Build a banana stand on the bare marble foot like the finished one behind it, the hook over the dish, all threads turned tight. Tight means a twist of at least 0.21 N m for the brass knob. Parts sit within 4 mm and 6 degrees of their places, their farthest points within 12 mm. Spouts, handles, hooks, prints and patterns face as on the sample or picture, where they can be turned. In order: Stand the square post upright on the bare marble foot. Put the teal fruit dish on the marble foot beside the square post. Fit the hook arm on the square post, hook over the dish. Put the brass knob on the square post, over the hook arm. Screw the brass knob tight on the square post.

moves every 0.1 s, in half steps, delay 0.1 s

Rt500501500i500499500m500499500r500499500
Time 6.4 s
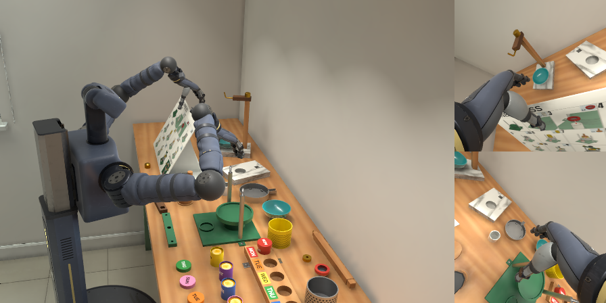C524 R502681646500600500587500548096t515488623i521606624m504606625r487607622l472604602e491665560 L464669754500600500412500452096t515512623i521394624m504394625r487393622l472396602e379663767

R497500503504500501500t500509501i500491501m500491500r500491500l500493504
R493498508507498505500t500511501i500487501m500488500r500488500l500491505
R486494514513496511500t500515501i500486501m500488500r500488500l501491504
R482488521522496517500t500513500i500488500m500488500r500488500l501490504
R474482529530496524500t500513500i500488500m500488500r500488500l500492503
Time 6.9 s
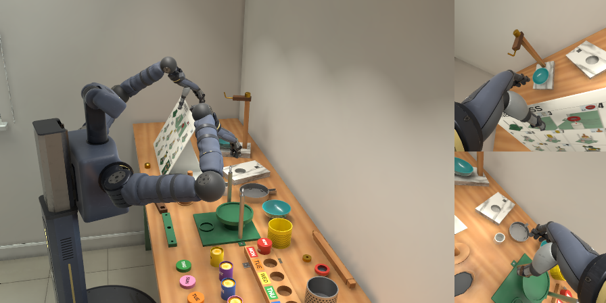C524 R499680649493599510586502550073t515503624i521589626m504592625r488592622l473594607e491666559 L464669754500600500412500452096t515512623i521394624m504394625r487393622l472396602e379663767

R467476532536496529500t500513500i500489500m500488500r500488500l500487502
R461466537544496536500t500513500i500488500m500488500r500488500l500487501
R458458538550496542500t500505500i500498500r500493500l500493500
R461446535555496548500t501511498i500494499m500497499r500494500l500495499
R465436530555498553500t500501500i500496500m500497500l500499500e494528476
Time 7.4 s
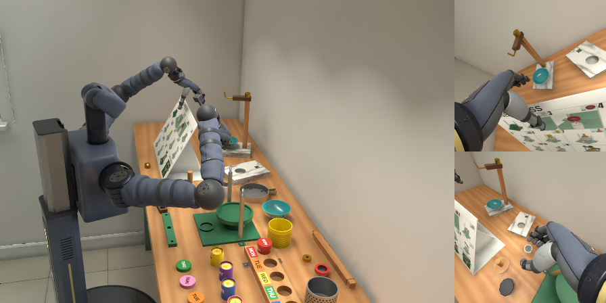C524 R488669660460579546582509556044t515518624i521577625m504577625r488577622l472579610e491673555 L464669754500600500412500452096t515512623i521394624m504394625r487393622l472396602e379663767

R473426522554500554500t500502500m500496500r500496500l500497500
R480418514554502556500t500511498i500494499m500495499l500498500
R492414505553504558500t502528492i500486497m500491498
R502410494551504558500t500505500i500497500m500498500
R514408484549506559500t499490502i500505501m500501501
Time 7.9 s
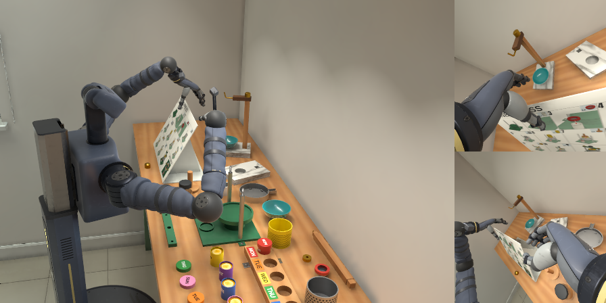C524 R483645664435521573576522562013t516539620i521564624m504569624r488573622l473575609e489680550 L464669754500600500412500452096t515512623i521394624m504394625r487393622l472396602e379663767

R525408478548506561500
R537412469546506560500e486514475
R548418462544508559500
R557424455544508559500m500501500
R564430449541506560500
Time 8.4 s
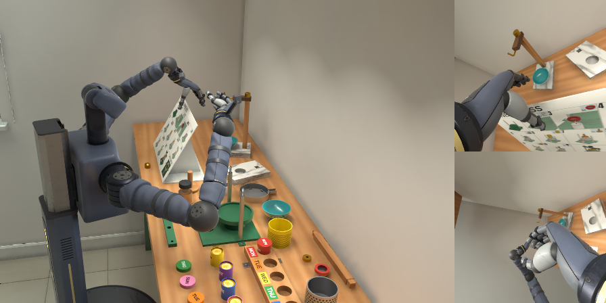C524 R492622657444461573566533568036t515521624i521573625m504572625r488573622l473575609e486683545 L464669754500600500412500452096t515512623i521394624m504394625r487393622l472396602e379664767

R572438444540506558500
R576446441538508557500
R580456436539508555500
R583464433539506555500
R585478432537506555500
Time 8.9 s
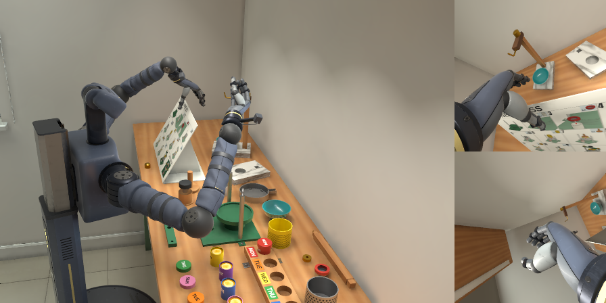C524 R516604638486414549550537579037t515521624i521573625m504573625r488573622l473575609e482685539 L464669754500600500412500452096t515512623i521394624m504394625r487393622l472396602e379664767

R586484430536506552500
R585492427534506551500
R586502425535506549500
R582512424535508549500
R579520425535508549500
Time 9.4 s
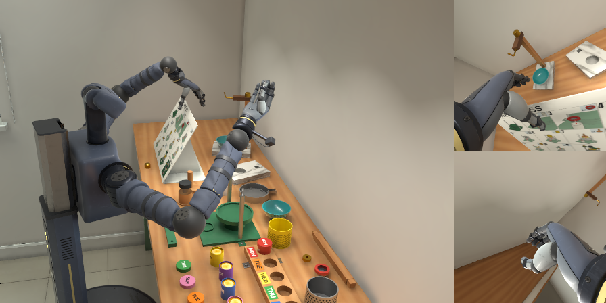C524 R541603618531407519538530587037t515521624i521573625m504573625r488573622l473575609e475680532 L464669754500600500412500452096t515512623i521394624m504394625r487393622l472396602e379664767

R576526422536508547500
R574536423534508547500
R569544423534508547500
R564550426534508545500
R560556426536508546500
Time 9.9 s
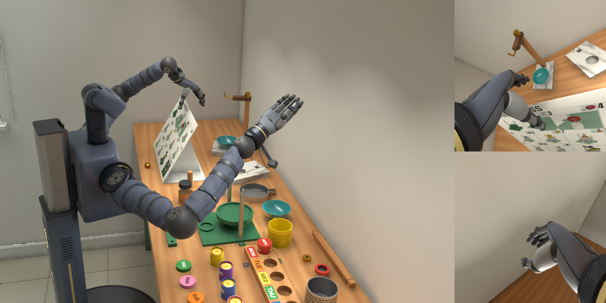C524 R562614596568428488535517592037t515521624i521573625m504573625r488573622l473575609e471679528 L464669754500600500412500452096t515512623i521394624m504394625r487393622l472396602e379664767

R555562427536508546500
R552568430536508546500
R549572433539508544500
R546578434541508545500
R542584439541508545500
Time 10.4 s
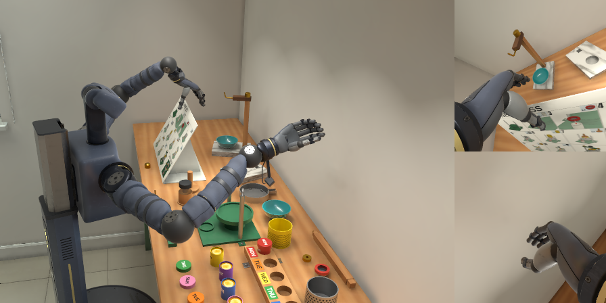C524 R576634576588470463538499592037t515521624i521573625m504573625r488573622l473575609e469681526 L464669754500600500412500452096t515512623i521394624m504394625r487393622l472396602e379664767

R538590444543510546500
R536594449546510547500
R533598457549510546500
R529600464551510547500
R523604472555510548500
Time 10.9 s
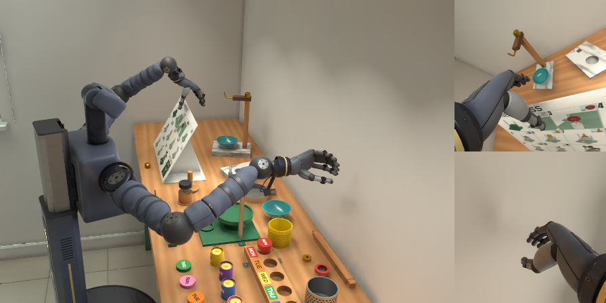C524 R586662563585526455551479584037t515521624i521573625m504573625r488573622l473575609e469682527 L464669754500600500412500452096t515512623i521394624m504394625r487393622l472396602e379664767

R520604482556510549500e509492510
R516606491556510549500
R514602497557512547500
R511602506557514547500
R508596512556514544500
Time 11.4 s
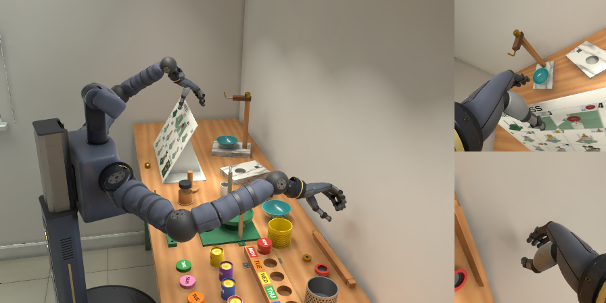C524 R589692561557578476571467562037t515521624i521573625m504573625r488573622l473575609e473681530 L464669754500600500412500452096t515512623i521394624m504394625r487393622l472396602e379664767

R505586515553514541500
R504574517546514536500
R504558518538512529500
R503546516532510523500
R502534511524508515500
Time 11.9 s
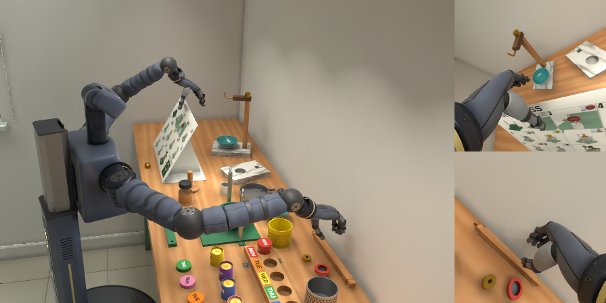C524 R589711567529596507587471540037t515521624i521573625m504573625r488573622l473575609e478683535 L464669754500600500412500452096t515512623i521394624m504394625r487393622l472396602e379664767

R502522507515506510500
R500510504509502505500
R501502503
hold
hold
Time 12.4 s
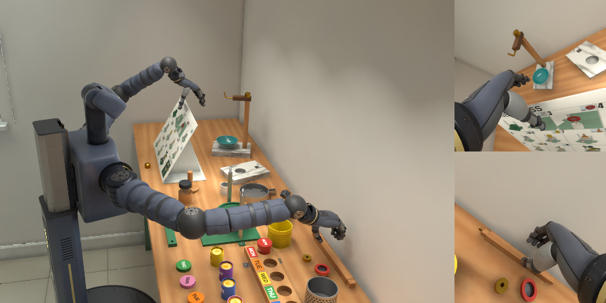C524 R589714568524596514589472536037t515521624i521573625m504573625r488573622l473575609e479683536 L464669754500600500412500452096t515512623i521394624m504394625r487393622l472396602e379664767

hold
R502506501
R504512501
R506524502
R509532504
R511536504
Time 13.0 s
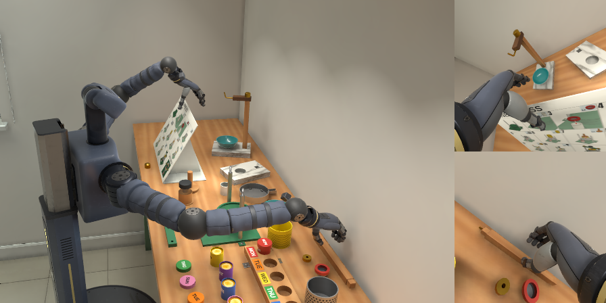C524 R591719569524596513589472536037t515521624i521573625m504573625r488573622l473575609e480685537 L464669754500600500412500452096t515512623i521394624m504394625r487393622l472396602e379664767

R511538504
R509538504e507502511
R507538503
R504532501
R500530500
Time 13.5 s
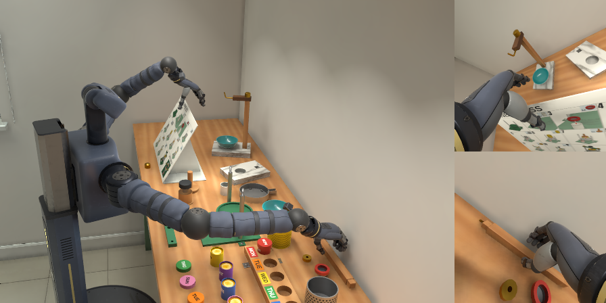C524 R593729570524596513589472536037t515521624i521573625m504573625r488573622l473575609e482686539 L464669754500600500412500452096t515512623i521394624m504394625r487393622l472396602e379664767

R501522498
R500516500
hold
hold
Rt501499501
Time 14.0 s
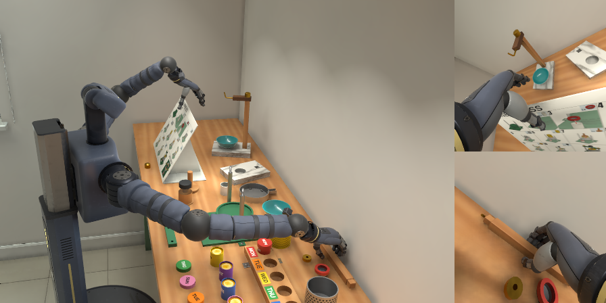C524 R593732570524596514589472536036t514522624i521573625m504573625r488573622l473575609e482687539 L464669754500600500412500452096t515512623i521394624m504394625r487393622l472396602e379664767

Rt501498501
R500504500499500502500t501502501i500496500m500496500r500495500l500496500
R502506501498500506500t501504500i500495500m500495500l500495500
R504504501497500507500t501505500i500499500r500495500
R504504501495500507500t501505500i500502500m500495500r500495500l500495500
R502502501496500505500t500504500i500503500m500495500r500495500l500495500
R500502500499500504500t500504500r500495500l500495500
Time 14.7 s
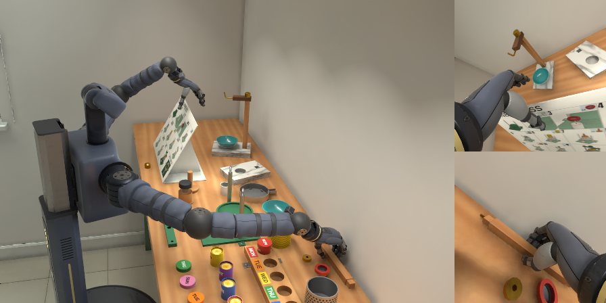C524 R593732570520597511590478536028t515527624i521572625m504567625r488566622l472569609e484687542 L464669754500600500412500452096t515512623i521394624m504394625r487393622l472396602e379664767

Rt500504500m500498500r500495500l500495500
Rt500499500i500499500r500497500l500497500
Rt501511497i500493499m500497499r500500499l501500500
Rt502523491i500487497m500493497r500501499l500501500
Rt503531487i499484496m500491497r500500499
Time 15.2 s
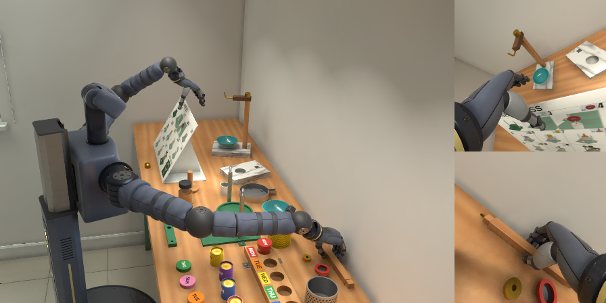C524 R593732570518598511591479537022t515530624i521569625m504565625r487563622l473564609e485687543 L464669754500600500412500452096t515512623i521394624m504394625r487393622l472396602e379664767

Rm500490496r501495499
Rt502527489i499486496m501488496r501495498l500499500
R500496500i500485496
R498490499r500495499
R496482500r500497499
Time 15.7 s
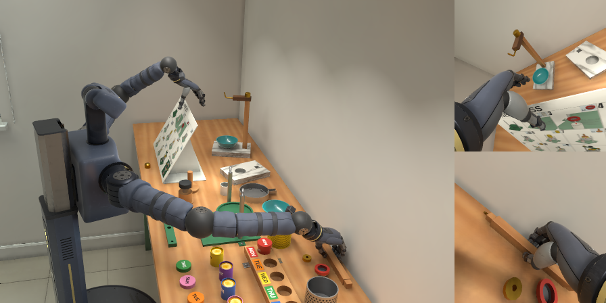C524 R593732570518598511591479537019t517533623i521568625m504564625r488562621l472564609e485687542 L464669754500600500412500452096t515512623i521394624m504394625r487393622l472396602e379664767

R490466498
R486448497
R484432498503500499500
R483422500506500500500t500528488
R484412503508498501500
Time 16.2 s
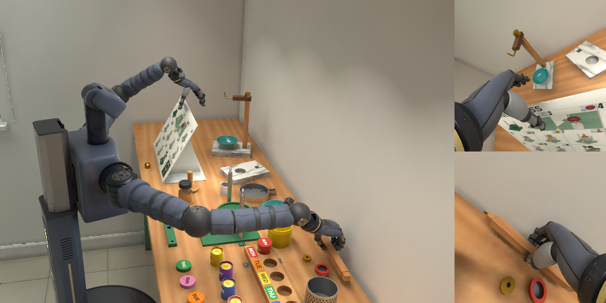C524 R590720569519597512591478536019t517532624i521568625m504564625r488562621l472564609e482683539 L464669754500600500412500452096t515512623i521394624m504394625r487393622l472396602e379664767

R486402503510498502500
R487396506512498502500e502468507
R486392508514498503500e504466512
R484390509518498503500e504466512
R481394510520498503500e503470514
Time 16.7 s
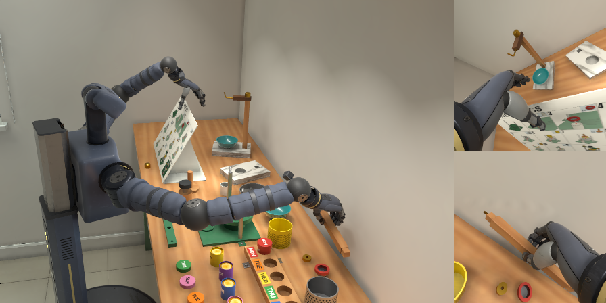C524 R586693571517596523590476535019t517532624i521567625m504564625r488562621l472564609e482675540 L464669754500600500412500452096t515512623i521394624m504394625r487393622l472396602e379663767

R476404512526498503500e500472506
R473416515530498505500t499528488
R470432517535498504500
R468450518537496505500
R468470518537496503500
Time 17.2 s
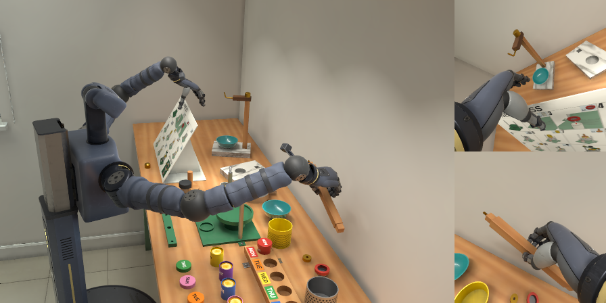C524 R579671576513587548591470529019t516532624i521567625m504564625r488562621l472564609e480672539 L464669754500600500412500452096t515512623i521394624m504394625r487393622l472396602e379663767

R468482518537496503500
R468490516537496505500
R471492515534498506500
R478496513526498503500
R484498509516498502500
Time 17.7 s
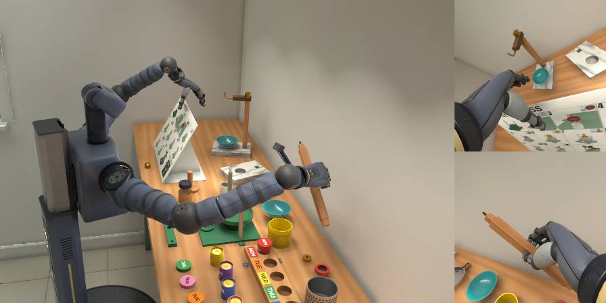C524 R571666581508567574591466521019t516532624i521567625m504564625r488562621l472564609e474679531 L464669754500600500412500452096t515512623i521394624m504394625r487393622l472396602e379663767

R492500504508498501500
R497500501
hold
Rt499527489m500488495r500497500
R497500501 L496500499
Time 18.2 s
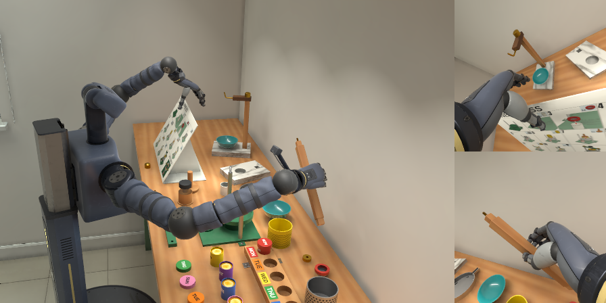C524 R570666582507563577591465521019t516532624i521567625m504564625r488562621l472564609e474680531 L464669754500600500412500452096t515512623i521394624m504394625r487393622l472396602e379663767

R488502508 L481500493
R475504516r501495499 L466500487
R455508530 L472500489
R444512537
R451512533
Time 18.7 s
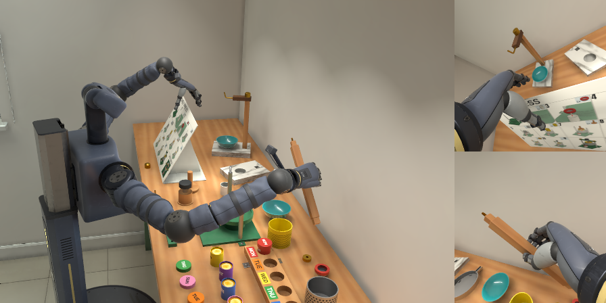C524 R563668587507563577591465521019t515532624i521567625m503564625r488562622l472564609e468682525 L459669752500600500413500452096t515512623i521394624m504394625r487393622l472396602e376664768

R467508524
R482502513
hold
hold
hold
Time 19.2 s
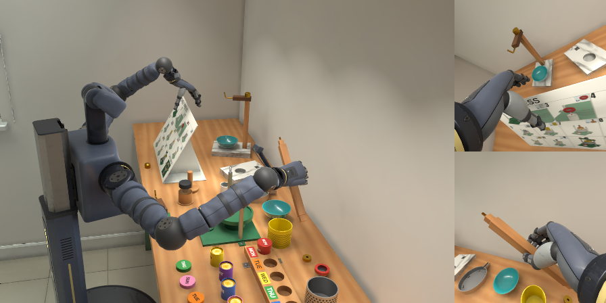C524 R557669591507563577591465521019t515532624i521567625m503564625r488562622l472564609e465684523 L460669752500600500412500452096t515512623i521394624m504394625r487393622l472396602e376664768

hold
R500494500 L499494502
R500486500e500486500 L499486502e498486499
R500478500e498476499 L498478499e498476499
R498468499e498468499 L498470499e497468501
R498462499e498462499 L498462499e500464500
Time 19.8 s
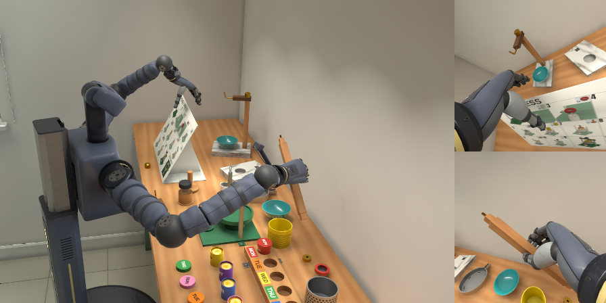C524 R557666591507563577591465521019t515532624i521567625m503564625r488562622l472564609e465679523 L460666752500600500412500452096t515512623i521394624m504394625r487393622l472396602e376660767

R499454502e500458500 L500454500e503458499
R499448502e503458503 L500452500e503456499
R500452500e504458501 L499452502e503456499
R500454500e500458500 L500454500e500456500
R498454499e500456500 L498456499e500456500
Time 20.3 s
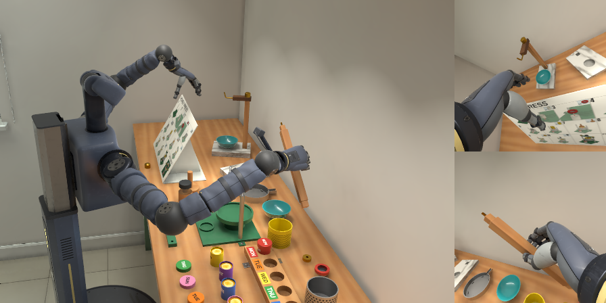C524 R557654591507563577591465521019t515532624i521567625m503564625r488562622l472564609e465668524 L460653752500600500413500452096t515512623i521394624m504394625r487393622l472396602e376648767

R498456499e498456499 L498458499e500458500
R498458499e500458500 L499458502e500458500
R500458500e500460500 L499460502e500458500
R500458500e500458500 L500458500e500458500
R500458500e498458499 L500458500e500458500
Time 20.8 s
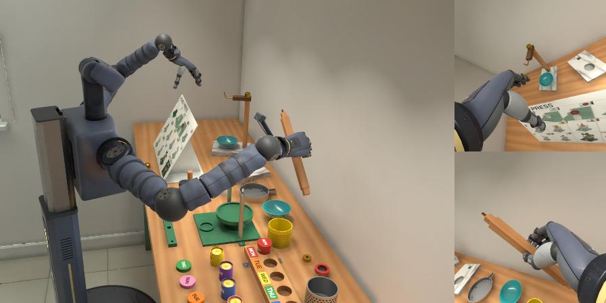C524 R557642591507563577591465521019t515532624i521567625m503564625r488562622l472564609e465657524 L460642752500600500412500452096t515512623i521394624m504394625r487393622l472396602e376637767

R500456500e500458500 L498456499e500458500
R498456499e500458500 L498458499e500458500
R498458499e498458499 L500460500e500458500
R500458500e498458499 L500458500e500458500
R499458502e500458500 L498458499e500458500
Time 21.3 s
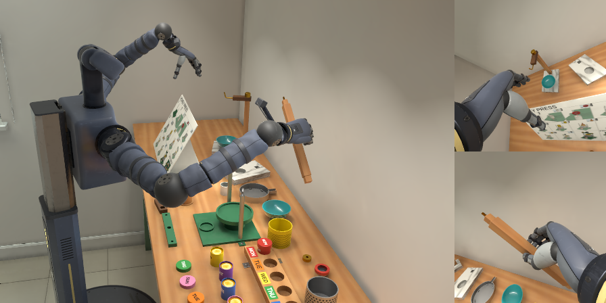C524 R557631591507563577591465521019t515532624i521567625m503564625r488562622l472564609e465645524 L460631752500600500412500452096t515512623i521394624m504394625r487393622l472396602e376625767

R499456502e500458500 L498458499e500458500
R498456499e500458500 L499458502e500458500
R498458499e498460499 L499460502e500458500
R500460500e498460499 L500460500e500460500
R500460500e500460500 L498460499e500460500
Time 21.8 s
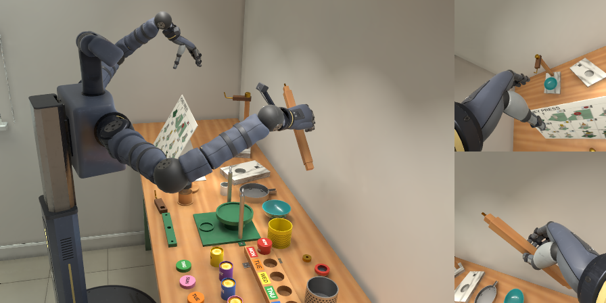C524 R557620591507563577591465521019t515532624i521567625m503564625r488562622l472564609e465634524 L460620752500600500412500452096t515512623i521394624m504394625r487393622l472396602e376614767

R500460500e500460500 L500460500e500460500
R500460500e500460500 L500460500e500460500
R498460499e500460500 L500460500e500460500
R498458499e500460500 L498460499e500460500
R498456499e500460500 L498458499e500460500
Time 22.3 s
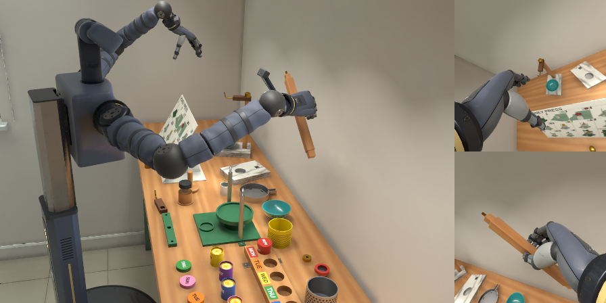C524 R557609591507563577591465521019t515532624i521567625m503564625r488562622l472564609e465624524 L460609752500600500412500452096t515512623i521394624m504394625r487393622l472396602e376604767

R500460500e500460500 L497460501e500460500
R499466502e498462499 L499466502e497462501
R499476502e495466496 L500476500e495470502
R500484500e497478497 L500486500e499482502
Le499496502
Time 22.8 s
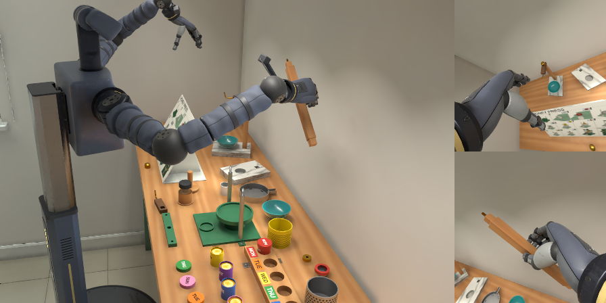C524 R557601591507563577591465521019t515532624i521567625m503564625r488562622l472564609e465614523 L460600752500600500412500452096t515512623i521394624m504394625r487393622l472396602e376595768

hold
hold
hold
hold
B499500500
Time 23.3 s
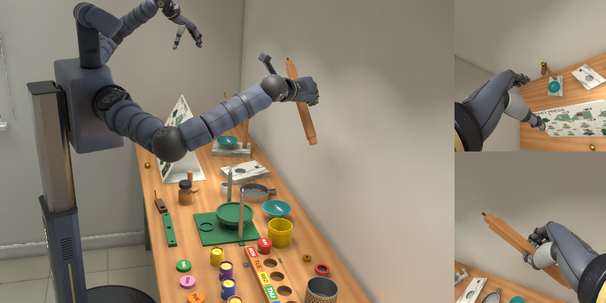C524 R557600591507563577591465521019t515532624i521567625m503564625r488562622l472564609e465614523 L460600752500600500412500452096t515512623i521394624m504394625r487393622l472396602e376595768

B493500502
B483500505
B472500509
B461500513
R485492494 B452499516
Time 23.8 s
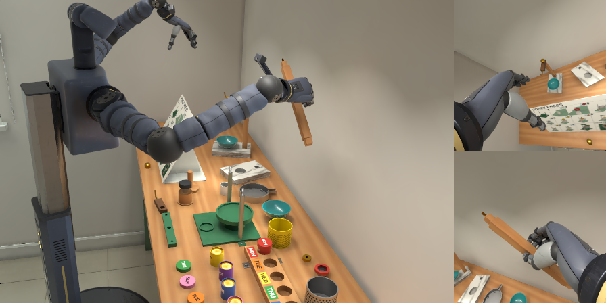C524 R550601590505563577591465523019t515532624i521567625m503564625r488562622l472564609e458614520 L449601749499600500414499450096t515512623i521394624m504394625r487393622l472396602e364595762

B444499519
B438499520
B434499520
R499498497 L497498497 B433499521
B433499521
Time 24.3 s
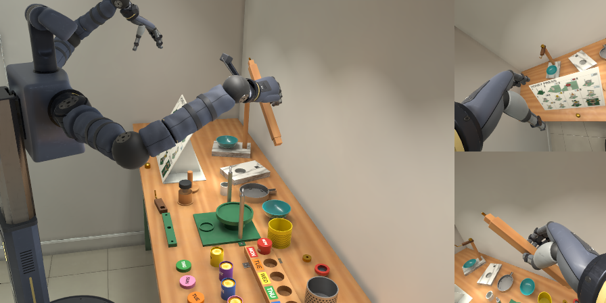C524 R523600586499563578589465529019t515532624i521567625m503564625r488562622l472564609e437614509 L411600737500600500417500444096t515512623i521394624m504394625r487393622l472396602e326595744

L498498499 B435499520
B439499519
B445499517
L506502502 B453499515
B463499512
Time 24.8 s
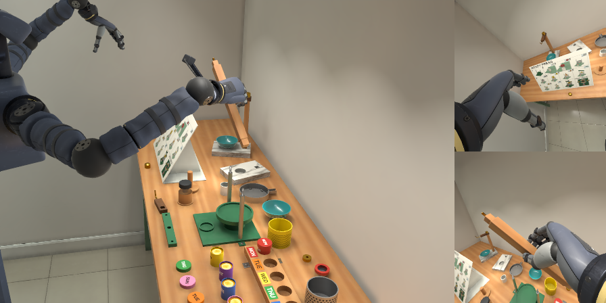C524 R498600580494563577587465535019t515532624i521567625m503564625r488562622l472564609e419614498 L376600723500600500422500438096t515512623i521394624m504394625r487393622l472396602e291595725

B473499508
B484500504
B496500502
B506500510
B514500525
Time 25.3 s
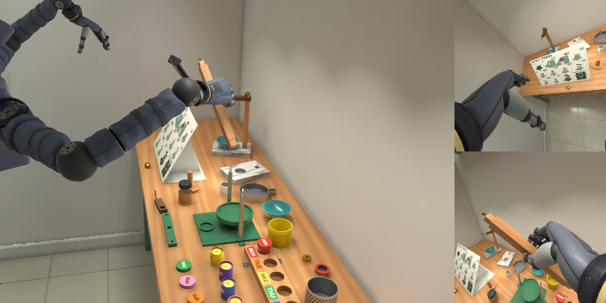C524 R493600580492563577586465537019t515532624i521567625m503564625r488562622l472564609e416614496 L368600720500600500423500436096t515512623i521394624m504394625r487393622l472396602e283595720

R505502508 L504504508 B521500542
R500500511 L496502509 B527501555
R498498512i500487496m501488494r499496498 B532502565
B536502572
R498498506 B539502574
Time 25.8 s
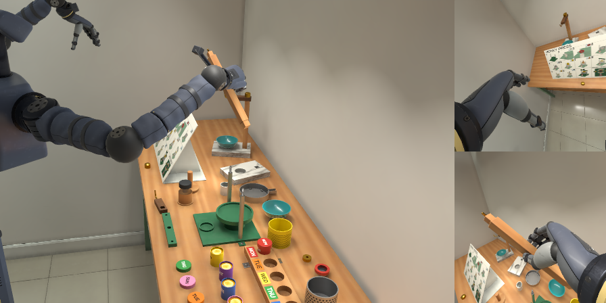C524 R501600629477563574577465554019t515531624i521566625m503563625r487562621l472564609e442614531 L350600740500600500438500422096t515512623i521394624m504394625r487393622l472396602e267595723

L499500502 B539502574
B537502572
L496500499 B533502567
B529502558
B523501545
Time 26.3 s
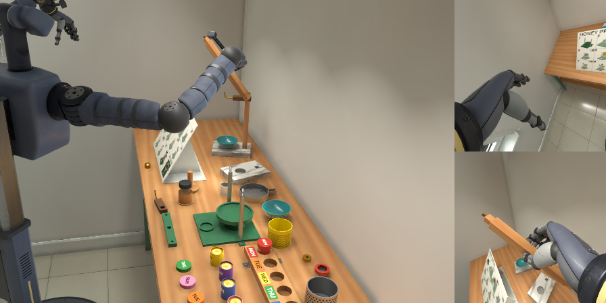C524 R498601691459563566561465572019t515531624i521566625m504563625r487562621l472564609e465614580 L323600760500600500459499409096t515512623i521394624m504394625r487393622l472396602e247595722

R499496491 B515501529
L503496493 B507501514
R504498484 L506494489 B506500502
B513500496
B525500493
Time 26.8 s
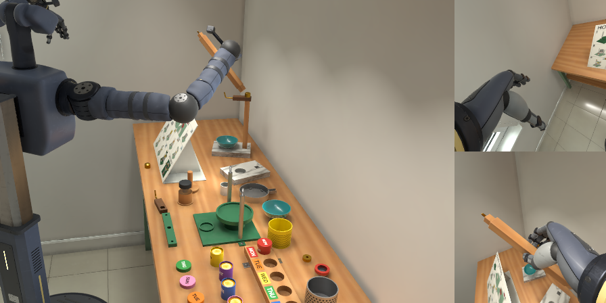C524 R496600702456563564557465574019t515531624i521566625m504563625r487562621l472564609e469614592 L317599764500600500464500407096t515512623i521394624m504394625r487393622l472396602e244595723

B538500491
B548500488
B556500487
R504502506 B562500486
L501498496 B566499484
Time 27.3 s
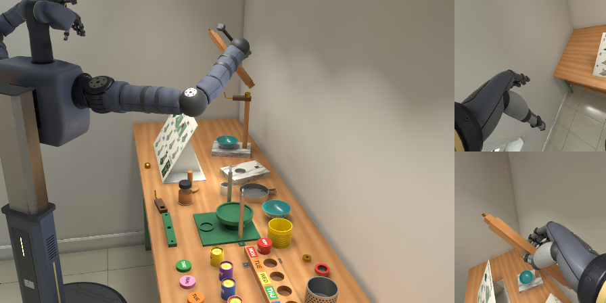C524 R509600722458563565560465572019t515531624i521566625m504563625r487562621l472564609e477614611 L333600790500600500460500408096t515512623i521394624m504394625r487393622l472396602e258595751

B566499483
B564499485
B561500488
B555500488
B546500489
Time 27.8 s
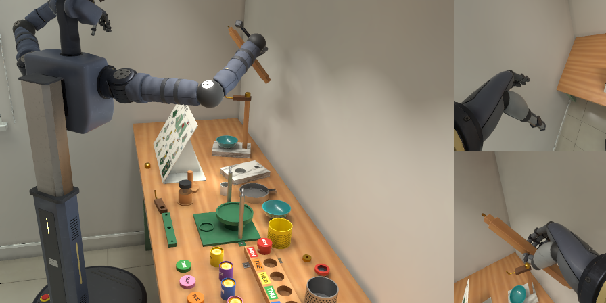C524 R527601744461563567563465569019t515531624i521566625m504563625r487562621l472564609e490614635 L355600821500600499456499410096t515512623i521394624m504394625r487393622l472396602e277595785

B536500490
B524500494
B512500497
hold
hold
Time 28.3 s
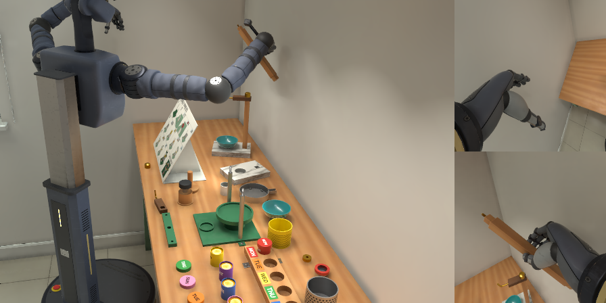C524 R534601749463563568565465568019t515531624i521566625m504563625r487562621l472564609e494614642 L364600830500600499454499411096t515512623i521394624m504394625r487393622l472396602e285595797

hold
hold
hold
hold
hold
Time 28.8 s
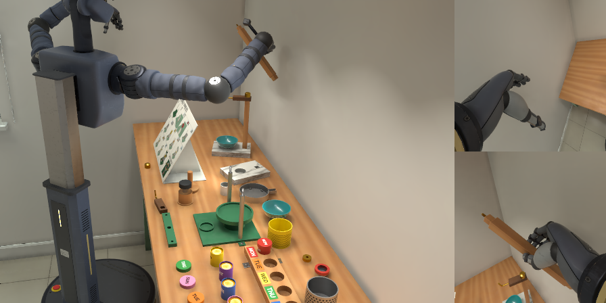C524 R533600750463563568565465568019t515531624i521566625m504563625r487562621l472564609e494614642 L363600830500600500454500411096t515512623i521394624m504394625r487393622l472396602e285595796

hold
hold
hold
R501502503500498504500
R501506503503494510500
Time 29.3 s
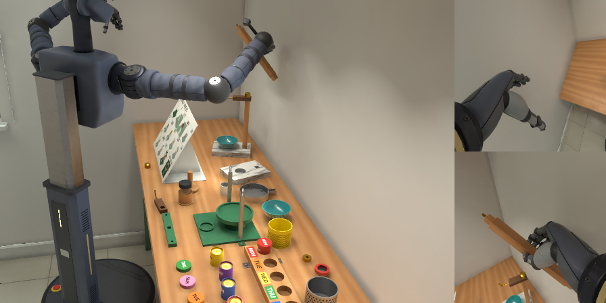C524 R533600749462562568565466568019t515531624i521566625m504563625r487562621l472564609e494614642 L363600830500600500454500411096t515512623i521394624m504394625r487393622l472396602e285595796

R501512503506490519500
R501516503507486526500t499528489m501489495r501496499
R501518503510484531500
R502520505510484531500
R502524505509484533500
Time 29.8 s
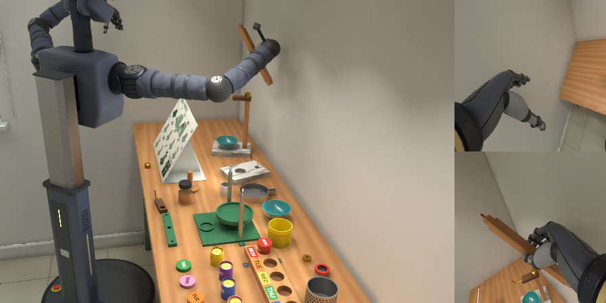C524 R533604750441546566563476574019t514531624i521566624m504563625r487562621l472564609e495614645 L363600830500600500454500411096t515512623i521394624m504394625r487393622l472396602e285595796

R500524504510486531500
R500522500509490527500
R500518500508492520500
R498516499505494515500
R498518499505494515500
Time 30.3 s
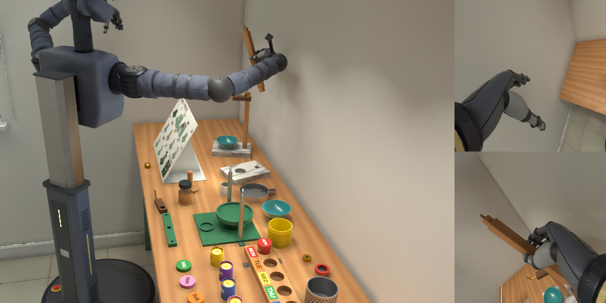C524 R532609751426527562560484578019t514531624i521566624m504563624r487562621l472564609e496616649 L363600830500600500454500411096t515512623i521394624m504394625r487393622l472396602e285595796

R500522500505496515500
R501528498505498515500
R501528496505498515500
R501530496505498515500
R501530496508500514500
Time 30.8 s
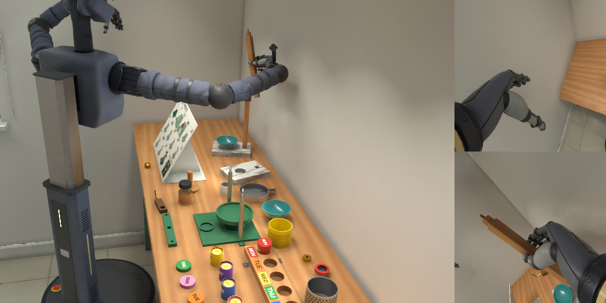C524 R532616750422513561560488579019t514531624i521566624m504563624r487562621l472564609e497624650 L363600830500600500454500411096t515512623i521394624m504394625r487393622l472396602e285595796

R501538492508504512500
R502546490507508511500
R503550486505510510500
R503552486505510508500
R503562482507514505500t501529488i499489496m501490496r501495498
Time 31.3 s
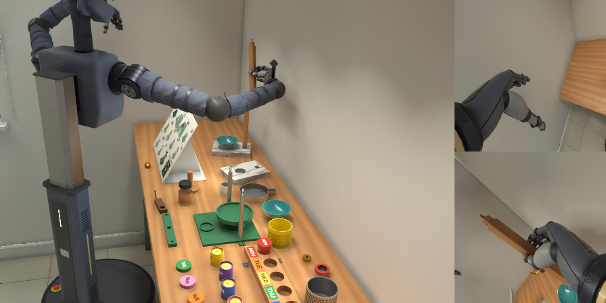C524 R533628748425502567566490574019t514531624i521566624m504563624r487562621l472564609e493636646 L363600830500600500454500411096t515512623i521394624m504394625r487393622l472396602e285595796

R503570480506520502500e470560467
R505578476503524499500e461576468
R506586468503530497500e447594471
R508594460504534495500e432608477
R510596455505536493500e421612490
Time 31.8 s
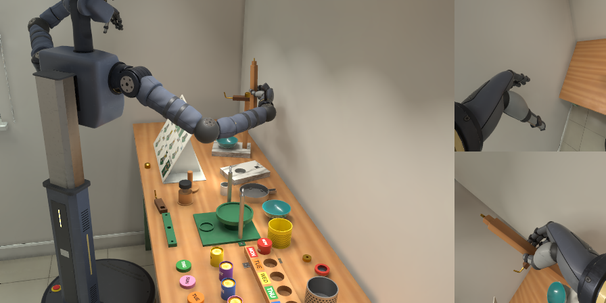C524 R536649741444500583582486556019t514531624i520566624m504563625r487561621l472564609e481658638 L363600830500600500454500411096t515512623i521394624m504394625r487393622l472396602e285595796

R512596451504532495500e418610508
R513594447505526498500e427590518
R515590444508518501500e444564518
R515584444508512501500e461540518
R514578450508506501500e477528521
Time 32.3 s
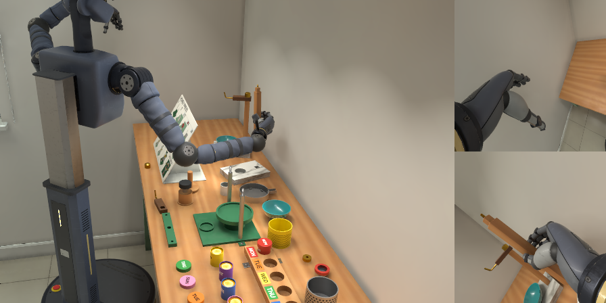C524 R540674727463496593592482536019t514531624i520566624m504563625r487561621l472564609e464679641 L363600830500600500454500411096t515512623i521394624m504394625r487393622l472396602e285595796

R511572464506504500500e486524531
R506562479504502501500e490522537
R501544492
R499526497
R498510499
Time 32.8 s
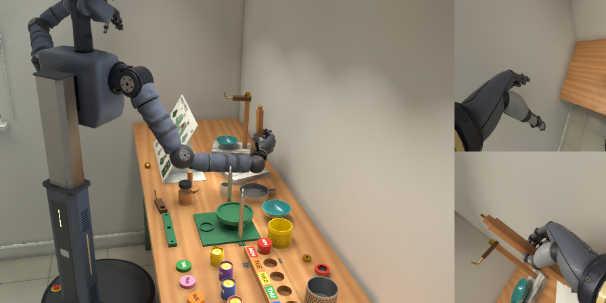C524 R542688722465493593593482533019t514531624i520566624m504563625r487561621l472564609e462683648 L363600830500600500454500411096t515512623i521394624m504394625r487393622l472396602e285595796

Rt502529488i500489497r500496499
R500500500
hold
hold
R502500501499498502500
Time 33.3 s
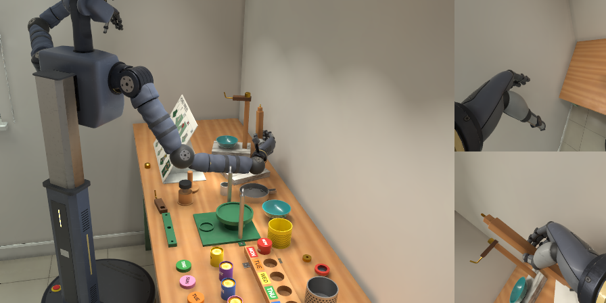C524 R542689722465493593593482533019t515531624i521566624m504563625r487562621l472564609e462683649 L363600830500600500454500411096t515512623i521394624m504394625r487393622l472396602e285595796

R504502501500496504500
R503504503500496504500
R502504505499494504500
R503506503
R502506501
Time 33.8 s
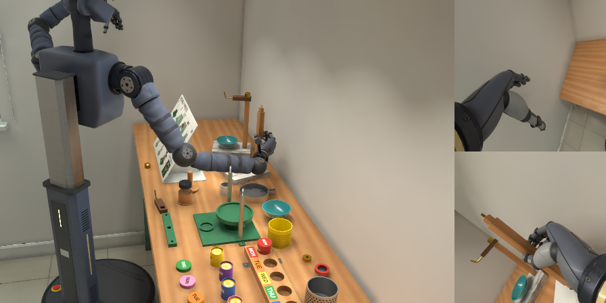C524 R543690722461492592592485537019t515531624i521566624m504563625r487562621l472564609e465682650 L363600830500600500454500411096t515512623i521394624m504394625r487393622l472396602e285595796

R498510499
R498510499
R498514499
R500514500
R499514502499500502500
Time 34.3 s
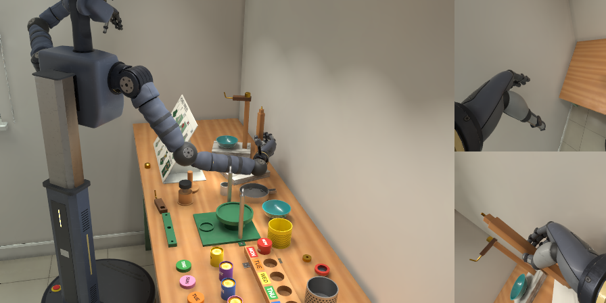C524 R543692722462492592592485537019t516531624i521566624m505564625r487561621l472564609e465682652 L362600830500600500454500411096t515512623i521394624m504394625r487393622l472396602e285595796

R500514500
R500514500
hold
hold
R500512500t500537482i499483494m500487495r501494498
R500514500t501539480i499481493m500486494r501493497
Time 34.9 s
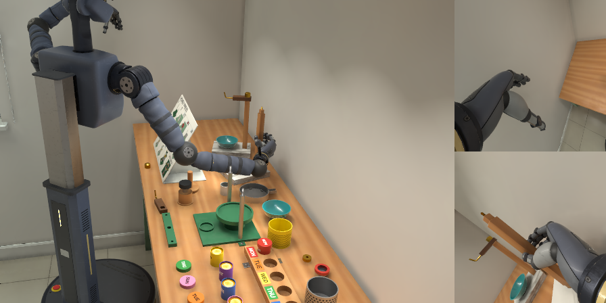C524 R543692722462491592592485537018t517532624i521566624m505564625r487562621l472564609e465682652 L362600830500600500454500411096t515512623i521394624m504394625r487393622l472396602e285595796

R500520500t501540480i499480493m500484494l500499500
R500524500i500479493
R500528500497500501500
R498532499
R497534501t498539479m500483492
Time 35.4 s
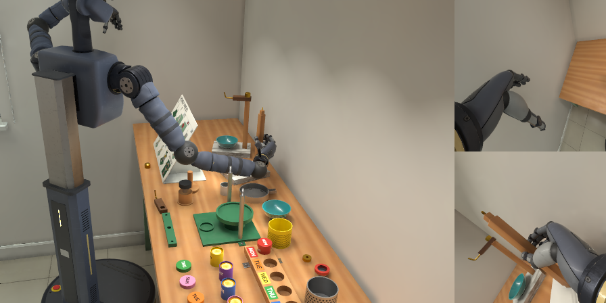C524 R543694722461491592592484537017t519533624i521567625m504564626r487562621l472563609e466682654 L362600830500600500454500411096t515512623i521394624m504394625r487393622l472396602e285595796

R500532500
R500528500
R500524500
Rt496538479i499478492m502483492
R500522500495498502500
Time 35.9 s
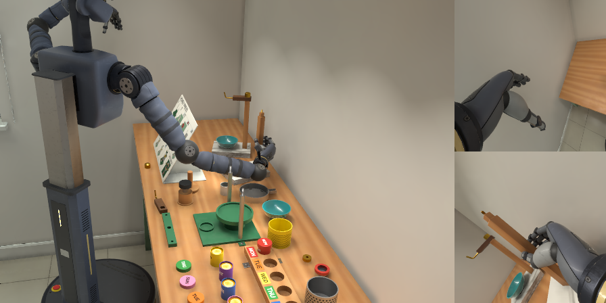C524 R543696723461491592591483537017t519534624i521567625m503564625r487562621l472563609e467682656 L362600830500600500454500411096t515512623i521394624m504394625r487393622l472396602e285595796

R501522498
hold
Rt494536482i498479493m500484493r501494498
R501518498t492532484i498481493m500485493
R500514500497500501500t491530486i499483494r501495498
R498508499500500500500t490528488i500484495m501486494
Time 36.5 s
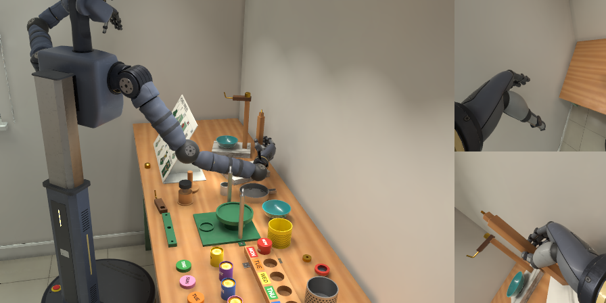C524 R542696723460492591591483538017t519533624i521567625m504564625r488562621l472563609e467682656 L362600830500600500454500411096t515512623i521394624m504394625r487393622l472396602e285595796

R498502499t490527488i500485495
R500498500500500500500t490526489i499486496r501496499
R500496500i499487496m501487495
R498496499501500498500t492526489m501488495
hold
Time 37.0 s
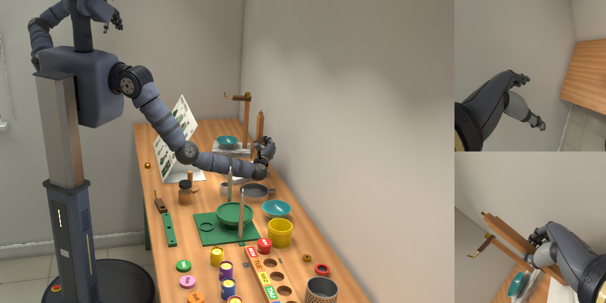C524 R542696722460492591591483538019t515532624i520566625m504564625r488562621l472563609e466682655 L363600830500600500454500411096t515512623i521394624m504394625r487393622l472396602e285595796

Ri500488497
Rt494525490
Rt495519493i500491498m501491496r500497499
Rt498507498i500497499m500497499r500499500
Rt500499500i500501500m500501500r500501500l500501500
Rt500498500i500502500m500502500r500502500l500503500
Rt500497500i500503500m500503500r500504500l500504500
Rt500497500i500504500m500504500r500505500l500505500
Rt500486499i500513500m500512499r500512500l500513500
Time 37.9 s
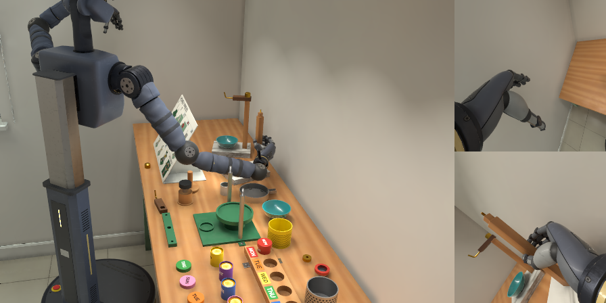C524 R542696722460492591591482538025t515528625i520569625m504566626r488565621l472566609e466682655 L363600830500600500454500411096t515512623i521394624m504394625r487393622l472396602e285595796

Rt500480500i500520501m500518500r500519500l500521500
Rt500474500i500526501m500520501r500525500l500522499
Ri500517500m500518500r500520500l501515498
Ri500506499
Ri500498499l500505498
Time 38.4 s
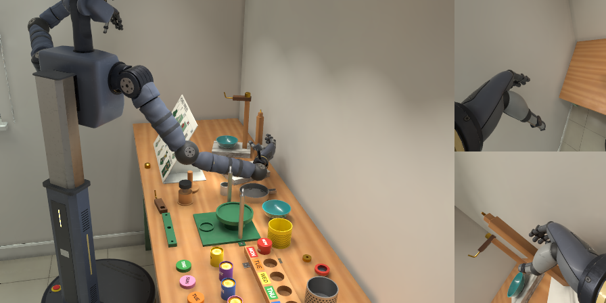C524 R542696722460491591591482538078t514501625i520597626m504591626r488592622l473591608e466682655 L363600830500600500454500411096t515512623i521394624m504394625r487393622l472396602e285595796

hold
R503500493
R508500484
R516496470501496498500
R518488462500492496500
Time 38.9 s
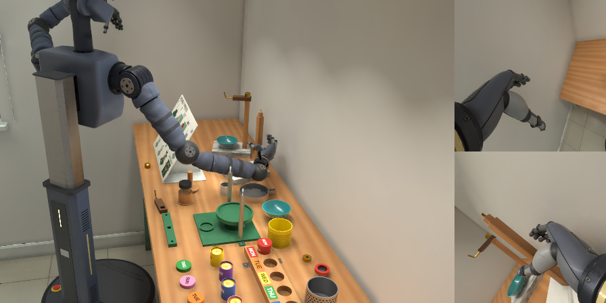C524 R543696720460491591591482538080t514499625i520594625m504594625r488594622l472596607e469680655 L363600830500600500454500411096t515512623i521394624m504394625r487393622l472396602e285595796

R516470468499486491500
R511450483499480485500
R504432500499474480500
R499426508495472479500
R495432502489474479500
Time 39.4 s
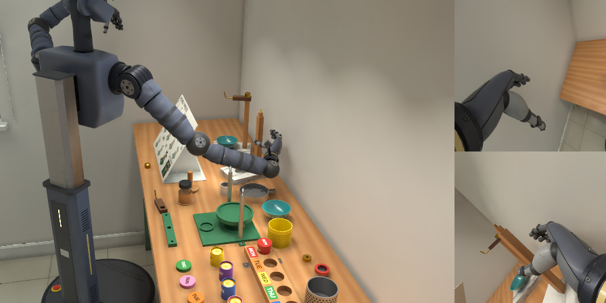C524 R546684715444498583580472553080t515499625i520594625m504594625r488595622l472596607e480669657 L363600830500600500454500411096t515512623i521394624m504394625r487393622l472396602e285595796

R493444485484478479500
R492462463477488481500
R492482448470496482500e492476424
R491498439467504486500
R492508437466508487500
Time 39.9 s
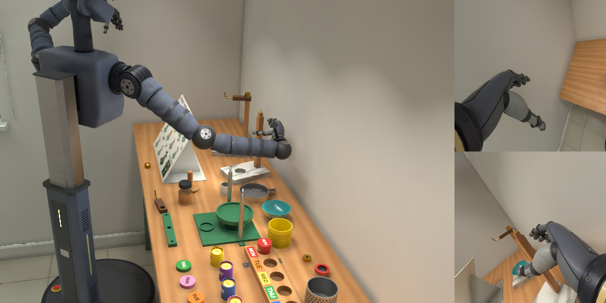C524 R544675707436525573568472568080t515499625i520594625m504594625r488595622l472596607e481661643 L363600830500600500454500411096t515512623i521394624m504394625r487393622l472396602e285595796

R492518435466512489500
R492524435466514489500
R491528433467516492500
R492530431467516492500
R492530431467518492500
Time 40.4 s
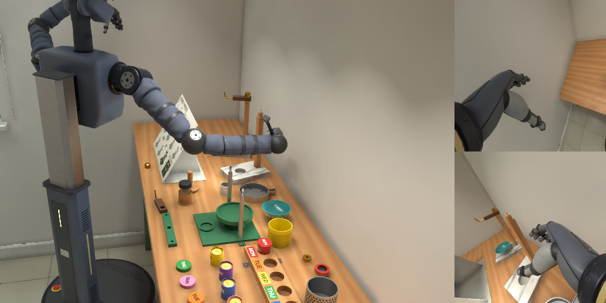C524 R542682689449553568574487566080t515499625i520594625m504594625r488595622l472596607e472658624 L363600830500600500454500411096t515512623i521394624m504394625r487393622l472396602e285595796

R494530431467518492500e461480445
R495532432467518490500e461478449
R497532435467516490500
R497532435467516490500
R499532434467518490500e463494469
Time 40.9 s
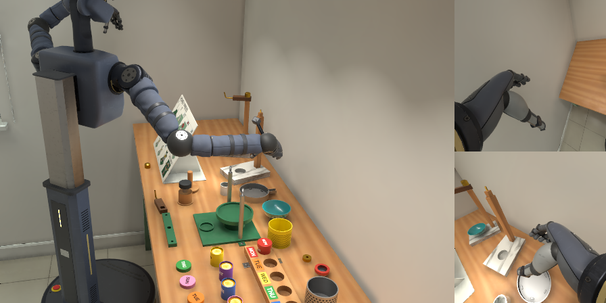C524 R541690672463573557583498556080t515499625i520594625m504594625r488595622l472596607e463654613 L363600830500600500454500411096t515512623i521394624m504394625r487393622l472396602e285595796

R499532434468518488500e460512481
R504532433469518486500e462522488
R507530434469518486500e467520492
R510532433469516486500e470520495
R516528435470516482500e474514495
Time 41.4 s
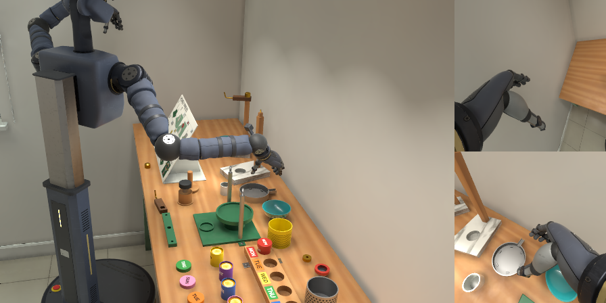C524 R543700652482592535592502540080t515499625i520594625m504594625r488595622l472596607e452657608 L363600830500600500454500411096t515512623i521394624m504394625r487393622l472396602e285595796

R520530435471516481500
R525528434472514479500
R528530436472514477500
R528534442476512478500
R524538453479510482500
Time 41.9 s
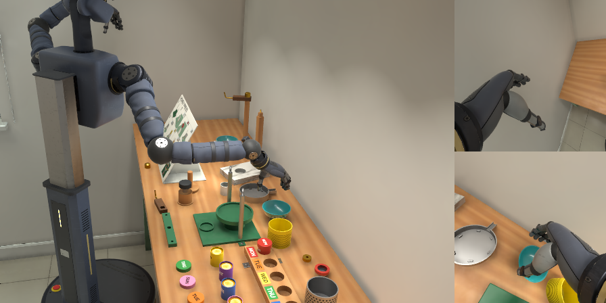C524 R550708633504599512596493527080t515499625i520594625m504594625r488595622l472596607e447659607 L363600830500600500454500411096t515512623i521394624m504394625r487393622l472396602e285595796

R518534470488506487500
R507526486494502493500
R502514494
R500504500498500499500
hold
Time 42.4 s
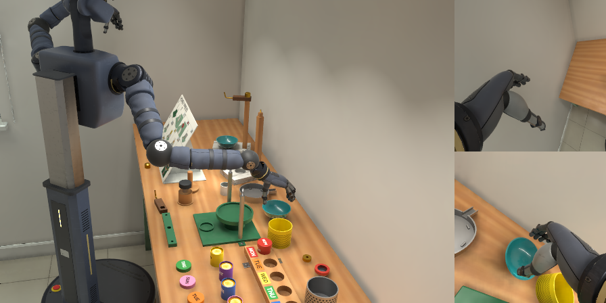C524 R554715627512599503596488525080t515499625i520594625m504594625r488595622l472596607e447661608 L363600830500600500454500411096t515512623i521394624m504394625r487393622l472396602e285595796

hold
hold
Rt500496499i501506498m500503499r499501500
Rt500484496i501518493m500512496r499507498l500503499
Rt501472489i500527488m500520493r500517494l500508496
Rt500470484i500526486m500529487r500529487l498521486
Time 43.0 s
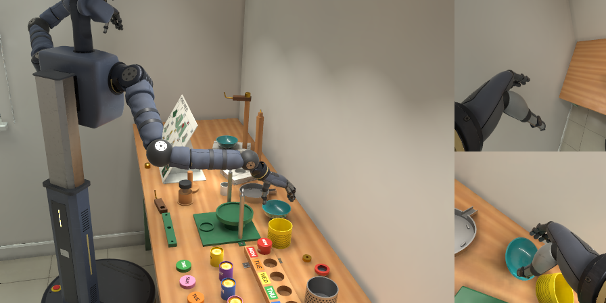C524 R554715627512599503596488525096t514490623i521605622m504601623r487598621l472597606e447661608 L363600830500600500454500411096t515512623i521394624m504394625r487393622l472396602e285595796

Rt500479485i500520487m500521489r500529485l497525479
Rt499491491i500511492m500515491l498520483
Rt500497496m500508495r500509494
Rm500505497l500504495
Rt501503503i500496504m500496504r500496504l501497504
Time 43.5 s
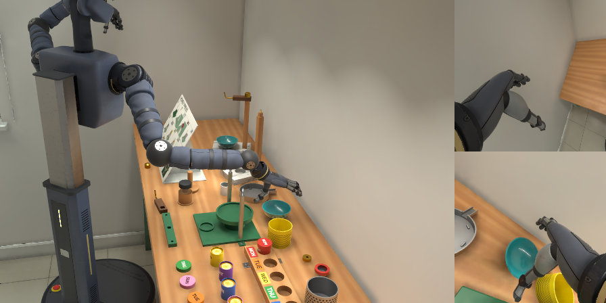C524 R554715627512599503596488525096t515464607i521630607m504629610r487630605l470623586e447661608 L363600830500600500454500411096t515512623i521394624m504394625r487393622l472396602e285595796

R500506500t500510508i500489509r500490509l502493508
R500514500r500495504
R498524499t500503503i500494504m500494504r500494504l501496504
R498532499t500499500i500497502m500495504r500497502
R498536499t500499500i500499501m500496503
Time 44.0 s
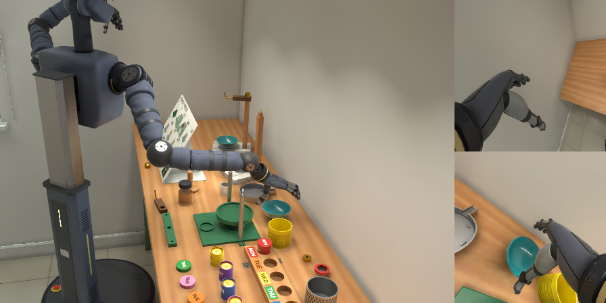C524 R553718627512599503596488525096t515472614i521620615m504622615r487623611l472616593e447663609 L363600830500600500454500411096t515512623i521394624m504394625r487393622l472396602e285595796

R500532500t500501501
R500524500t500503502
R499514502t500503501i500498501m500498500
R500506500i501500500m500499500
R500502500i500501500
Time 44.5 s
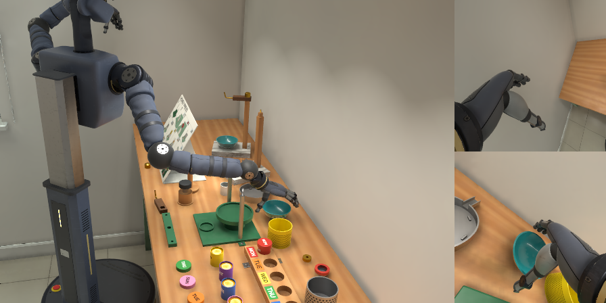C524 R553725628512599503596488525096t515475615i521618616m504619617r487620613l472615594e447665611 L363600830500600500454500411096t515512623i521394624m504394625r487393622l472396602e285595796

Ri500501499m500501500
hold
Rt500501502i500495504m500497503r500495503l500496503
Rt500504503i500496503m500495503l500495504
Ri500495504m500495504r500495503l500495504
Rt500504502i500492504m500495503r500495503l499493505
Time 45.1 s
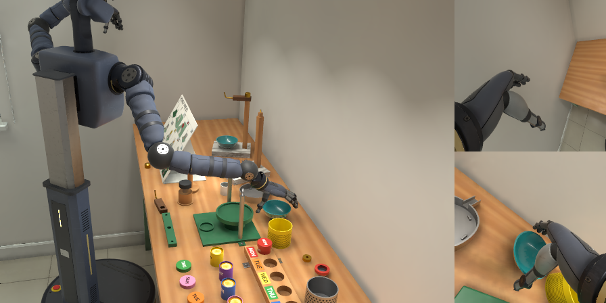C524 R553725628512599503596488525096t515477617i521615619m504616620r487616616l473609599e447665611 L363600830500600500454500411096t515512623i521394624m504394625r487393622l472396602e285595796

Rm500495503r500496503l499492505
Rt500502501i500493504m500494503r500496503l500494504
Rt500502502i500495503m500495503r500496503
Rt500504502i500495502m500495502r500494503
Rt500506503i500495502m500495501r500494502l500496502
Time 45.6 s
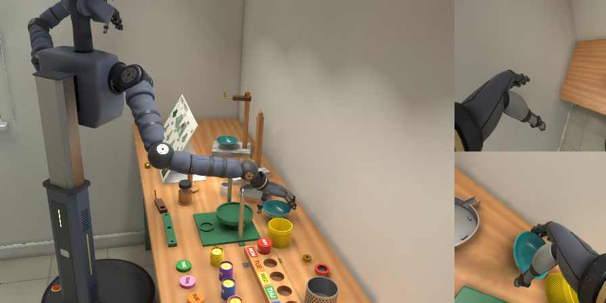C524 R553725628512599503596488525096t515481620i521607624m504608624r488610620l472601604e447665611 L363600830500600500454500411096t515512623i521394624m504394625r487393622l472396602e285595796

Rt500502500i500499500m500495500r500494501
Rm500494500r500495500l500496502
Ri500501500m500494500r500496500l500495502
Rm500494500r500496500l500495502
Rt501500500m500494500r500495500
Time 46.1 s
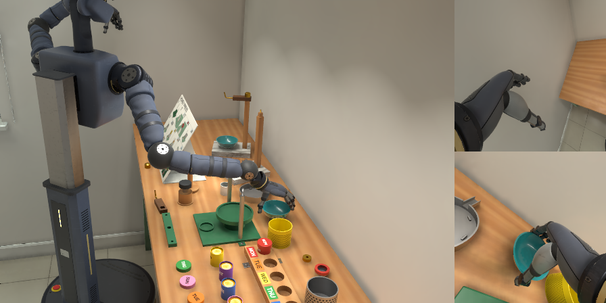C524 R553725628512599503596488525096t515482620i521605624m504600625r488602622l472594607e447665611 L363600830500600500454500411096t515512623i521394624m504394625r487393622l472396602e285595796

Rt500504501i500497501m500499500l500504498
Rt500513504i500492503m500498501r500499500
Rt500521505i499488503m500496501r500498500
Rt499520505i499488503m500494501r500497501
Rm500493500r501496501
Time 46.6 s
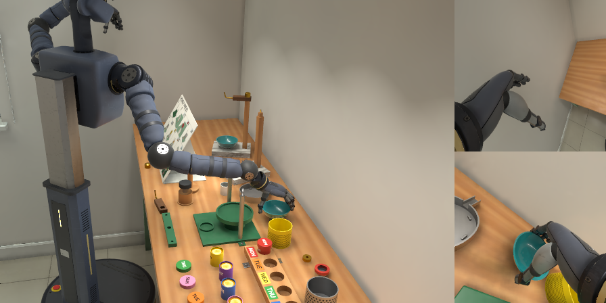C524 R553725628512599503596488525096t516487621i522604625m504599625r487600621l472597606e447665611 L363600830500600500454500411096t515512623i521394624m504394625r487393622l472396602e285595796

R503494499t498516503i499487503m500492500r501495501
R502484501r502496501
R500466506t497516503m501492500
R493450514499494497500
R484446532498486499500
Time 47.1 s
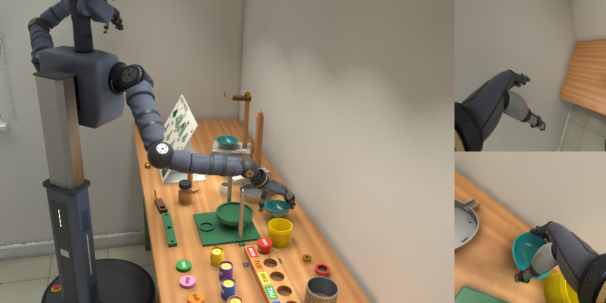C524 R553720628512599503596488525096t516487622i523603625m503600626r487601622l472597606e446663609 L363600830500600500454500411096t515512623i521394624m504394625r487393622l472396602e285595796

R475452550496478499500
R470466568494470498500
R466482579494464498500t497515503i497489503m502491500e492502499
R462490584496462499500e493516508
R462492584496462499500e497512507
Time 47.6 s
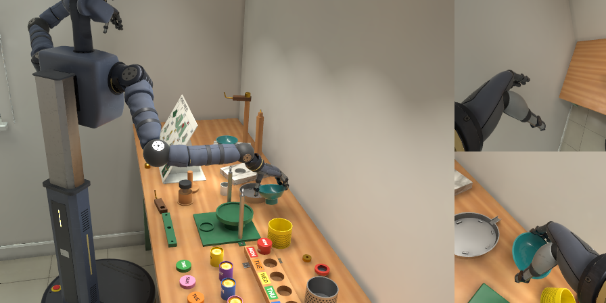C524 R547711642513599502588488546096t515487622i523603625m503600626r487602622l472597606e444661607 L363600830500600500454500411096t515512623i521394624m504394625r487393622l472396602e285595796

R460492583496462499500
R460492585498460499500
R460496583498460499500
R460496583500462500500t496515502i496489503r502494501
R460496583502462501500
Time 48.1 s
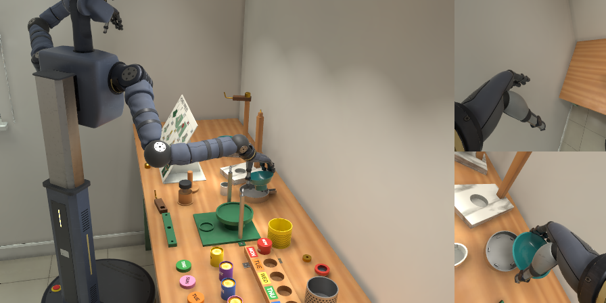C524 R535710667513599503564489576096t515486622i523604625m503601625r487602622l472597606e446662608 L363600830500600500454500411096t515512623i521394624m504394625r487393622l472396602e285595796

R461498582504462501500
R459500581506462502500
R459500581507462505500t496512501i496486503m502488500r503492502
R461500582507462505500
R465500581507462505500
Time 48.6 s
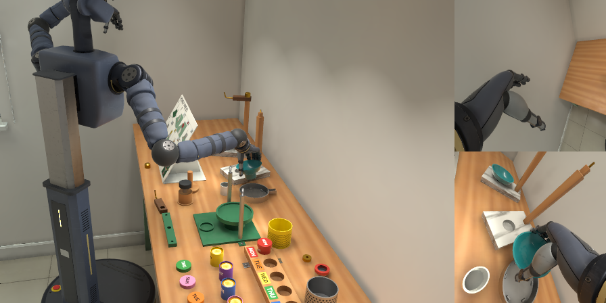C524 R525710689508599511533486593096t515488623i522605624m503602625r487604621l472597606e454663613 L363600830500600500454500411096t515512623i521394624m504394625r487393622l472396602e285595796

R473500584504464506500
R483500585500466504500
R493510576497472503500t495511501m503488500
R502522558496480500500
R504526534497490501500
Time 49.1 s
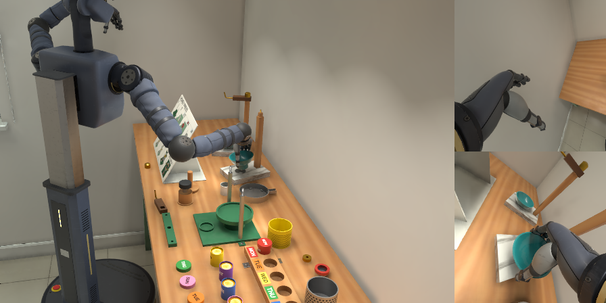C524 R519712710501599513505487599096t515489622i522604625m504601625r487603622l472597606e468662624 L363600830500600500454500411096t515512623i521394624m504394625r487393622l472396602e285595796

R501522513500496500500
R499512502e503500503
hold
hold
Rt496510501
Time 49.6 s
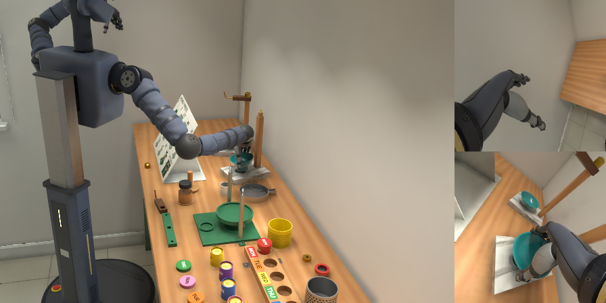C524 R520716713500599513501487599096t514489622i522604625m504601625r487603622l472597606e469663626 L363600830500600500454500411096t515512623i521394624m504394625r487393622l472396602e285595796

hold
R500498500499500504500
R498498499498500510500i495486503
R500498500500500517500
R500500500500500522500
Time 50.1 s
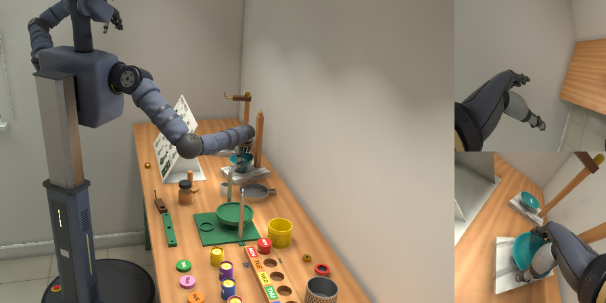C524 R519716713493599512502488599096t514488622i522604625m504601626r487603622l472597606e471662627 L363600830500600500454500411096t515512623i521394624m504394625r487393622l472396602e285595796

R501500498502500518500
R499500497500500513500
R498498499500500506500
hold
hold
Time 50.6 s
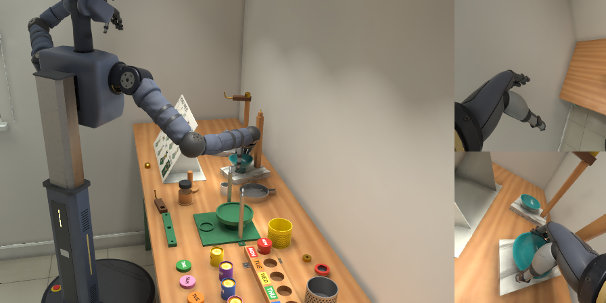C524 R519716713483598512503488599096t514488622i521604625m504601626r487603622l472597606e473662630 L363600830500600500454500411096t515512623i521394624m504394625r487393622l472396602e285595796

Rt498510501r503492502
R500500500
R500502500499500502500
R500504500501500503500
R500508500
R498514499501500503500
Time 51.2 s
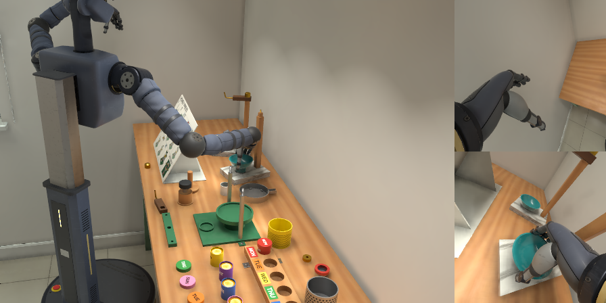C524 R519718713482597513504487599096t515488622i521602625m504599626r488602622l472597606e473663631 L363600830500600500454500411096t515512623i521394624m504394625r487393622l472396602e285595796

R500516500t497511502m502491500r502494501
R501520498
R501524498
R503530497
R506530496t491512502i497488503r500496501
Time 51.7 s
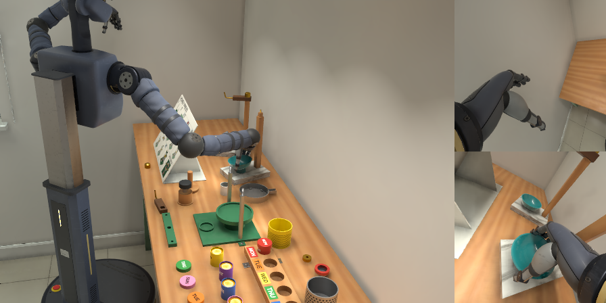C524 R518719714481597513504487599096t520487622i521602625m505599626r490600622l472597606e472665632 L361600830500600500454500411096t515512623i521394624m504394625r487393622l472396602e284595796

R508528495t496517503i500490503m499494500r498500500
hold
hold
hold
Rt492515502l500508496
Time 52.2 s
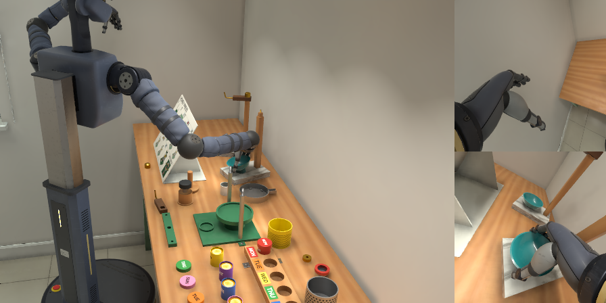C524 R518721713481597514503487599096t524490623i524605624m504600625r488602622l472597606e472665632 L362600829500600500454500411096t515512623i521394624m504394625r487393622l472396602e285595796

hold
R511512500
R509508499l500501500
R508504501499500502500
R506498502500500506500
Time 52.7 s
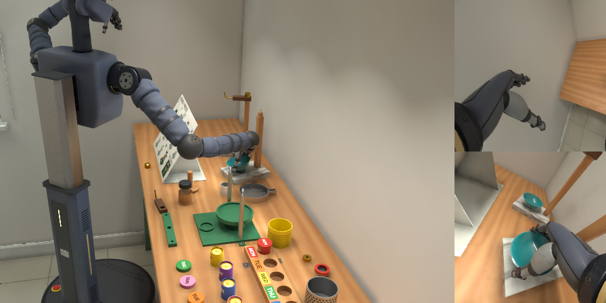C524 R518721713481597513504487599096t525492623i524606624m503601625r487602622l472604602e472665631 L362600829500600500454500411096t515512623i521394624m504394625r487393622l472396602e285595796

R507492503501500515500
R510490502501500520500
R510490502502500518500t493513502m502490501l500501499
R506492502501500513500
R504494501502500507500
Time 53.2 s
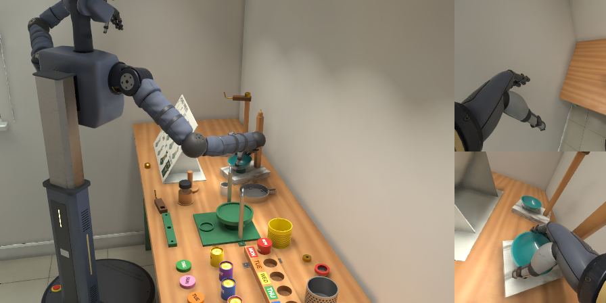C524 R519719713467593514506487599096t521491623i523606624m502603625r486604621l472605602e475665635 L363600830500600500454500411096t515512623i521394624m504394625r487393622l472396602e285595796

Rt498513501l500502499
hold
hold
hold
R500500500499500502500t498512501m503488500r501495501l500499501
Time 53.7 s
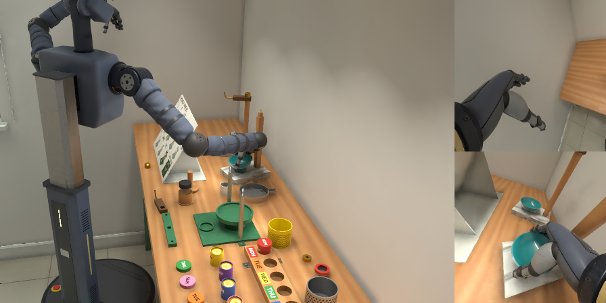C524 R519719713466593514506487599096t522492624i523606624m502603625r486605621l472607601e475665636 L363600830500600500454500411096t515512623i521394624m504394625r487393622l472396602e285595796

R500498500500500506500
R501496498501500509500
R501496496500500513500r501495501l500498501
R500500496499500515500
R501504498
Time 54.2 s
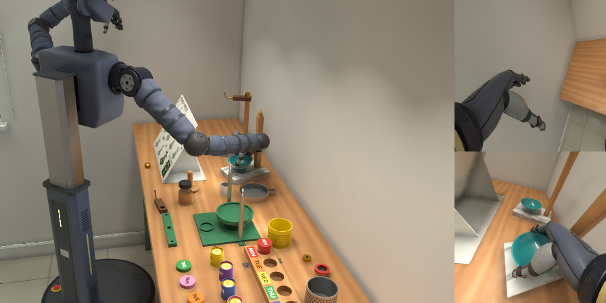C524 R519718713458589514507488599096t523492624i523606624m502603625r486604621l472604602e477665639 L363600830500600500454500411096t515512623i521394624m504394625r487393622l472396602e285595796

R501508498499500504500i496486503r501495501l500501499
R498508499
R498508499
R500510500
R500510500
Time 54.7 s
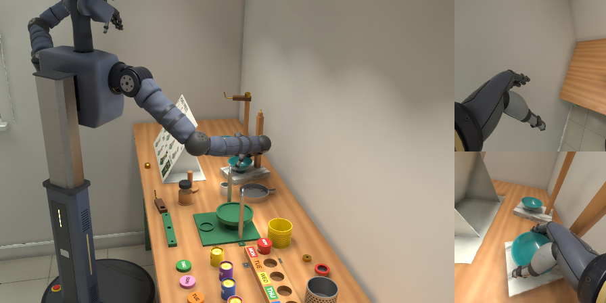C524 R519721713456589514507488599096t523492624i523606624m502603625r486603621l472605601e477666640 L363600830500600500454500411096t515512623i521394624m504394625r487393622l472396602e285595796

R500510500
R500508500
R498506499
Rt497511501i497485504r502494501l500501499
hold
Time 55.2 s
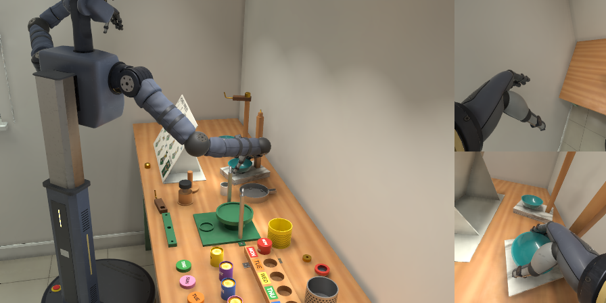C524 R519723713456589514507488599096t523492624i523606624m502603625r486603621l472605601e476667641 L363600830500600500454500411096t515512623i521394624m504394625r487393622l472396602e285595796

hold
R500502500t498505501i498493502m502494500r501497501
Rt499500500i500500499m500500501r500501500l500499501
Rt499499500i500501499m500502500r500502500l500501500
Rt499498500i500503498m500503500r500503500l500502499
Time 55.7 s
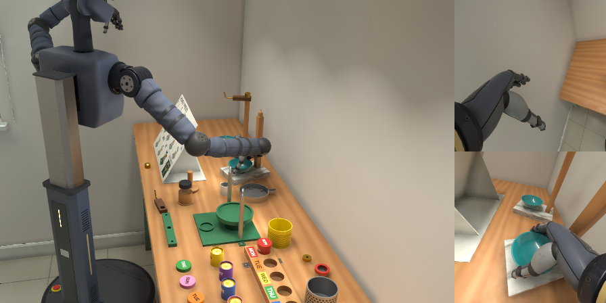C524 R519723713456589514507488599096t524490623i523608623m502605625r486605621l471606601e477667641 L363600830500600500454500411096t515512623i521394624m504394625r487393622l472396602e285595796

Rt500497500i500504498m500503499r500503500l500504497
R498500499t499493498i499508495m501507497r501508498l500508494
Rt495486493i499515490m501514492r502514492l499512490
Rt492484490i498511493m502511493r502513491
Rt493491494i499504497r501509493l500505496
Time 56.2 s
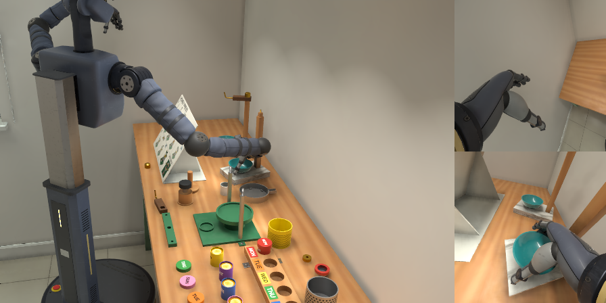C524 R518723712456589514507488599096t519476618i522621614m503617619r487619615l471618591e476667641 L363600830500600500454500411096t515512623i521394624m504394625r487393622l472396602e285595796

Rt496498498i499497502r500502498l501499501
Rr500499501l501497503
hold
R500496500t500501500
R500488500
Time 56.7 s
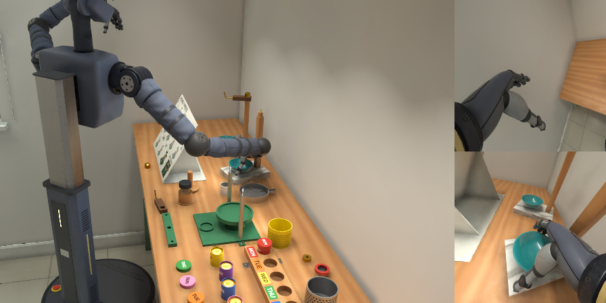C524 R518723713456589514507488599096t516474616i521619616m504619617r487620613l472616593e476667641 L363600830500600500454500411096t515512623i521394624m504394625r487393622l472396602e285595796

R500476500
R499462502
R494450504e505476476
R486442510499504497500e502472467
R473436520496508494500
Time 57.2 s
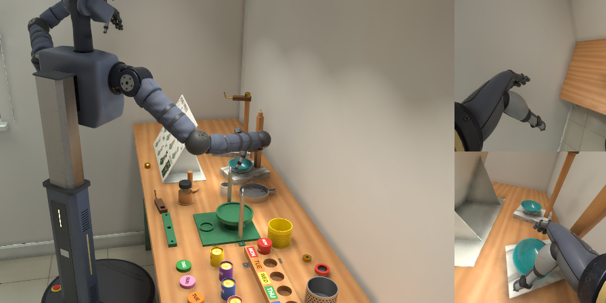C524 R517712714457589514508489599096t516475615i521619616m504619617r487620613l472616593e477662636 L363600830500600500454500411096t515512623i521394624m504394625r487393622l472396602e285595796

R458434531495510490500
R449432541494512487500
R443432545492514486500
R440436546492514486500
R443438545492514486500
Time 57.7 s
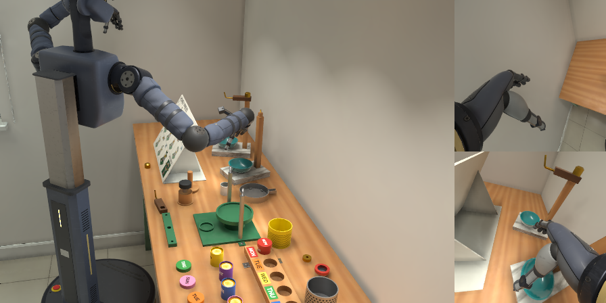C524 R506697723468594512517493598096t516475615i521619616m504619617r487620613l472616593e476656628 L363600830500600500454500411096t515512623i521394624m504394625r487393622l472396602e285595796

R452448538495512490500
R467462526496508494500
R482480515497504497500
R493492506
hold
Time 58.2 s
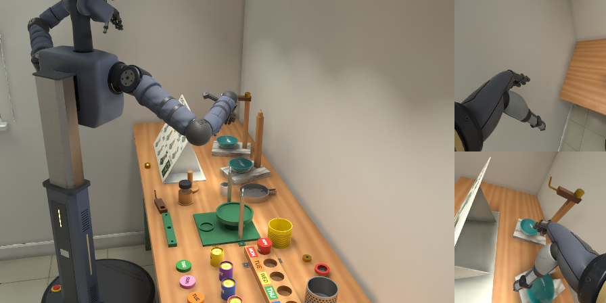C524 R497687730476597510524496597096t516475615i521619616m504619617r487620613l472616593e479649626 L363600830500600500454500411096t515512623i521394624m504394625r487393622l472396602e285595796

R500500500
hold
B497500498
B489500491
B477500482
B464501472
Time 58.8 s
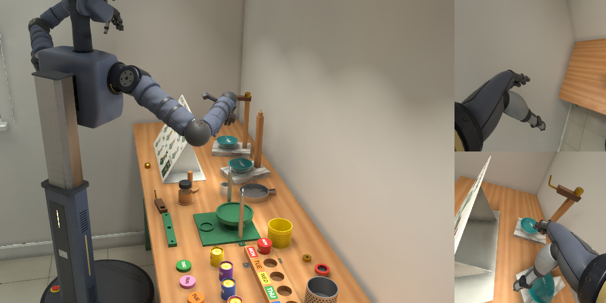C524 R496687724476597510527497596096t516475615i521619616m504619617r487620613l472616593e475649620 L365601827500600499452499412096t515512623i521394624m504394625r487393622l472396602e285595794

R496496488 B453502463
R496496488 L497492486 B445502457
L499496491 B439502454
R498498499 B435503451
R497498501500502500500 B434503448
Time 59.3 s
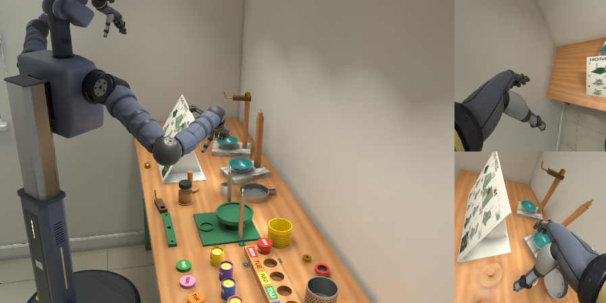C524 R485687675478596514542496591096t516475615i521619616m504619617r487620613l472616593e448649577 L372600798500600500438500421096t515512623i521394624m504394625r487393622l472396602e289595779

B436503451
B440503455
B446502459
B455502466
B466501474
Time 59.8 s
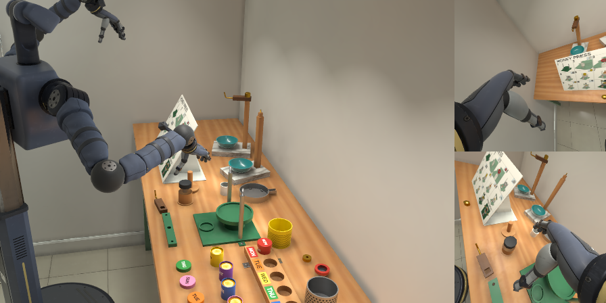C524 R466686628481596519557495582096t516475615i521619616m504619617r487620613l472616593e413649538 L374599767500600500426500432096t515512623i521394624m504394625r487393622l472396602e289595764

R504502508 L503504510 B478501483
R505504508 L503504510
hold
hold
hold
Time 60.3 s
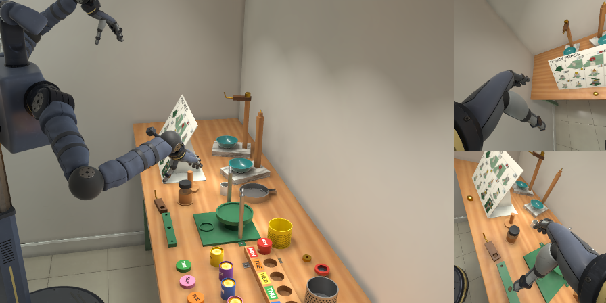C524 R462687621481596519559496581096t516475615i521619616m504619617r487620613l472616593e406649532 L374600764500600500425500434096t515512623i521394624m504394625r487393622l472396602e288595761

hold
hold
hold
hold
R501500503
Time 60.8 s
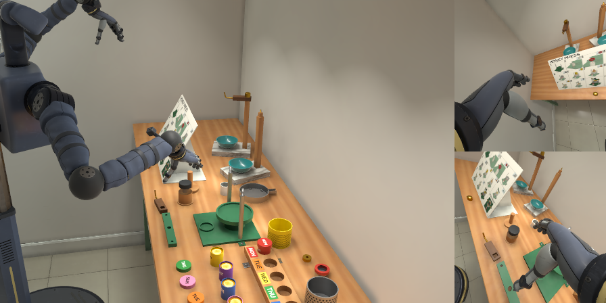C524 R462687621481596519559496581096t516475615i521619616m504619617r487620613l472616593e406649531 L374600763500600500424500435096t515512623i521394624m504394625r487393622l472396602e289595761

hold
hold
hold
Li501500500r500507501l500501501
Li502500500m501500500r500533498l502518507
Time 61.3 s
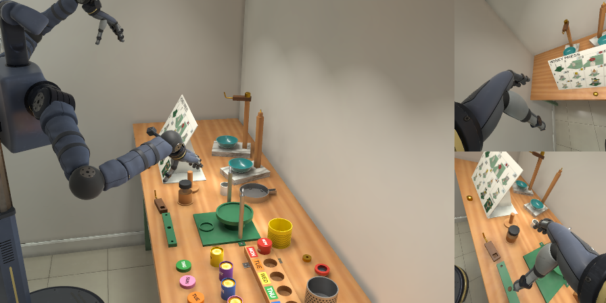C524 R462686621481596519559496581096t516475615i521619616m504619617r487620613l472616593e406649531 L374600763500600500424500435096t515512623i521394624m504394625r488394622l472396602e289595761

Lm502500500r502562474l505549500
Li502500500r502556453l507563475
Lr503533451l505546452
Lr502508470l504519460
Lr500501490l500501479
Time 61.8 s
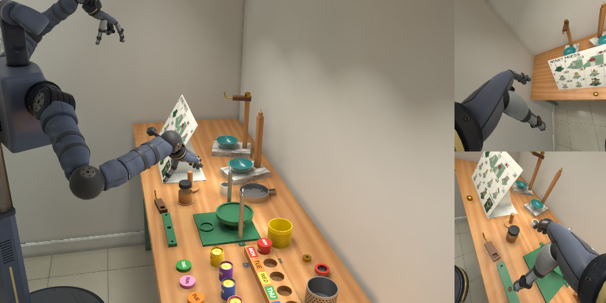C524 R462687621481596519559496581096t516475615i521619616m504619617r487620613l472616593e406649531 L374600763500600500424500435096t515512623i524395624m506394625r490460572l479462566e289595761

Ll501500496
L503506499t500493501i500510501m500508500r500500496l500499496
L507518494500498500500t500488501i500515501m500512500
L513540488500494500500t500488501i500514501m500512500
L523564479500490500500t500487500i500511500m500512500
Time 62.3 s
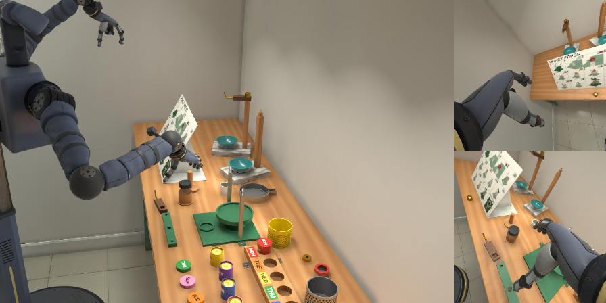C524 R462686621481596519559496581096t516475615i521619616m504619617r487620613l472616593e406649531 L375602762500600500425500434084t515504624i524407626m506403625r490460567l479461560e289596761

L531582473500488500500t500487500i500511500m500512500
L536592471500486500500t500487500i500510500m500512500
L536594471500486500500t500487500i500510500m500512500
L535596470500486500500t500496500i500505500m500505500e528524504
L535594470500486500500t500497500i500504500m500505500e535524503
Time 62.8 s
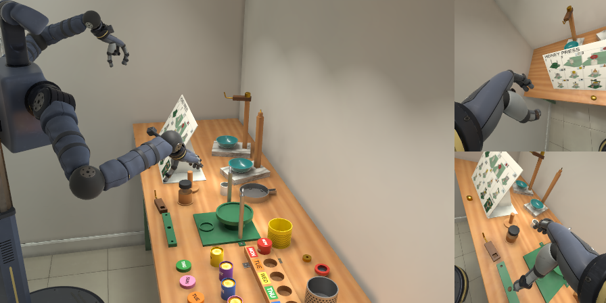C524 R462687621481596519559496581096t516475615i521619616m504619617r487620613l472616593e406649531 L384628754500600500434500424048t515484624i524423626m506421625r490460566l478461559e296604763

L535594470500486500500t500498500m500503500e540528502
L535596468500486500500t500494499i500504499m500504499e545530500
L535596470500486500500t500499500i500501500m501502500
L535594470500486500500t500494499i500504499m500504499
L535594470500486500500t500501500i500499500m500500501
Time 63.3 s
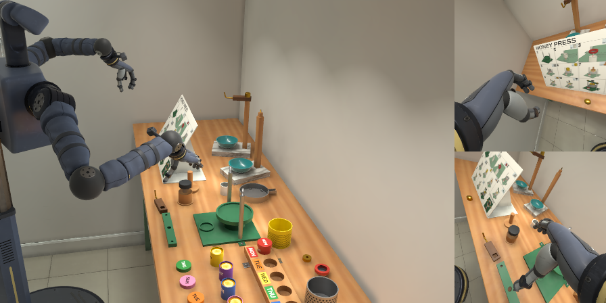C524 R462687621481596519559496581096t516475615i521619616m504619617r487620613l472616593e406649531 L394653746499600500445500417041t515481624i524426625m506425625r490460566l478461559e308612763

L535594470501486498500m500499500
L535594470501486498500t500502501e554540486
L535594470500486500500
L536594471500486500500
L535594468500486500500
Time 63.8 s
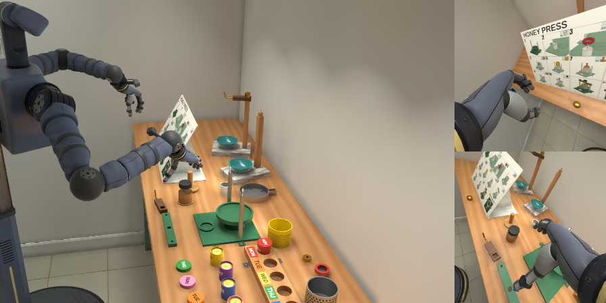C524 R462686621481596519559496581096t516475615i521619616m504619617r487620613l472616593e406650531 L403679739500600500456500410042t515482625i524425625m506424625r490460566l478461559e323625758

L535596470500488500500
L535594470500488500500e552550464
L532592471501486498500e549548461
L529590473501486498500e545546459
L526590476500490500500
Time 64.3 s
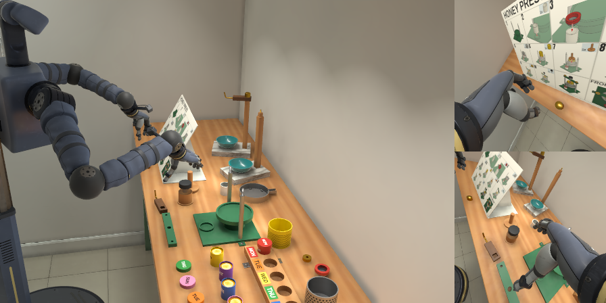C524 R462687621481596519559496581096t516475615i521619616m504619617r487620613l472616593e406649531 L412704731500600500468500405042t515482625i524425625m506424625r490460566l478461559e337638749

L522580482500492500500
L513572488501494498500
L507558494
L503540499
L500522500
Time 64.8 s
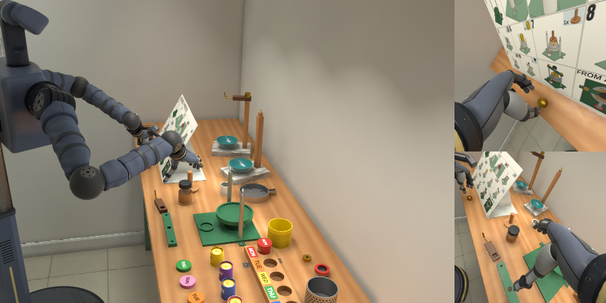C524 R462687621481596519559496581096t516475615i521619616m504619617r487620613l472616593e406649531 L416721728500600500472500404042t515482625i524425625m506424625r490460566l478461559e341649741

L500510500500500500500
L500502500
hold
hold
L500506500
L498514499
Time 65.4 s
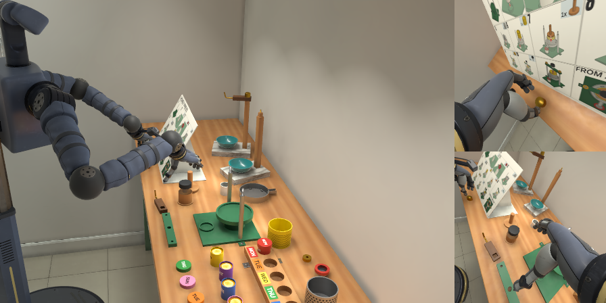C524 R462687621481596519559496581096t516475615i521619616m504619617r487620613l472616593e406649531 L416722728500600500472500404042t515482625i524425625m506424625r490460566l478461559e341650741

L499524497e502506494
L499530497e504510491
L498534499e502514490
L498534499
L500524500
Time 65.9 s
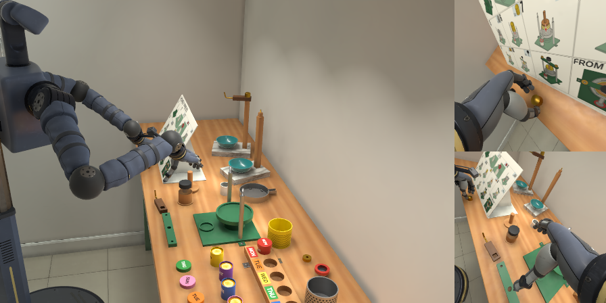C524 R462687621481596519559496581096t516475615i521619616m504619617r487620613l472616593e406649531 L415730727500600500472500404042t515482625i524425625m506424625r490460566l478461559e342653738

L500514500
L498508499
hold
hold
hold
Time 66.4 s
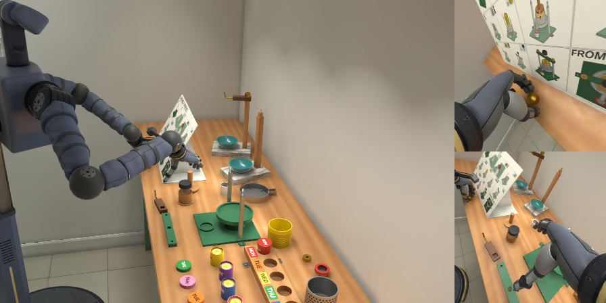C524 R462687621481596519559496581096t516475615i521619616m504619617r487620613l472616593e406649531 L415733727500600500472500404042t515482625i524425625m506424625r490460566l478461559e342654738

hold
Rt500503502i501497503m501498502r500491503l500499501
Rt502507505i502492506m502494505r500457503l501480511
Rt501510507i502487508m502490507r501427479l505443508
Rt500510505i502489505m502489506r502432454l507427481
Rt499507503i501494503r501462455l505445457
Rr501490474l503477459
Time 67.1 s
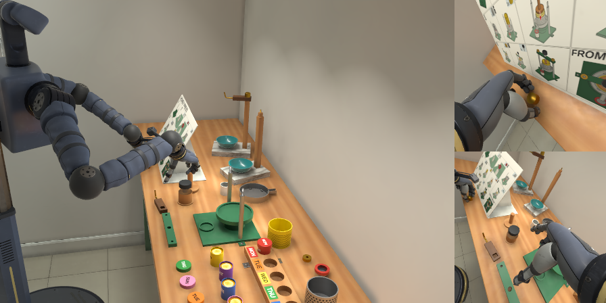C524 R462687621481596519559496581096t516485622i524606624m506609624r489543585l477549593e406649531 L415733727500600500472500404042t515482625i524425625m506424625r490460566l478461559e342654738

Rt499502501r501499490l501497481
Rr501500495l501500494
Rr500501496l500501497
Rr500500498l500500498
R497502503498502499500t500508501i500489501m500491500r500500499l500500499 Lt500494499i500504500m500505500
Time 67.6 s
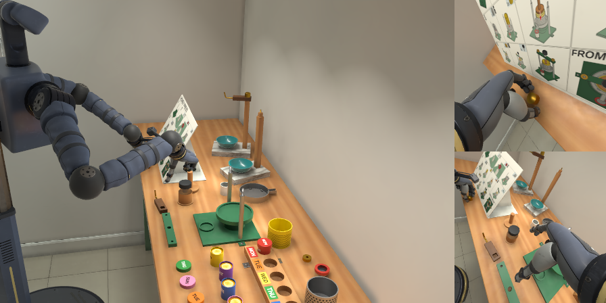C524 R462687621481596519559496581096t515488623i524606624m506606625r490540567l479539560e406649531 L415733727500600500472500404042t515482625i524425625m506424625r490460566l478461559e342654738

R493508506495504496500t500511501i500485501m500487500
R487516512489510494500t500512501i500486501m500487501 Lt500494500i500504500
R478526519485516490500t500512500i500489500m500487500 Li500504500m500505500
R471530526480518486500t500512500i500488500m500488500 Lt500497500i500504500
R468534529478520483500t500513500i500489500m500488500 Lt500496500i500504500m500505500
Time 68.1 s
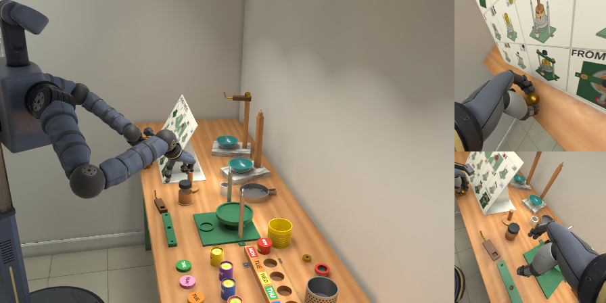C524 R459691624488599511566500575071t515503624i524588626m506590625r490540566l478539560e408647531 L415733727500600500472500404030t515475624i524430625m506431625r490460566l478461559e342654738

R469534531478522483500t500504500i500499500m500499500 Lt500496500i500504500m500505500
R470536529478522485500t500510500i500497500m500496500r500500498l501500498 Lt500496500i500504500m500505500
R472536528478522483500t500503500m500496500r500500499l500500499 Lt500501500i500504500m500505500
R472538528478522483500t500504500m500495500r500501500 Lt500497499i500501499m500501499
R470538529478522483500t500505499i500496499m500496499 L500496500t501490497i499503499m500503498r500499498l501500498
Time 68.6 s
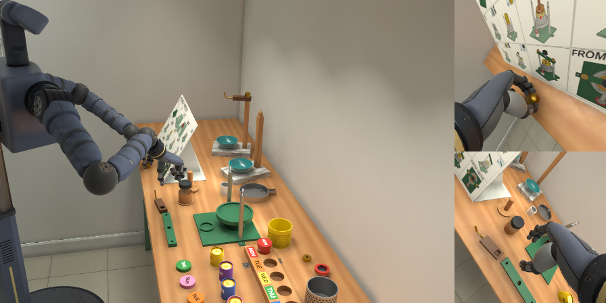C524 R451701631503600492579503561050t515515624i524579626m506580625r490540565l479539559e415656542 L415733727500600500472500404023t515474625i524435625m506437626r490460566l478461559e342654738

R469540531478522485500t500499500i500499500m500499500r500500501 L500490500t502482495i499505498m500505497r500500497
R469544531478522485500t500499500 L499478502t501482495i499507498m500507497l501500497
R472552528478520485500 L500466500t501484496i499508498r500500497
R476556523481518487500 L500458500t501485496r500500497l501500497
R481558516486514491500 L500456500r500500497
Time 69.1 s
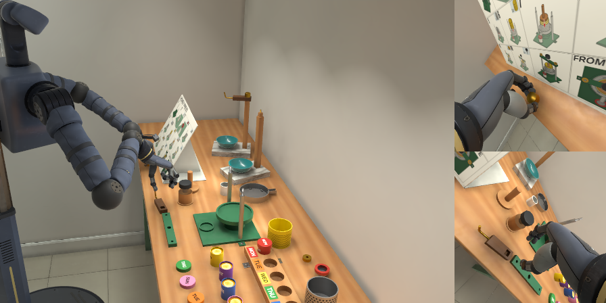C524 R444713638513595471590501543048t515515624i524578625m506578625r490540566l478539559e411678562 L415728727500600500472500404020t515470624i524435625m507436625r490460563l479461556e341651740

R488550510492508493500 L500462500r500500497l500500498e502478511
R494538504 L499474497r500500497l500500498e504482508
R498522499 L500484500
hold
Lr500499498l500499499
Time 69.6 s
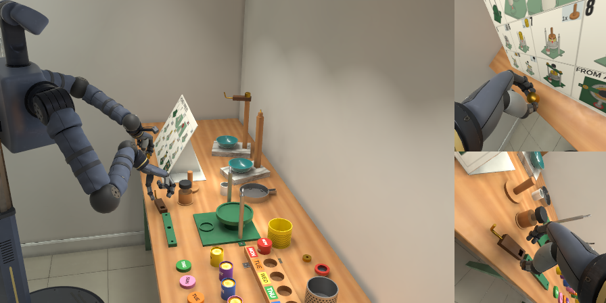C524 R442722639515593465592500539048t515515624i524578625m506578625r490540566l478539559e408682565 L415720727500600500472500404020t515470624i524435625m507436625r490460559l479461553e341648742

hold
hold
R502506501
R502514501 Lr499499499l500499499
R500524500499502502500
R500530500e499502504
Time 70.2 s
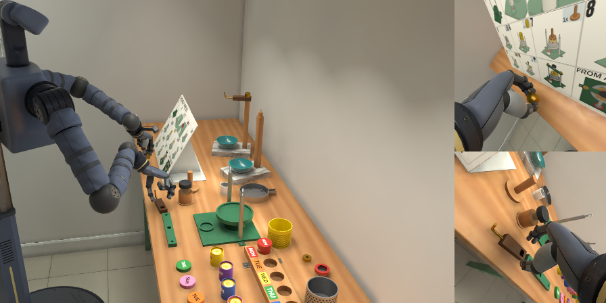C524 R442724639515593465592500539048t515515624i524578625m506578625r490540566l478539559e408682565 L415720728500600500472500404020t515470624i524435625m507436625r490459557l479460552e341648742

R502534501 Lr500498499l500499499
R502532501
R498524499
R498514499
hold
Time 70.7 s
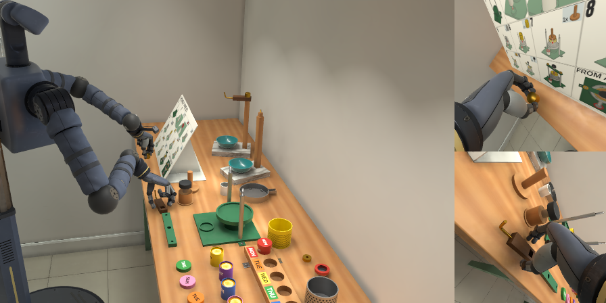C524 R442732639514593465593500538048t515515624i524578625m506578625r490540566l478539559e406683566 L415720727500600500472500404020t515470624i524435625m507436625r490457556l478458551e341648742

R499502502
hold
hold
Rt500504500i500496500m500496500 L493486506500498500500
Rt500505500i500495500m500495500 L486470514500496500500
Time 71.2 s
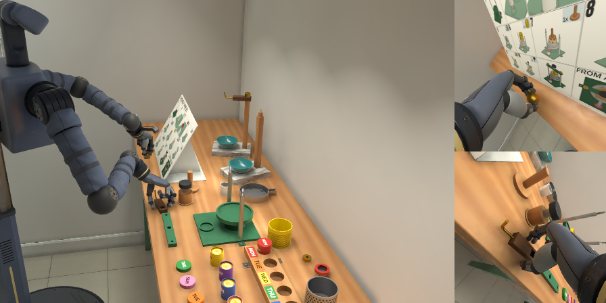C524 R442732639514593465593500538047t515516624i524578625m506578625r490540566l478539559e406684566 L415719728500600500472500404020t515470624i524435625m507436625r490457556l478458551e341647742

Ri500495500m500495500 L477450528500494500500
Rt500504500i500495500m500495500 L466434539500494500500
Rt500504500i500495500m500495500 L462420545500492500500e458454544
Rt500504500i500495500m500495500 L459416547500492500500e456446543
Rt500504500i500494500m500495500 L459414547500492500500
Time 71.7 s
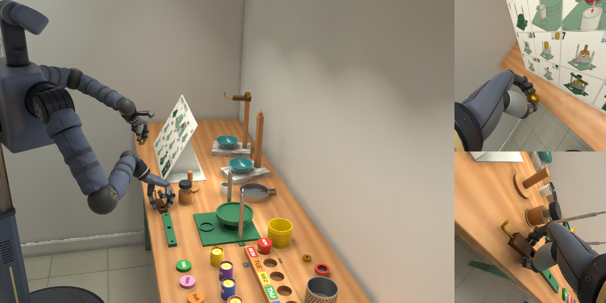C524 R442732640514593465593500538033t515522624i523570626m506569625r490540566l478539559e406683566 L406702738500600500478500402020t515470624i524435625m507436625r490457556l478458551e332638752

Rt500504500i500494500m500495500 L459416547499492502500
Rt500504500i500494500m500495500 L460416549499492502500
Rt500499500i500494500m500500499 L460416549500492500500
R499494497t500506499i500497499m500497499 L459416547500492500500e453454523
R499484497t501515496i499494497m500494497r500500497l501501498 L459414547499490502500e454454519
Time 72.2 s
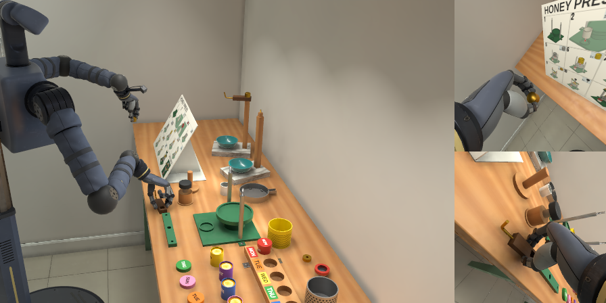C524 R442732639514593465593500538028t515523625i524565626m506566625r490540566l478539559e406683566 L395680750500600500486500401020t515470624i524435625m507436625r490457556l478458551e318626760

R500468500t502524493i499491497m499490497 L459414547499490502500e458452516
R500452504500498500500t501517496i499493498m499493498r500500497l501501497e515496501 L459416547500492500500
R499438508500492500500r500500497e518488503 L459416547500492500500
R500426513500488500500i499492498m500492497r500500497l500500498e522480504 L460414549500492500500
R496422518500482500500r500500497l500500498e528484506 L459422547501492503500
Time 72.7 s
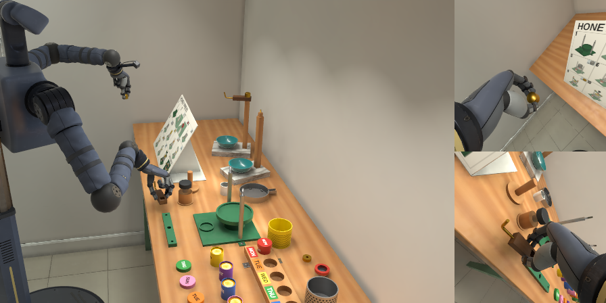C524 R442719641516593466590500543025t515526624i524566625m506566625r490540562l479540556e410681566 L385657763500600500494500400020t515470624i524435625m507436625r490457556l478458551e306614763

R497414525500474500500e534480511 L465424542502492501500e463456501
R495412530500468500500r500500497l500501498e537478514 L474442531500494500500e472462500
R494410532500466500500 L484462520500496500500
R494408534500464500500 L492482510
R494408532499464502500r500501498l500501498
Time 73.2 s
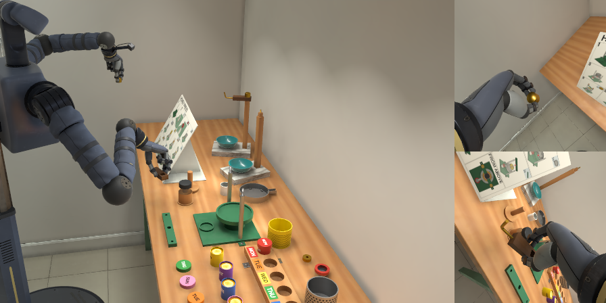C524 R441695649525593472575500566025t515525624i524566625m506566625r490540558l478541553e420675570 L378644770500600500498500400020t515470624i524435625m507436625r490457556l478458551e300607763

R494408532499466502500
R494408532500466500500
R494408534500464500500r499501499
R494408534500464500500
R496408535502464501500e547448539
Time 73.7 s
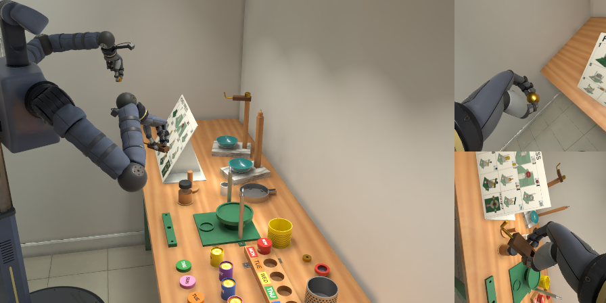C524 R440671658533593481549501587025t515525624i524566625m506566625r490541556l478542551e430668581 L378644770500600500498500400020t515470624i524435625m507436625r490457556l478458551e300607763

R496410533502466501500r500502499e556422523
R496412528500468500500t501517496e557404513
R495418526499468502500t502519494i499491497m500491496e544416512 Lt503486496i499509498
R497438520501476503500t502521494i499489497m500489496e527440508
R499460515501484503500t502519494i499491497m499491496e517454500
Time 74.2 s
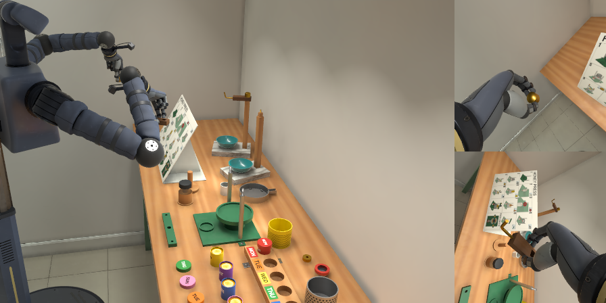C524 R439649666536593491523501597025t515526624i524565625m507565625r490543556l478542551e442648586 L378644770500600500498500400020t516470624i524435625m507436625r490457556l478458551e300607763

R499480508t501516496i499492498m499492497l500500499e510474497
Rt501515496
hold
hold
B503500497
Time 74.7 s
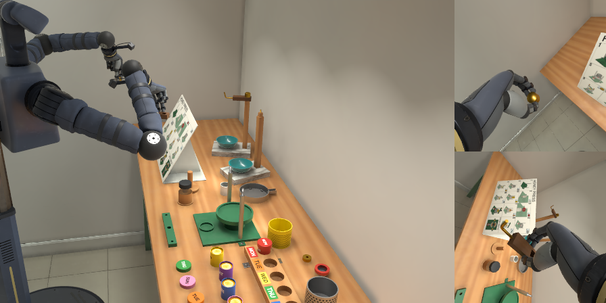C524 R439647667536593492519501598025t515525624i524565625m506565625r490543556l478542550e443644586 L378644770500600500498500400019t516470624i524435625m507436625r490457556l478458551e300607763

B511500489
Lt501485496i498509497m499506498 B523499476
R506504502 B535499460
B546497446
L515504501 B555496437
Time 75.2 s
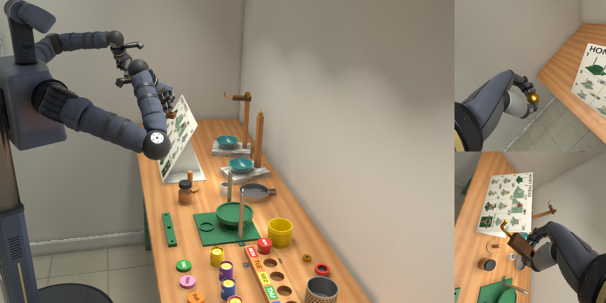C524 R451646666536593490527500596025t515525624i524565625m506565625r490543556l478542550e451645585 L398644774500600500491500400019t516470624i524435625m506437625r490457556l478458551e321607773

B561495431
R504500495 L506498496 B564494431
B566494431
L499498497 B565494434
B562494439
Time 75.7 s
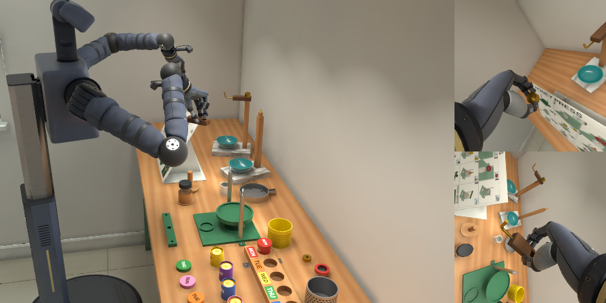C524 R485647652532593481549501587025t515525624i524565625m506565625r490543556l478542550e464644573 L460644769500600500467500406019t516470624i524435625m506437625r490457556l478458551e383607787

B556495446
B548496456
Lt500486495 B537496467
R491496501 L489494500 B525497478
B513497492
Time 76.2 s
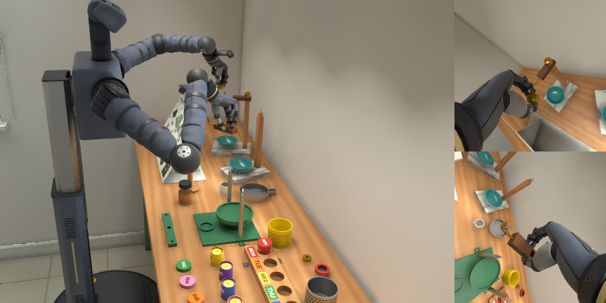C524 R506647638528593477563501578025t515525624i524565625m506565625r490543556l478542550e471645564 L500644758499600500452500412019t515470624i524435625m506437625r490457556l478458551e427607788

R490494505 L488494504
R490494505499500497500
L493498502
R501500498
hold
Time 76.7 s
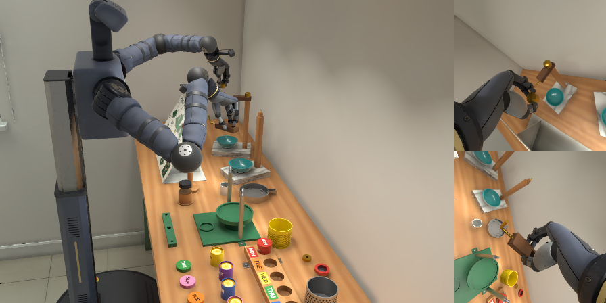C524 R505646640529593476562500578025t515525624i524565625m506565625r490543556l478542550e473645565 L499644759500600500453500412019t514470624i524435625m506437625r490457556l478458551e426607788

hold
hold
hold
hold
Lt502486496
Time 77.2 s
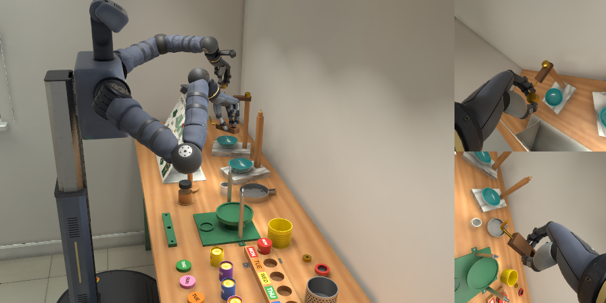C524 R506646639529593476563500578025t515525624i524565625m506565625r490543556l478542550e473645565 L500644759500600500452500412019t514470624i524435625m506437625r490457556l478458551e427607788

R502500501 B500500500
R506500513500494500500
R510498529500486500500
R518496556500478500500
R528496574500470500500
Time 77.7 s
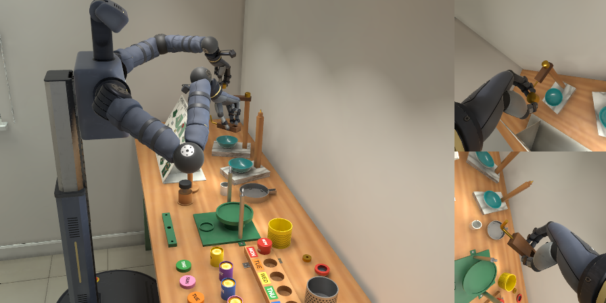C524 R508646645531593479555501583025t515525624i524565625m506565625r490543556l478542550e475645569 L500644758500600500452500412019t515470624i524435625m506437625r490457556l478458551e427607788

R532496587502464501500
R534496587502462501500t501517496i498492498
R534496587502462501500t502519494i498491497m500491496
R533496589502462501500t502521494i498489497m500490496
R533496589503464499500t502522493m500489496
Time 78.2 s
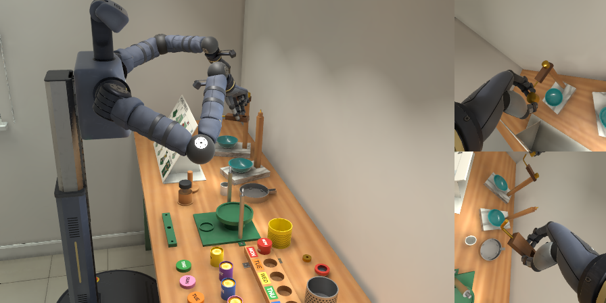C524 R517645669535593491524501597025t516526624i523565625m506565625r490543556l478542550e483644586 L500644758500600500452500412019t515470624i524435625m506437625r490457556l478458551e427607788

R533496589503462499500
R535496590502462501500
R535496590502462501500
R535496588503464499500
R534494587503464499500
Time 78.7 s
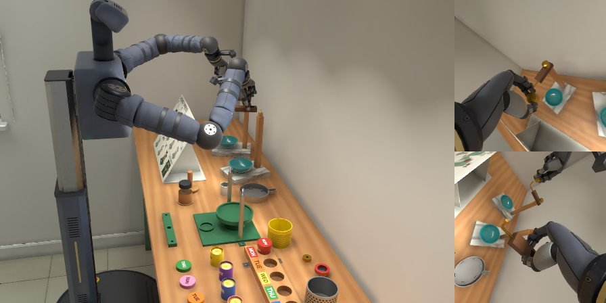C524 R527645694535593504490500600025t516526624i523566626m507565625r490543556l478542550e488640607 L500644758500600500452500412019t515470624i524435625m506437625r490457556l478458551e427607788

R534496587500462500500
R534498587500462500500
R534504585503464499500
R531514578503468499500
R523530560503476499500e487462570
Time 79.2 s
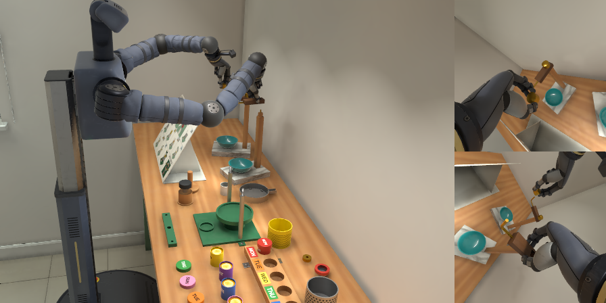C524 R535646717532594516458499591025t516526624i523566626m507565625r490543556l478542550e488629632 L500644759500600500452500412019t515470624i524435625m506437625r490457556l478458551e427607788

R515540540501484498500e490470545
R509536516500492500500e494486521 Lt503486496
R505524504500496500500e496498505
R501514498t501518495i499490497m499491496e500504496
Rt500515496i499492498m499492497
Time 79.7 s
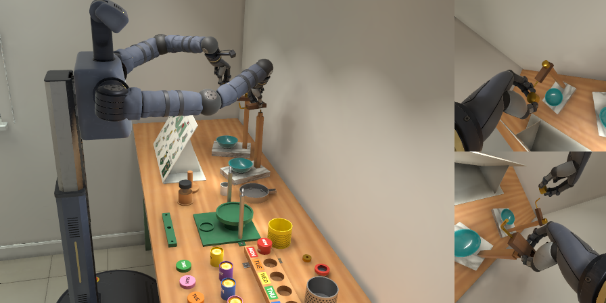C524 R538654722530594518451499587025t516526624i523566626m507565625r490543556l478542550e486625638 L500644758500600500452500412019t516470624i524435625m506437625r490457556l478458551e427607788

hold
hold
R500500500
R501504498
R499508497e502500490
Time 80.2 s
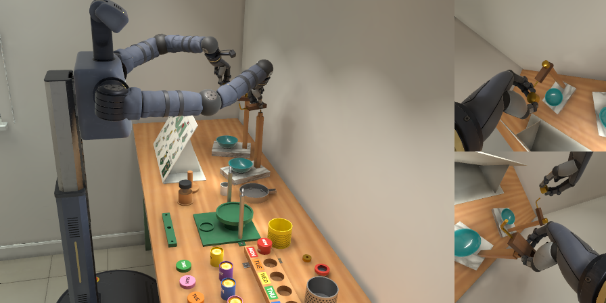C524 R538654722530594518451499587025t515525624i523566626m506565625r490543556l478542550e486625638 L500644759500600500452500412019t516470624i524435625m506437625r490457556l478458551e427607788

R497512497e504500484
R499514497e502500488
R499514497
R499512497
R498512499
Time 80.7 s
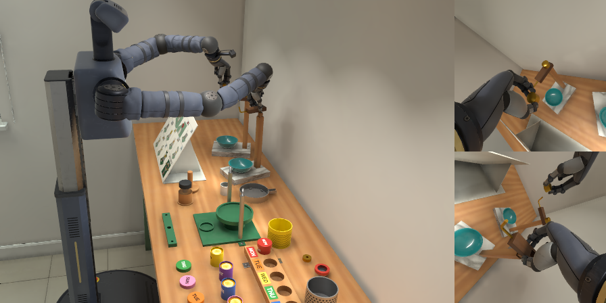C524 R537657722530594518451499587025t515525624i523566626m506565625r490543556l478542550e487626636 L500644758500600500452500412019t516470624i524435625m506437625r490457556l478458551e427607788

R498510499e502500494
R498508499
R501506498
R501508498
R500506500 Lt501486496i498510497
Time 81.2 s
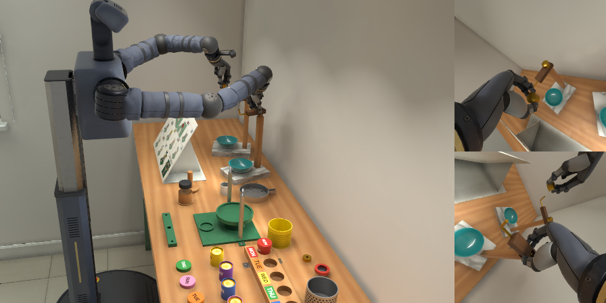C524 R537660722530594518451499587025t515525624i523566626m506565625r490543556l478542550e487627635 L500644758500600500452500412019t516470624i524435625m506437625r490457556l478458551e427607788

R500504500
hold
R498500499
hold
hold
R500500500
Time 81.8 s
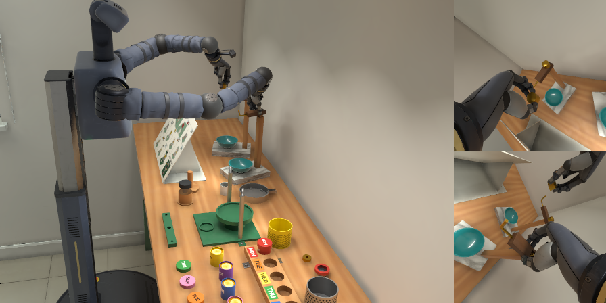C524 R537661722530594518451499587025t515525624i523566626m506565625r490543556l478542550e487627635 L500644758500600500452500412019t515470624i523435625m506437625r490457556l478458551e427607788

R500502500
R500506500
R501510498499500502500
R501510498
R502510501
Re500494500
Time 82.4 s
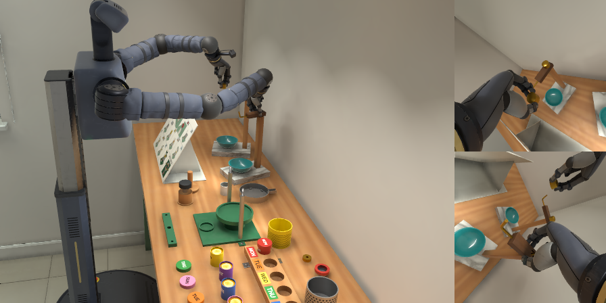C524 R538663722530594518451499587025t515525624i523566626m506565625r490543556l478542550e487628636 L500644759500600500452500412019t515470624i523435625m506437625r490457556l478458551e427607788

R500504500
hold
hold
Rt500515496i500492498
Lt500486497
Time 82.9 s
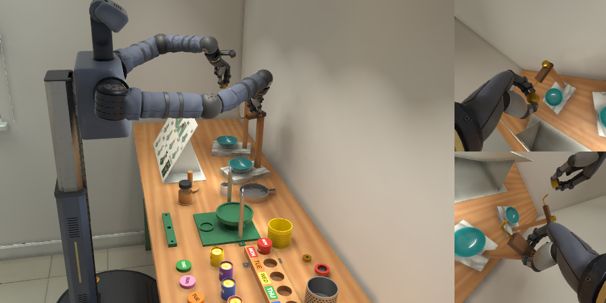C524 R538663722530594518451499587025t515525624i523566626m506565625r490543556l478542550e487627636 L500644758500600500452500412019t515470624i523435625m506437625r490457556l478458551e427607788

Rt500511498i500494499m500494498
Rt500504499i499498499m500498499
Rt500499500i499501500m500501500
Rt500498500i499503500m500502500
Rt500497500i500504500m500503500
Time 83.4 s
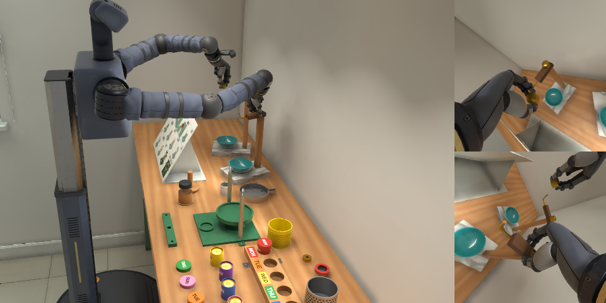C524 R538663722530594518451499587028t515524624i523566626m506566625r490543556l478542550e487627636 L500644758500600500452500412019t514471624i523436625m506437625r490457556l478458551e427607788

Rt500496500i500504500m500504500 Lt503485495i499509497
Rt500490500i500512500m500512500r500498504l501499503
Rt500493500i501510500l500499503
Rr500498507l501498506
Rr500500504l500499503
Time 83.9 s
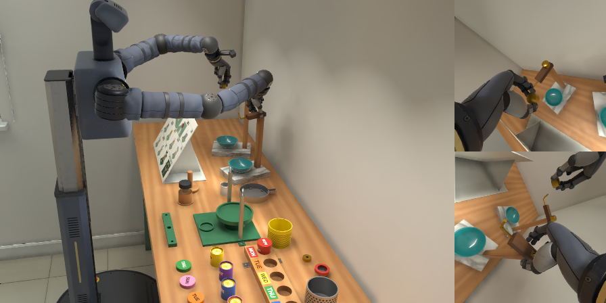C524 R538664722530594518451499587048t515515624i523578626m506578625r490541559l478541553e487627636 L500644758500600500452500412019t514470624i523436625m506437625r490457556l478458551e427607788

R500500500r500500503l501498503
Rr500500502l501499503
R500498500r500500502
R498490499r500500502
R498480499r500500502l500500501
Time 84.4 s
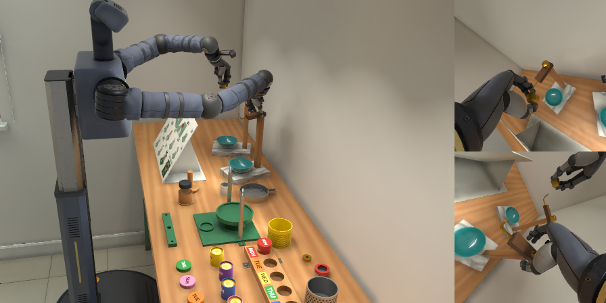C524 R538663722530594518451499587050t515515624i524579626m506579625r490541564l479539558e487627636 L500644759500600500452500412019t514470624i523436625m506437625r490457556l478458551e427607788

R501466498499502502500l500500501
R501456496502506505500r500499501
R505458493507512511500
R508468490508518518500
R511484487511522523500
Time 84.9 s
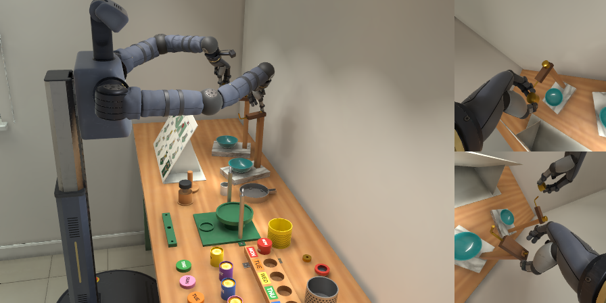C524 R538654721524595519459492591050t515515624i524579626m506579625r490540566l479539559e487623635 L500644759500600500452500412019t514470624i523436625m506437625r490457556l478458551e427607788

R511496487512526524500e507508475
R512504485514526525500
R509504486514526525500
R510504485514526526500
R509504486512526526500
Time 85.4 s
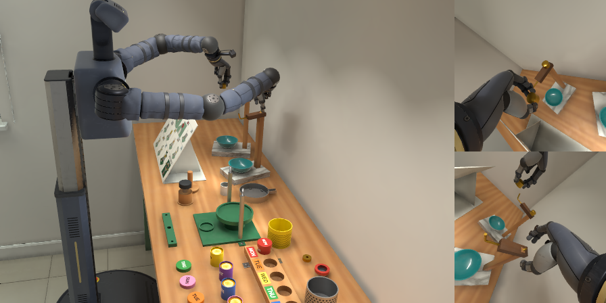C524 R541654718507596527485474595050t515515624i524579626m506579625r490540566l479539559e489627628 L500644758500600500452500412019t514470624i523436625m506437625r490457556l478458551e427607788

R509504486512526524500
R509506486512526524500
R510506485514526525500
R510506485514526525500
R509504486514526525500
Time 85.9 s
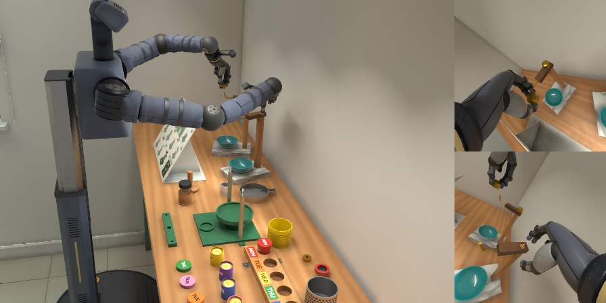C524 R543655714493592539515463592050t515515624i524579626m506579625r490540566l479539559e489634620 L500644758500600500452500412019t514470624i523436625m506437625r490457556l478458551e427607788

R509504486512526526500 L501498498
R509506486512526526500 L510500491500498500500e512490490
R509506486512526524500e498518465 L522500481501496498500e522478481
R510510485512526524500 L542498462501494498500e543480465
R509512486514526526500 L558498447501492498500e563482447
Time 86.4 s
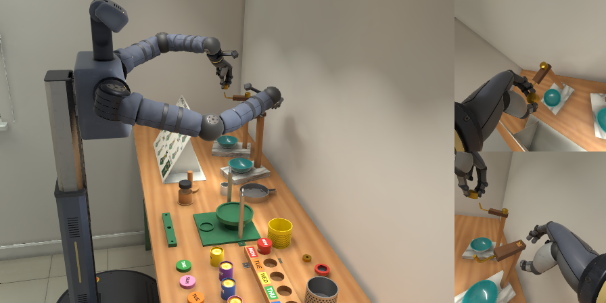C524 R545656712483584552545460580050t515515624i524579626m506579625r490540566l479539559e489639612 L505644755501600500455501411019t514470624i523436625m506437625r490457556l478458551e432604784

R509520488511524528500 L569500440501490498500e567476435
R508528490511524528500 L572500439501490496500e565476428
R506534496508524529500 L572498437501488496500e566488420
R503542499508522531500 L572498437500488496500e563500417
R503550503506520530500 L572500439500490496500t503486496e558502413
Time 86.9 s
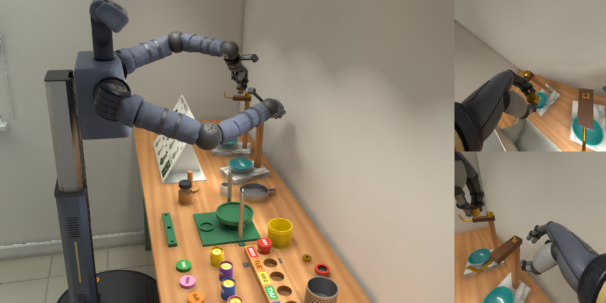C524 R547664710475573564571469564050t515515624i524579626m506579625r490540566l479539559e487645608 L524644738503600501464502407019t514470624i523436625m506437625r490457556l478458551e450600764

R504562506505520532500 L569504440501490496500
R503568510504520534500 L563512445501490496500
R501574509503518533500 L557522451501492496500
R499572515501516530500 L541532464501494496500
R497568520503516527500 L525540478
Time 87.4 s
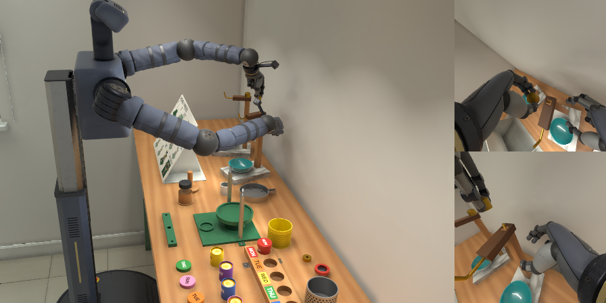C524 R547682713466562571587491549050t515515624i524579626m506579625r490540566l479539559e484653612 L540649724505600502472504404019t515470624i523436625m506437625r490457556l478458551e461604742

R489560528501512520500 L512534492499498497500
R486548533500506513500 L504524500
R483536534500502506500 L499510502
R484526530
R490518522
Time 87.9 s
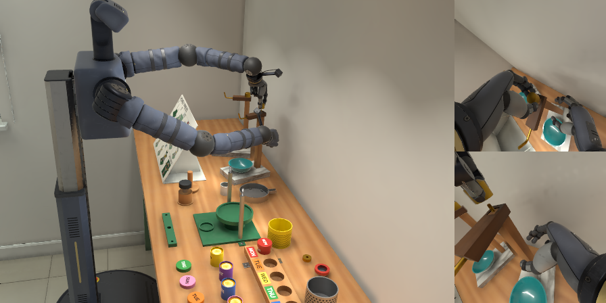C524 R544694721464557574590500544050t515515624i524579626m506579625r490540566l479539559e481657621 L542654724506600502472503404019t515470624i523436625m506437625r490457556l478458551e462607740

R493510514
R495506507
hold
hold
hold
Rt500505500i500495500m500495500
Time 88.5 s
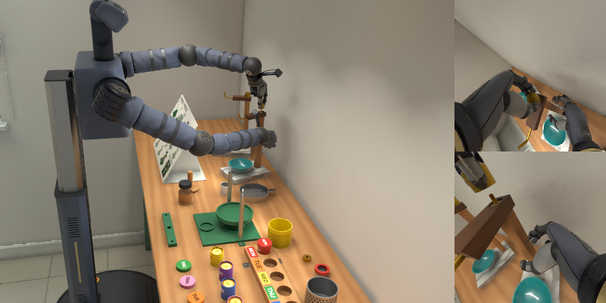C524 R543695723464557573590500544050t515515624i524579626m506579625r490540566l479539559e480658623 L542654723506600502472503404019t515470624i523436625m506437625r490457556l478458551e462607740

hold
Ri500494500
Rt500504500i500494500m500495500
Rt500504500i500494500
Ri500494500m500496500
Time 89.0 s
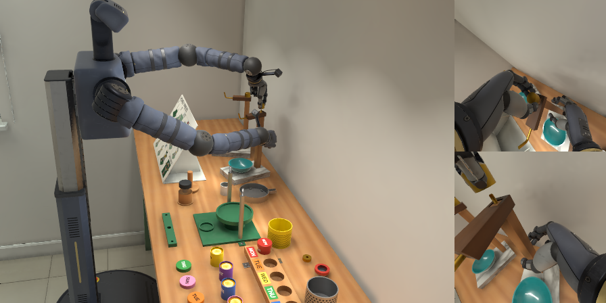C524 R543695723464557573590500544036t515521624i524571626m506572625r490540566l479539559e480658623 L542654723506600502472503404019t515470624i523436625m506437625r490457556l478458551e462607740

Rt500504500i500494500m500496500
Rt500504500i500494500m500496500
Rt500504500i500494500m500496500
Rt500504500i500494499m500496500
Rt500504500i500499499m500496500
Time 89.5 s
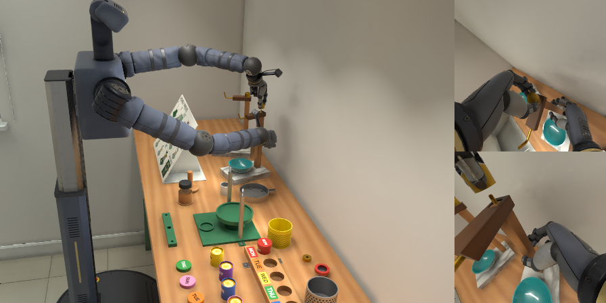C524 R543695723464557573590500544024t515526624i524563626m506566625r490540566l479539559e480658623 L542654723506600502472503404019t515470624i523436625m506437625r490457556l478458551e462607740

Rt500504500m500496500
Rt500499500m500496500
Rt500501500m500501500
Rt501507498i499496499m500498499
Rt501515496i499494498m500495497r500500497l501501498
Rt502519495i499492498m500492497
Ri499492498r500500497l501500497
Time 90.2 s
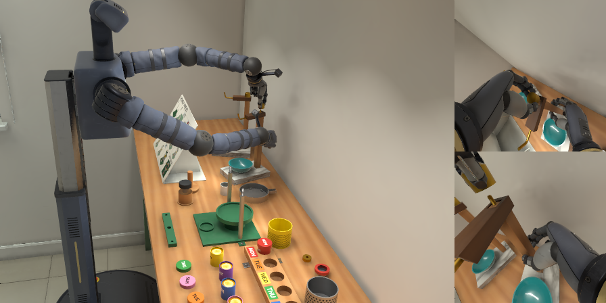C524 R543695723464557573590500544020t515528624i524563625m507564625r490540564l479539558e480658623 L542654723506600502472503404019t515470624i523436625m506437625r490457556l478458551e462607740

Rr500500497l500500497
Rt502516495r500500497
Rr500500497l500500498
Rr500500497l500501498
hold
Rr500501497l500501498
L497502501t501486496m501505499
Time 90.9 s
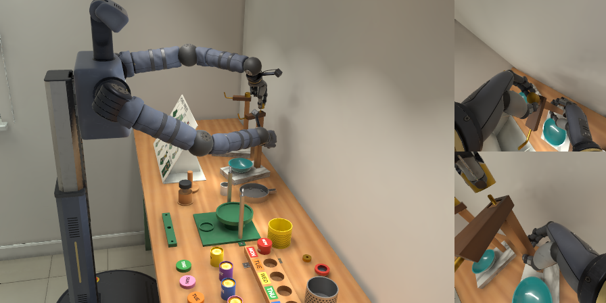C524 R543695723464557573590500544019t515529624i524563625m507563625r490540558l479540553e480658623 L542654723506600502472503404019t515470624i523436625m506437625r490457556l478458551e462607740

L497506501
Rr499501499l500501499 L497508501
L497508501
L497506501
Rr500502499l500501499 L498506499
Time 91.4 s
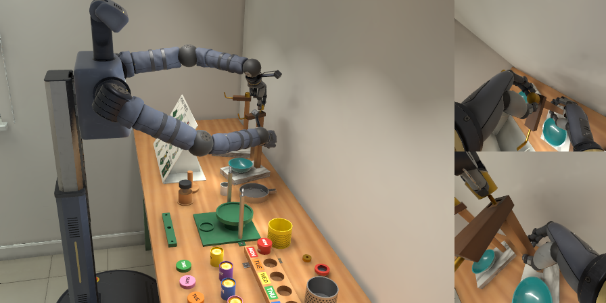C524 R543695723464557573590500544019t515529624i524563625m507563625r490542557l478541552e480658623 L541656724506600502472503404019t514470624i523436625m507437625r490457556l478458551e462608741

L500506500
L500506500
L500506500
hold
hold
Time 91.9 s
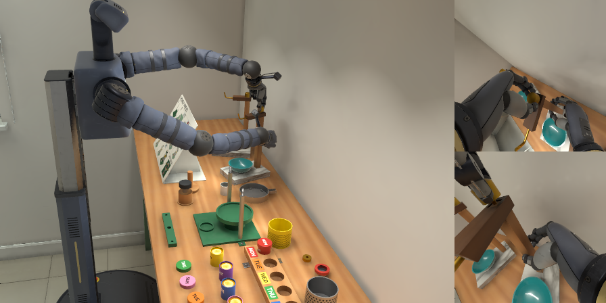C524 R543695723464557573590500544019t515529624i524563625m507563625r490543556l478542551e480658623 L541658724506600502472503404019t514470624i523436625m507437625r490457556l478458551e462609741

hold
L501500498499500502500
L503504497498500506500t503486496m499506497
L505506498499500508500
L505504498500500506500
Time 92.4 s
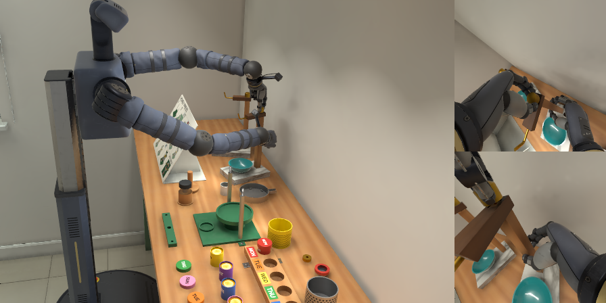C524 R543695723464557573590500544019t515529624i524563625m507564625r490543556l478542551e480658623 L542658724502600501472502404019t514471624i523436625m506437625r490457556l478458551e463610738

L503504499499504504500
L500504500499510502500
L497504501500522500500e491490529
L498502499500538500500
L500502500499564502500
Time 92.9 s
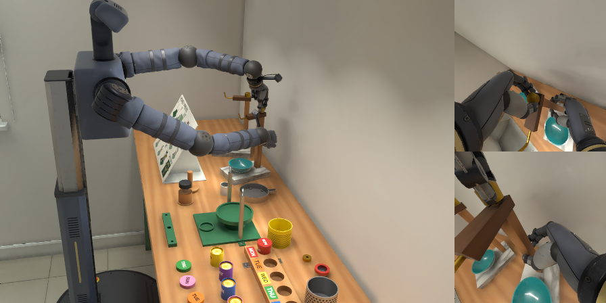C524 R543695723464557574590500544019t515529624i524563625m507564625r490543556l478542551e480658623 L542658723501600501457501409019t516471624i523436625m506437624r490457556l478458551e461608743

L500504500499586502500
L497504501500598500500e459498593
L496502500500600500500
L496502499500600500500
L498504499500600500500
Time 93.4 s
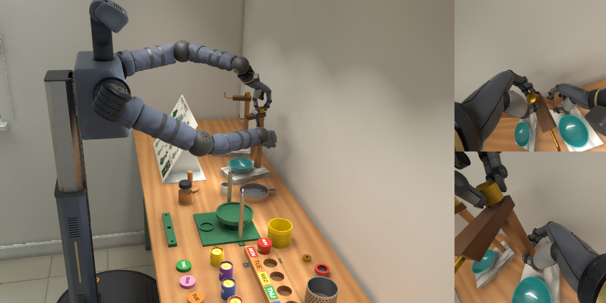C524 R543695723464557573590500544019t515529624i524563625m507564625r490543556l478542551e480658623 L542658723500600501404501472019t516471624i523436625m506437624r490457556l478458551e452609764

L498502499500594500500
L498502499499588502500
L500502500499586502500
L500502500500586500500t500485496m500504499e505528493
L500502500500588500500
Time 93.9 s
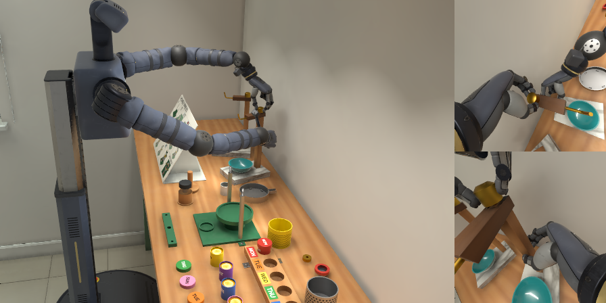C524 R543695723464557573590500544019t515529624i524562625m507563625r490543556l478542551e480658623 L541658723500600501414500550019t516471624i523436625m506438624r490457556l478458551e449617768

L499504502500590500500
L497504501500586500500
L498502499500570500500
L500502500502550501500
L500502500502528501500
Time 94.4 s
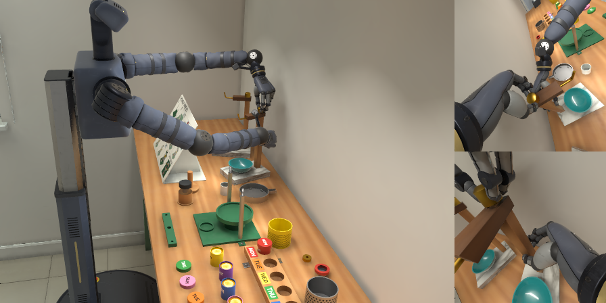C524 R543695723464557573590500544019t515529624i524563625m507563625r490543556l478542551e480657623 L541658723501600500464500593019t515471624i523436625m506437625r490457556l478458551e458619753

hold
hold
L499502502502496501500t502487497i499508498
L499502502502490501500t501494498i500504499m500502499
L499502502502478501500t500501500i500499500m500499500
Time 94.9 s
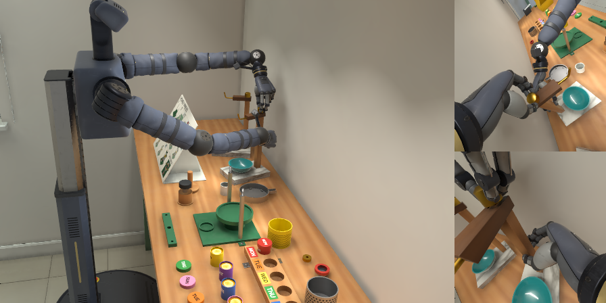C524 R543695723464557573590500544019t515529624i524562625m507563625r490543556l478542551e480657623 L541658723500600500465500594020t514471624i523436625m506437625r490457556l478458551e458619752

L499500502503464499500t500502500i500498500m500498500e475502555
L499500502501442498500t501503500i500496500m500497500
L499498502500422500500t501503500i500496500m500496500
L498498499498414499500t501505500i500496500m500494500r500501502l500501501
L499498497499416497500t501503500r500502506l501502505
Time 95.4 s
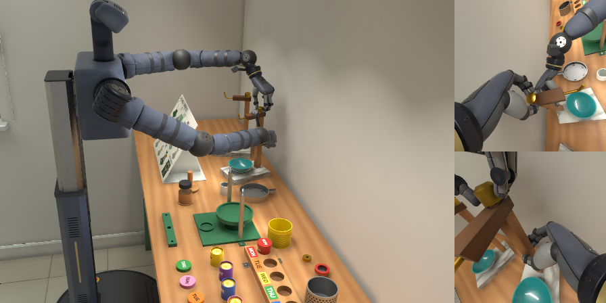C524 R543695723464557573590500544019t515529624i524563625m507563625r490543556l478542551e480658623 L541659724500600501421499561029t514476624i523431625m506432625r490457556l478458551e450618767

L500498496498416499500r500501505l500502504
L501498496498412499500i500499500r500501503l501501506e501480498
L501500498498410499500r500502503e515502482
L501500498498404499500r500502504l501501504
L503500499498396499500l500500502
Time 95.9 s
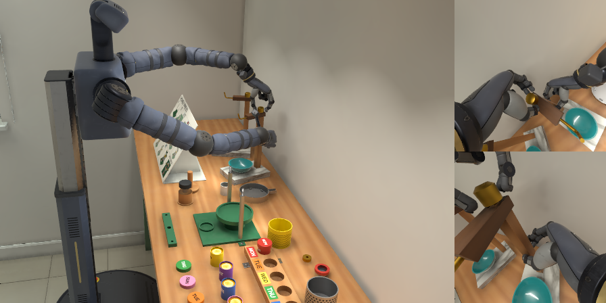C524 R543695723464557573590500544019t515529624i524563625m507563625r490543556l478542551e480658623 L541659723500600500401500485033t515477624i523429625m506429625r490461563l479461558e451614766

L503498499500392500500
L503498499500390500500r500499501l500500501
L500500500500390500500r500499501e547486396
L498500499499392502500r500499501
L498498499499402502500
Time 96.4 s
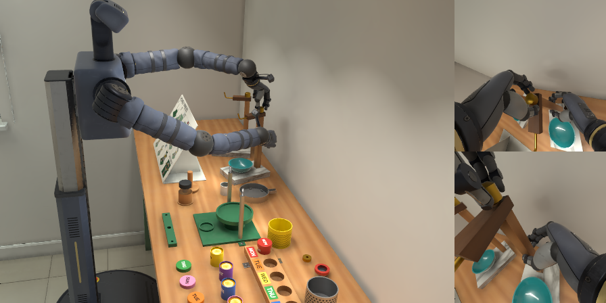C524 R543695723464557573590500544019t515529624i524563625m507563625r490543556l478542551e480658623 L542658724502600500458501409033t515478624i523429625m506429625r490460566l478461560e462612743

L498502499501422503500
L498502499501448503500
L496500499500474500500
hold
hold
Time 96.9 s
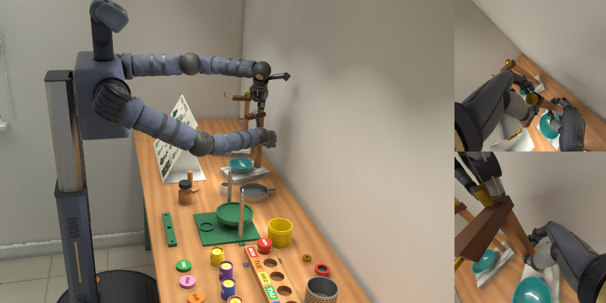C524 R543695723464557574590500544019t515529624i524563625m507563625r490543556l478542551e480658623 L542658723501600501498501400033t515478624i523429625m506429625r490460566l478461560e465613726

hold
Lt500496500i500503500m500504500
hold
Lt500496500
Lt500496500i500503500m500504500
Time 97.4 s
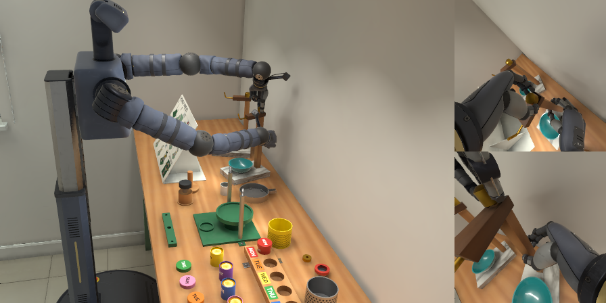C524 R543695723464557574590500544019t515529624i524563625m507563625r490543556l478542551e480658623 L542659723501600501498501400027t515474624i523432625m506433625r490460566l479461560e465613726

Lm500504500
Lt500497500i500503500
Lt500501500i500503501m500499500
hold
Li500504500
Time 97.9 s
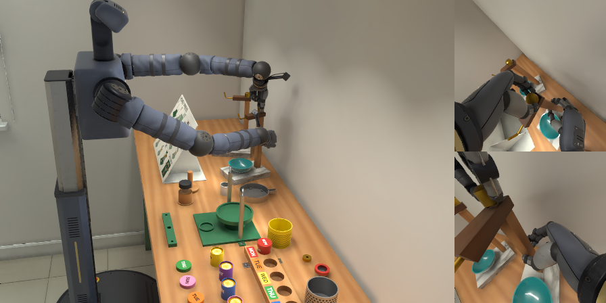C524 R543695723464557573590500544019t515529624i524563625m507563625r490543556l478542551e480658623 L542659723501600501498501400023t515473624i523436626m506434625r490460566l478461560e465613726

Li500506500
Lt500498500i500502500m500501500
Lt500493499i499504499m500503499r500500499l500500499
Lt500490498i499504498m500504499r500500497l501500497
hold
L500500500500510500500t501489498i499507498m500505499r500500497
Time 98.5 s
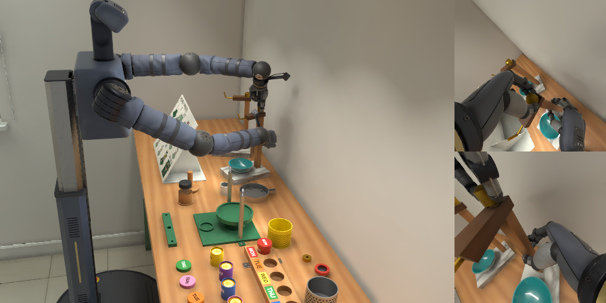C524 R543695723464557573590500544019t515529624i524563625m507563625r490543556l478542551e480658623 L542659723501600500498501400020t515471624i523438626m506435625r490460564l479461558e465613726

L500500500500530500500t501488497i499508498m500506498r500500497l501499497e494490551
L499500502500556500500t501487497
L497500501500580500500t501487496i499508497m500506498r500500497
Rt502515496i499491497m499493497 L497500501500598500500t501486496i499508497m500506498r500500497l500500498
L497500501499606502500t501484495i499509497m500507497l500500498e460494607
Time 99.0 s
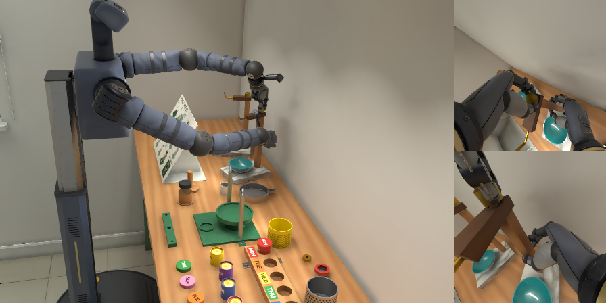C524 R543695723464557574590500544019t515529624i524563625m507563625r490543556l478542551e480658623 L542659723501600501453501412019t516471624i524439625m506436625r490460560l479460555e460612748

L497498501502608501500t501482494i498510497m500508497r500499497l500500498
L498498499500608500500t501481494l500499498
L498498499500606500500
L499498502500600500500r499499499e466512551
L499498502500594500500
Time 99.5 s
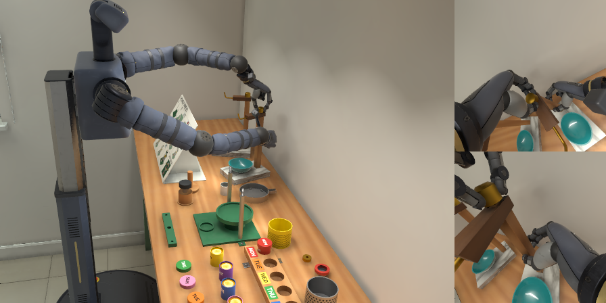C524 R543695723464557573590500544019t515528624i524562625m506563625r490543556l478542551e480658623 L541659723500600501401500489018t516470624i524438625m506436625r491459557l479459552e450614768

L500498500498590499500
L502498501498588499500r500498499l500499499
L502498501500588500500
L502498501500590500500e525516460
L500498500500588500500
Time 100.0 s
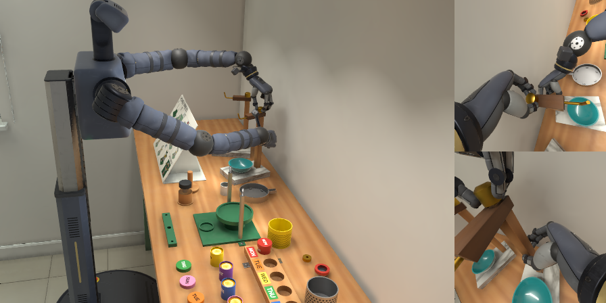C524 R543695723464557573590500544019t515529624i524562625m506563625r490543556l478542551e480658623 L541659724500600501424500566018t516470624i524439625m506436625r490457556l478458551e451620765

L500498500500576500500
L500500500500560500500
L498498499502534501500
L498498499502512501500
Lt499485495i499509497m500507497
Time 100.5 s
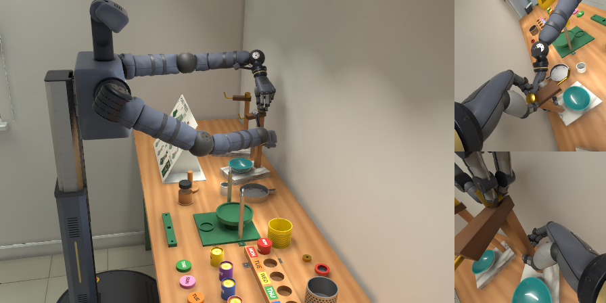C524 R543695723464557574590500544019t515529624i524562625m506563625r490543556l478542551e480658623 L541659723501600500467500594018t516470624i524438626m506436625r490457556l478458551e459619752

Lt499488497i499507498m500506498
Lt499491497i499506498m500504498
L498498499500496500500t500497499i499502499m500502499
L498500499500492500500t500501500i500499500m500499500
L499500502500480500500t500501500i500497500m500498500
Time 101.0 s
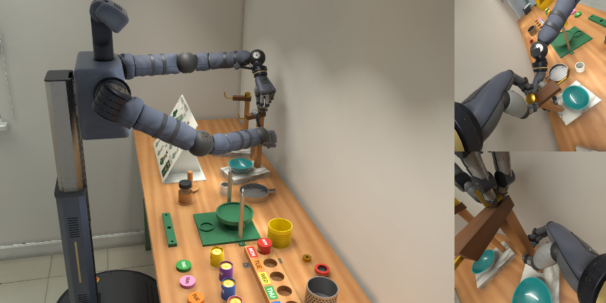C524 R543695723464557574590500544019t515529624i524563625m506563625r490543556l478542551e480658623 L541659723501600500465500594020t516472624i524438625m506435625r490457556l478458551e458619753

L499500502500464500500t500502500i500496500m500497500
L497500501500440500500t500504500i500496500m500496500e461500569
L497500501500420500500t500506500i499492500m500494500r500502504l500502504
L498498499499414497500t500504500i499493500m500496500l500501503
L500498496499414497500i500495500r500502507l501502506
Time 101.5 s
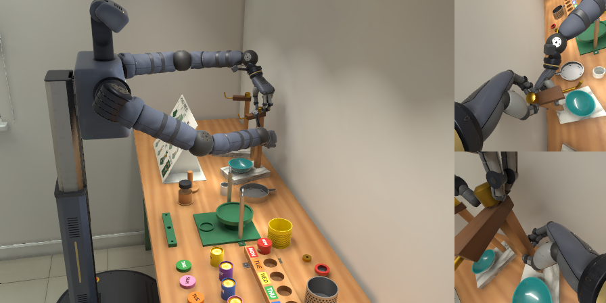C524 R543695723464557573590500544019t515529624i524562625m506563625r490543556l478542551e480658623 L541659724500600501425499566032t516477624i524431626m506429625r490458557l478459552e450618768

L500498496498414499500i500499500r500500504l500501503
L500498496498410499500r500500503
L501500498498406499500i500501500r500500502l500500502
L501500498498400499500r500500502
L503498499498394499500r500500502
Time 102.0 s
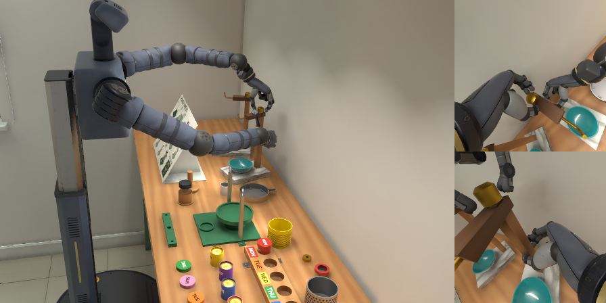C524 R543695723464557573590500544019t515529624i524562625m506563625r490543556l478542551e480658623 L541659724501600501400501490035t515478624i523428626m506428625r490459563l478461557e451612766

L503498499500390500500r500500502l501500502
L503498499500390500500e548492407
L501500498500390500500r500501501
L498500499500390500500
L496502499499404502500
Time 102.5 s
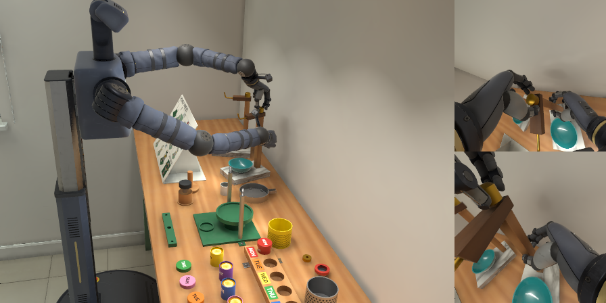C524 R543695723464557573590500544019t515529624i524562625m506563625r490543556l478542551e480658623 L542658724502600500453501412035t515478624i523428626m506428625r490459566l479461559e462611742

L498502499499426502500
L496502499499456502500
hold
L497500501500496500500
hold
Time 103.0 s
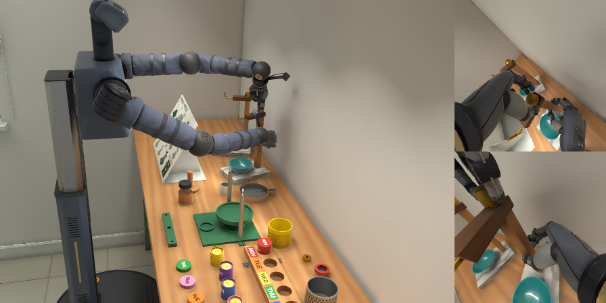C524 R543695723464557574590500544019t515529624i524562625m506563625r490543556l478542551e480658623 L542659724501600501497501400035t515478624i523428626m506428625r490460566l479461559e465613727

Lt500499500i500502500m500501500
Lt500495500i500506500m500504500
hold
Li500506500m500504500
Lt499499500i500506500m500504500
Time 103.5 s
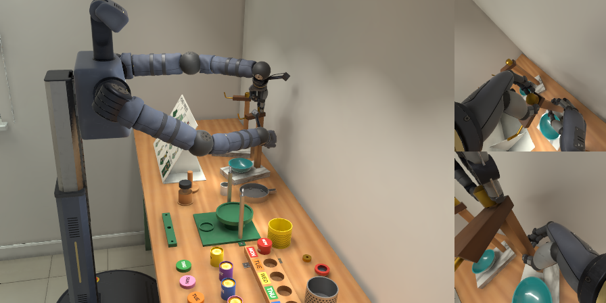C524 R543695723464557573590500544019t515529624i524562625m506563625r490543556l478542551e480658623 L542659724501600501498501400027t516474624i523434626m506432625r490460566l479461559e465613727

Lt499501500i500506500m500504501
Li500504500m500504501
Ri498491497m499494498 Lt500501500i500500499m500505500
Lm500506499
Lt500494499i500505499m500503499
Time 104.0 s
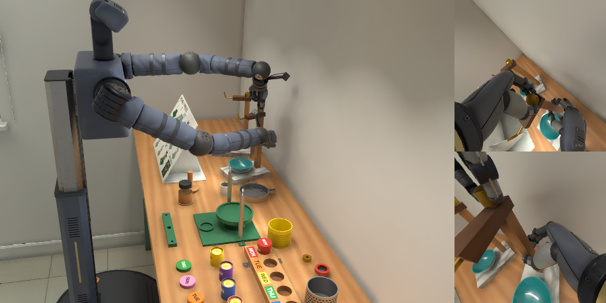C524 R543695723464557573590500544019t515529624i524562625m506563625r490543556l478542551e480658623 L542659724501600501498501400024t515476625i524437626m506437626r490460566l479461559e465613727

Lt501487497i499509498m500505497r500500498l500500498
Li499508499m500504498r500500497
Ll501500497
L500500500500516500500t501487497i498507498m499505498r500500497
L500500500500538500500t501486496i498508497m499506497r500500497l501499498e493486559
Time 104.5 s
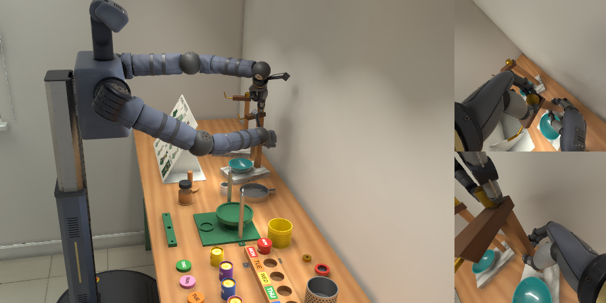C524 R543695723464557573590500544019t515529624i524562625m506563625r490543556l478542551e480658623 L542659724501600501498501400021t515474624i524439626m507438625r490460563l479461557e465613727

L500500500500566500500t501486497l500500498
L497500501499590502500m500506498r500500497l500500498
L496498500499604502500i499509497l500500498
L496498499500608500500t500485496r500499497l500500498e456496607
L498500499500610500500t500483495i498511497m500507497l500499498
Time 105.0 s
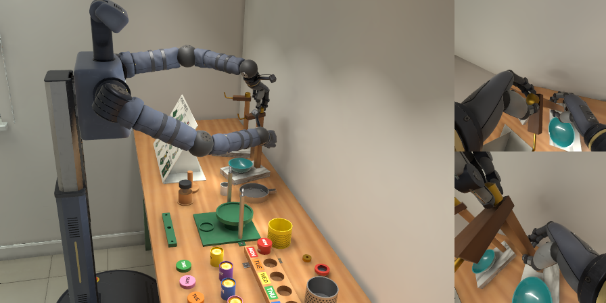C524 R543695723464557573590500544019t515528624i524562625m506563625r490543556l478542551e480658623 L542659724500600501431501428020t516473624i524439626m506438625r491460559l479460554e457610755

L498500499500610500500t500481494i498511496m500509496l500499498
L498498499500604500500r499499498
L500498500500596500500i498512496l500499499e472510541
L500498500500590500500r499499499l500499499
L500498500500586500500
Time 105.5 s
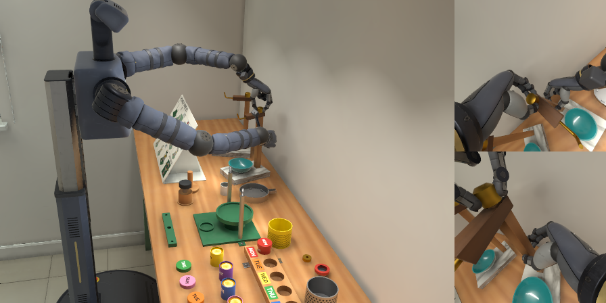C524 R542695723464557573590500544019t515528624i524562625m506563625r490543556l478542551e480658623 L541659724500600501401500513019t516472624i525440625m506438625r490459556l478459551e448614769

L500498500499584502500r500498499
L499498502499586502500
L499498502500586500500
Rt501516495m500495498 L500498500500584500500
L500500500500572500500
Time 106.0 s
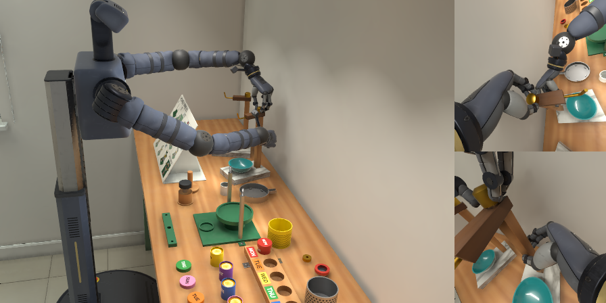C524 R543695723464557573590500544019t515528624i524562625m506563625r490543556l478542551e480658623 L541659724501600501439500579019t516472624i525440626m506438625r490457556l478458551e454620761

L501500498500554500500t499486496i497510496m500507497
L498498499502530501500t499488497i498509497m500506498
hold
hold
Rt500515496 L499500502500496500500i498508497
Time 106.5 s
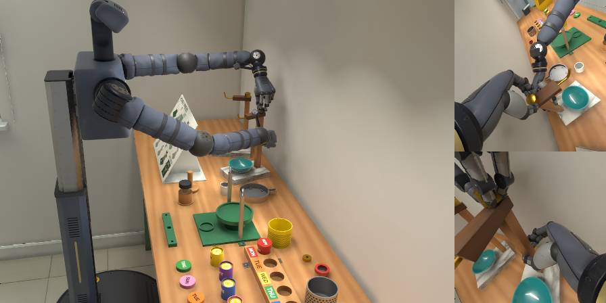C524 R543695723464557574590500544019t515529624i524562625m506563625r490543556l478542551e480658623 L541659724500600500468500595019t515473624i525440626m506438625r490457556l478458551e459619752

L500500500500490500500t500494499i499504499m500503499e490496520
L500500500500478500500t500501500i500499500m500499500e483500534
L499500502500464500500t500502500i500498500m500498500
L499500502501442498500t501503500i500497500m500497500
L500500500501424498500t501504500i500497500m500497500
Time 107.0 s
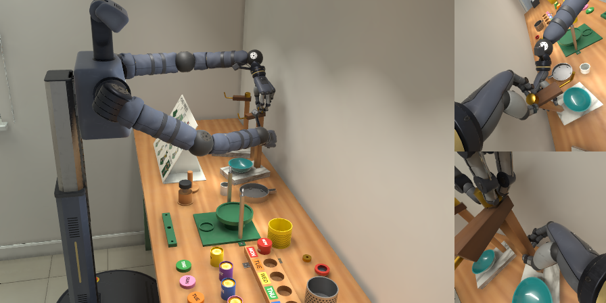C524 R543695723464557574590500544019t515529624i524562625m506563625r490543556l478542551e480658623 L541659724500600500449500586023t514475624i525438626m506435626r490457556l478458551e454620762

L498498499498414499500t501505500i500490500m500493500r500501502l500501501e465478553
L499498497498414499500t500502500i499490499m500493499r500502506l501502505
L500500496498416499500i499494499m500496499r500502504l500502504
L502500494498414499500t500499500i499499500r500503505l501502504e503488497
L501500498498410499500r500502504l501502503e512510485
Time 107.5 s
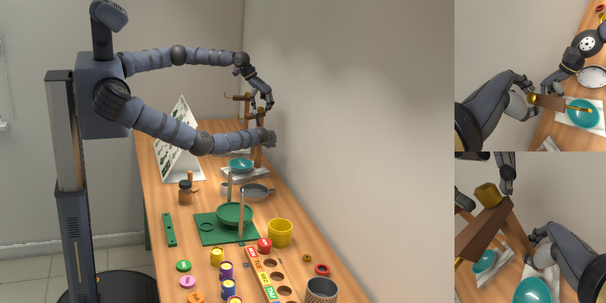C524 R543695723464557573590500544019t515529624i524562625m506563625r490543556l478542551e480658623 L541659724500600501404500527036t515479624i524428625m506428625r490459560l478460555e448614770

L503500499498404499500
L503500499500396500500l500500502
L503498499500390500500r500500502l500500501
L501500498500388500500
L501500498500390500500r500499501l500499501e545482397
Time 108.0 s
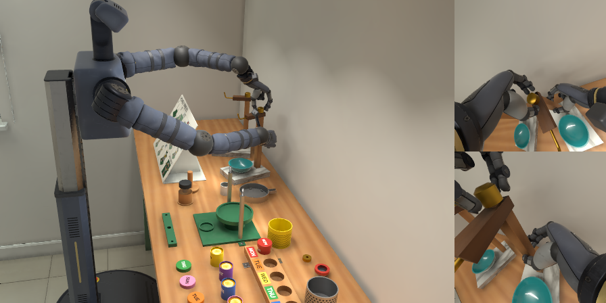C524 R543695723464557573590500544019t515529624i524562625m506563625r490543556l478542551e480658623 L542659724501600500420501440035t515478624i524428626m506428625r490461565l479462558e457614755

L500500500499390502500r500499501
L500498500500400500500l500499501
L498502499499422502500
L498502499501450503500
hold
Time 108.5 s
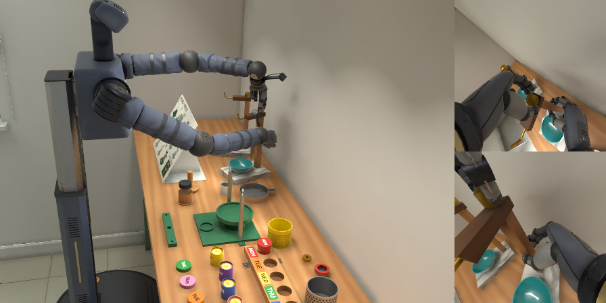C524 R543695723464557573590500544019t515528624i524562625m506563625r490543556l478542551e480658623 L542659724501600500492500400035t515478624i524428626m506428625r490460566l478461559e465613728

L498500499500494500500
hold
hold
L498500499t500495500i500506499m501504500
hold
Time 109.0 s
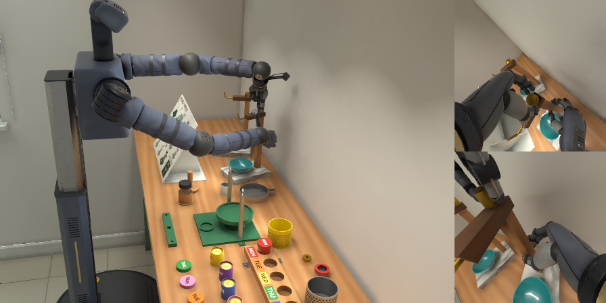C524 R543695723464557573590500544019t515529624i524562625m506563625r490543556l478542551e480658623 L542659724501600500498500400035t515478624i524428626m506428625r490460566l478461559e465613726

Li500506500m500504500
Lt500499500i500504500m500504500
Lt500501500i500504500m500504500
Li500505500m500504500
Li500504500m500504500
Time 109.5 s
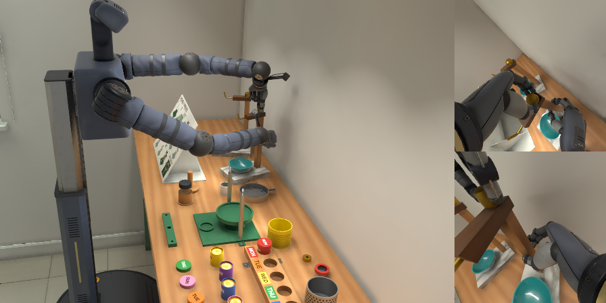C524 R543695723464557573590500544019t515529624i524562625m506563625r490543556l478542551e480658623 L542659724501600500498500400024t515475624i524437625m506435625r490460566l478461559e465613726

Li500504500m500504500
Li499499500m500505500
Lt500494499i499502499m500501499
Lt501486497i499505498m500503498r500500498l501500498
Lt501484496i499507498m499504497r500500497
L500500500500512500500m499506497l501499497
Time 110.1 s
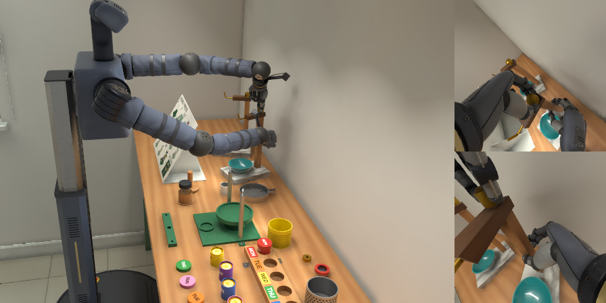C524 R543695723464557573590500544019t514528624i524562625m506563625r490543556l478542551e480658623 L542659724501600500498500400020t515473624i524439625m506437625r490460564l479461558e465613726

L500500500500532500500i499508498r500500497
L499500502500560500500m500507498r500500497l501500498e483486590
L499498502500586500500t500486497l500500498
L497500501500602500500t501485496i498508497r500500497l500500498
L496500499500608500500t501482495i498509497m500508497l500500498
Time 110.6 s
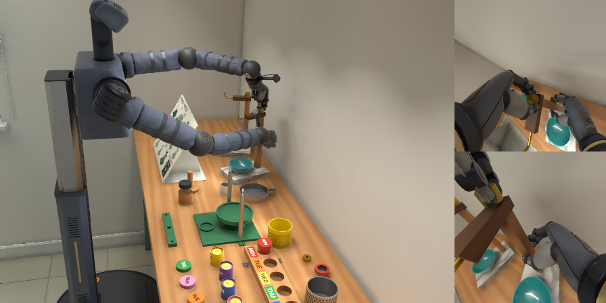C524 R543695723464557573590500544019t514528624i524562625m506563625r490543556l478542551e480658623 L542659724501600501442501419019t516473624i524440625m506438625r490460560l479460555e460612749

L498500499499610502500t501481494i498510496m500509496r500499497l500499498
L498500499501610503500l500499498e455510581
L498500499500606500500r500499498l500499498
L497498501500598500500e467508548
L499498502500592500500i498510497r499499499l500499499
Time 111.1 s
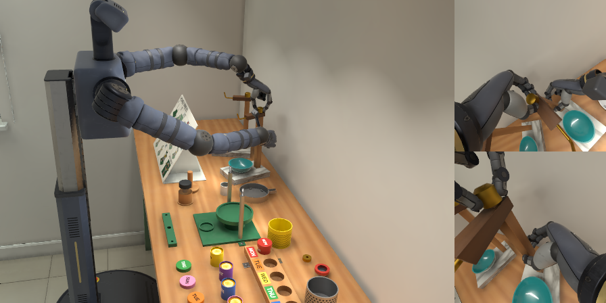C524 R542695723464557573590500544020t514528624i524562625m506563625r490543556l478542551e480658623 L541659724500600501400500501019t516472624i524440625m507438625r490459557l478459552e449614768

L500498500498590499500
L500498500498588499500
L501500503500588500500r500499499
L501500503500590500500
L502500501500588500500
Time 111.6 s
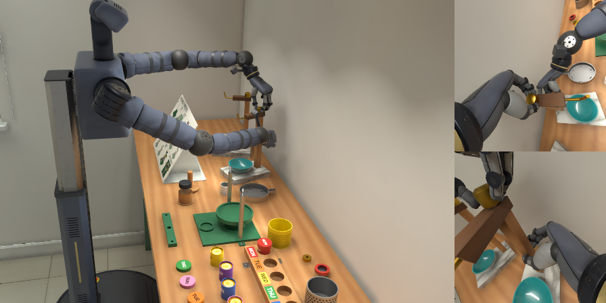C524 R542695723464557573590500544019t515528624i524562625m506563625r490543556l478542551e480658623 L541659724501600501432500574019t516472624i524440625m507438625r490458556l478458551e451621765

L500500500502574501500
L498500499502554501500
L498498499500530500500
hold
hold
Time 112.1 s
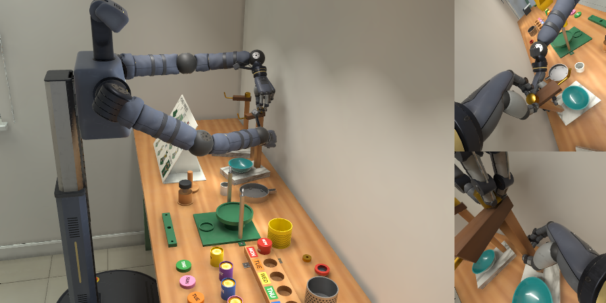C524 R543695723464557574590500544019t515528624i524562625m506563625r490543556l478542551e480658623 L541659724501600500468500595019t516472624i524440625m507438625r490458556l478458551e458620752

Rt499516496i498490497m500495499 L500500500502496501500t500484496i498510497m499508497r500499500
L499500497502490501500t500493499i499504499m500504499
L499500497503478499500t500501500i500499500m500499500r500501500e484502537
L500500500503464499500t501501500i500498500m500498500r500501500
L500500500500440500500t501502500i500496500m500497500
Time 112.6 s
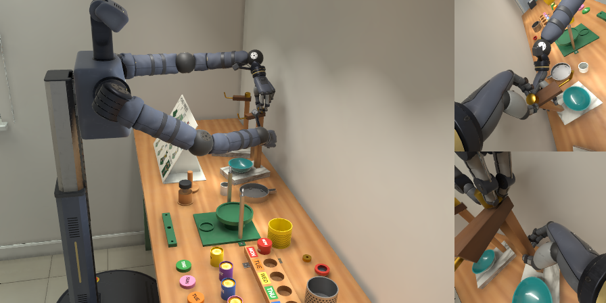C524 R543695723464557573590500544019t514529625i523562625m506563625r490543556l478542551e480657623 L541659723501600502453499589022t515474624i524438626m507436625r490458556l478458551e456620758

L500500500498420499500t501504500i500496500m500497500e458494567
L499500497499414497500t500506500i500490500m500494500r500501502l500501501
L499500497499414497500t500503500m500494500r500501506l501502505
L500498496496414499500t499501500m500496500r500501506l500501503
L501498496496412499500i499499500l501502505
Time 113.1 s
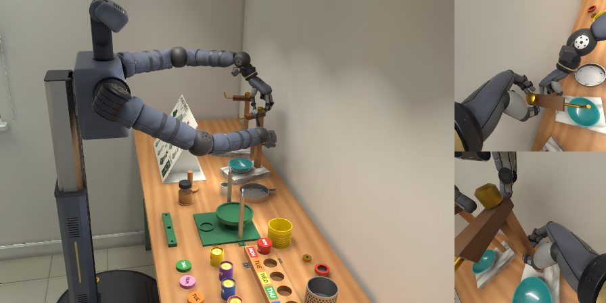C524 R543695723464557573590500544019t514529625i523562625m506563625r490543556l478542551e480658623 L541659723501600502405500533035t516478624i524428626m507428626r490459561l478460555e448616770

L503500499498410499500r500500502l500501504
L503500499500404500500r500500502
L503500499500396500500r500500502
L503500497499390497500r500500502l501500502
L503500499499388497500r500500502e547490409
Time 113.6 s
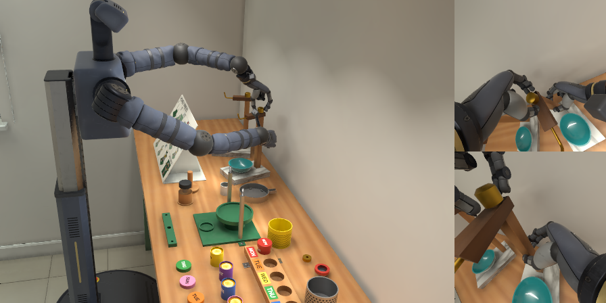C524 R543695723464557573590500544019t514529625i523562625m506563625r490543556l478542551e480658623 L541659723501600501416501446035t515478624i523429626m507428626r490459564l478461559e455611759

L502498501500390500500
L500498500500390500500
L499502497499402502500
L499502497499424502500
R500500500 L498502499500454500500
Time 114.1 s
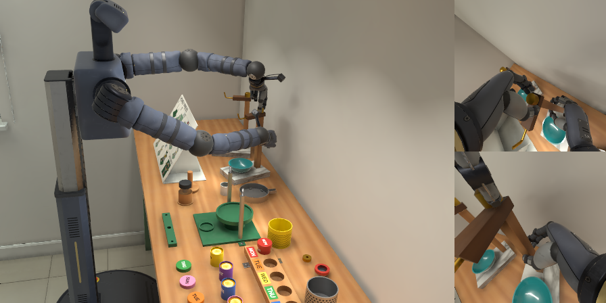C524 R543695723464557573590500544019t514529625i523562625m506563625r490543556l478542551e480658623 L542659723501600501489501401035t515478624i523429626m507428626r490459566l479461560e464613730

L496502500500480500500
hold
hold
Lt500499500i500501500m500501500
Lt500495500i500506500m500506500
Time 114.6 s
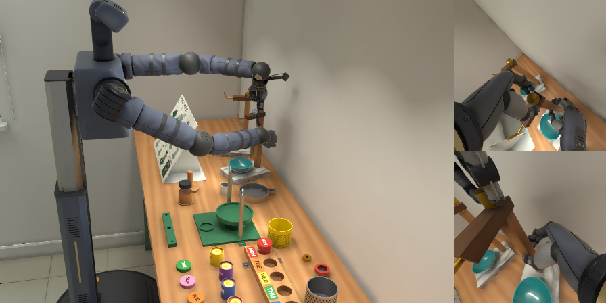C524 R543695723464557573590500544019t514529625i523562625m506563625r490543556l478542551e480658623 L541659723501600501498501400035t515478624i523429626m507428626r490459566l479461560e465613726

hold
Lt500495500i500506500m500506500
Lt500496500i500506500m500506500
Lt500496500i500504500m500506500
Lt500499500i500502500m500501500
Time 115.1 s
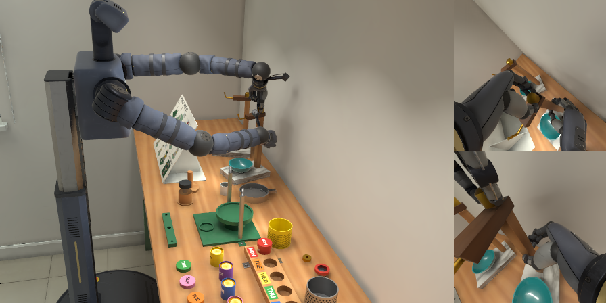C524 R543695723464557573590500544019t514529625i523562625m506563625r490543556l478542551e480658623 L541659723501600501498501400022t515473625i524436626m507436626r490459566l479461560e465613726

Lt501492498i499505498m500503498r500500499l500500499
Lt501484495i499508497m499506496r500500497l500500497
Lt502479493i499511496m499509495
Lt502481494r500500497
L502498501500514500500t502481494i498512497m500509497r500500497l501499497
L500498500500534500500e492488557
L499498502500562500500r500500497
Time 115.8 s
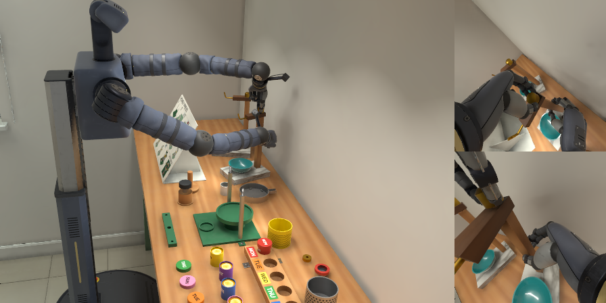C524 R543695723464557574590500544019t514529625i523562625m506563626r490543556l478542551e480658623 L542659723501600501491501400019t515471624i524436626m506438625r490459561l479460556e464612732

L497500501499588502500i498512496m500508497r500500497l500500498
L497500501499604502500e464490615
L498500499499608502500r500499497l500500498
L499500497499608502500
L499500497500610500500
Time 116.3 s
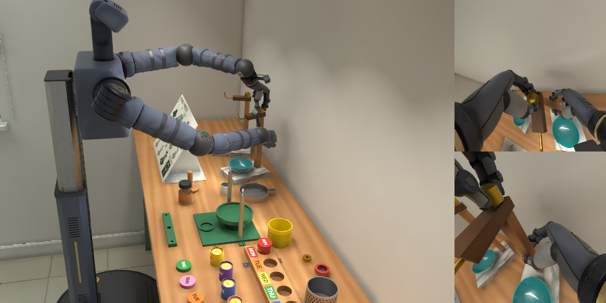C524 R543695723464557573590500544019t514529625i523562625m506563626r490543556l478542551e480658623 L541659724500600501425501433019t516471624i524437626m506438625r490459558l479460553e457610755

L496500499500606500500t501480494r499499499l500499499e464514563
L498500499500596500500e468506546
Rt501516495m500495497 L498500499499590502500
L500498500499588502500
L500500500500588500500
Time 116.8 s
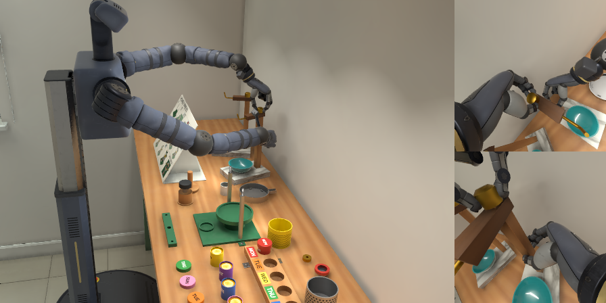C524 R542695723464557573590500544019t514528625i523562625m506563625r490543556l478542551e480658623 L541659723500600501404500527019t515471624i524437626m506438625r490458556l478459552e448615770

L500500500502588501500
L500500500502588501500
L500500500502584501500
L500500500502572501500
L498500499502556501500
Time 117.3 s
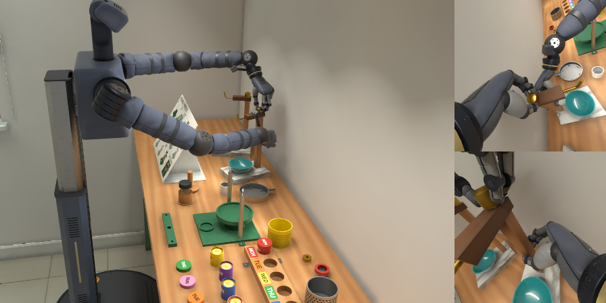C524 R542695723464557573590500544019t514528624i523561625m506563625r490543556l478542551e480658623 L541659724501600501450500587019t515471624i524437626m506438625r490458556l478459552e456620758

L498498499500530500500
hold
hold
L499500502502500501500
hold
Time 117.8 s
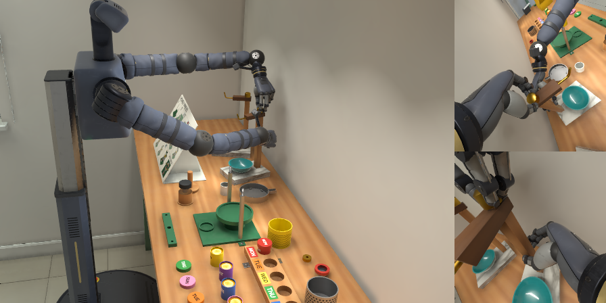C524 R542695723464557573590500544019t514528624i523561625m506563624r490543556l478542551e480658623 L541659723501600501467500594019t515471624i524437626m506438625r490458556l478459552e458619753

hold
L500500500500496500500t501487496i499508497m500505498
L500500500500490500500t500497500i500502500m500501500
L500500500500480500500t500501500i500499500m500499500e487500529
L502500501500466500500t500502500i500497500m500498500
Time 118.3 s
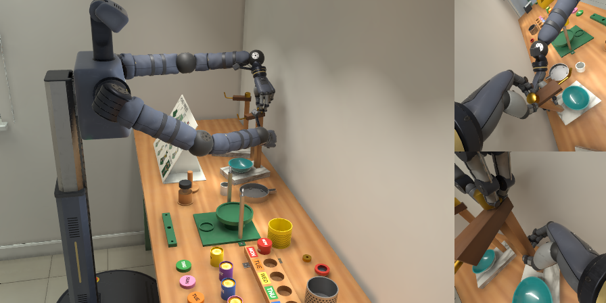C524 R543695723464557573590500544019t514528624i523561625m506563624r490543556l478542551e480657623 L541659723501600501463499593021t514472625i524436626m506437625r490458556l478459552e457620756

L502500501500442500500t501503500i500496500m500497500
L500500500501422498500t501505500i500494500m500494500r500500501l500500501e460490568
L499500497499416497500t501505500i500494500m500493500r500501504l501502503
L499500497496416499500t500503500m500495500l500502505
L501498496498414499500i500499500r500501507l500500504
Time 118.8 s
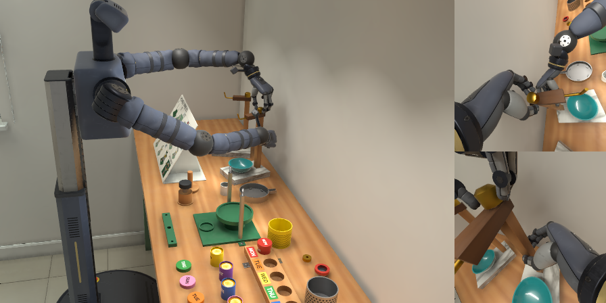C524 R543695723464557573590500544019t514528624i523562625m506563624r490543556l478542551e480658623 L541659723501600502416500555033t515478624i524429626m506430625r490459559l478460554e449616769

L501500496498410499500l500500503e501486498
Rt502517495i499492497m500496499 L501500496498408499500r500500504l500500503e516508480
L503500499498402499500r500500502
L502500501499394497500r500500502
L503498499501390498500l501500501
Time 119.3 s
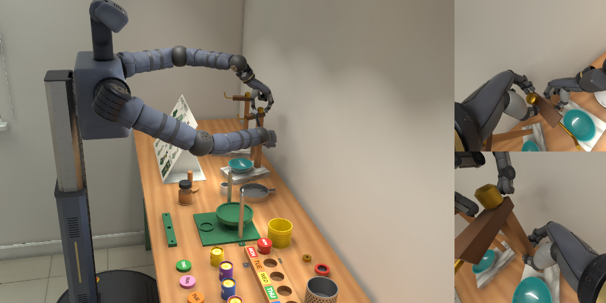C524 R543695723464557573590500544019t514528624i523562625m506563625r490543556l478542551e480658623 L541659723501600501403501474035t515478625i524429626m506429625r490460565l478461559e453615763

L503500499500388500500e548490407
L503500499500388500500e544486393
L500500500500390500500
L498500499500404500500
L498502499499424502500
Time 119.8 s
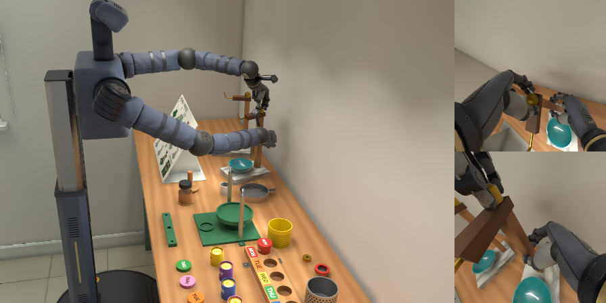C524 R543695723464557573590500544019t514529624i523562625m506563625r490543556l478542551e480658623 L542659723502600501469502405035t515478625i524429626m506429625r490460566l479461559e464613736

L497502501499452502500
L496500500500480500500
L497500501
hold
Lt500498500i500502500m500501500
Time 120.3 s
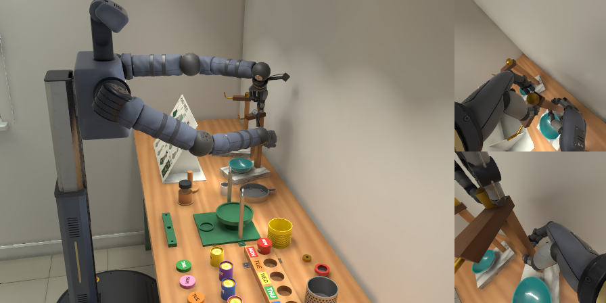C524 R543695723464557573590500544019t514529624i523562625m506563625r490543556l478542551e480658623 L542659723501600501498501400035t515478625i524429626m506429625r490460566l479461559e465614726

Lt500494500i500507500m500505500
hold
Lt500495500i500507500m500505500
Lt500495500i499507500m500505500
Lt500500499i499507500m500505500
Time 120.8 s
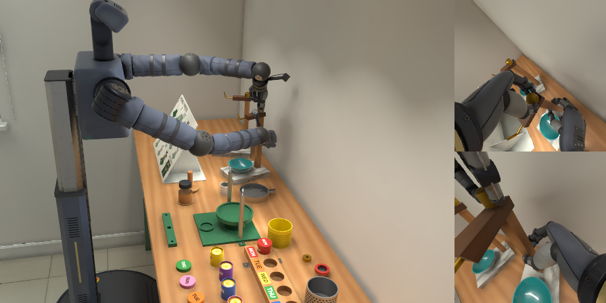C524 R543695723464557573590500544019t514529624i523562625m506563625r490543556l478542551e480658623 L542659723501600501498501400023t515473625i524436626m506434625r490460566l479461559e465614726

Lt500499499i499503499m500501499
Lt501491498i499505498m500503499r500500499l500500499
Lt502482495i499507497m500505497r500500497l500500497
Lt502477493i499510496m499508496l501500497
Li498511496m499509496r500500497
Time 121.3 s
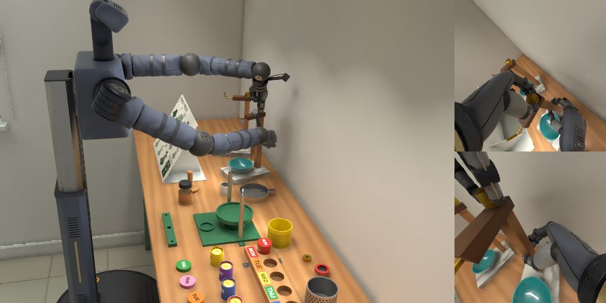C524 R543695723464557573590500544019t514529624i523562625m506563625r490543556l478542551e480658623 L542659723501600501498501400019t515472624i524438626m507436625r490460564l478461558e465614726

L500498500500512500500t501480494r500500497l501499498
L500498500500534500500l501500498e494494555
L499498502499562502500r500500497l500500498
L497498501499588502500r500500497l500500498e473486612
L497498501500604500500
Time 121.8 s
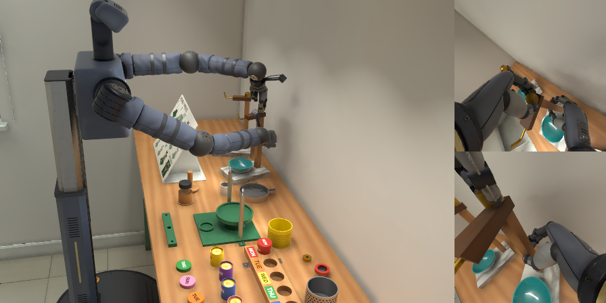C524 R543695723464557574590500544019t514529624i523562625m506563625r490543556l478542551e480658623 L542659723501600501466501406019t515471624i524438625m506436625r490460560l479460555e462612743

L496498500500610500500r500499497l500499498
L496498499501610503500
L498498499501610503500e455506579
Re501494498 L498498499500604500500r500499499l500499499
L500498500498598499500
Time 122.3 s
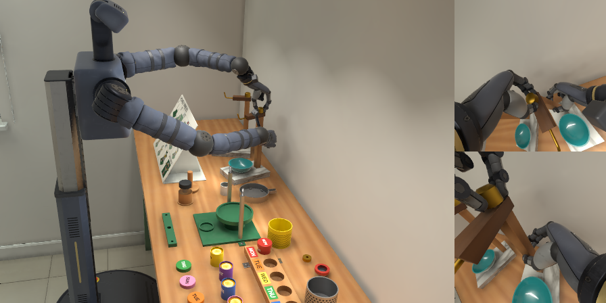C524 R543695723464557573590500544019t514529624i523562625m506563625r490543556l478542551e480658623 L541659723500600502403500477019t515471624i524438626m506436625r490459557l478459552e451614766

L500498500500592500500e479514528
L499498502500590500500r499499499
L501498503499588502500
L502498501499588502500
L500498500500590500500
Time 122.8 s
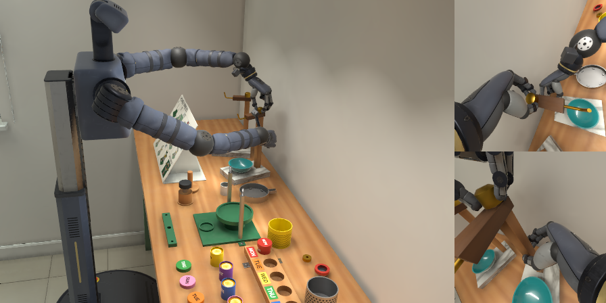C524 R543695723464557573590500544019t514529624i523562625m506563625r490543556l478542551e481657623 L541659723500600501417499556019t515471624i524438626m506436625r490458556l478458551e450619767

L500498500500586500500
L500498500502572501500
Rt502515496m499494498 L498498499503552499500
L498498499501528498500
hold
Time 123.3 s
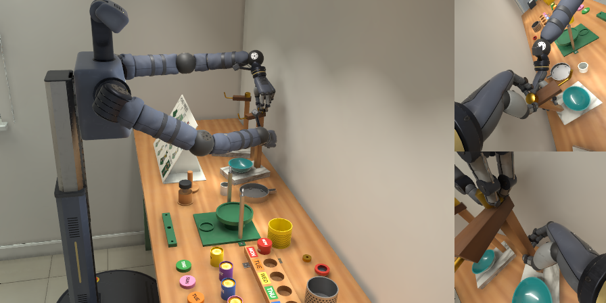C524 R543695723464557573590500544019t514528624i523562625m506563625r490543556l478542551e481657623 L541659723501600501466499594019t515471624i524438626m506436625r489458556l478458551e458620752

hold
hold
hold
Lt500481494r500499499l500500499
L498496499
hold
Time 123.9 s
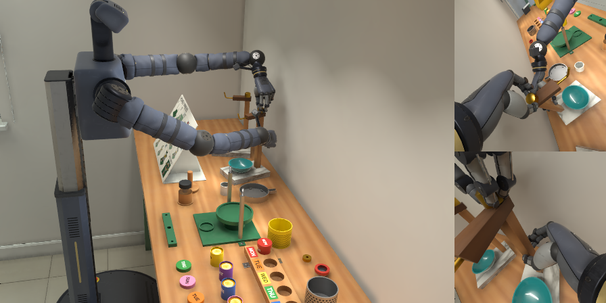C524 R543695723464557573590500544019t514528624i523562625m505563625r490543556l478542551e480657623 L541659723501600501467499595019t515471624i524438626m506436625r490457556l478458551e458620752

hold
L500496500500496500500t501483495i499510497m500508497
L500496500500490500500t500493498i500504499m500503499
L500498500500480500500t500501500i500499500m500499500e484496530
L498498499500466500500t500502500i499498500m500498500
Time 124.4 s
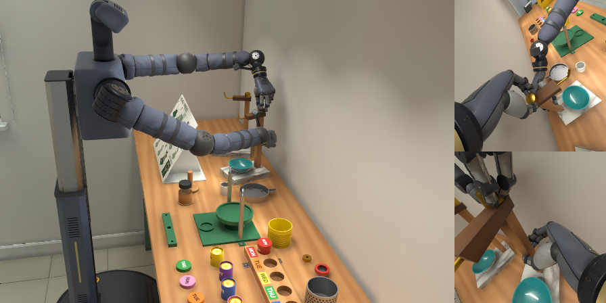C524 R543695723464557574590500544019t515528624i523562625m505563625r490543556l478542551e480657623 L541659723501600501463499593020t514471624i524438626m506435625r490457556l478458551e457620756

L497498501500440500500t501503500i499496500m500497500
L497500501501420498500t501504500i499496500m500497500
L498500499499412497500t501505500i500491500m500495500r500502504l501502502
L499498497496414499500i500492499r500501504l501502505
L500498496496416499500i500495499m500498500r500502507l501501504
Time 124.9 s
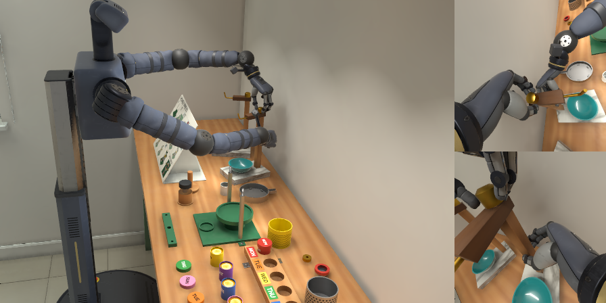C524 R543695723464557573590500544019t514529624i523562625m505563625r490543556l478542551e480657623 L541659724501600502415500553032t515477624i523430626m506430625r490458557l478460552e448617769

Rt501515496m500495498 L501500496498412499500i500499500r500500504l500501503
L501500496498408499500i500501500r500500504l500501504
L501500496500404500500r500500502
L503498499500396500500i500501500r500500502l501500504
L503500499500390500500r500500502l501500502
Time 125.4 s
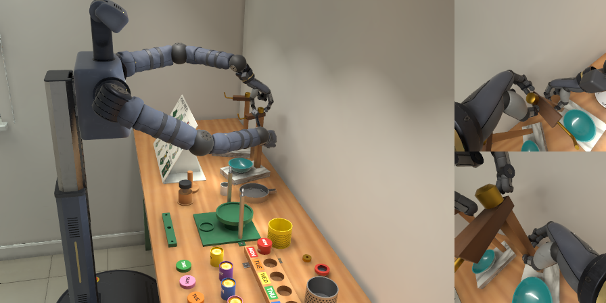C524 R543695723464557573590500544019t514529624i523562625m505563625r490543556l478542551e480657623 L541659723500600501404501474035t515478624i523428625m506429625r490459564l478461558e453611763

L503500499499388497500
L503500499501388498500r500501501
L500500500500390500500r500501501e543504379
L498500499499404502500
L498502499499424502500
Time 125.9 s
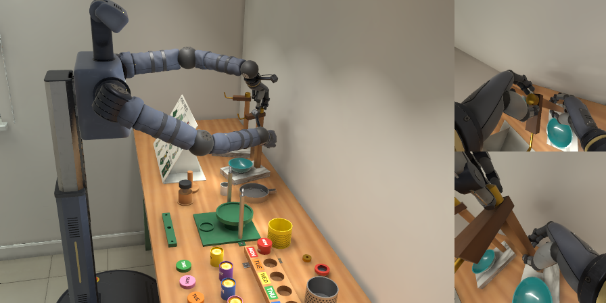C524 R543695723464557573590500544020t514528624i523562625m505563625r490543556l478542551e480657623 L542659724502600501470502405035t515478624i523428625m506429625r490460566l479461560e463612736

L496502499500454500500
L496500499500480500500
hold
hold
hold
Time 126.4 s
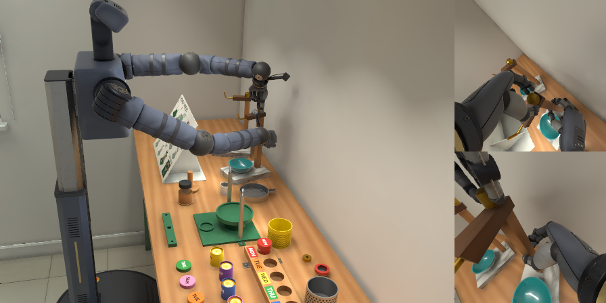C524 R543695723464557573590500544019t514528624i523562625m505563625r490543556l478542551e480657623 L542659723501600501498501400035t515478624i523428625m506429625r490460566l479461560e465613726

hold
L500502500
L500502500
hold
hold
Lt500496500i500505500m500505500
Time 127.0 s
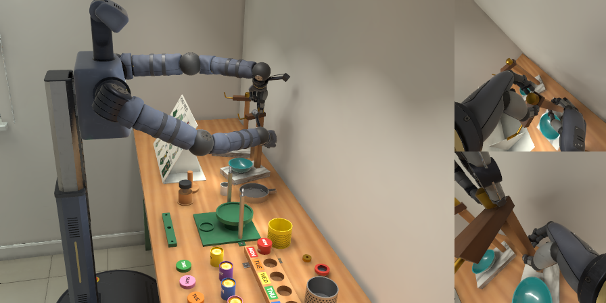C524 R543695723464557573590500544019t514528624i523562625m505563625r490543556l478542551e480657623 L542659723501600501498501400035t515478624i523428625m506429625r490460566l479461560e465613726

hold
Lt500496500i500505500m500505500
Lt500496500i500505500m500505500
Li500505500m501505500
Lt500497500i500505500m501505500
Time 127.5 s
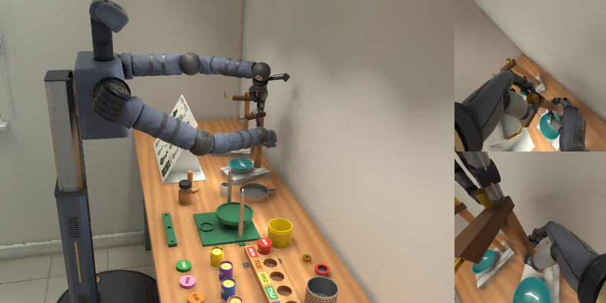C524 R543695723464557573590500544019t514528624i523562625m505563625r490543556l478542551e480657623 L542659723501600501498501400023t515473624i524435626m506436626r490460566l479461560e465613726

Li500502499m500502499
Lt501489497i499504498m499505497r500500498l500499498
Lt502481494i499507497m499508496r500500497l501500497
Lt502480494i499509497
L500500500500504500500i499510497m500509496r500500497l501499497
L500498500500524500500r500500497l501500497
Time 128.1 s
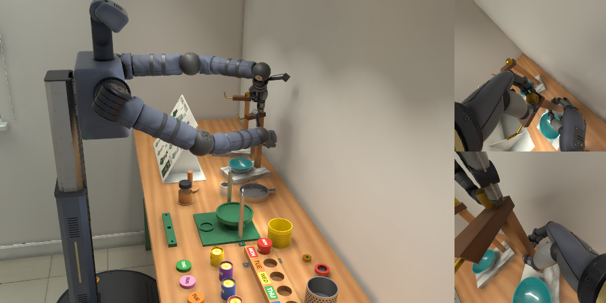C524 R543695723464557574590500544019t514529624i523562625m505563625r490543556l478542551e480657623 L542659723501600501497501400019t515471624i524436625m506437625r490460563l479461556e465613726

L500498500500548500500e488488577
L499498502500576500500r500500497l500500498
L497498501499598502500
L496498500499608502500e460492613
L496498499500608500500r500499498l500499498
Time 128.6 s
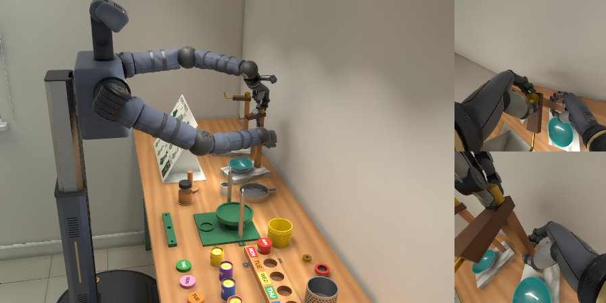C524 R543695723464557574590500544019t514528624i523562625m505563625r490543556l478542551e480657623 L542659723500600501432501426019t516471624i524437625m506438625r490460559l479460553e458611752

L496498499500608500500
Rt500515496 L499498497500608500500
L498498499500602500500m500509497r500499498l500499499e464510555
L498498499499594502500
Re499500502 L500498500502588501500e487514517
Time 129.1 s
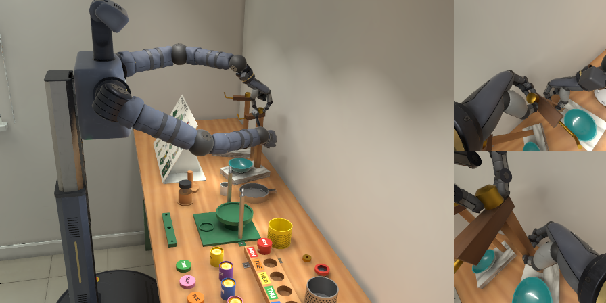C524 R542695723464557573590500544020t514528624i523562625m505563625r490543556l478542551e480657623 L541659723500600501401500511019t516471624i524437625m506437625r490458556l478459551e449614769

L501498498500586500500r499498499l500499500
L500498500500586500500
L500500500502586501500
L500500500502586501500
L498500499501580503500
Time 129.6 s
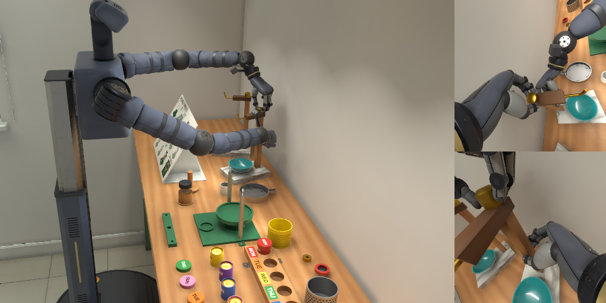C524 R543695723464557573590500544020t514528624i523562625m505563625r490543556l478542551e480657623 L541659723501600501437499578019t516471624i524437625m506438625r490457556l478458551e452620763

L498500499502568501500
L498498499500544500500
L497498501500520500500
hold
L499498502
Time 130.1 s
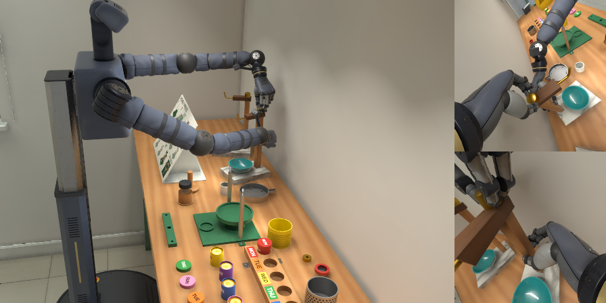C524 R542695723464557573590500544020t514528624i523562625m505563625r490543556l478542551e480657623 L541659723501600501468499595019t516471624i524437625m506438625r490457556l478458551e458619753

hold
Lm499508497
L500500500500498500500t500491498i499504499m500504499
L500500500500494500500t500501500i500499500m501500500
L500500500500484500500t500502500i500498500m501498500
L500500500500472500500t500503500i500497500m500497500e481500540
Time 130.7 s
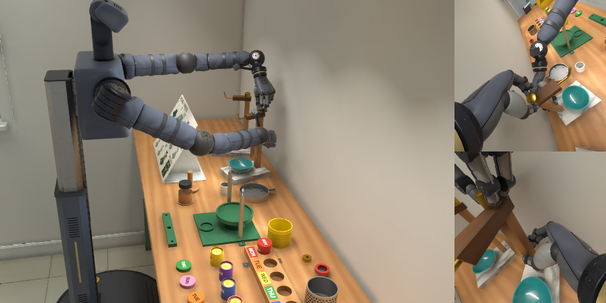C524 R543695723464557573590500544020t514528624i523562625m505563625r490543556l478542551e480657623 L541659723501600501464499593022t515473624i524436625m507437626r490457556l478458551e457620755

L500500500500452500500t500503500i500496500m499496500
L500500500500430500500t500505500i500495500m499493500r500502502l500501502
L498500499499416497500t500503500i500496500r500503504l500501503
L499498497499414497500r500502507l501502506e469472544
L499498497498414499500r500500505l501501503
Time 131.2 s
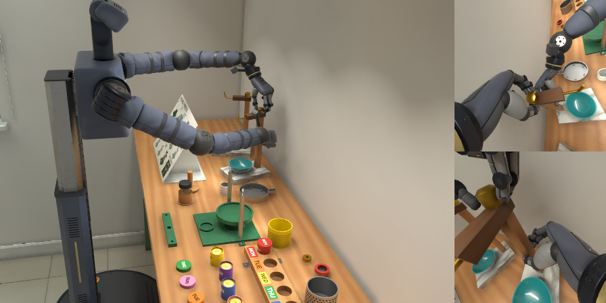C524 R543695723464557573590500544019t514528624i523562625m505563625r490543556l478542551e480657623 L541659723501600502420500560033t515478624i524430625m506429626r490459559l478459553e449617769

L501500496498412499500r500500503l501502504e493480506
L501500496498408499500i500499500r500500502l501501503e509508488
L503500499498404499500r500500502
Rt501516496i500492498 L503500499498396499500r500500502
L503498499499392497500r500500502l500500501
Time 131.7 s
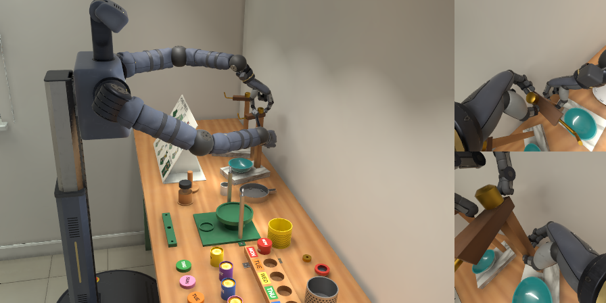C524 R543695723464557573590500544020t514528624i523562625m505563625r490543556l478542551e480657623 L541659723500600501402501481035t515478624i524429625m506428626r490459564l479461559e452615764

L503502499501390498500
L502500501500388500500e546488400
L500500500499388502500
L500500500500394500500
L498502499500416500500
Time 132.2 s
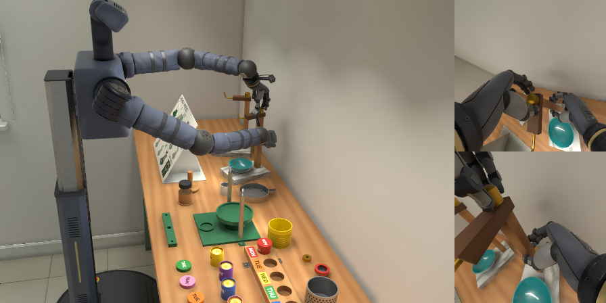C524 R543695723464557573590500544019t514528625i524562625m505563625r490543556l478542551e480657623 L542659723501600501463501407035t515478624i524428625m506428626r490459566l478461559e463614738

L496502499499442502500
L496502500499470502500
hold
L499500502
hold
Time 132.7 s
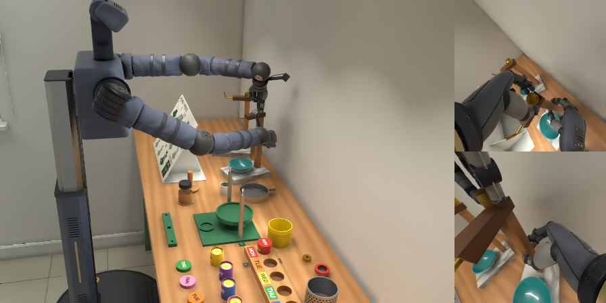C524 R543695723464557573590500544019t514528625i524562625m505563625r490543556l478542551e480657623 L541659723501600501498501400035t515478624i524428625m506428626r490459566l478461559e465614726

hold
Lt500496500i500504500m500506500
hold
Lt500496500i500504500
Rt502516496i498491497m500495499 Lt500496500i500504500m500506499
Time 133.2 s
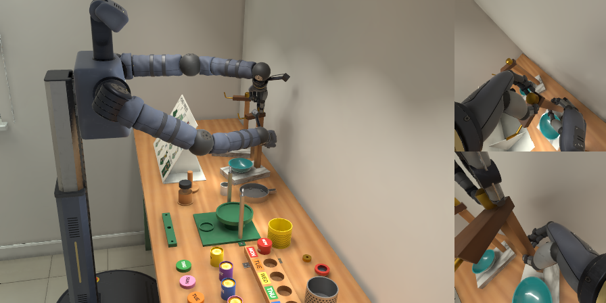C524 R543695723464557573590500544019t514528625i524562625m505563625r490543556l478542551e480657623 L542659723501600501498501400026t515474624i524432625m506434626r490459566l478461559e465614726

Li500504500m500506500
Lt500496500i500504500m500503500
Lt500501500i500504500m500500499
Li500504500
Li500502500
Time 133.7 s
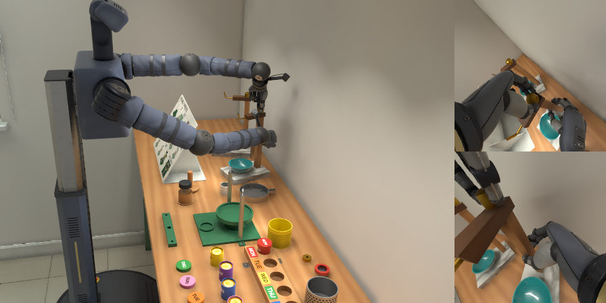C524 R543695723464557573590500544019t514528625i524562625m506563625r490543556l478542551e480657623 L542659723501600501498501400023t515474624i524437626m506435625r490459566l478461559e465614726

Lt500492499i499502499m500505499
Lt501487497i499504498m500507498r500500497l501500497
Lt500489498
L500500500500506500500t501489497i499505499m500507498
L500500500500524500500t501487496i499506498m500508497r500500497l501499497e495492541
L500500500500548500500
L497500501499576502500t500487496r500500497
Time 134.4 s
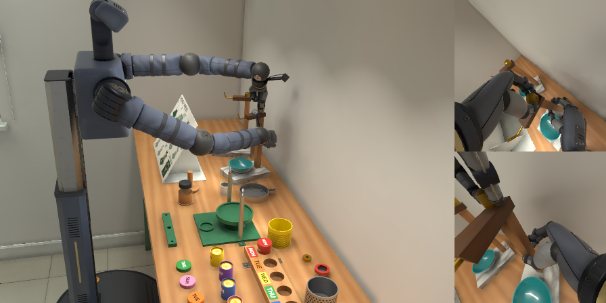C524 R543695723464557574590500544019t514529625i524562625m506563626r490543556l478542551e480657623 L542659723501600501486502401019t516471624i524438625m506437625r490459562l479461556e464613734

L497498501499596502500r500499497l500500498
L497498501500606500500t499487497l500500498e460498613
L498500499500608500500t499485496i499507498m500508497r500499497l500500498
L499500497500608500500t499483495i498508498m500509497l500499498e458504585
L499500497499608502500t499481494m499510496r500499498
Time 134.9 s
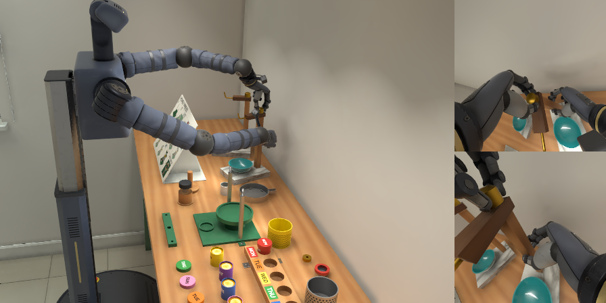C524 R543695723464557573590500544019t514528625i524562625m506563626r490543556l478542551e480657623 L541659723501600501414501449019t516471624i524438625m506437625r490458558l479460553e454614761

L498498499500602500500
Re502500501 L500500500500594500500t500481494r500499499l500499499e476510536
L500500500500590500500i499509497
L500498500499588502500
L502498501499588502500
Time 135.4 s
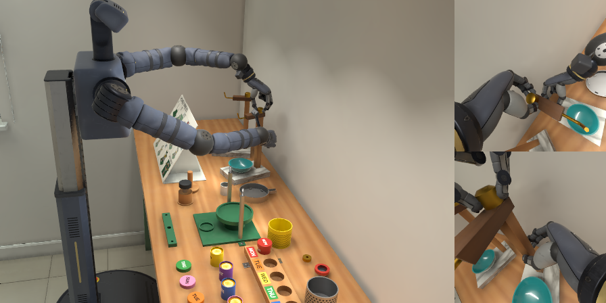C524 R543695723464557573590500544019t514528625i524562625m506563626r490543556l478542551e480657623 L541659723501600502406500535019t516471624i523438625m505437625r490457556l478458551e448618769

L502500501500588500500
L500500500500588500500
L498498499502578501500
L498500499502566501500
L498500499502542501500
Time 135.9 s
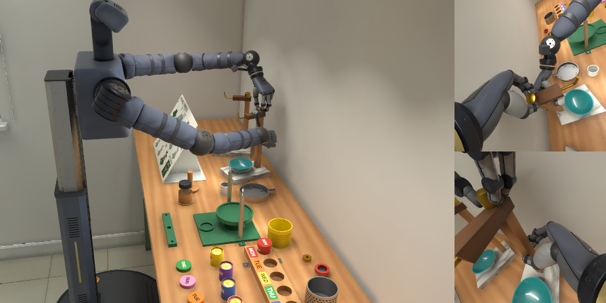C524 R543695723464557573590500544019t514528625i524562625m506563626r490543556l478542551e481657623 L541659723500600501455499589019t516471624i524438625m505437625r490457556l478458551e457621756

L498498499500518500500
hold
hold
hold
hold
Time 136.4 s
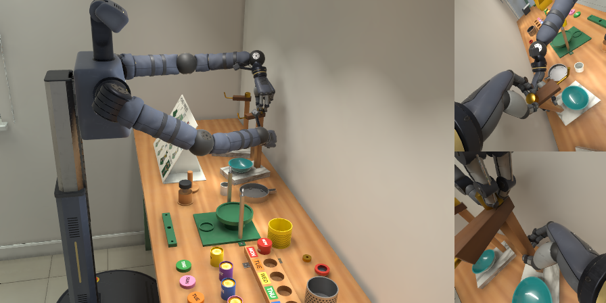C524 R543695723464557573590500544019t514528625i524562625m506563626r490543556l478542551e481657623 L541659723500600501467500595018t516471624i524438625m505437625r490457556l478458551e458620752

Lt499481494i499507498m500511496
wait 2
L500498500501496498500t499488496i499505498m500507497
L500498500501490498500t500497499i500501499m500502499
L500498500500480500500t500501500i500499500m500499500e487496529
L500498500500466500500t501502500i500497500m500498500
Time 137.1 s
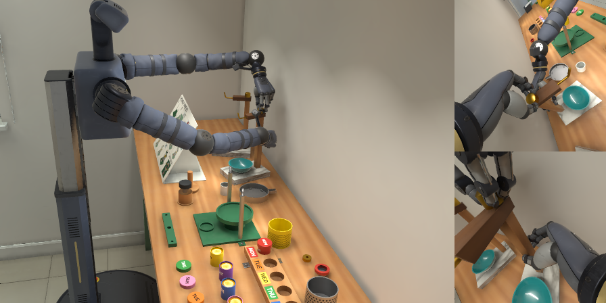C524 R543695723464557573590500544019t514528625i524562625m506563626r490543556l478542551e480657623 L541659723501600501462500593020t515472624i524438625m505436625r490457556l478458551e457620756

L500498500500442500500t501503500i500496500m500497500
L500500500500422500500t501505500i500494500m500495500r500500501l500500501
L500500500498414499500t500504500i500494500m500494499r500501502l500501504
L499498497499414497500i500495501m501496500r500502506l500501503
L500500496499416497500r500501504l501502505
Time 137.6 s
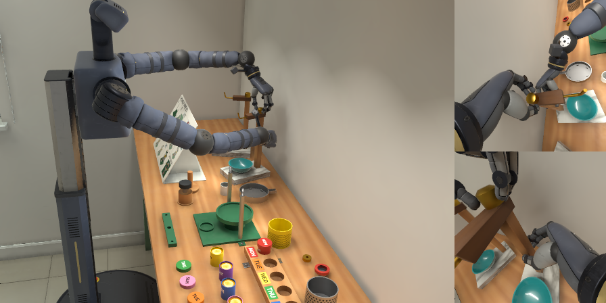C524 R543695723464557573590500544019t514528625i524562625m506563626r490543556l478542551e480657623 L541659723500600502416499554032t515477624i524431625m505430625r490458558l478459553e449618769

L501500496498414499500l500501503
L501500498498410499500r500500502l500500503
L503498499498404499500l500500502
L503500499498396499500r500500502
L503500499499390497500r500500502l501500502
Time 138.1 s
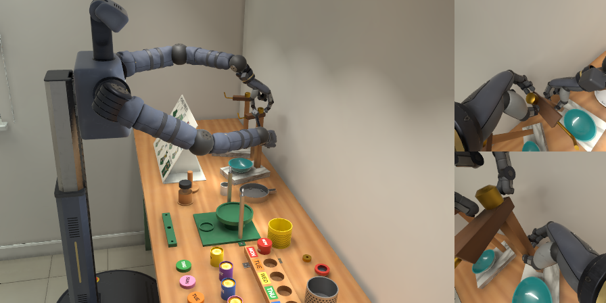C524 R543695723464557573590500544019t514528625i524562625m506563626r490543556l478542551e480657623 L541659723500600501403501475034t515478624i524429626m506429625r490459563l478460557e453612763

L502500501501388498500r500500502e547490409
L500500500500390500500r500500502
L500498500500392500500l500501501
L500500500500402500500r500501501
L498502499499422502500
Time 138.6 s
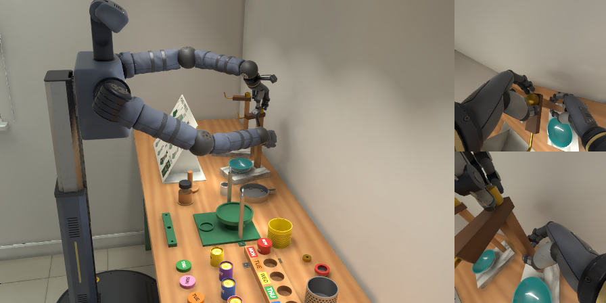C524 R543695723464557573590500544019t514528625i524562625m506563626r490543556l478542551e481657623 L542659723502600502467502405034t515478624i524429626m506429625r490459565l479461559e463612736

L496504499497448501500
L496502499500476500500
hold
L499500502500500500500
hold
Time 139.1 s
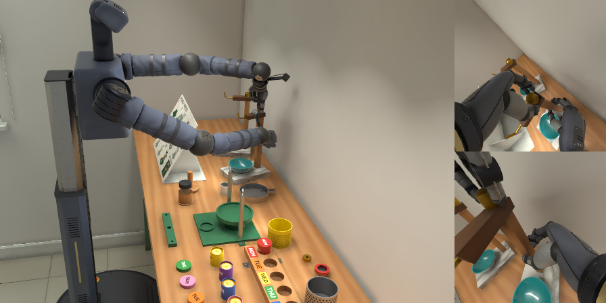C524 R543695723464557573590500544019t514528625i524562625m506563626r490543556l478542551e481657623 L542659723501600502499502400034t515478624i524429626m506429625r490460566l478461560e465614726

L500500500t500496500i500506500m500505500
hold
Lt500496500i500506500m500505500
Lt500496500i500507500m500505500
Li500506500m500505500
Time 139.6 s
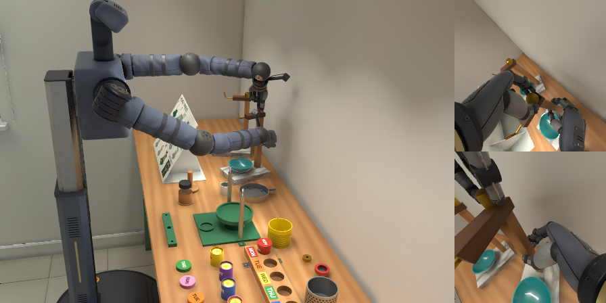C524 R543695723464557573590500544019t514528625i524562625m506563626r490543556l478542551e481657623 L542659723501600501498501400025t516474624i524435626m506434625r490460566l478461560e465614726

Lt499496500i499502499m500503499
Lt500494498i499504498m500503498l501500499
Lt501486496i498507497m500506497r500500498l501500497
Lt502480493i498511496m500509496r500500497
Lt502481495i498511497
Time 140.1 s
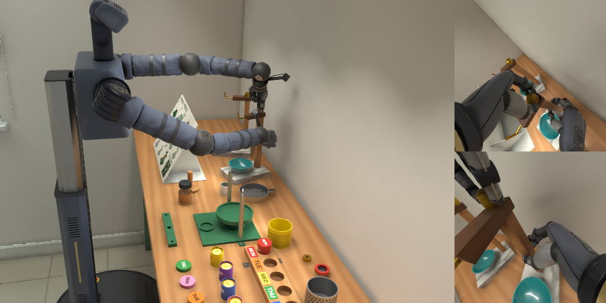C524 R543695723464557573590500544019t514528625i524562625m506563626r490543556l478542551e481657623 L542659723501600501498501400020t515472624i524437625m506436625r490460564l479461558e465614726

L500498500500510500500t502482495m499509497r500500497l501500497
L500498500500530500500r500500497e494490551
L500498500500554500500
L497500501499580502500r500500497l500500498
Rt502516495m500494497 L497500501501598503500e467490611
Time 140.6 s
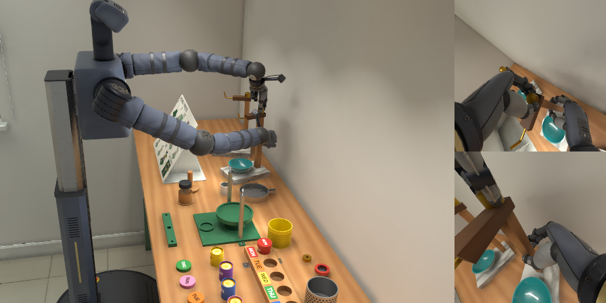C524 R543695723464557574590500544019t514528625i524562625m506563626r490543556l478542551e480657623 L542659723501600501462501408019t517471624i524438626m505437625r491460560l479461554e462612741

L497498501501606503500
L498498499499608502500t499482494r499499498l500499498
L498500499499610502500e454510588
L498498499500606500500
L498498499500600500500e466508551
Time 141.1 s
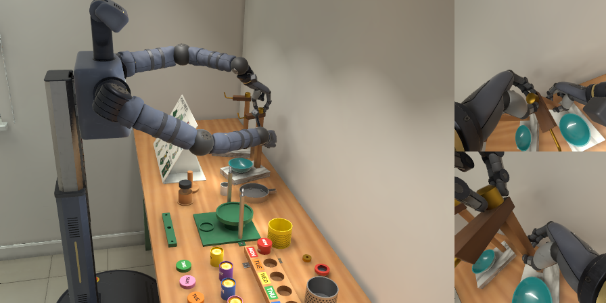C524 R543695723464557573590500544019t514528624i524562625m506563625r490543556l478542551e480657623 L541659723500600502402501480019t516471624i524438626m505436625r490460557l479460552e451613765

L498498499499594502500r500499499l500499499
L500498500499588502500
L502498501498586499500
L500498500500586500500r500498499l500499500
L499498502500586500500e523518468
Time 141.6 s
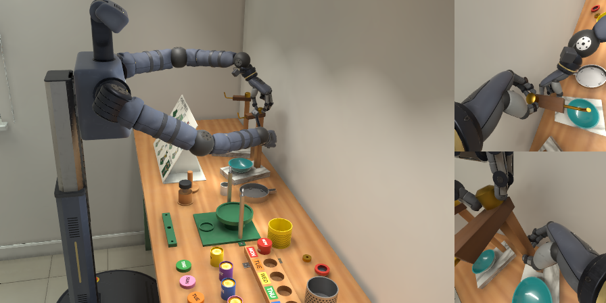C524 R543695723464557573590500544019t514528624i524562625m506563625r490543556l478542551e481657623 L541659723501600501418500558019t516471624i524438626m505436625r490459556l478459551e449619768

L500498500500586500500
L500498500502578501500
L499498497502564501500
L499498497502540501500
L498498499
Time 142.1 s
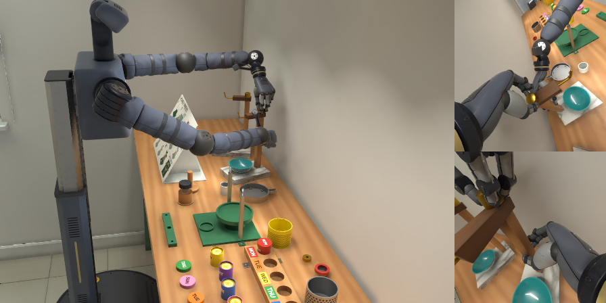C524 R543695723464557574590500544019t515528624i524562625m506563625r490543556l478542551e481657623 L541659723501600501466499594019t516471624i524438626m505436625r490457556l478458551e458619753

hold
Lt499483494
hold
hold
L500498500500496500500t499489497i499506498m501505498
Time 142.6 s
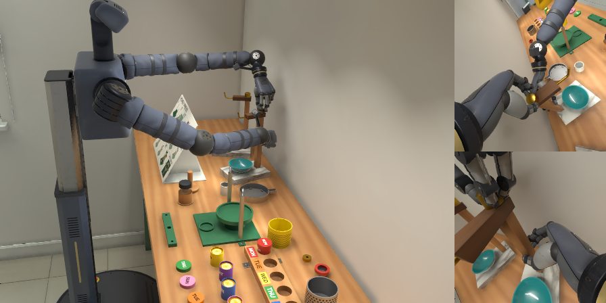C524 R543695723464557573590500544019t515528624i524562625m506563625r490543556l478542551e481657623 L541659723501600501467499594019t516471624i524438625m505437625r490457556l478458551e458619752

L498498499500490500500t500498500i500501500m500501500
L497498501500480500500t500501500i500499500m500499500
L499500502500466500500t500502500i500497500m499498500
L500500500501442498500t501503500i500496500m500496500e466498562
L500500500499420497500t501505500i500492500m500494500r500501501l500501501
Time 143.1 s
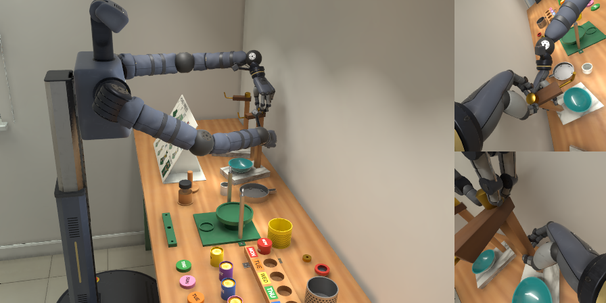C524 R543695723464557573590500544019t515528624i524562625m506563625r490543556l478542551e480657623 L541659723500600502443499582025t515474624i524435626m505434625r490457556l478458551e454620762

Rt501516495m500495498 L498498499499412497500t500505500m501495500r500503503l500500503
L499498497498412499500t500502500r500502506l500501504
L500498494498412499500i499499500r500501504l501503504
L501500496498410499500r500500503l501502505
L501500496498406499500r500500502
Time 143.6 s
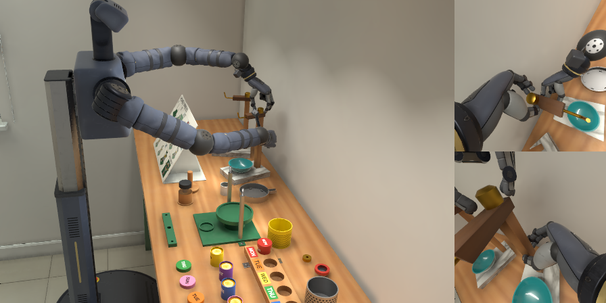C524 R543695723464557573590500544019t514528624i524562625m506563625r490543556l478542551e480657623 L541659723500600502401500516034t516478624i524428626m506429625r490460561l478461556e449614769

L501500498499400497500r500500502
L503498499499394497500r500500502l500500502
L503498499498392499500r500500502e544484422
L503500499500390500500r500500502
L500500500500390500500r500500502
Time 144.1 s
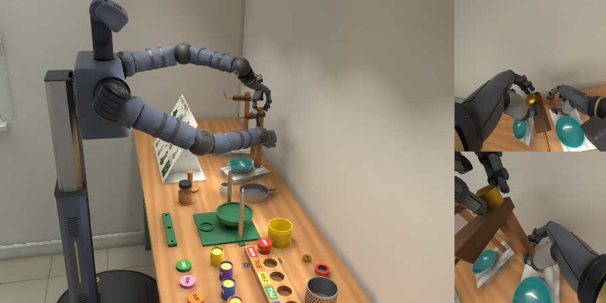C524 R543695723464557573590500544019t514528624i524562625m506563625r490543556l478542551e480657623 L542659723501600501430501429034t516477624i523429626m506429625r490460564l478461560e458610753

L500502500500392500500
L498500499500408500500
L496502499500430500500
L496502499499460502500
L498502499499484502500
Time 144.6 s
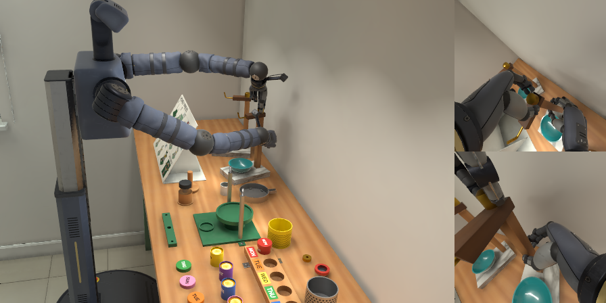C524 R543695723464557574590500544019t514528624i524562625m506563625r490543556l478542551e480657623 L542659723501600501494501400034t516477624i523429626m506429625r490460566l478461560e465613728

hold
hold
hold
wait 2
L497502501
hold
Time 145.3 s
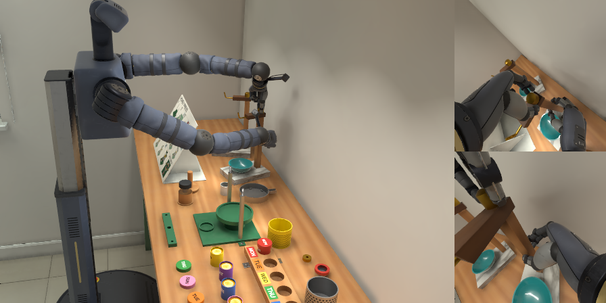C524 R543695723464557574590500544019t514528624i524562625m506563625r490543556l478542551e480657623 L542659723501600501495501400034t516477624i523429626m506429625r490460566l478461560e465613727

hold
hold
Rt503522493i498488495m500492497 Lt499496501i500506500m500505500
Rt504531488i497483493m500488495
Rt504532487 Lt500495500i500507500m500505500
Rt504533487i497482493m499487495 Lt500494500i500507500m500505500
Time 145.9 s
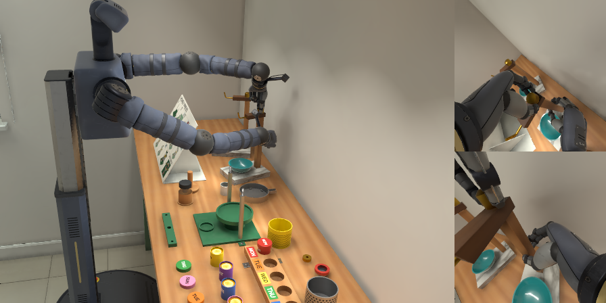C524 R543695723464557573590500544018t514529624i523562625m507562625r490543556l478542551e480657623 L541660723501600501495501400025t515474625i523434626m506434625r490460566l478461560e465613728

Lt500494500i500507500m500505500
Rt504532487 Lt500499500i500502500m500505500
Lt501489497i499507498m500505498l501500499
Lt502476491i498513495m500510495r500500497l501500498
L501500498t504465485i497518493m499515492l501500497
Lt504465485i497518493r500500497
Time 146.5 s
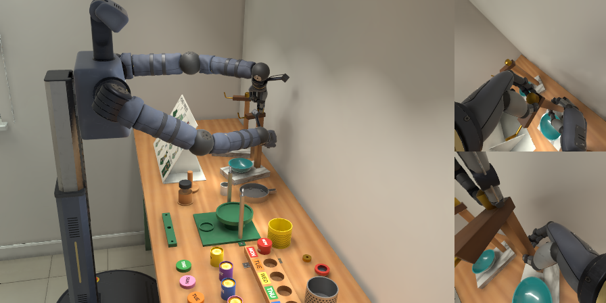C524 R543695723464557573590500544018t514529624i523562625m506562625r490543556l478542551e480657623 L541660723501600501495501400019t515471624i524438626m506437625r490460564l479461558e465613727

Li497519492m499516492r500500497l501500497
Lr500500497
Lt503466486i497519493l501499498
Lr500500497l500500498
L500498500500508500500
L498498499500526500500r500499497l500500498e495486543
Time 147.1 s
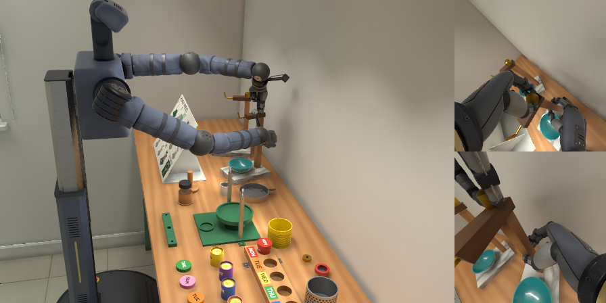C524 R543695723464557573590500544018t514529624i523562625m506562625r490543556l478542551e480657623 L542660723501600501495501400018t515470624i523438626m505437625r490460559l479461554e465613728

L498498499500544500500
L497498501500558500500
L497498501499568502500r499499499l500499499
L497498501499572502500
L498498499500566500500
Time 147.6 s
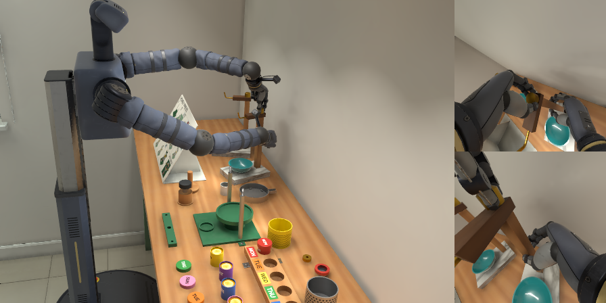C524 R543695723464557573590500544018t514529624i523562625m506562625r490543556l478542551e481657623 L541660723501600501449501414018t516470624i523438626m505437625r490459557l479460552e460610748

L500498500500556500500r500499499l500499499e478496554
L501498498500548500500
L499498497500544500500
L498498499500544500500
L498498499499544502500t502467486i498520492m501516493r500499500
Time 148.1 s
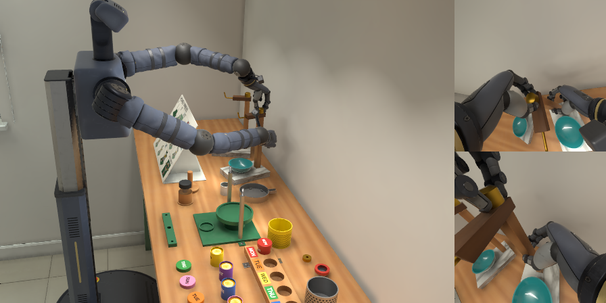C524 R543695723464557573590500544018t514529624i523561625m506562625r490543556l478542551e480657623 L541660723501600502415502448018t516470624i523438626m505437625r490458556l478459551e454611760

L499498502499544502500e482502530
L500498500500544500500
L498498499500544500500
L498498499500544500500
L498498499500544500500
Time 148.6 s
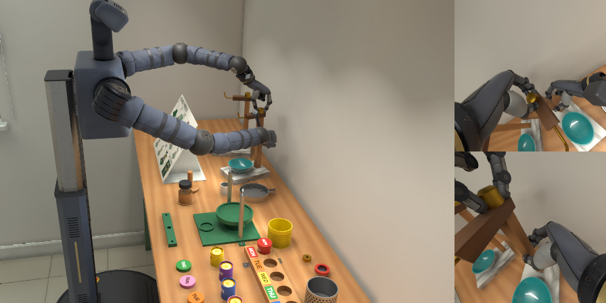C524 R543695723464557573590500544018t514529624i523561625m506562625r490543556l478542551e480657623 L541660723501600501402501481018t516470624i526439626m507437625r490457556l478459551e451612766

L498498499500544500500
L498498499500544500500e494504511
L498498499500544500500
L498498499500546500500t499466485m499515493
L498498499499546502500
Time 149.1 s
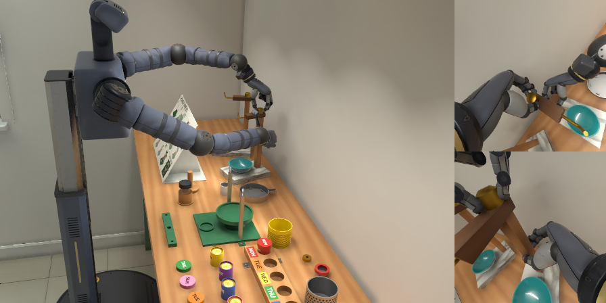C524 R543695723464557574590500544018t514529624i523561625m506562625r490543556l478542551e481657622 L541660723501600501403501525018t519471625i526438626m506438625r490457556l478459551e448615770

L498498499499546502500
L498498499502546501500t496466485i495520492
L499498497502542501500
L497498497500534500500
Ri498484494m499487494 L497498497500524500500
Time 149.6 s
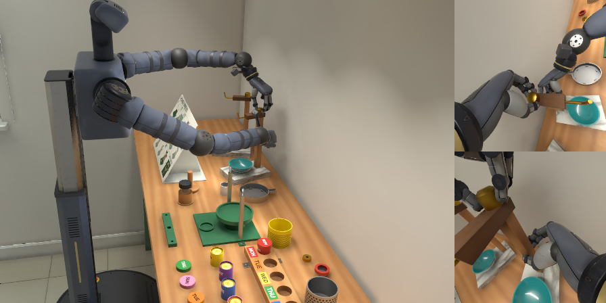C524 R543695723464557573590500544018t514528624i523561625m506562625r490543556l478542551e481657622 L541660723501600501419500559017t518470624i526437626m505440625r490457556l478459551e450619768

Lt496468486i494522491m500512494
hold
L497498497499502502500
hold
hold
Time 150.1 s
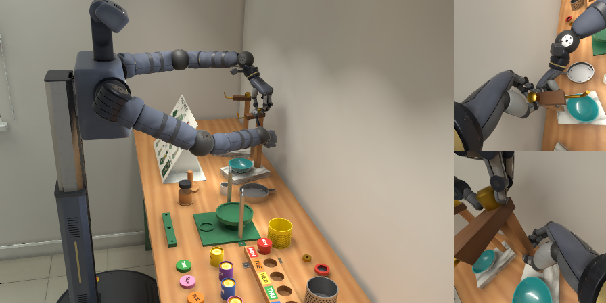C524 R543695723464557573590500544018t514528624i523561625m505562625r490543556l478542551e481657622 L541660723501600501424500565016t518469624i525436626m504440625r490457556l478459551e450620767

Lt496480493i497514495m501507496
Lt499497499i499503499m500501499
Lt500501500i500499500m500499500
Lt500503500i500498500m500497500
Lt500503500i500496500m500497500
Lt499505500i500493500m500494500r500501501l500501501
Lt498507500i499492499m501490500r500502504l501502503
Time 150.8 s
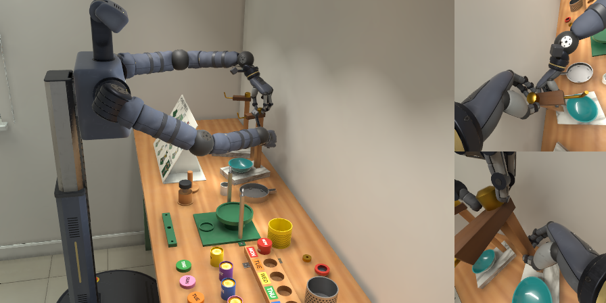C524 R543695723464557574590500544018t514529624i523561625m505562625r490543556l478542551e481657623 L541659723501600501424500565026t518474624i526431626m504435625r490457556l478459551e450620767

Li499495499m501489500l500502505
Lt498503500i499499499m502494500r500501507
Li499501500m501499500l500500502
Lt499500500m501502500r500500504l501500502
Lr500500502
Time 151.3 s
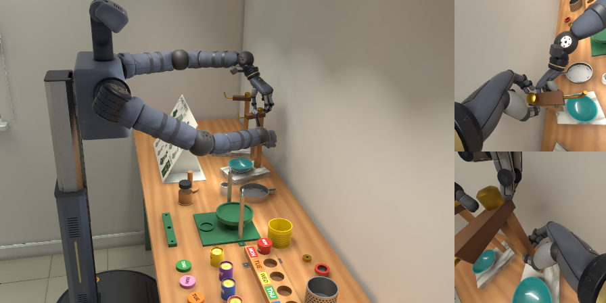C524 R543695723464557574590500544018t514529624i523561625m505562625r490543556l478542551e481657623 L541659723501600501424500565037t516479624i524428625m506427625r490459564l479461556e450620767

Lr500500502
Ll500500502
hold
L500496500l500500502
R504502501497496501500 L500490500
R505502504497490501500 L498478499
R505502504497488501500 L496464500
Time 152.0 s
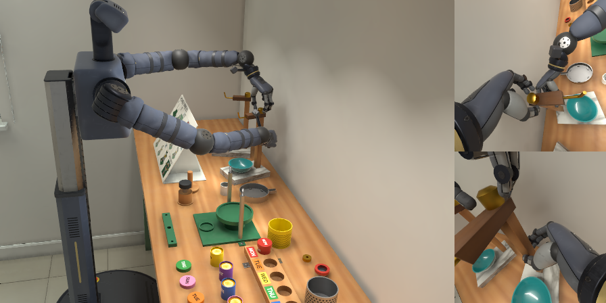C524 R543695723461558572588501547018t514529624i523561625m505562625r490543556l478542551e481656626 L541657723501600501424500565037t516479624i524428626m506428625r490459566l479461559e450619767

R500502504499490502500 L488454498e498470506
L476450491
Rt502533487 L459454483
L448460479
L448466480
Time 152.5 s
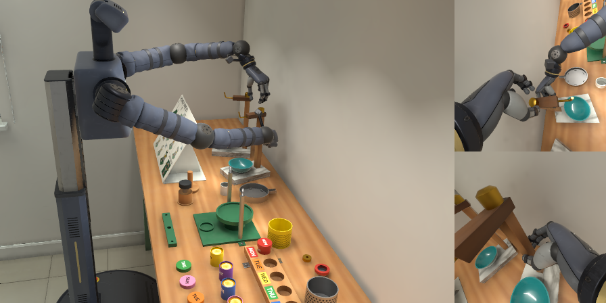C524 R543695723458558570586501551018t514529624i523561625m505562625r490543556l478542551e480654630 L533645720501600501424500565037t516479624i524428626m506428625r490459566l479461559e446612772

L461476485
L476488491
hold
L498498499
hold
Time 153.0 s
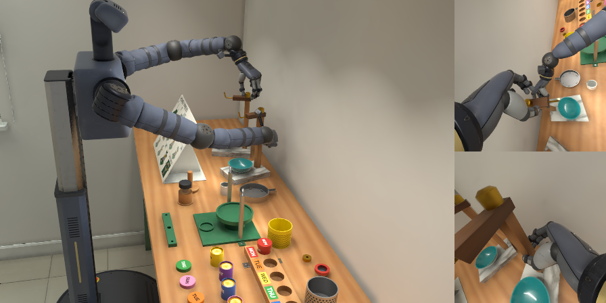C524 R543695723458558570586502551018t514529624i523561625m505562625r490543556l478542551e481654630 L527642718501600501424500565037t516479624i524428626m506428625r490459566l479461559e443611775

hold
Rt501521493i499490496m500492497
Rt500504499i500498499m500499499
Rt500499500i500501500m500501500
Rt500498500i500502500m500502500
Rt500497500i500503500m500503500
Rt500494499i500506500m500506500r500499501l500499501
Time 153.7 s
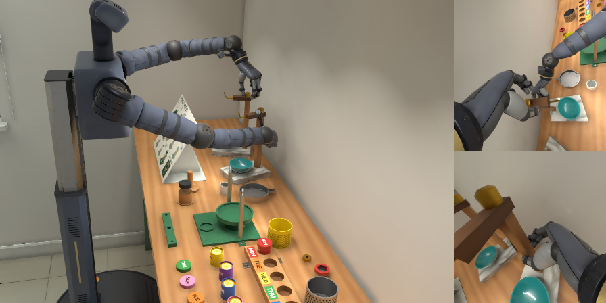C524 R543695723458558570586502551024t514526625i523564625m505564625r490543556l478542551e480654630 L527642718501600501424500565037t516479624i524428626m506428625r490459566l479461559e444611775

Rt500487499i500515500m500515500r500500503l500500503
Rt501489500m501513501r500499505l500499504
Ri501509500r500497505l501498506
Rt500498500m501503500r500498506
Ri501501501l501499502
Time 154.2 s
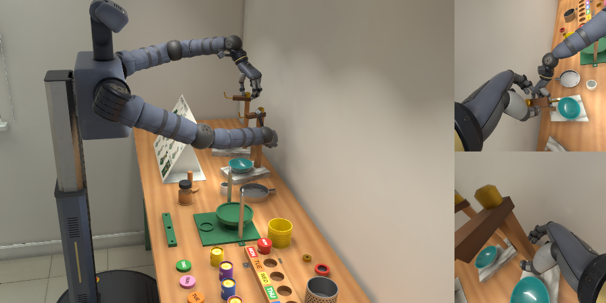C524 R543695723458558570586502551050t515513624i524578625m506579626r490540562l478540557e480654630 L527642718501600501424500565037t516479624i524428626m506428625r490459566l479461559e444611775

Rt500501500r500501503l500500502
R501498498r500500502
R505494493
R508488484
R510480474
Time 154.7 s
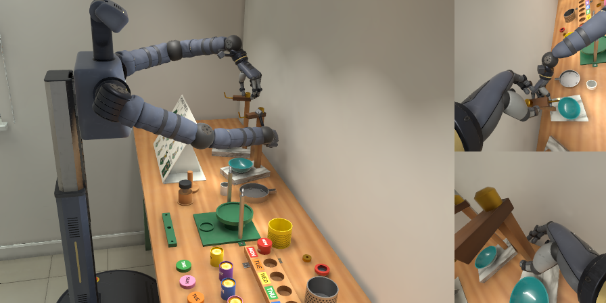C524 R544694722458558570586502551050t515514624i524579626m506579625r490540566l478540559e481653629 L527642718501600501424500565037t516479624i524428626m506428625r490459566l479461559e444611775

R507474464l501499501
R497470456
R481472453
R464476453500500500500
R458480459
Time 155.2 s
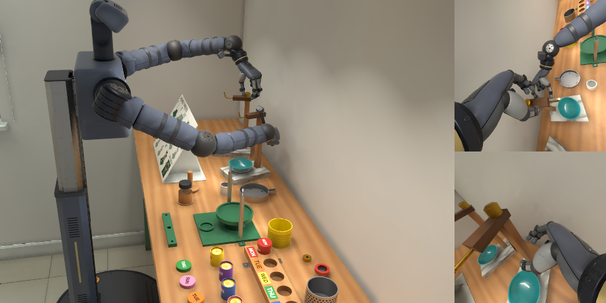C524 R541687711458558570586502551050t515514624i524579626m506579625r490540566l479539560e482655610 L527642718501600501424500565037t516479624i524428626m506428625r490459566l479461559e444611775

R466486470
R478492483 L500500500
R489498494
Re502494494
hold
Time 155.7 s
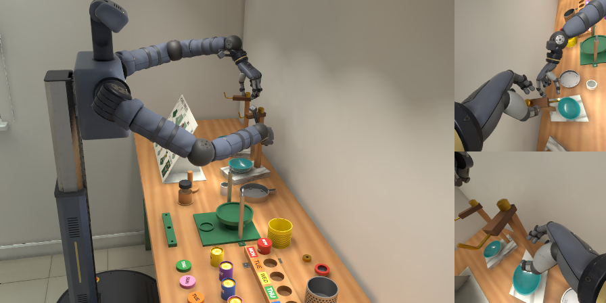C524 R536685707458558570586502551050t515514624i524579626m506579625r490540566l479539560e482656601 L527642718501600501424500565037t516479624i524428626m506428625r490459566l479461559e444611775

hold
hold
hold
hold
hold
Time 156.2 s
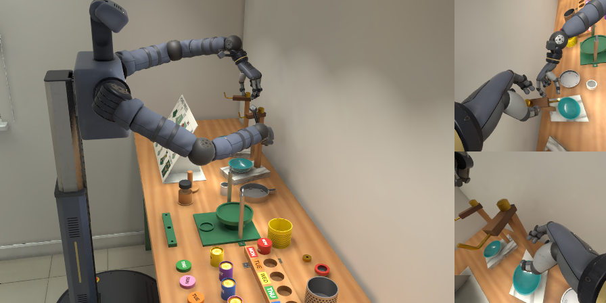C524 R536685707458558570586502551050t515514624i524579626m506579625r490540566l479539560e482655601 L527642718501600501424500565037t516479624i524428626m506428625r490459566l479461559e444611775

hold
hold
hold
hold
hold
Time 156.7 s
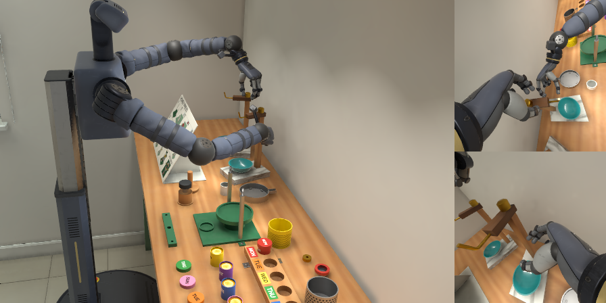C524 R536685707458558570586502551050t515514624i524579626m506579625r490540566l479539560e482655601 L527642718501600501424500565037t516479624i524428626m506428625r490459566l479461559e444611775

done
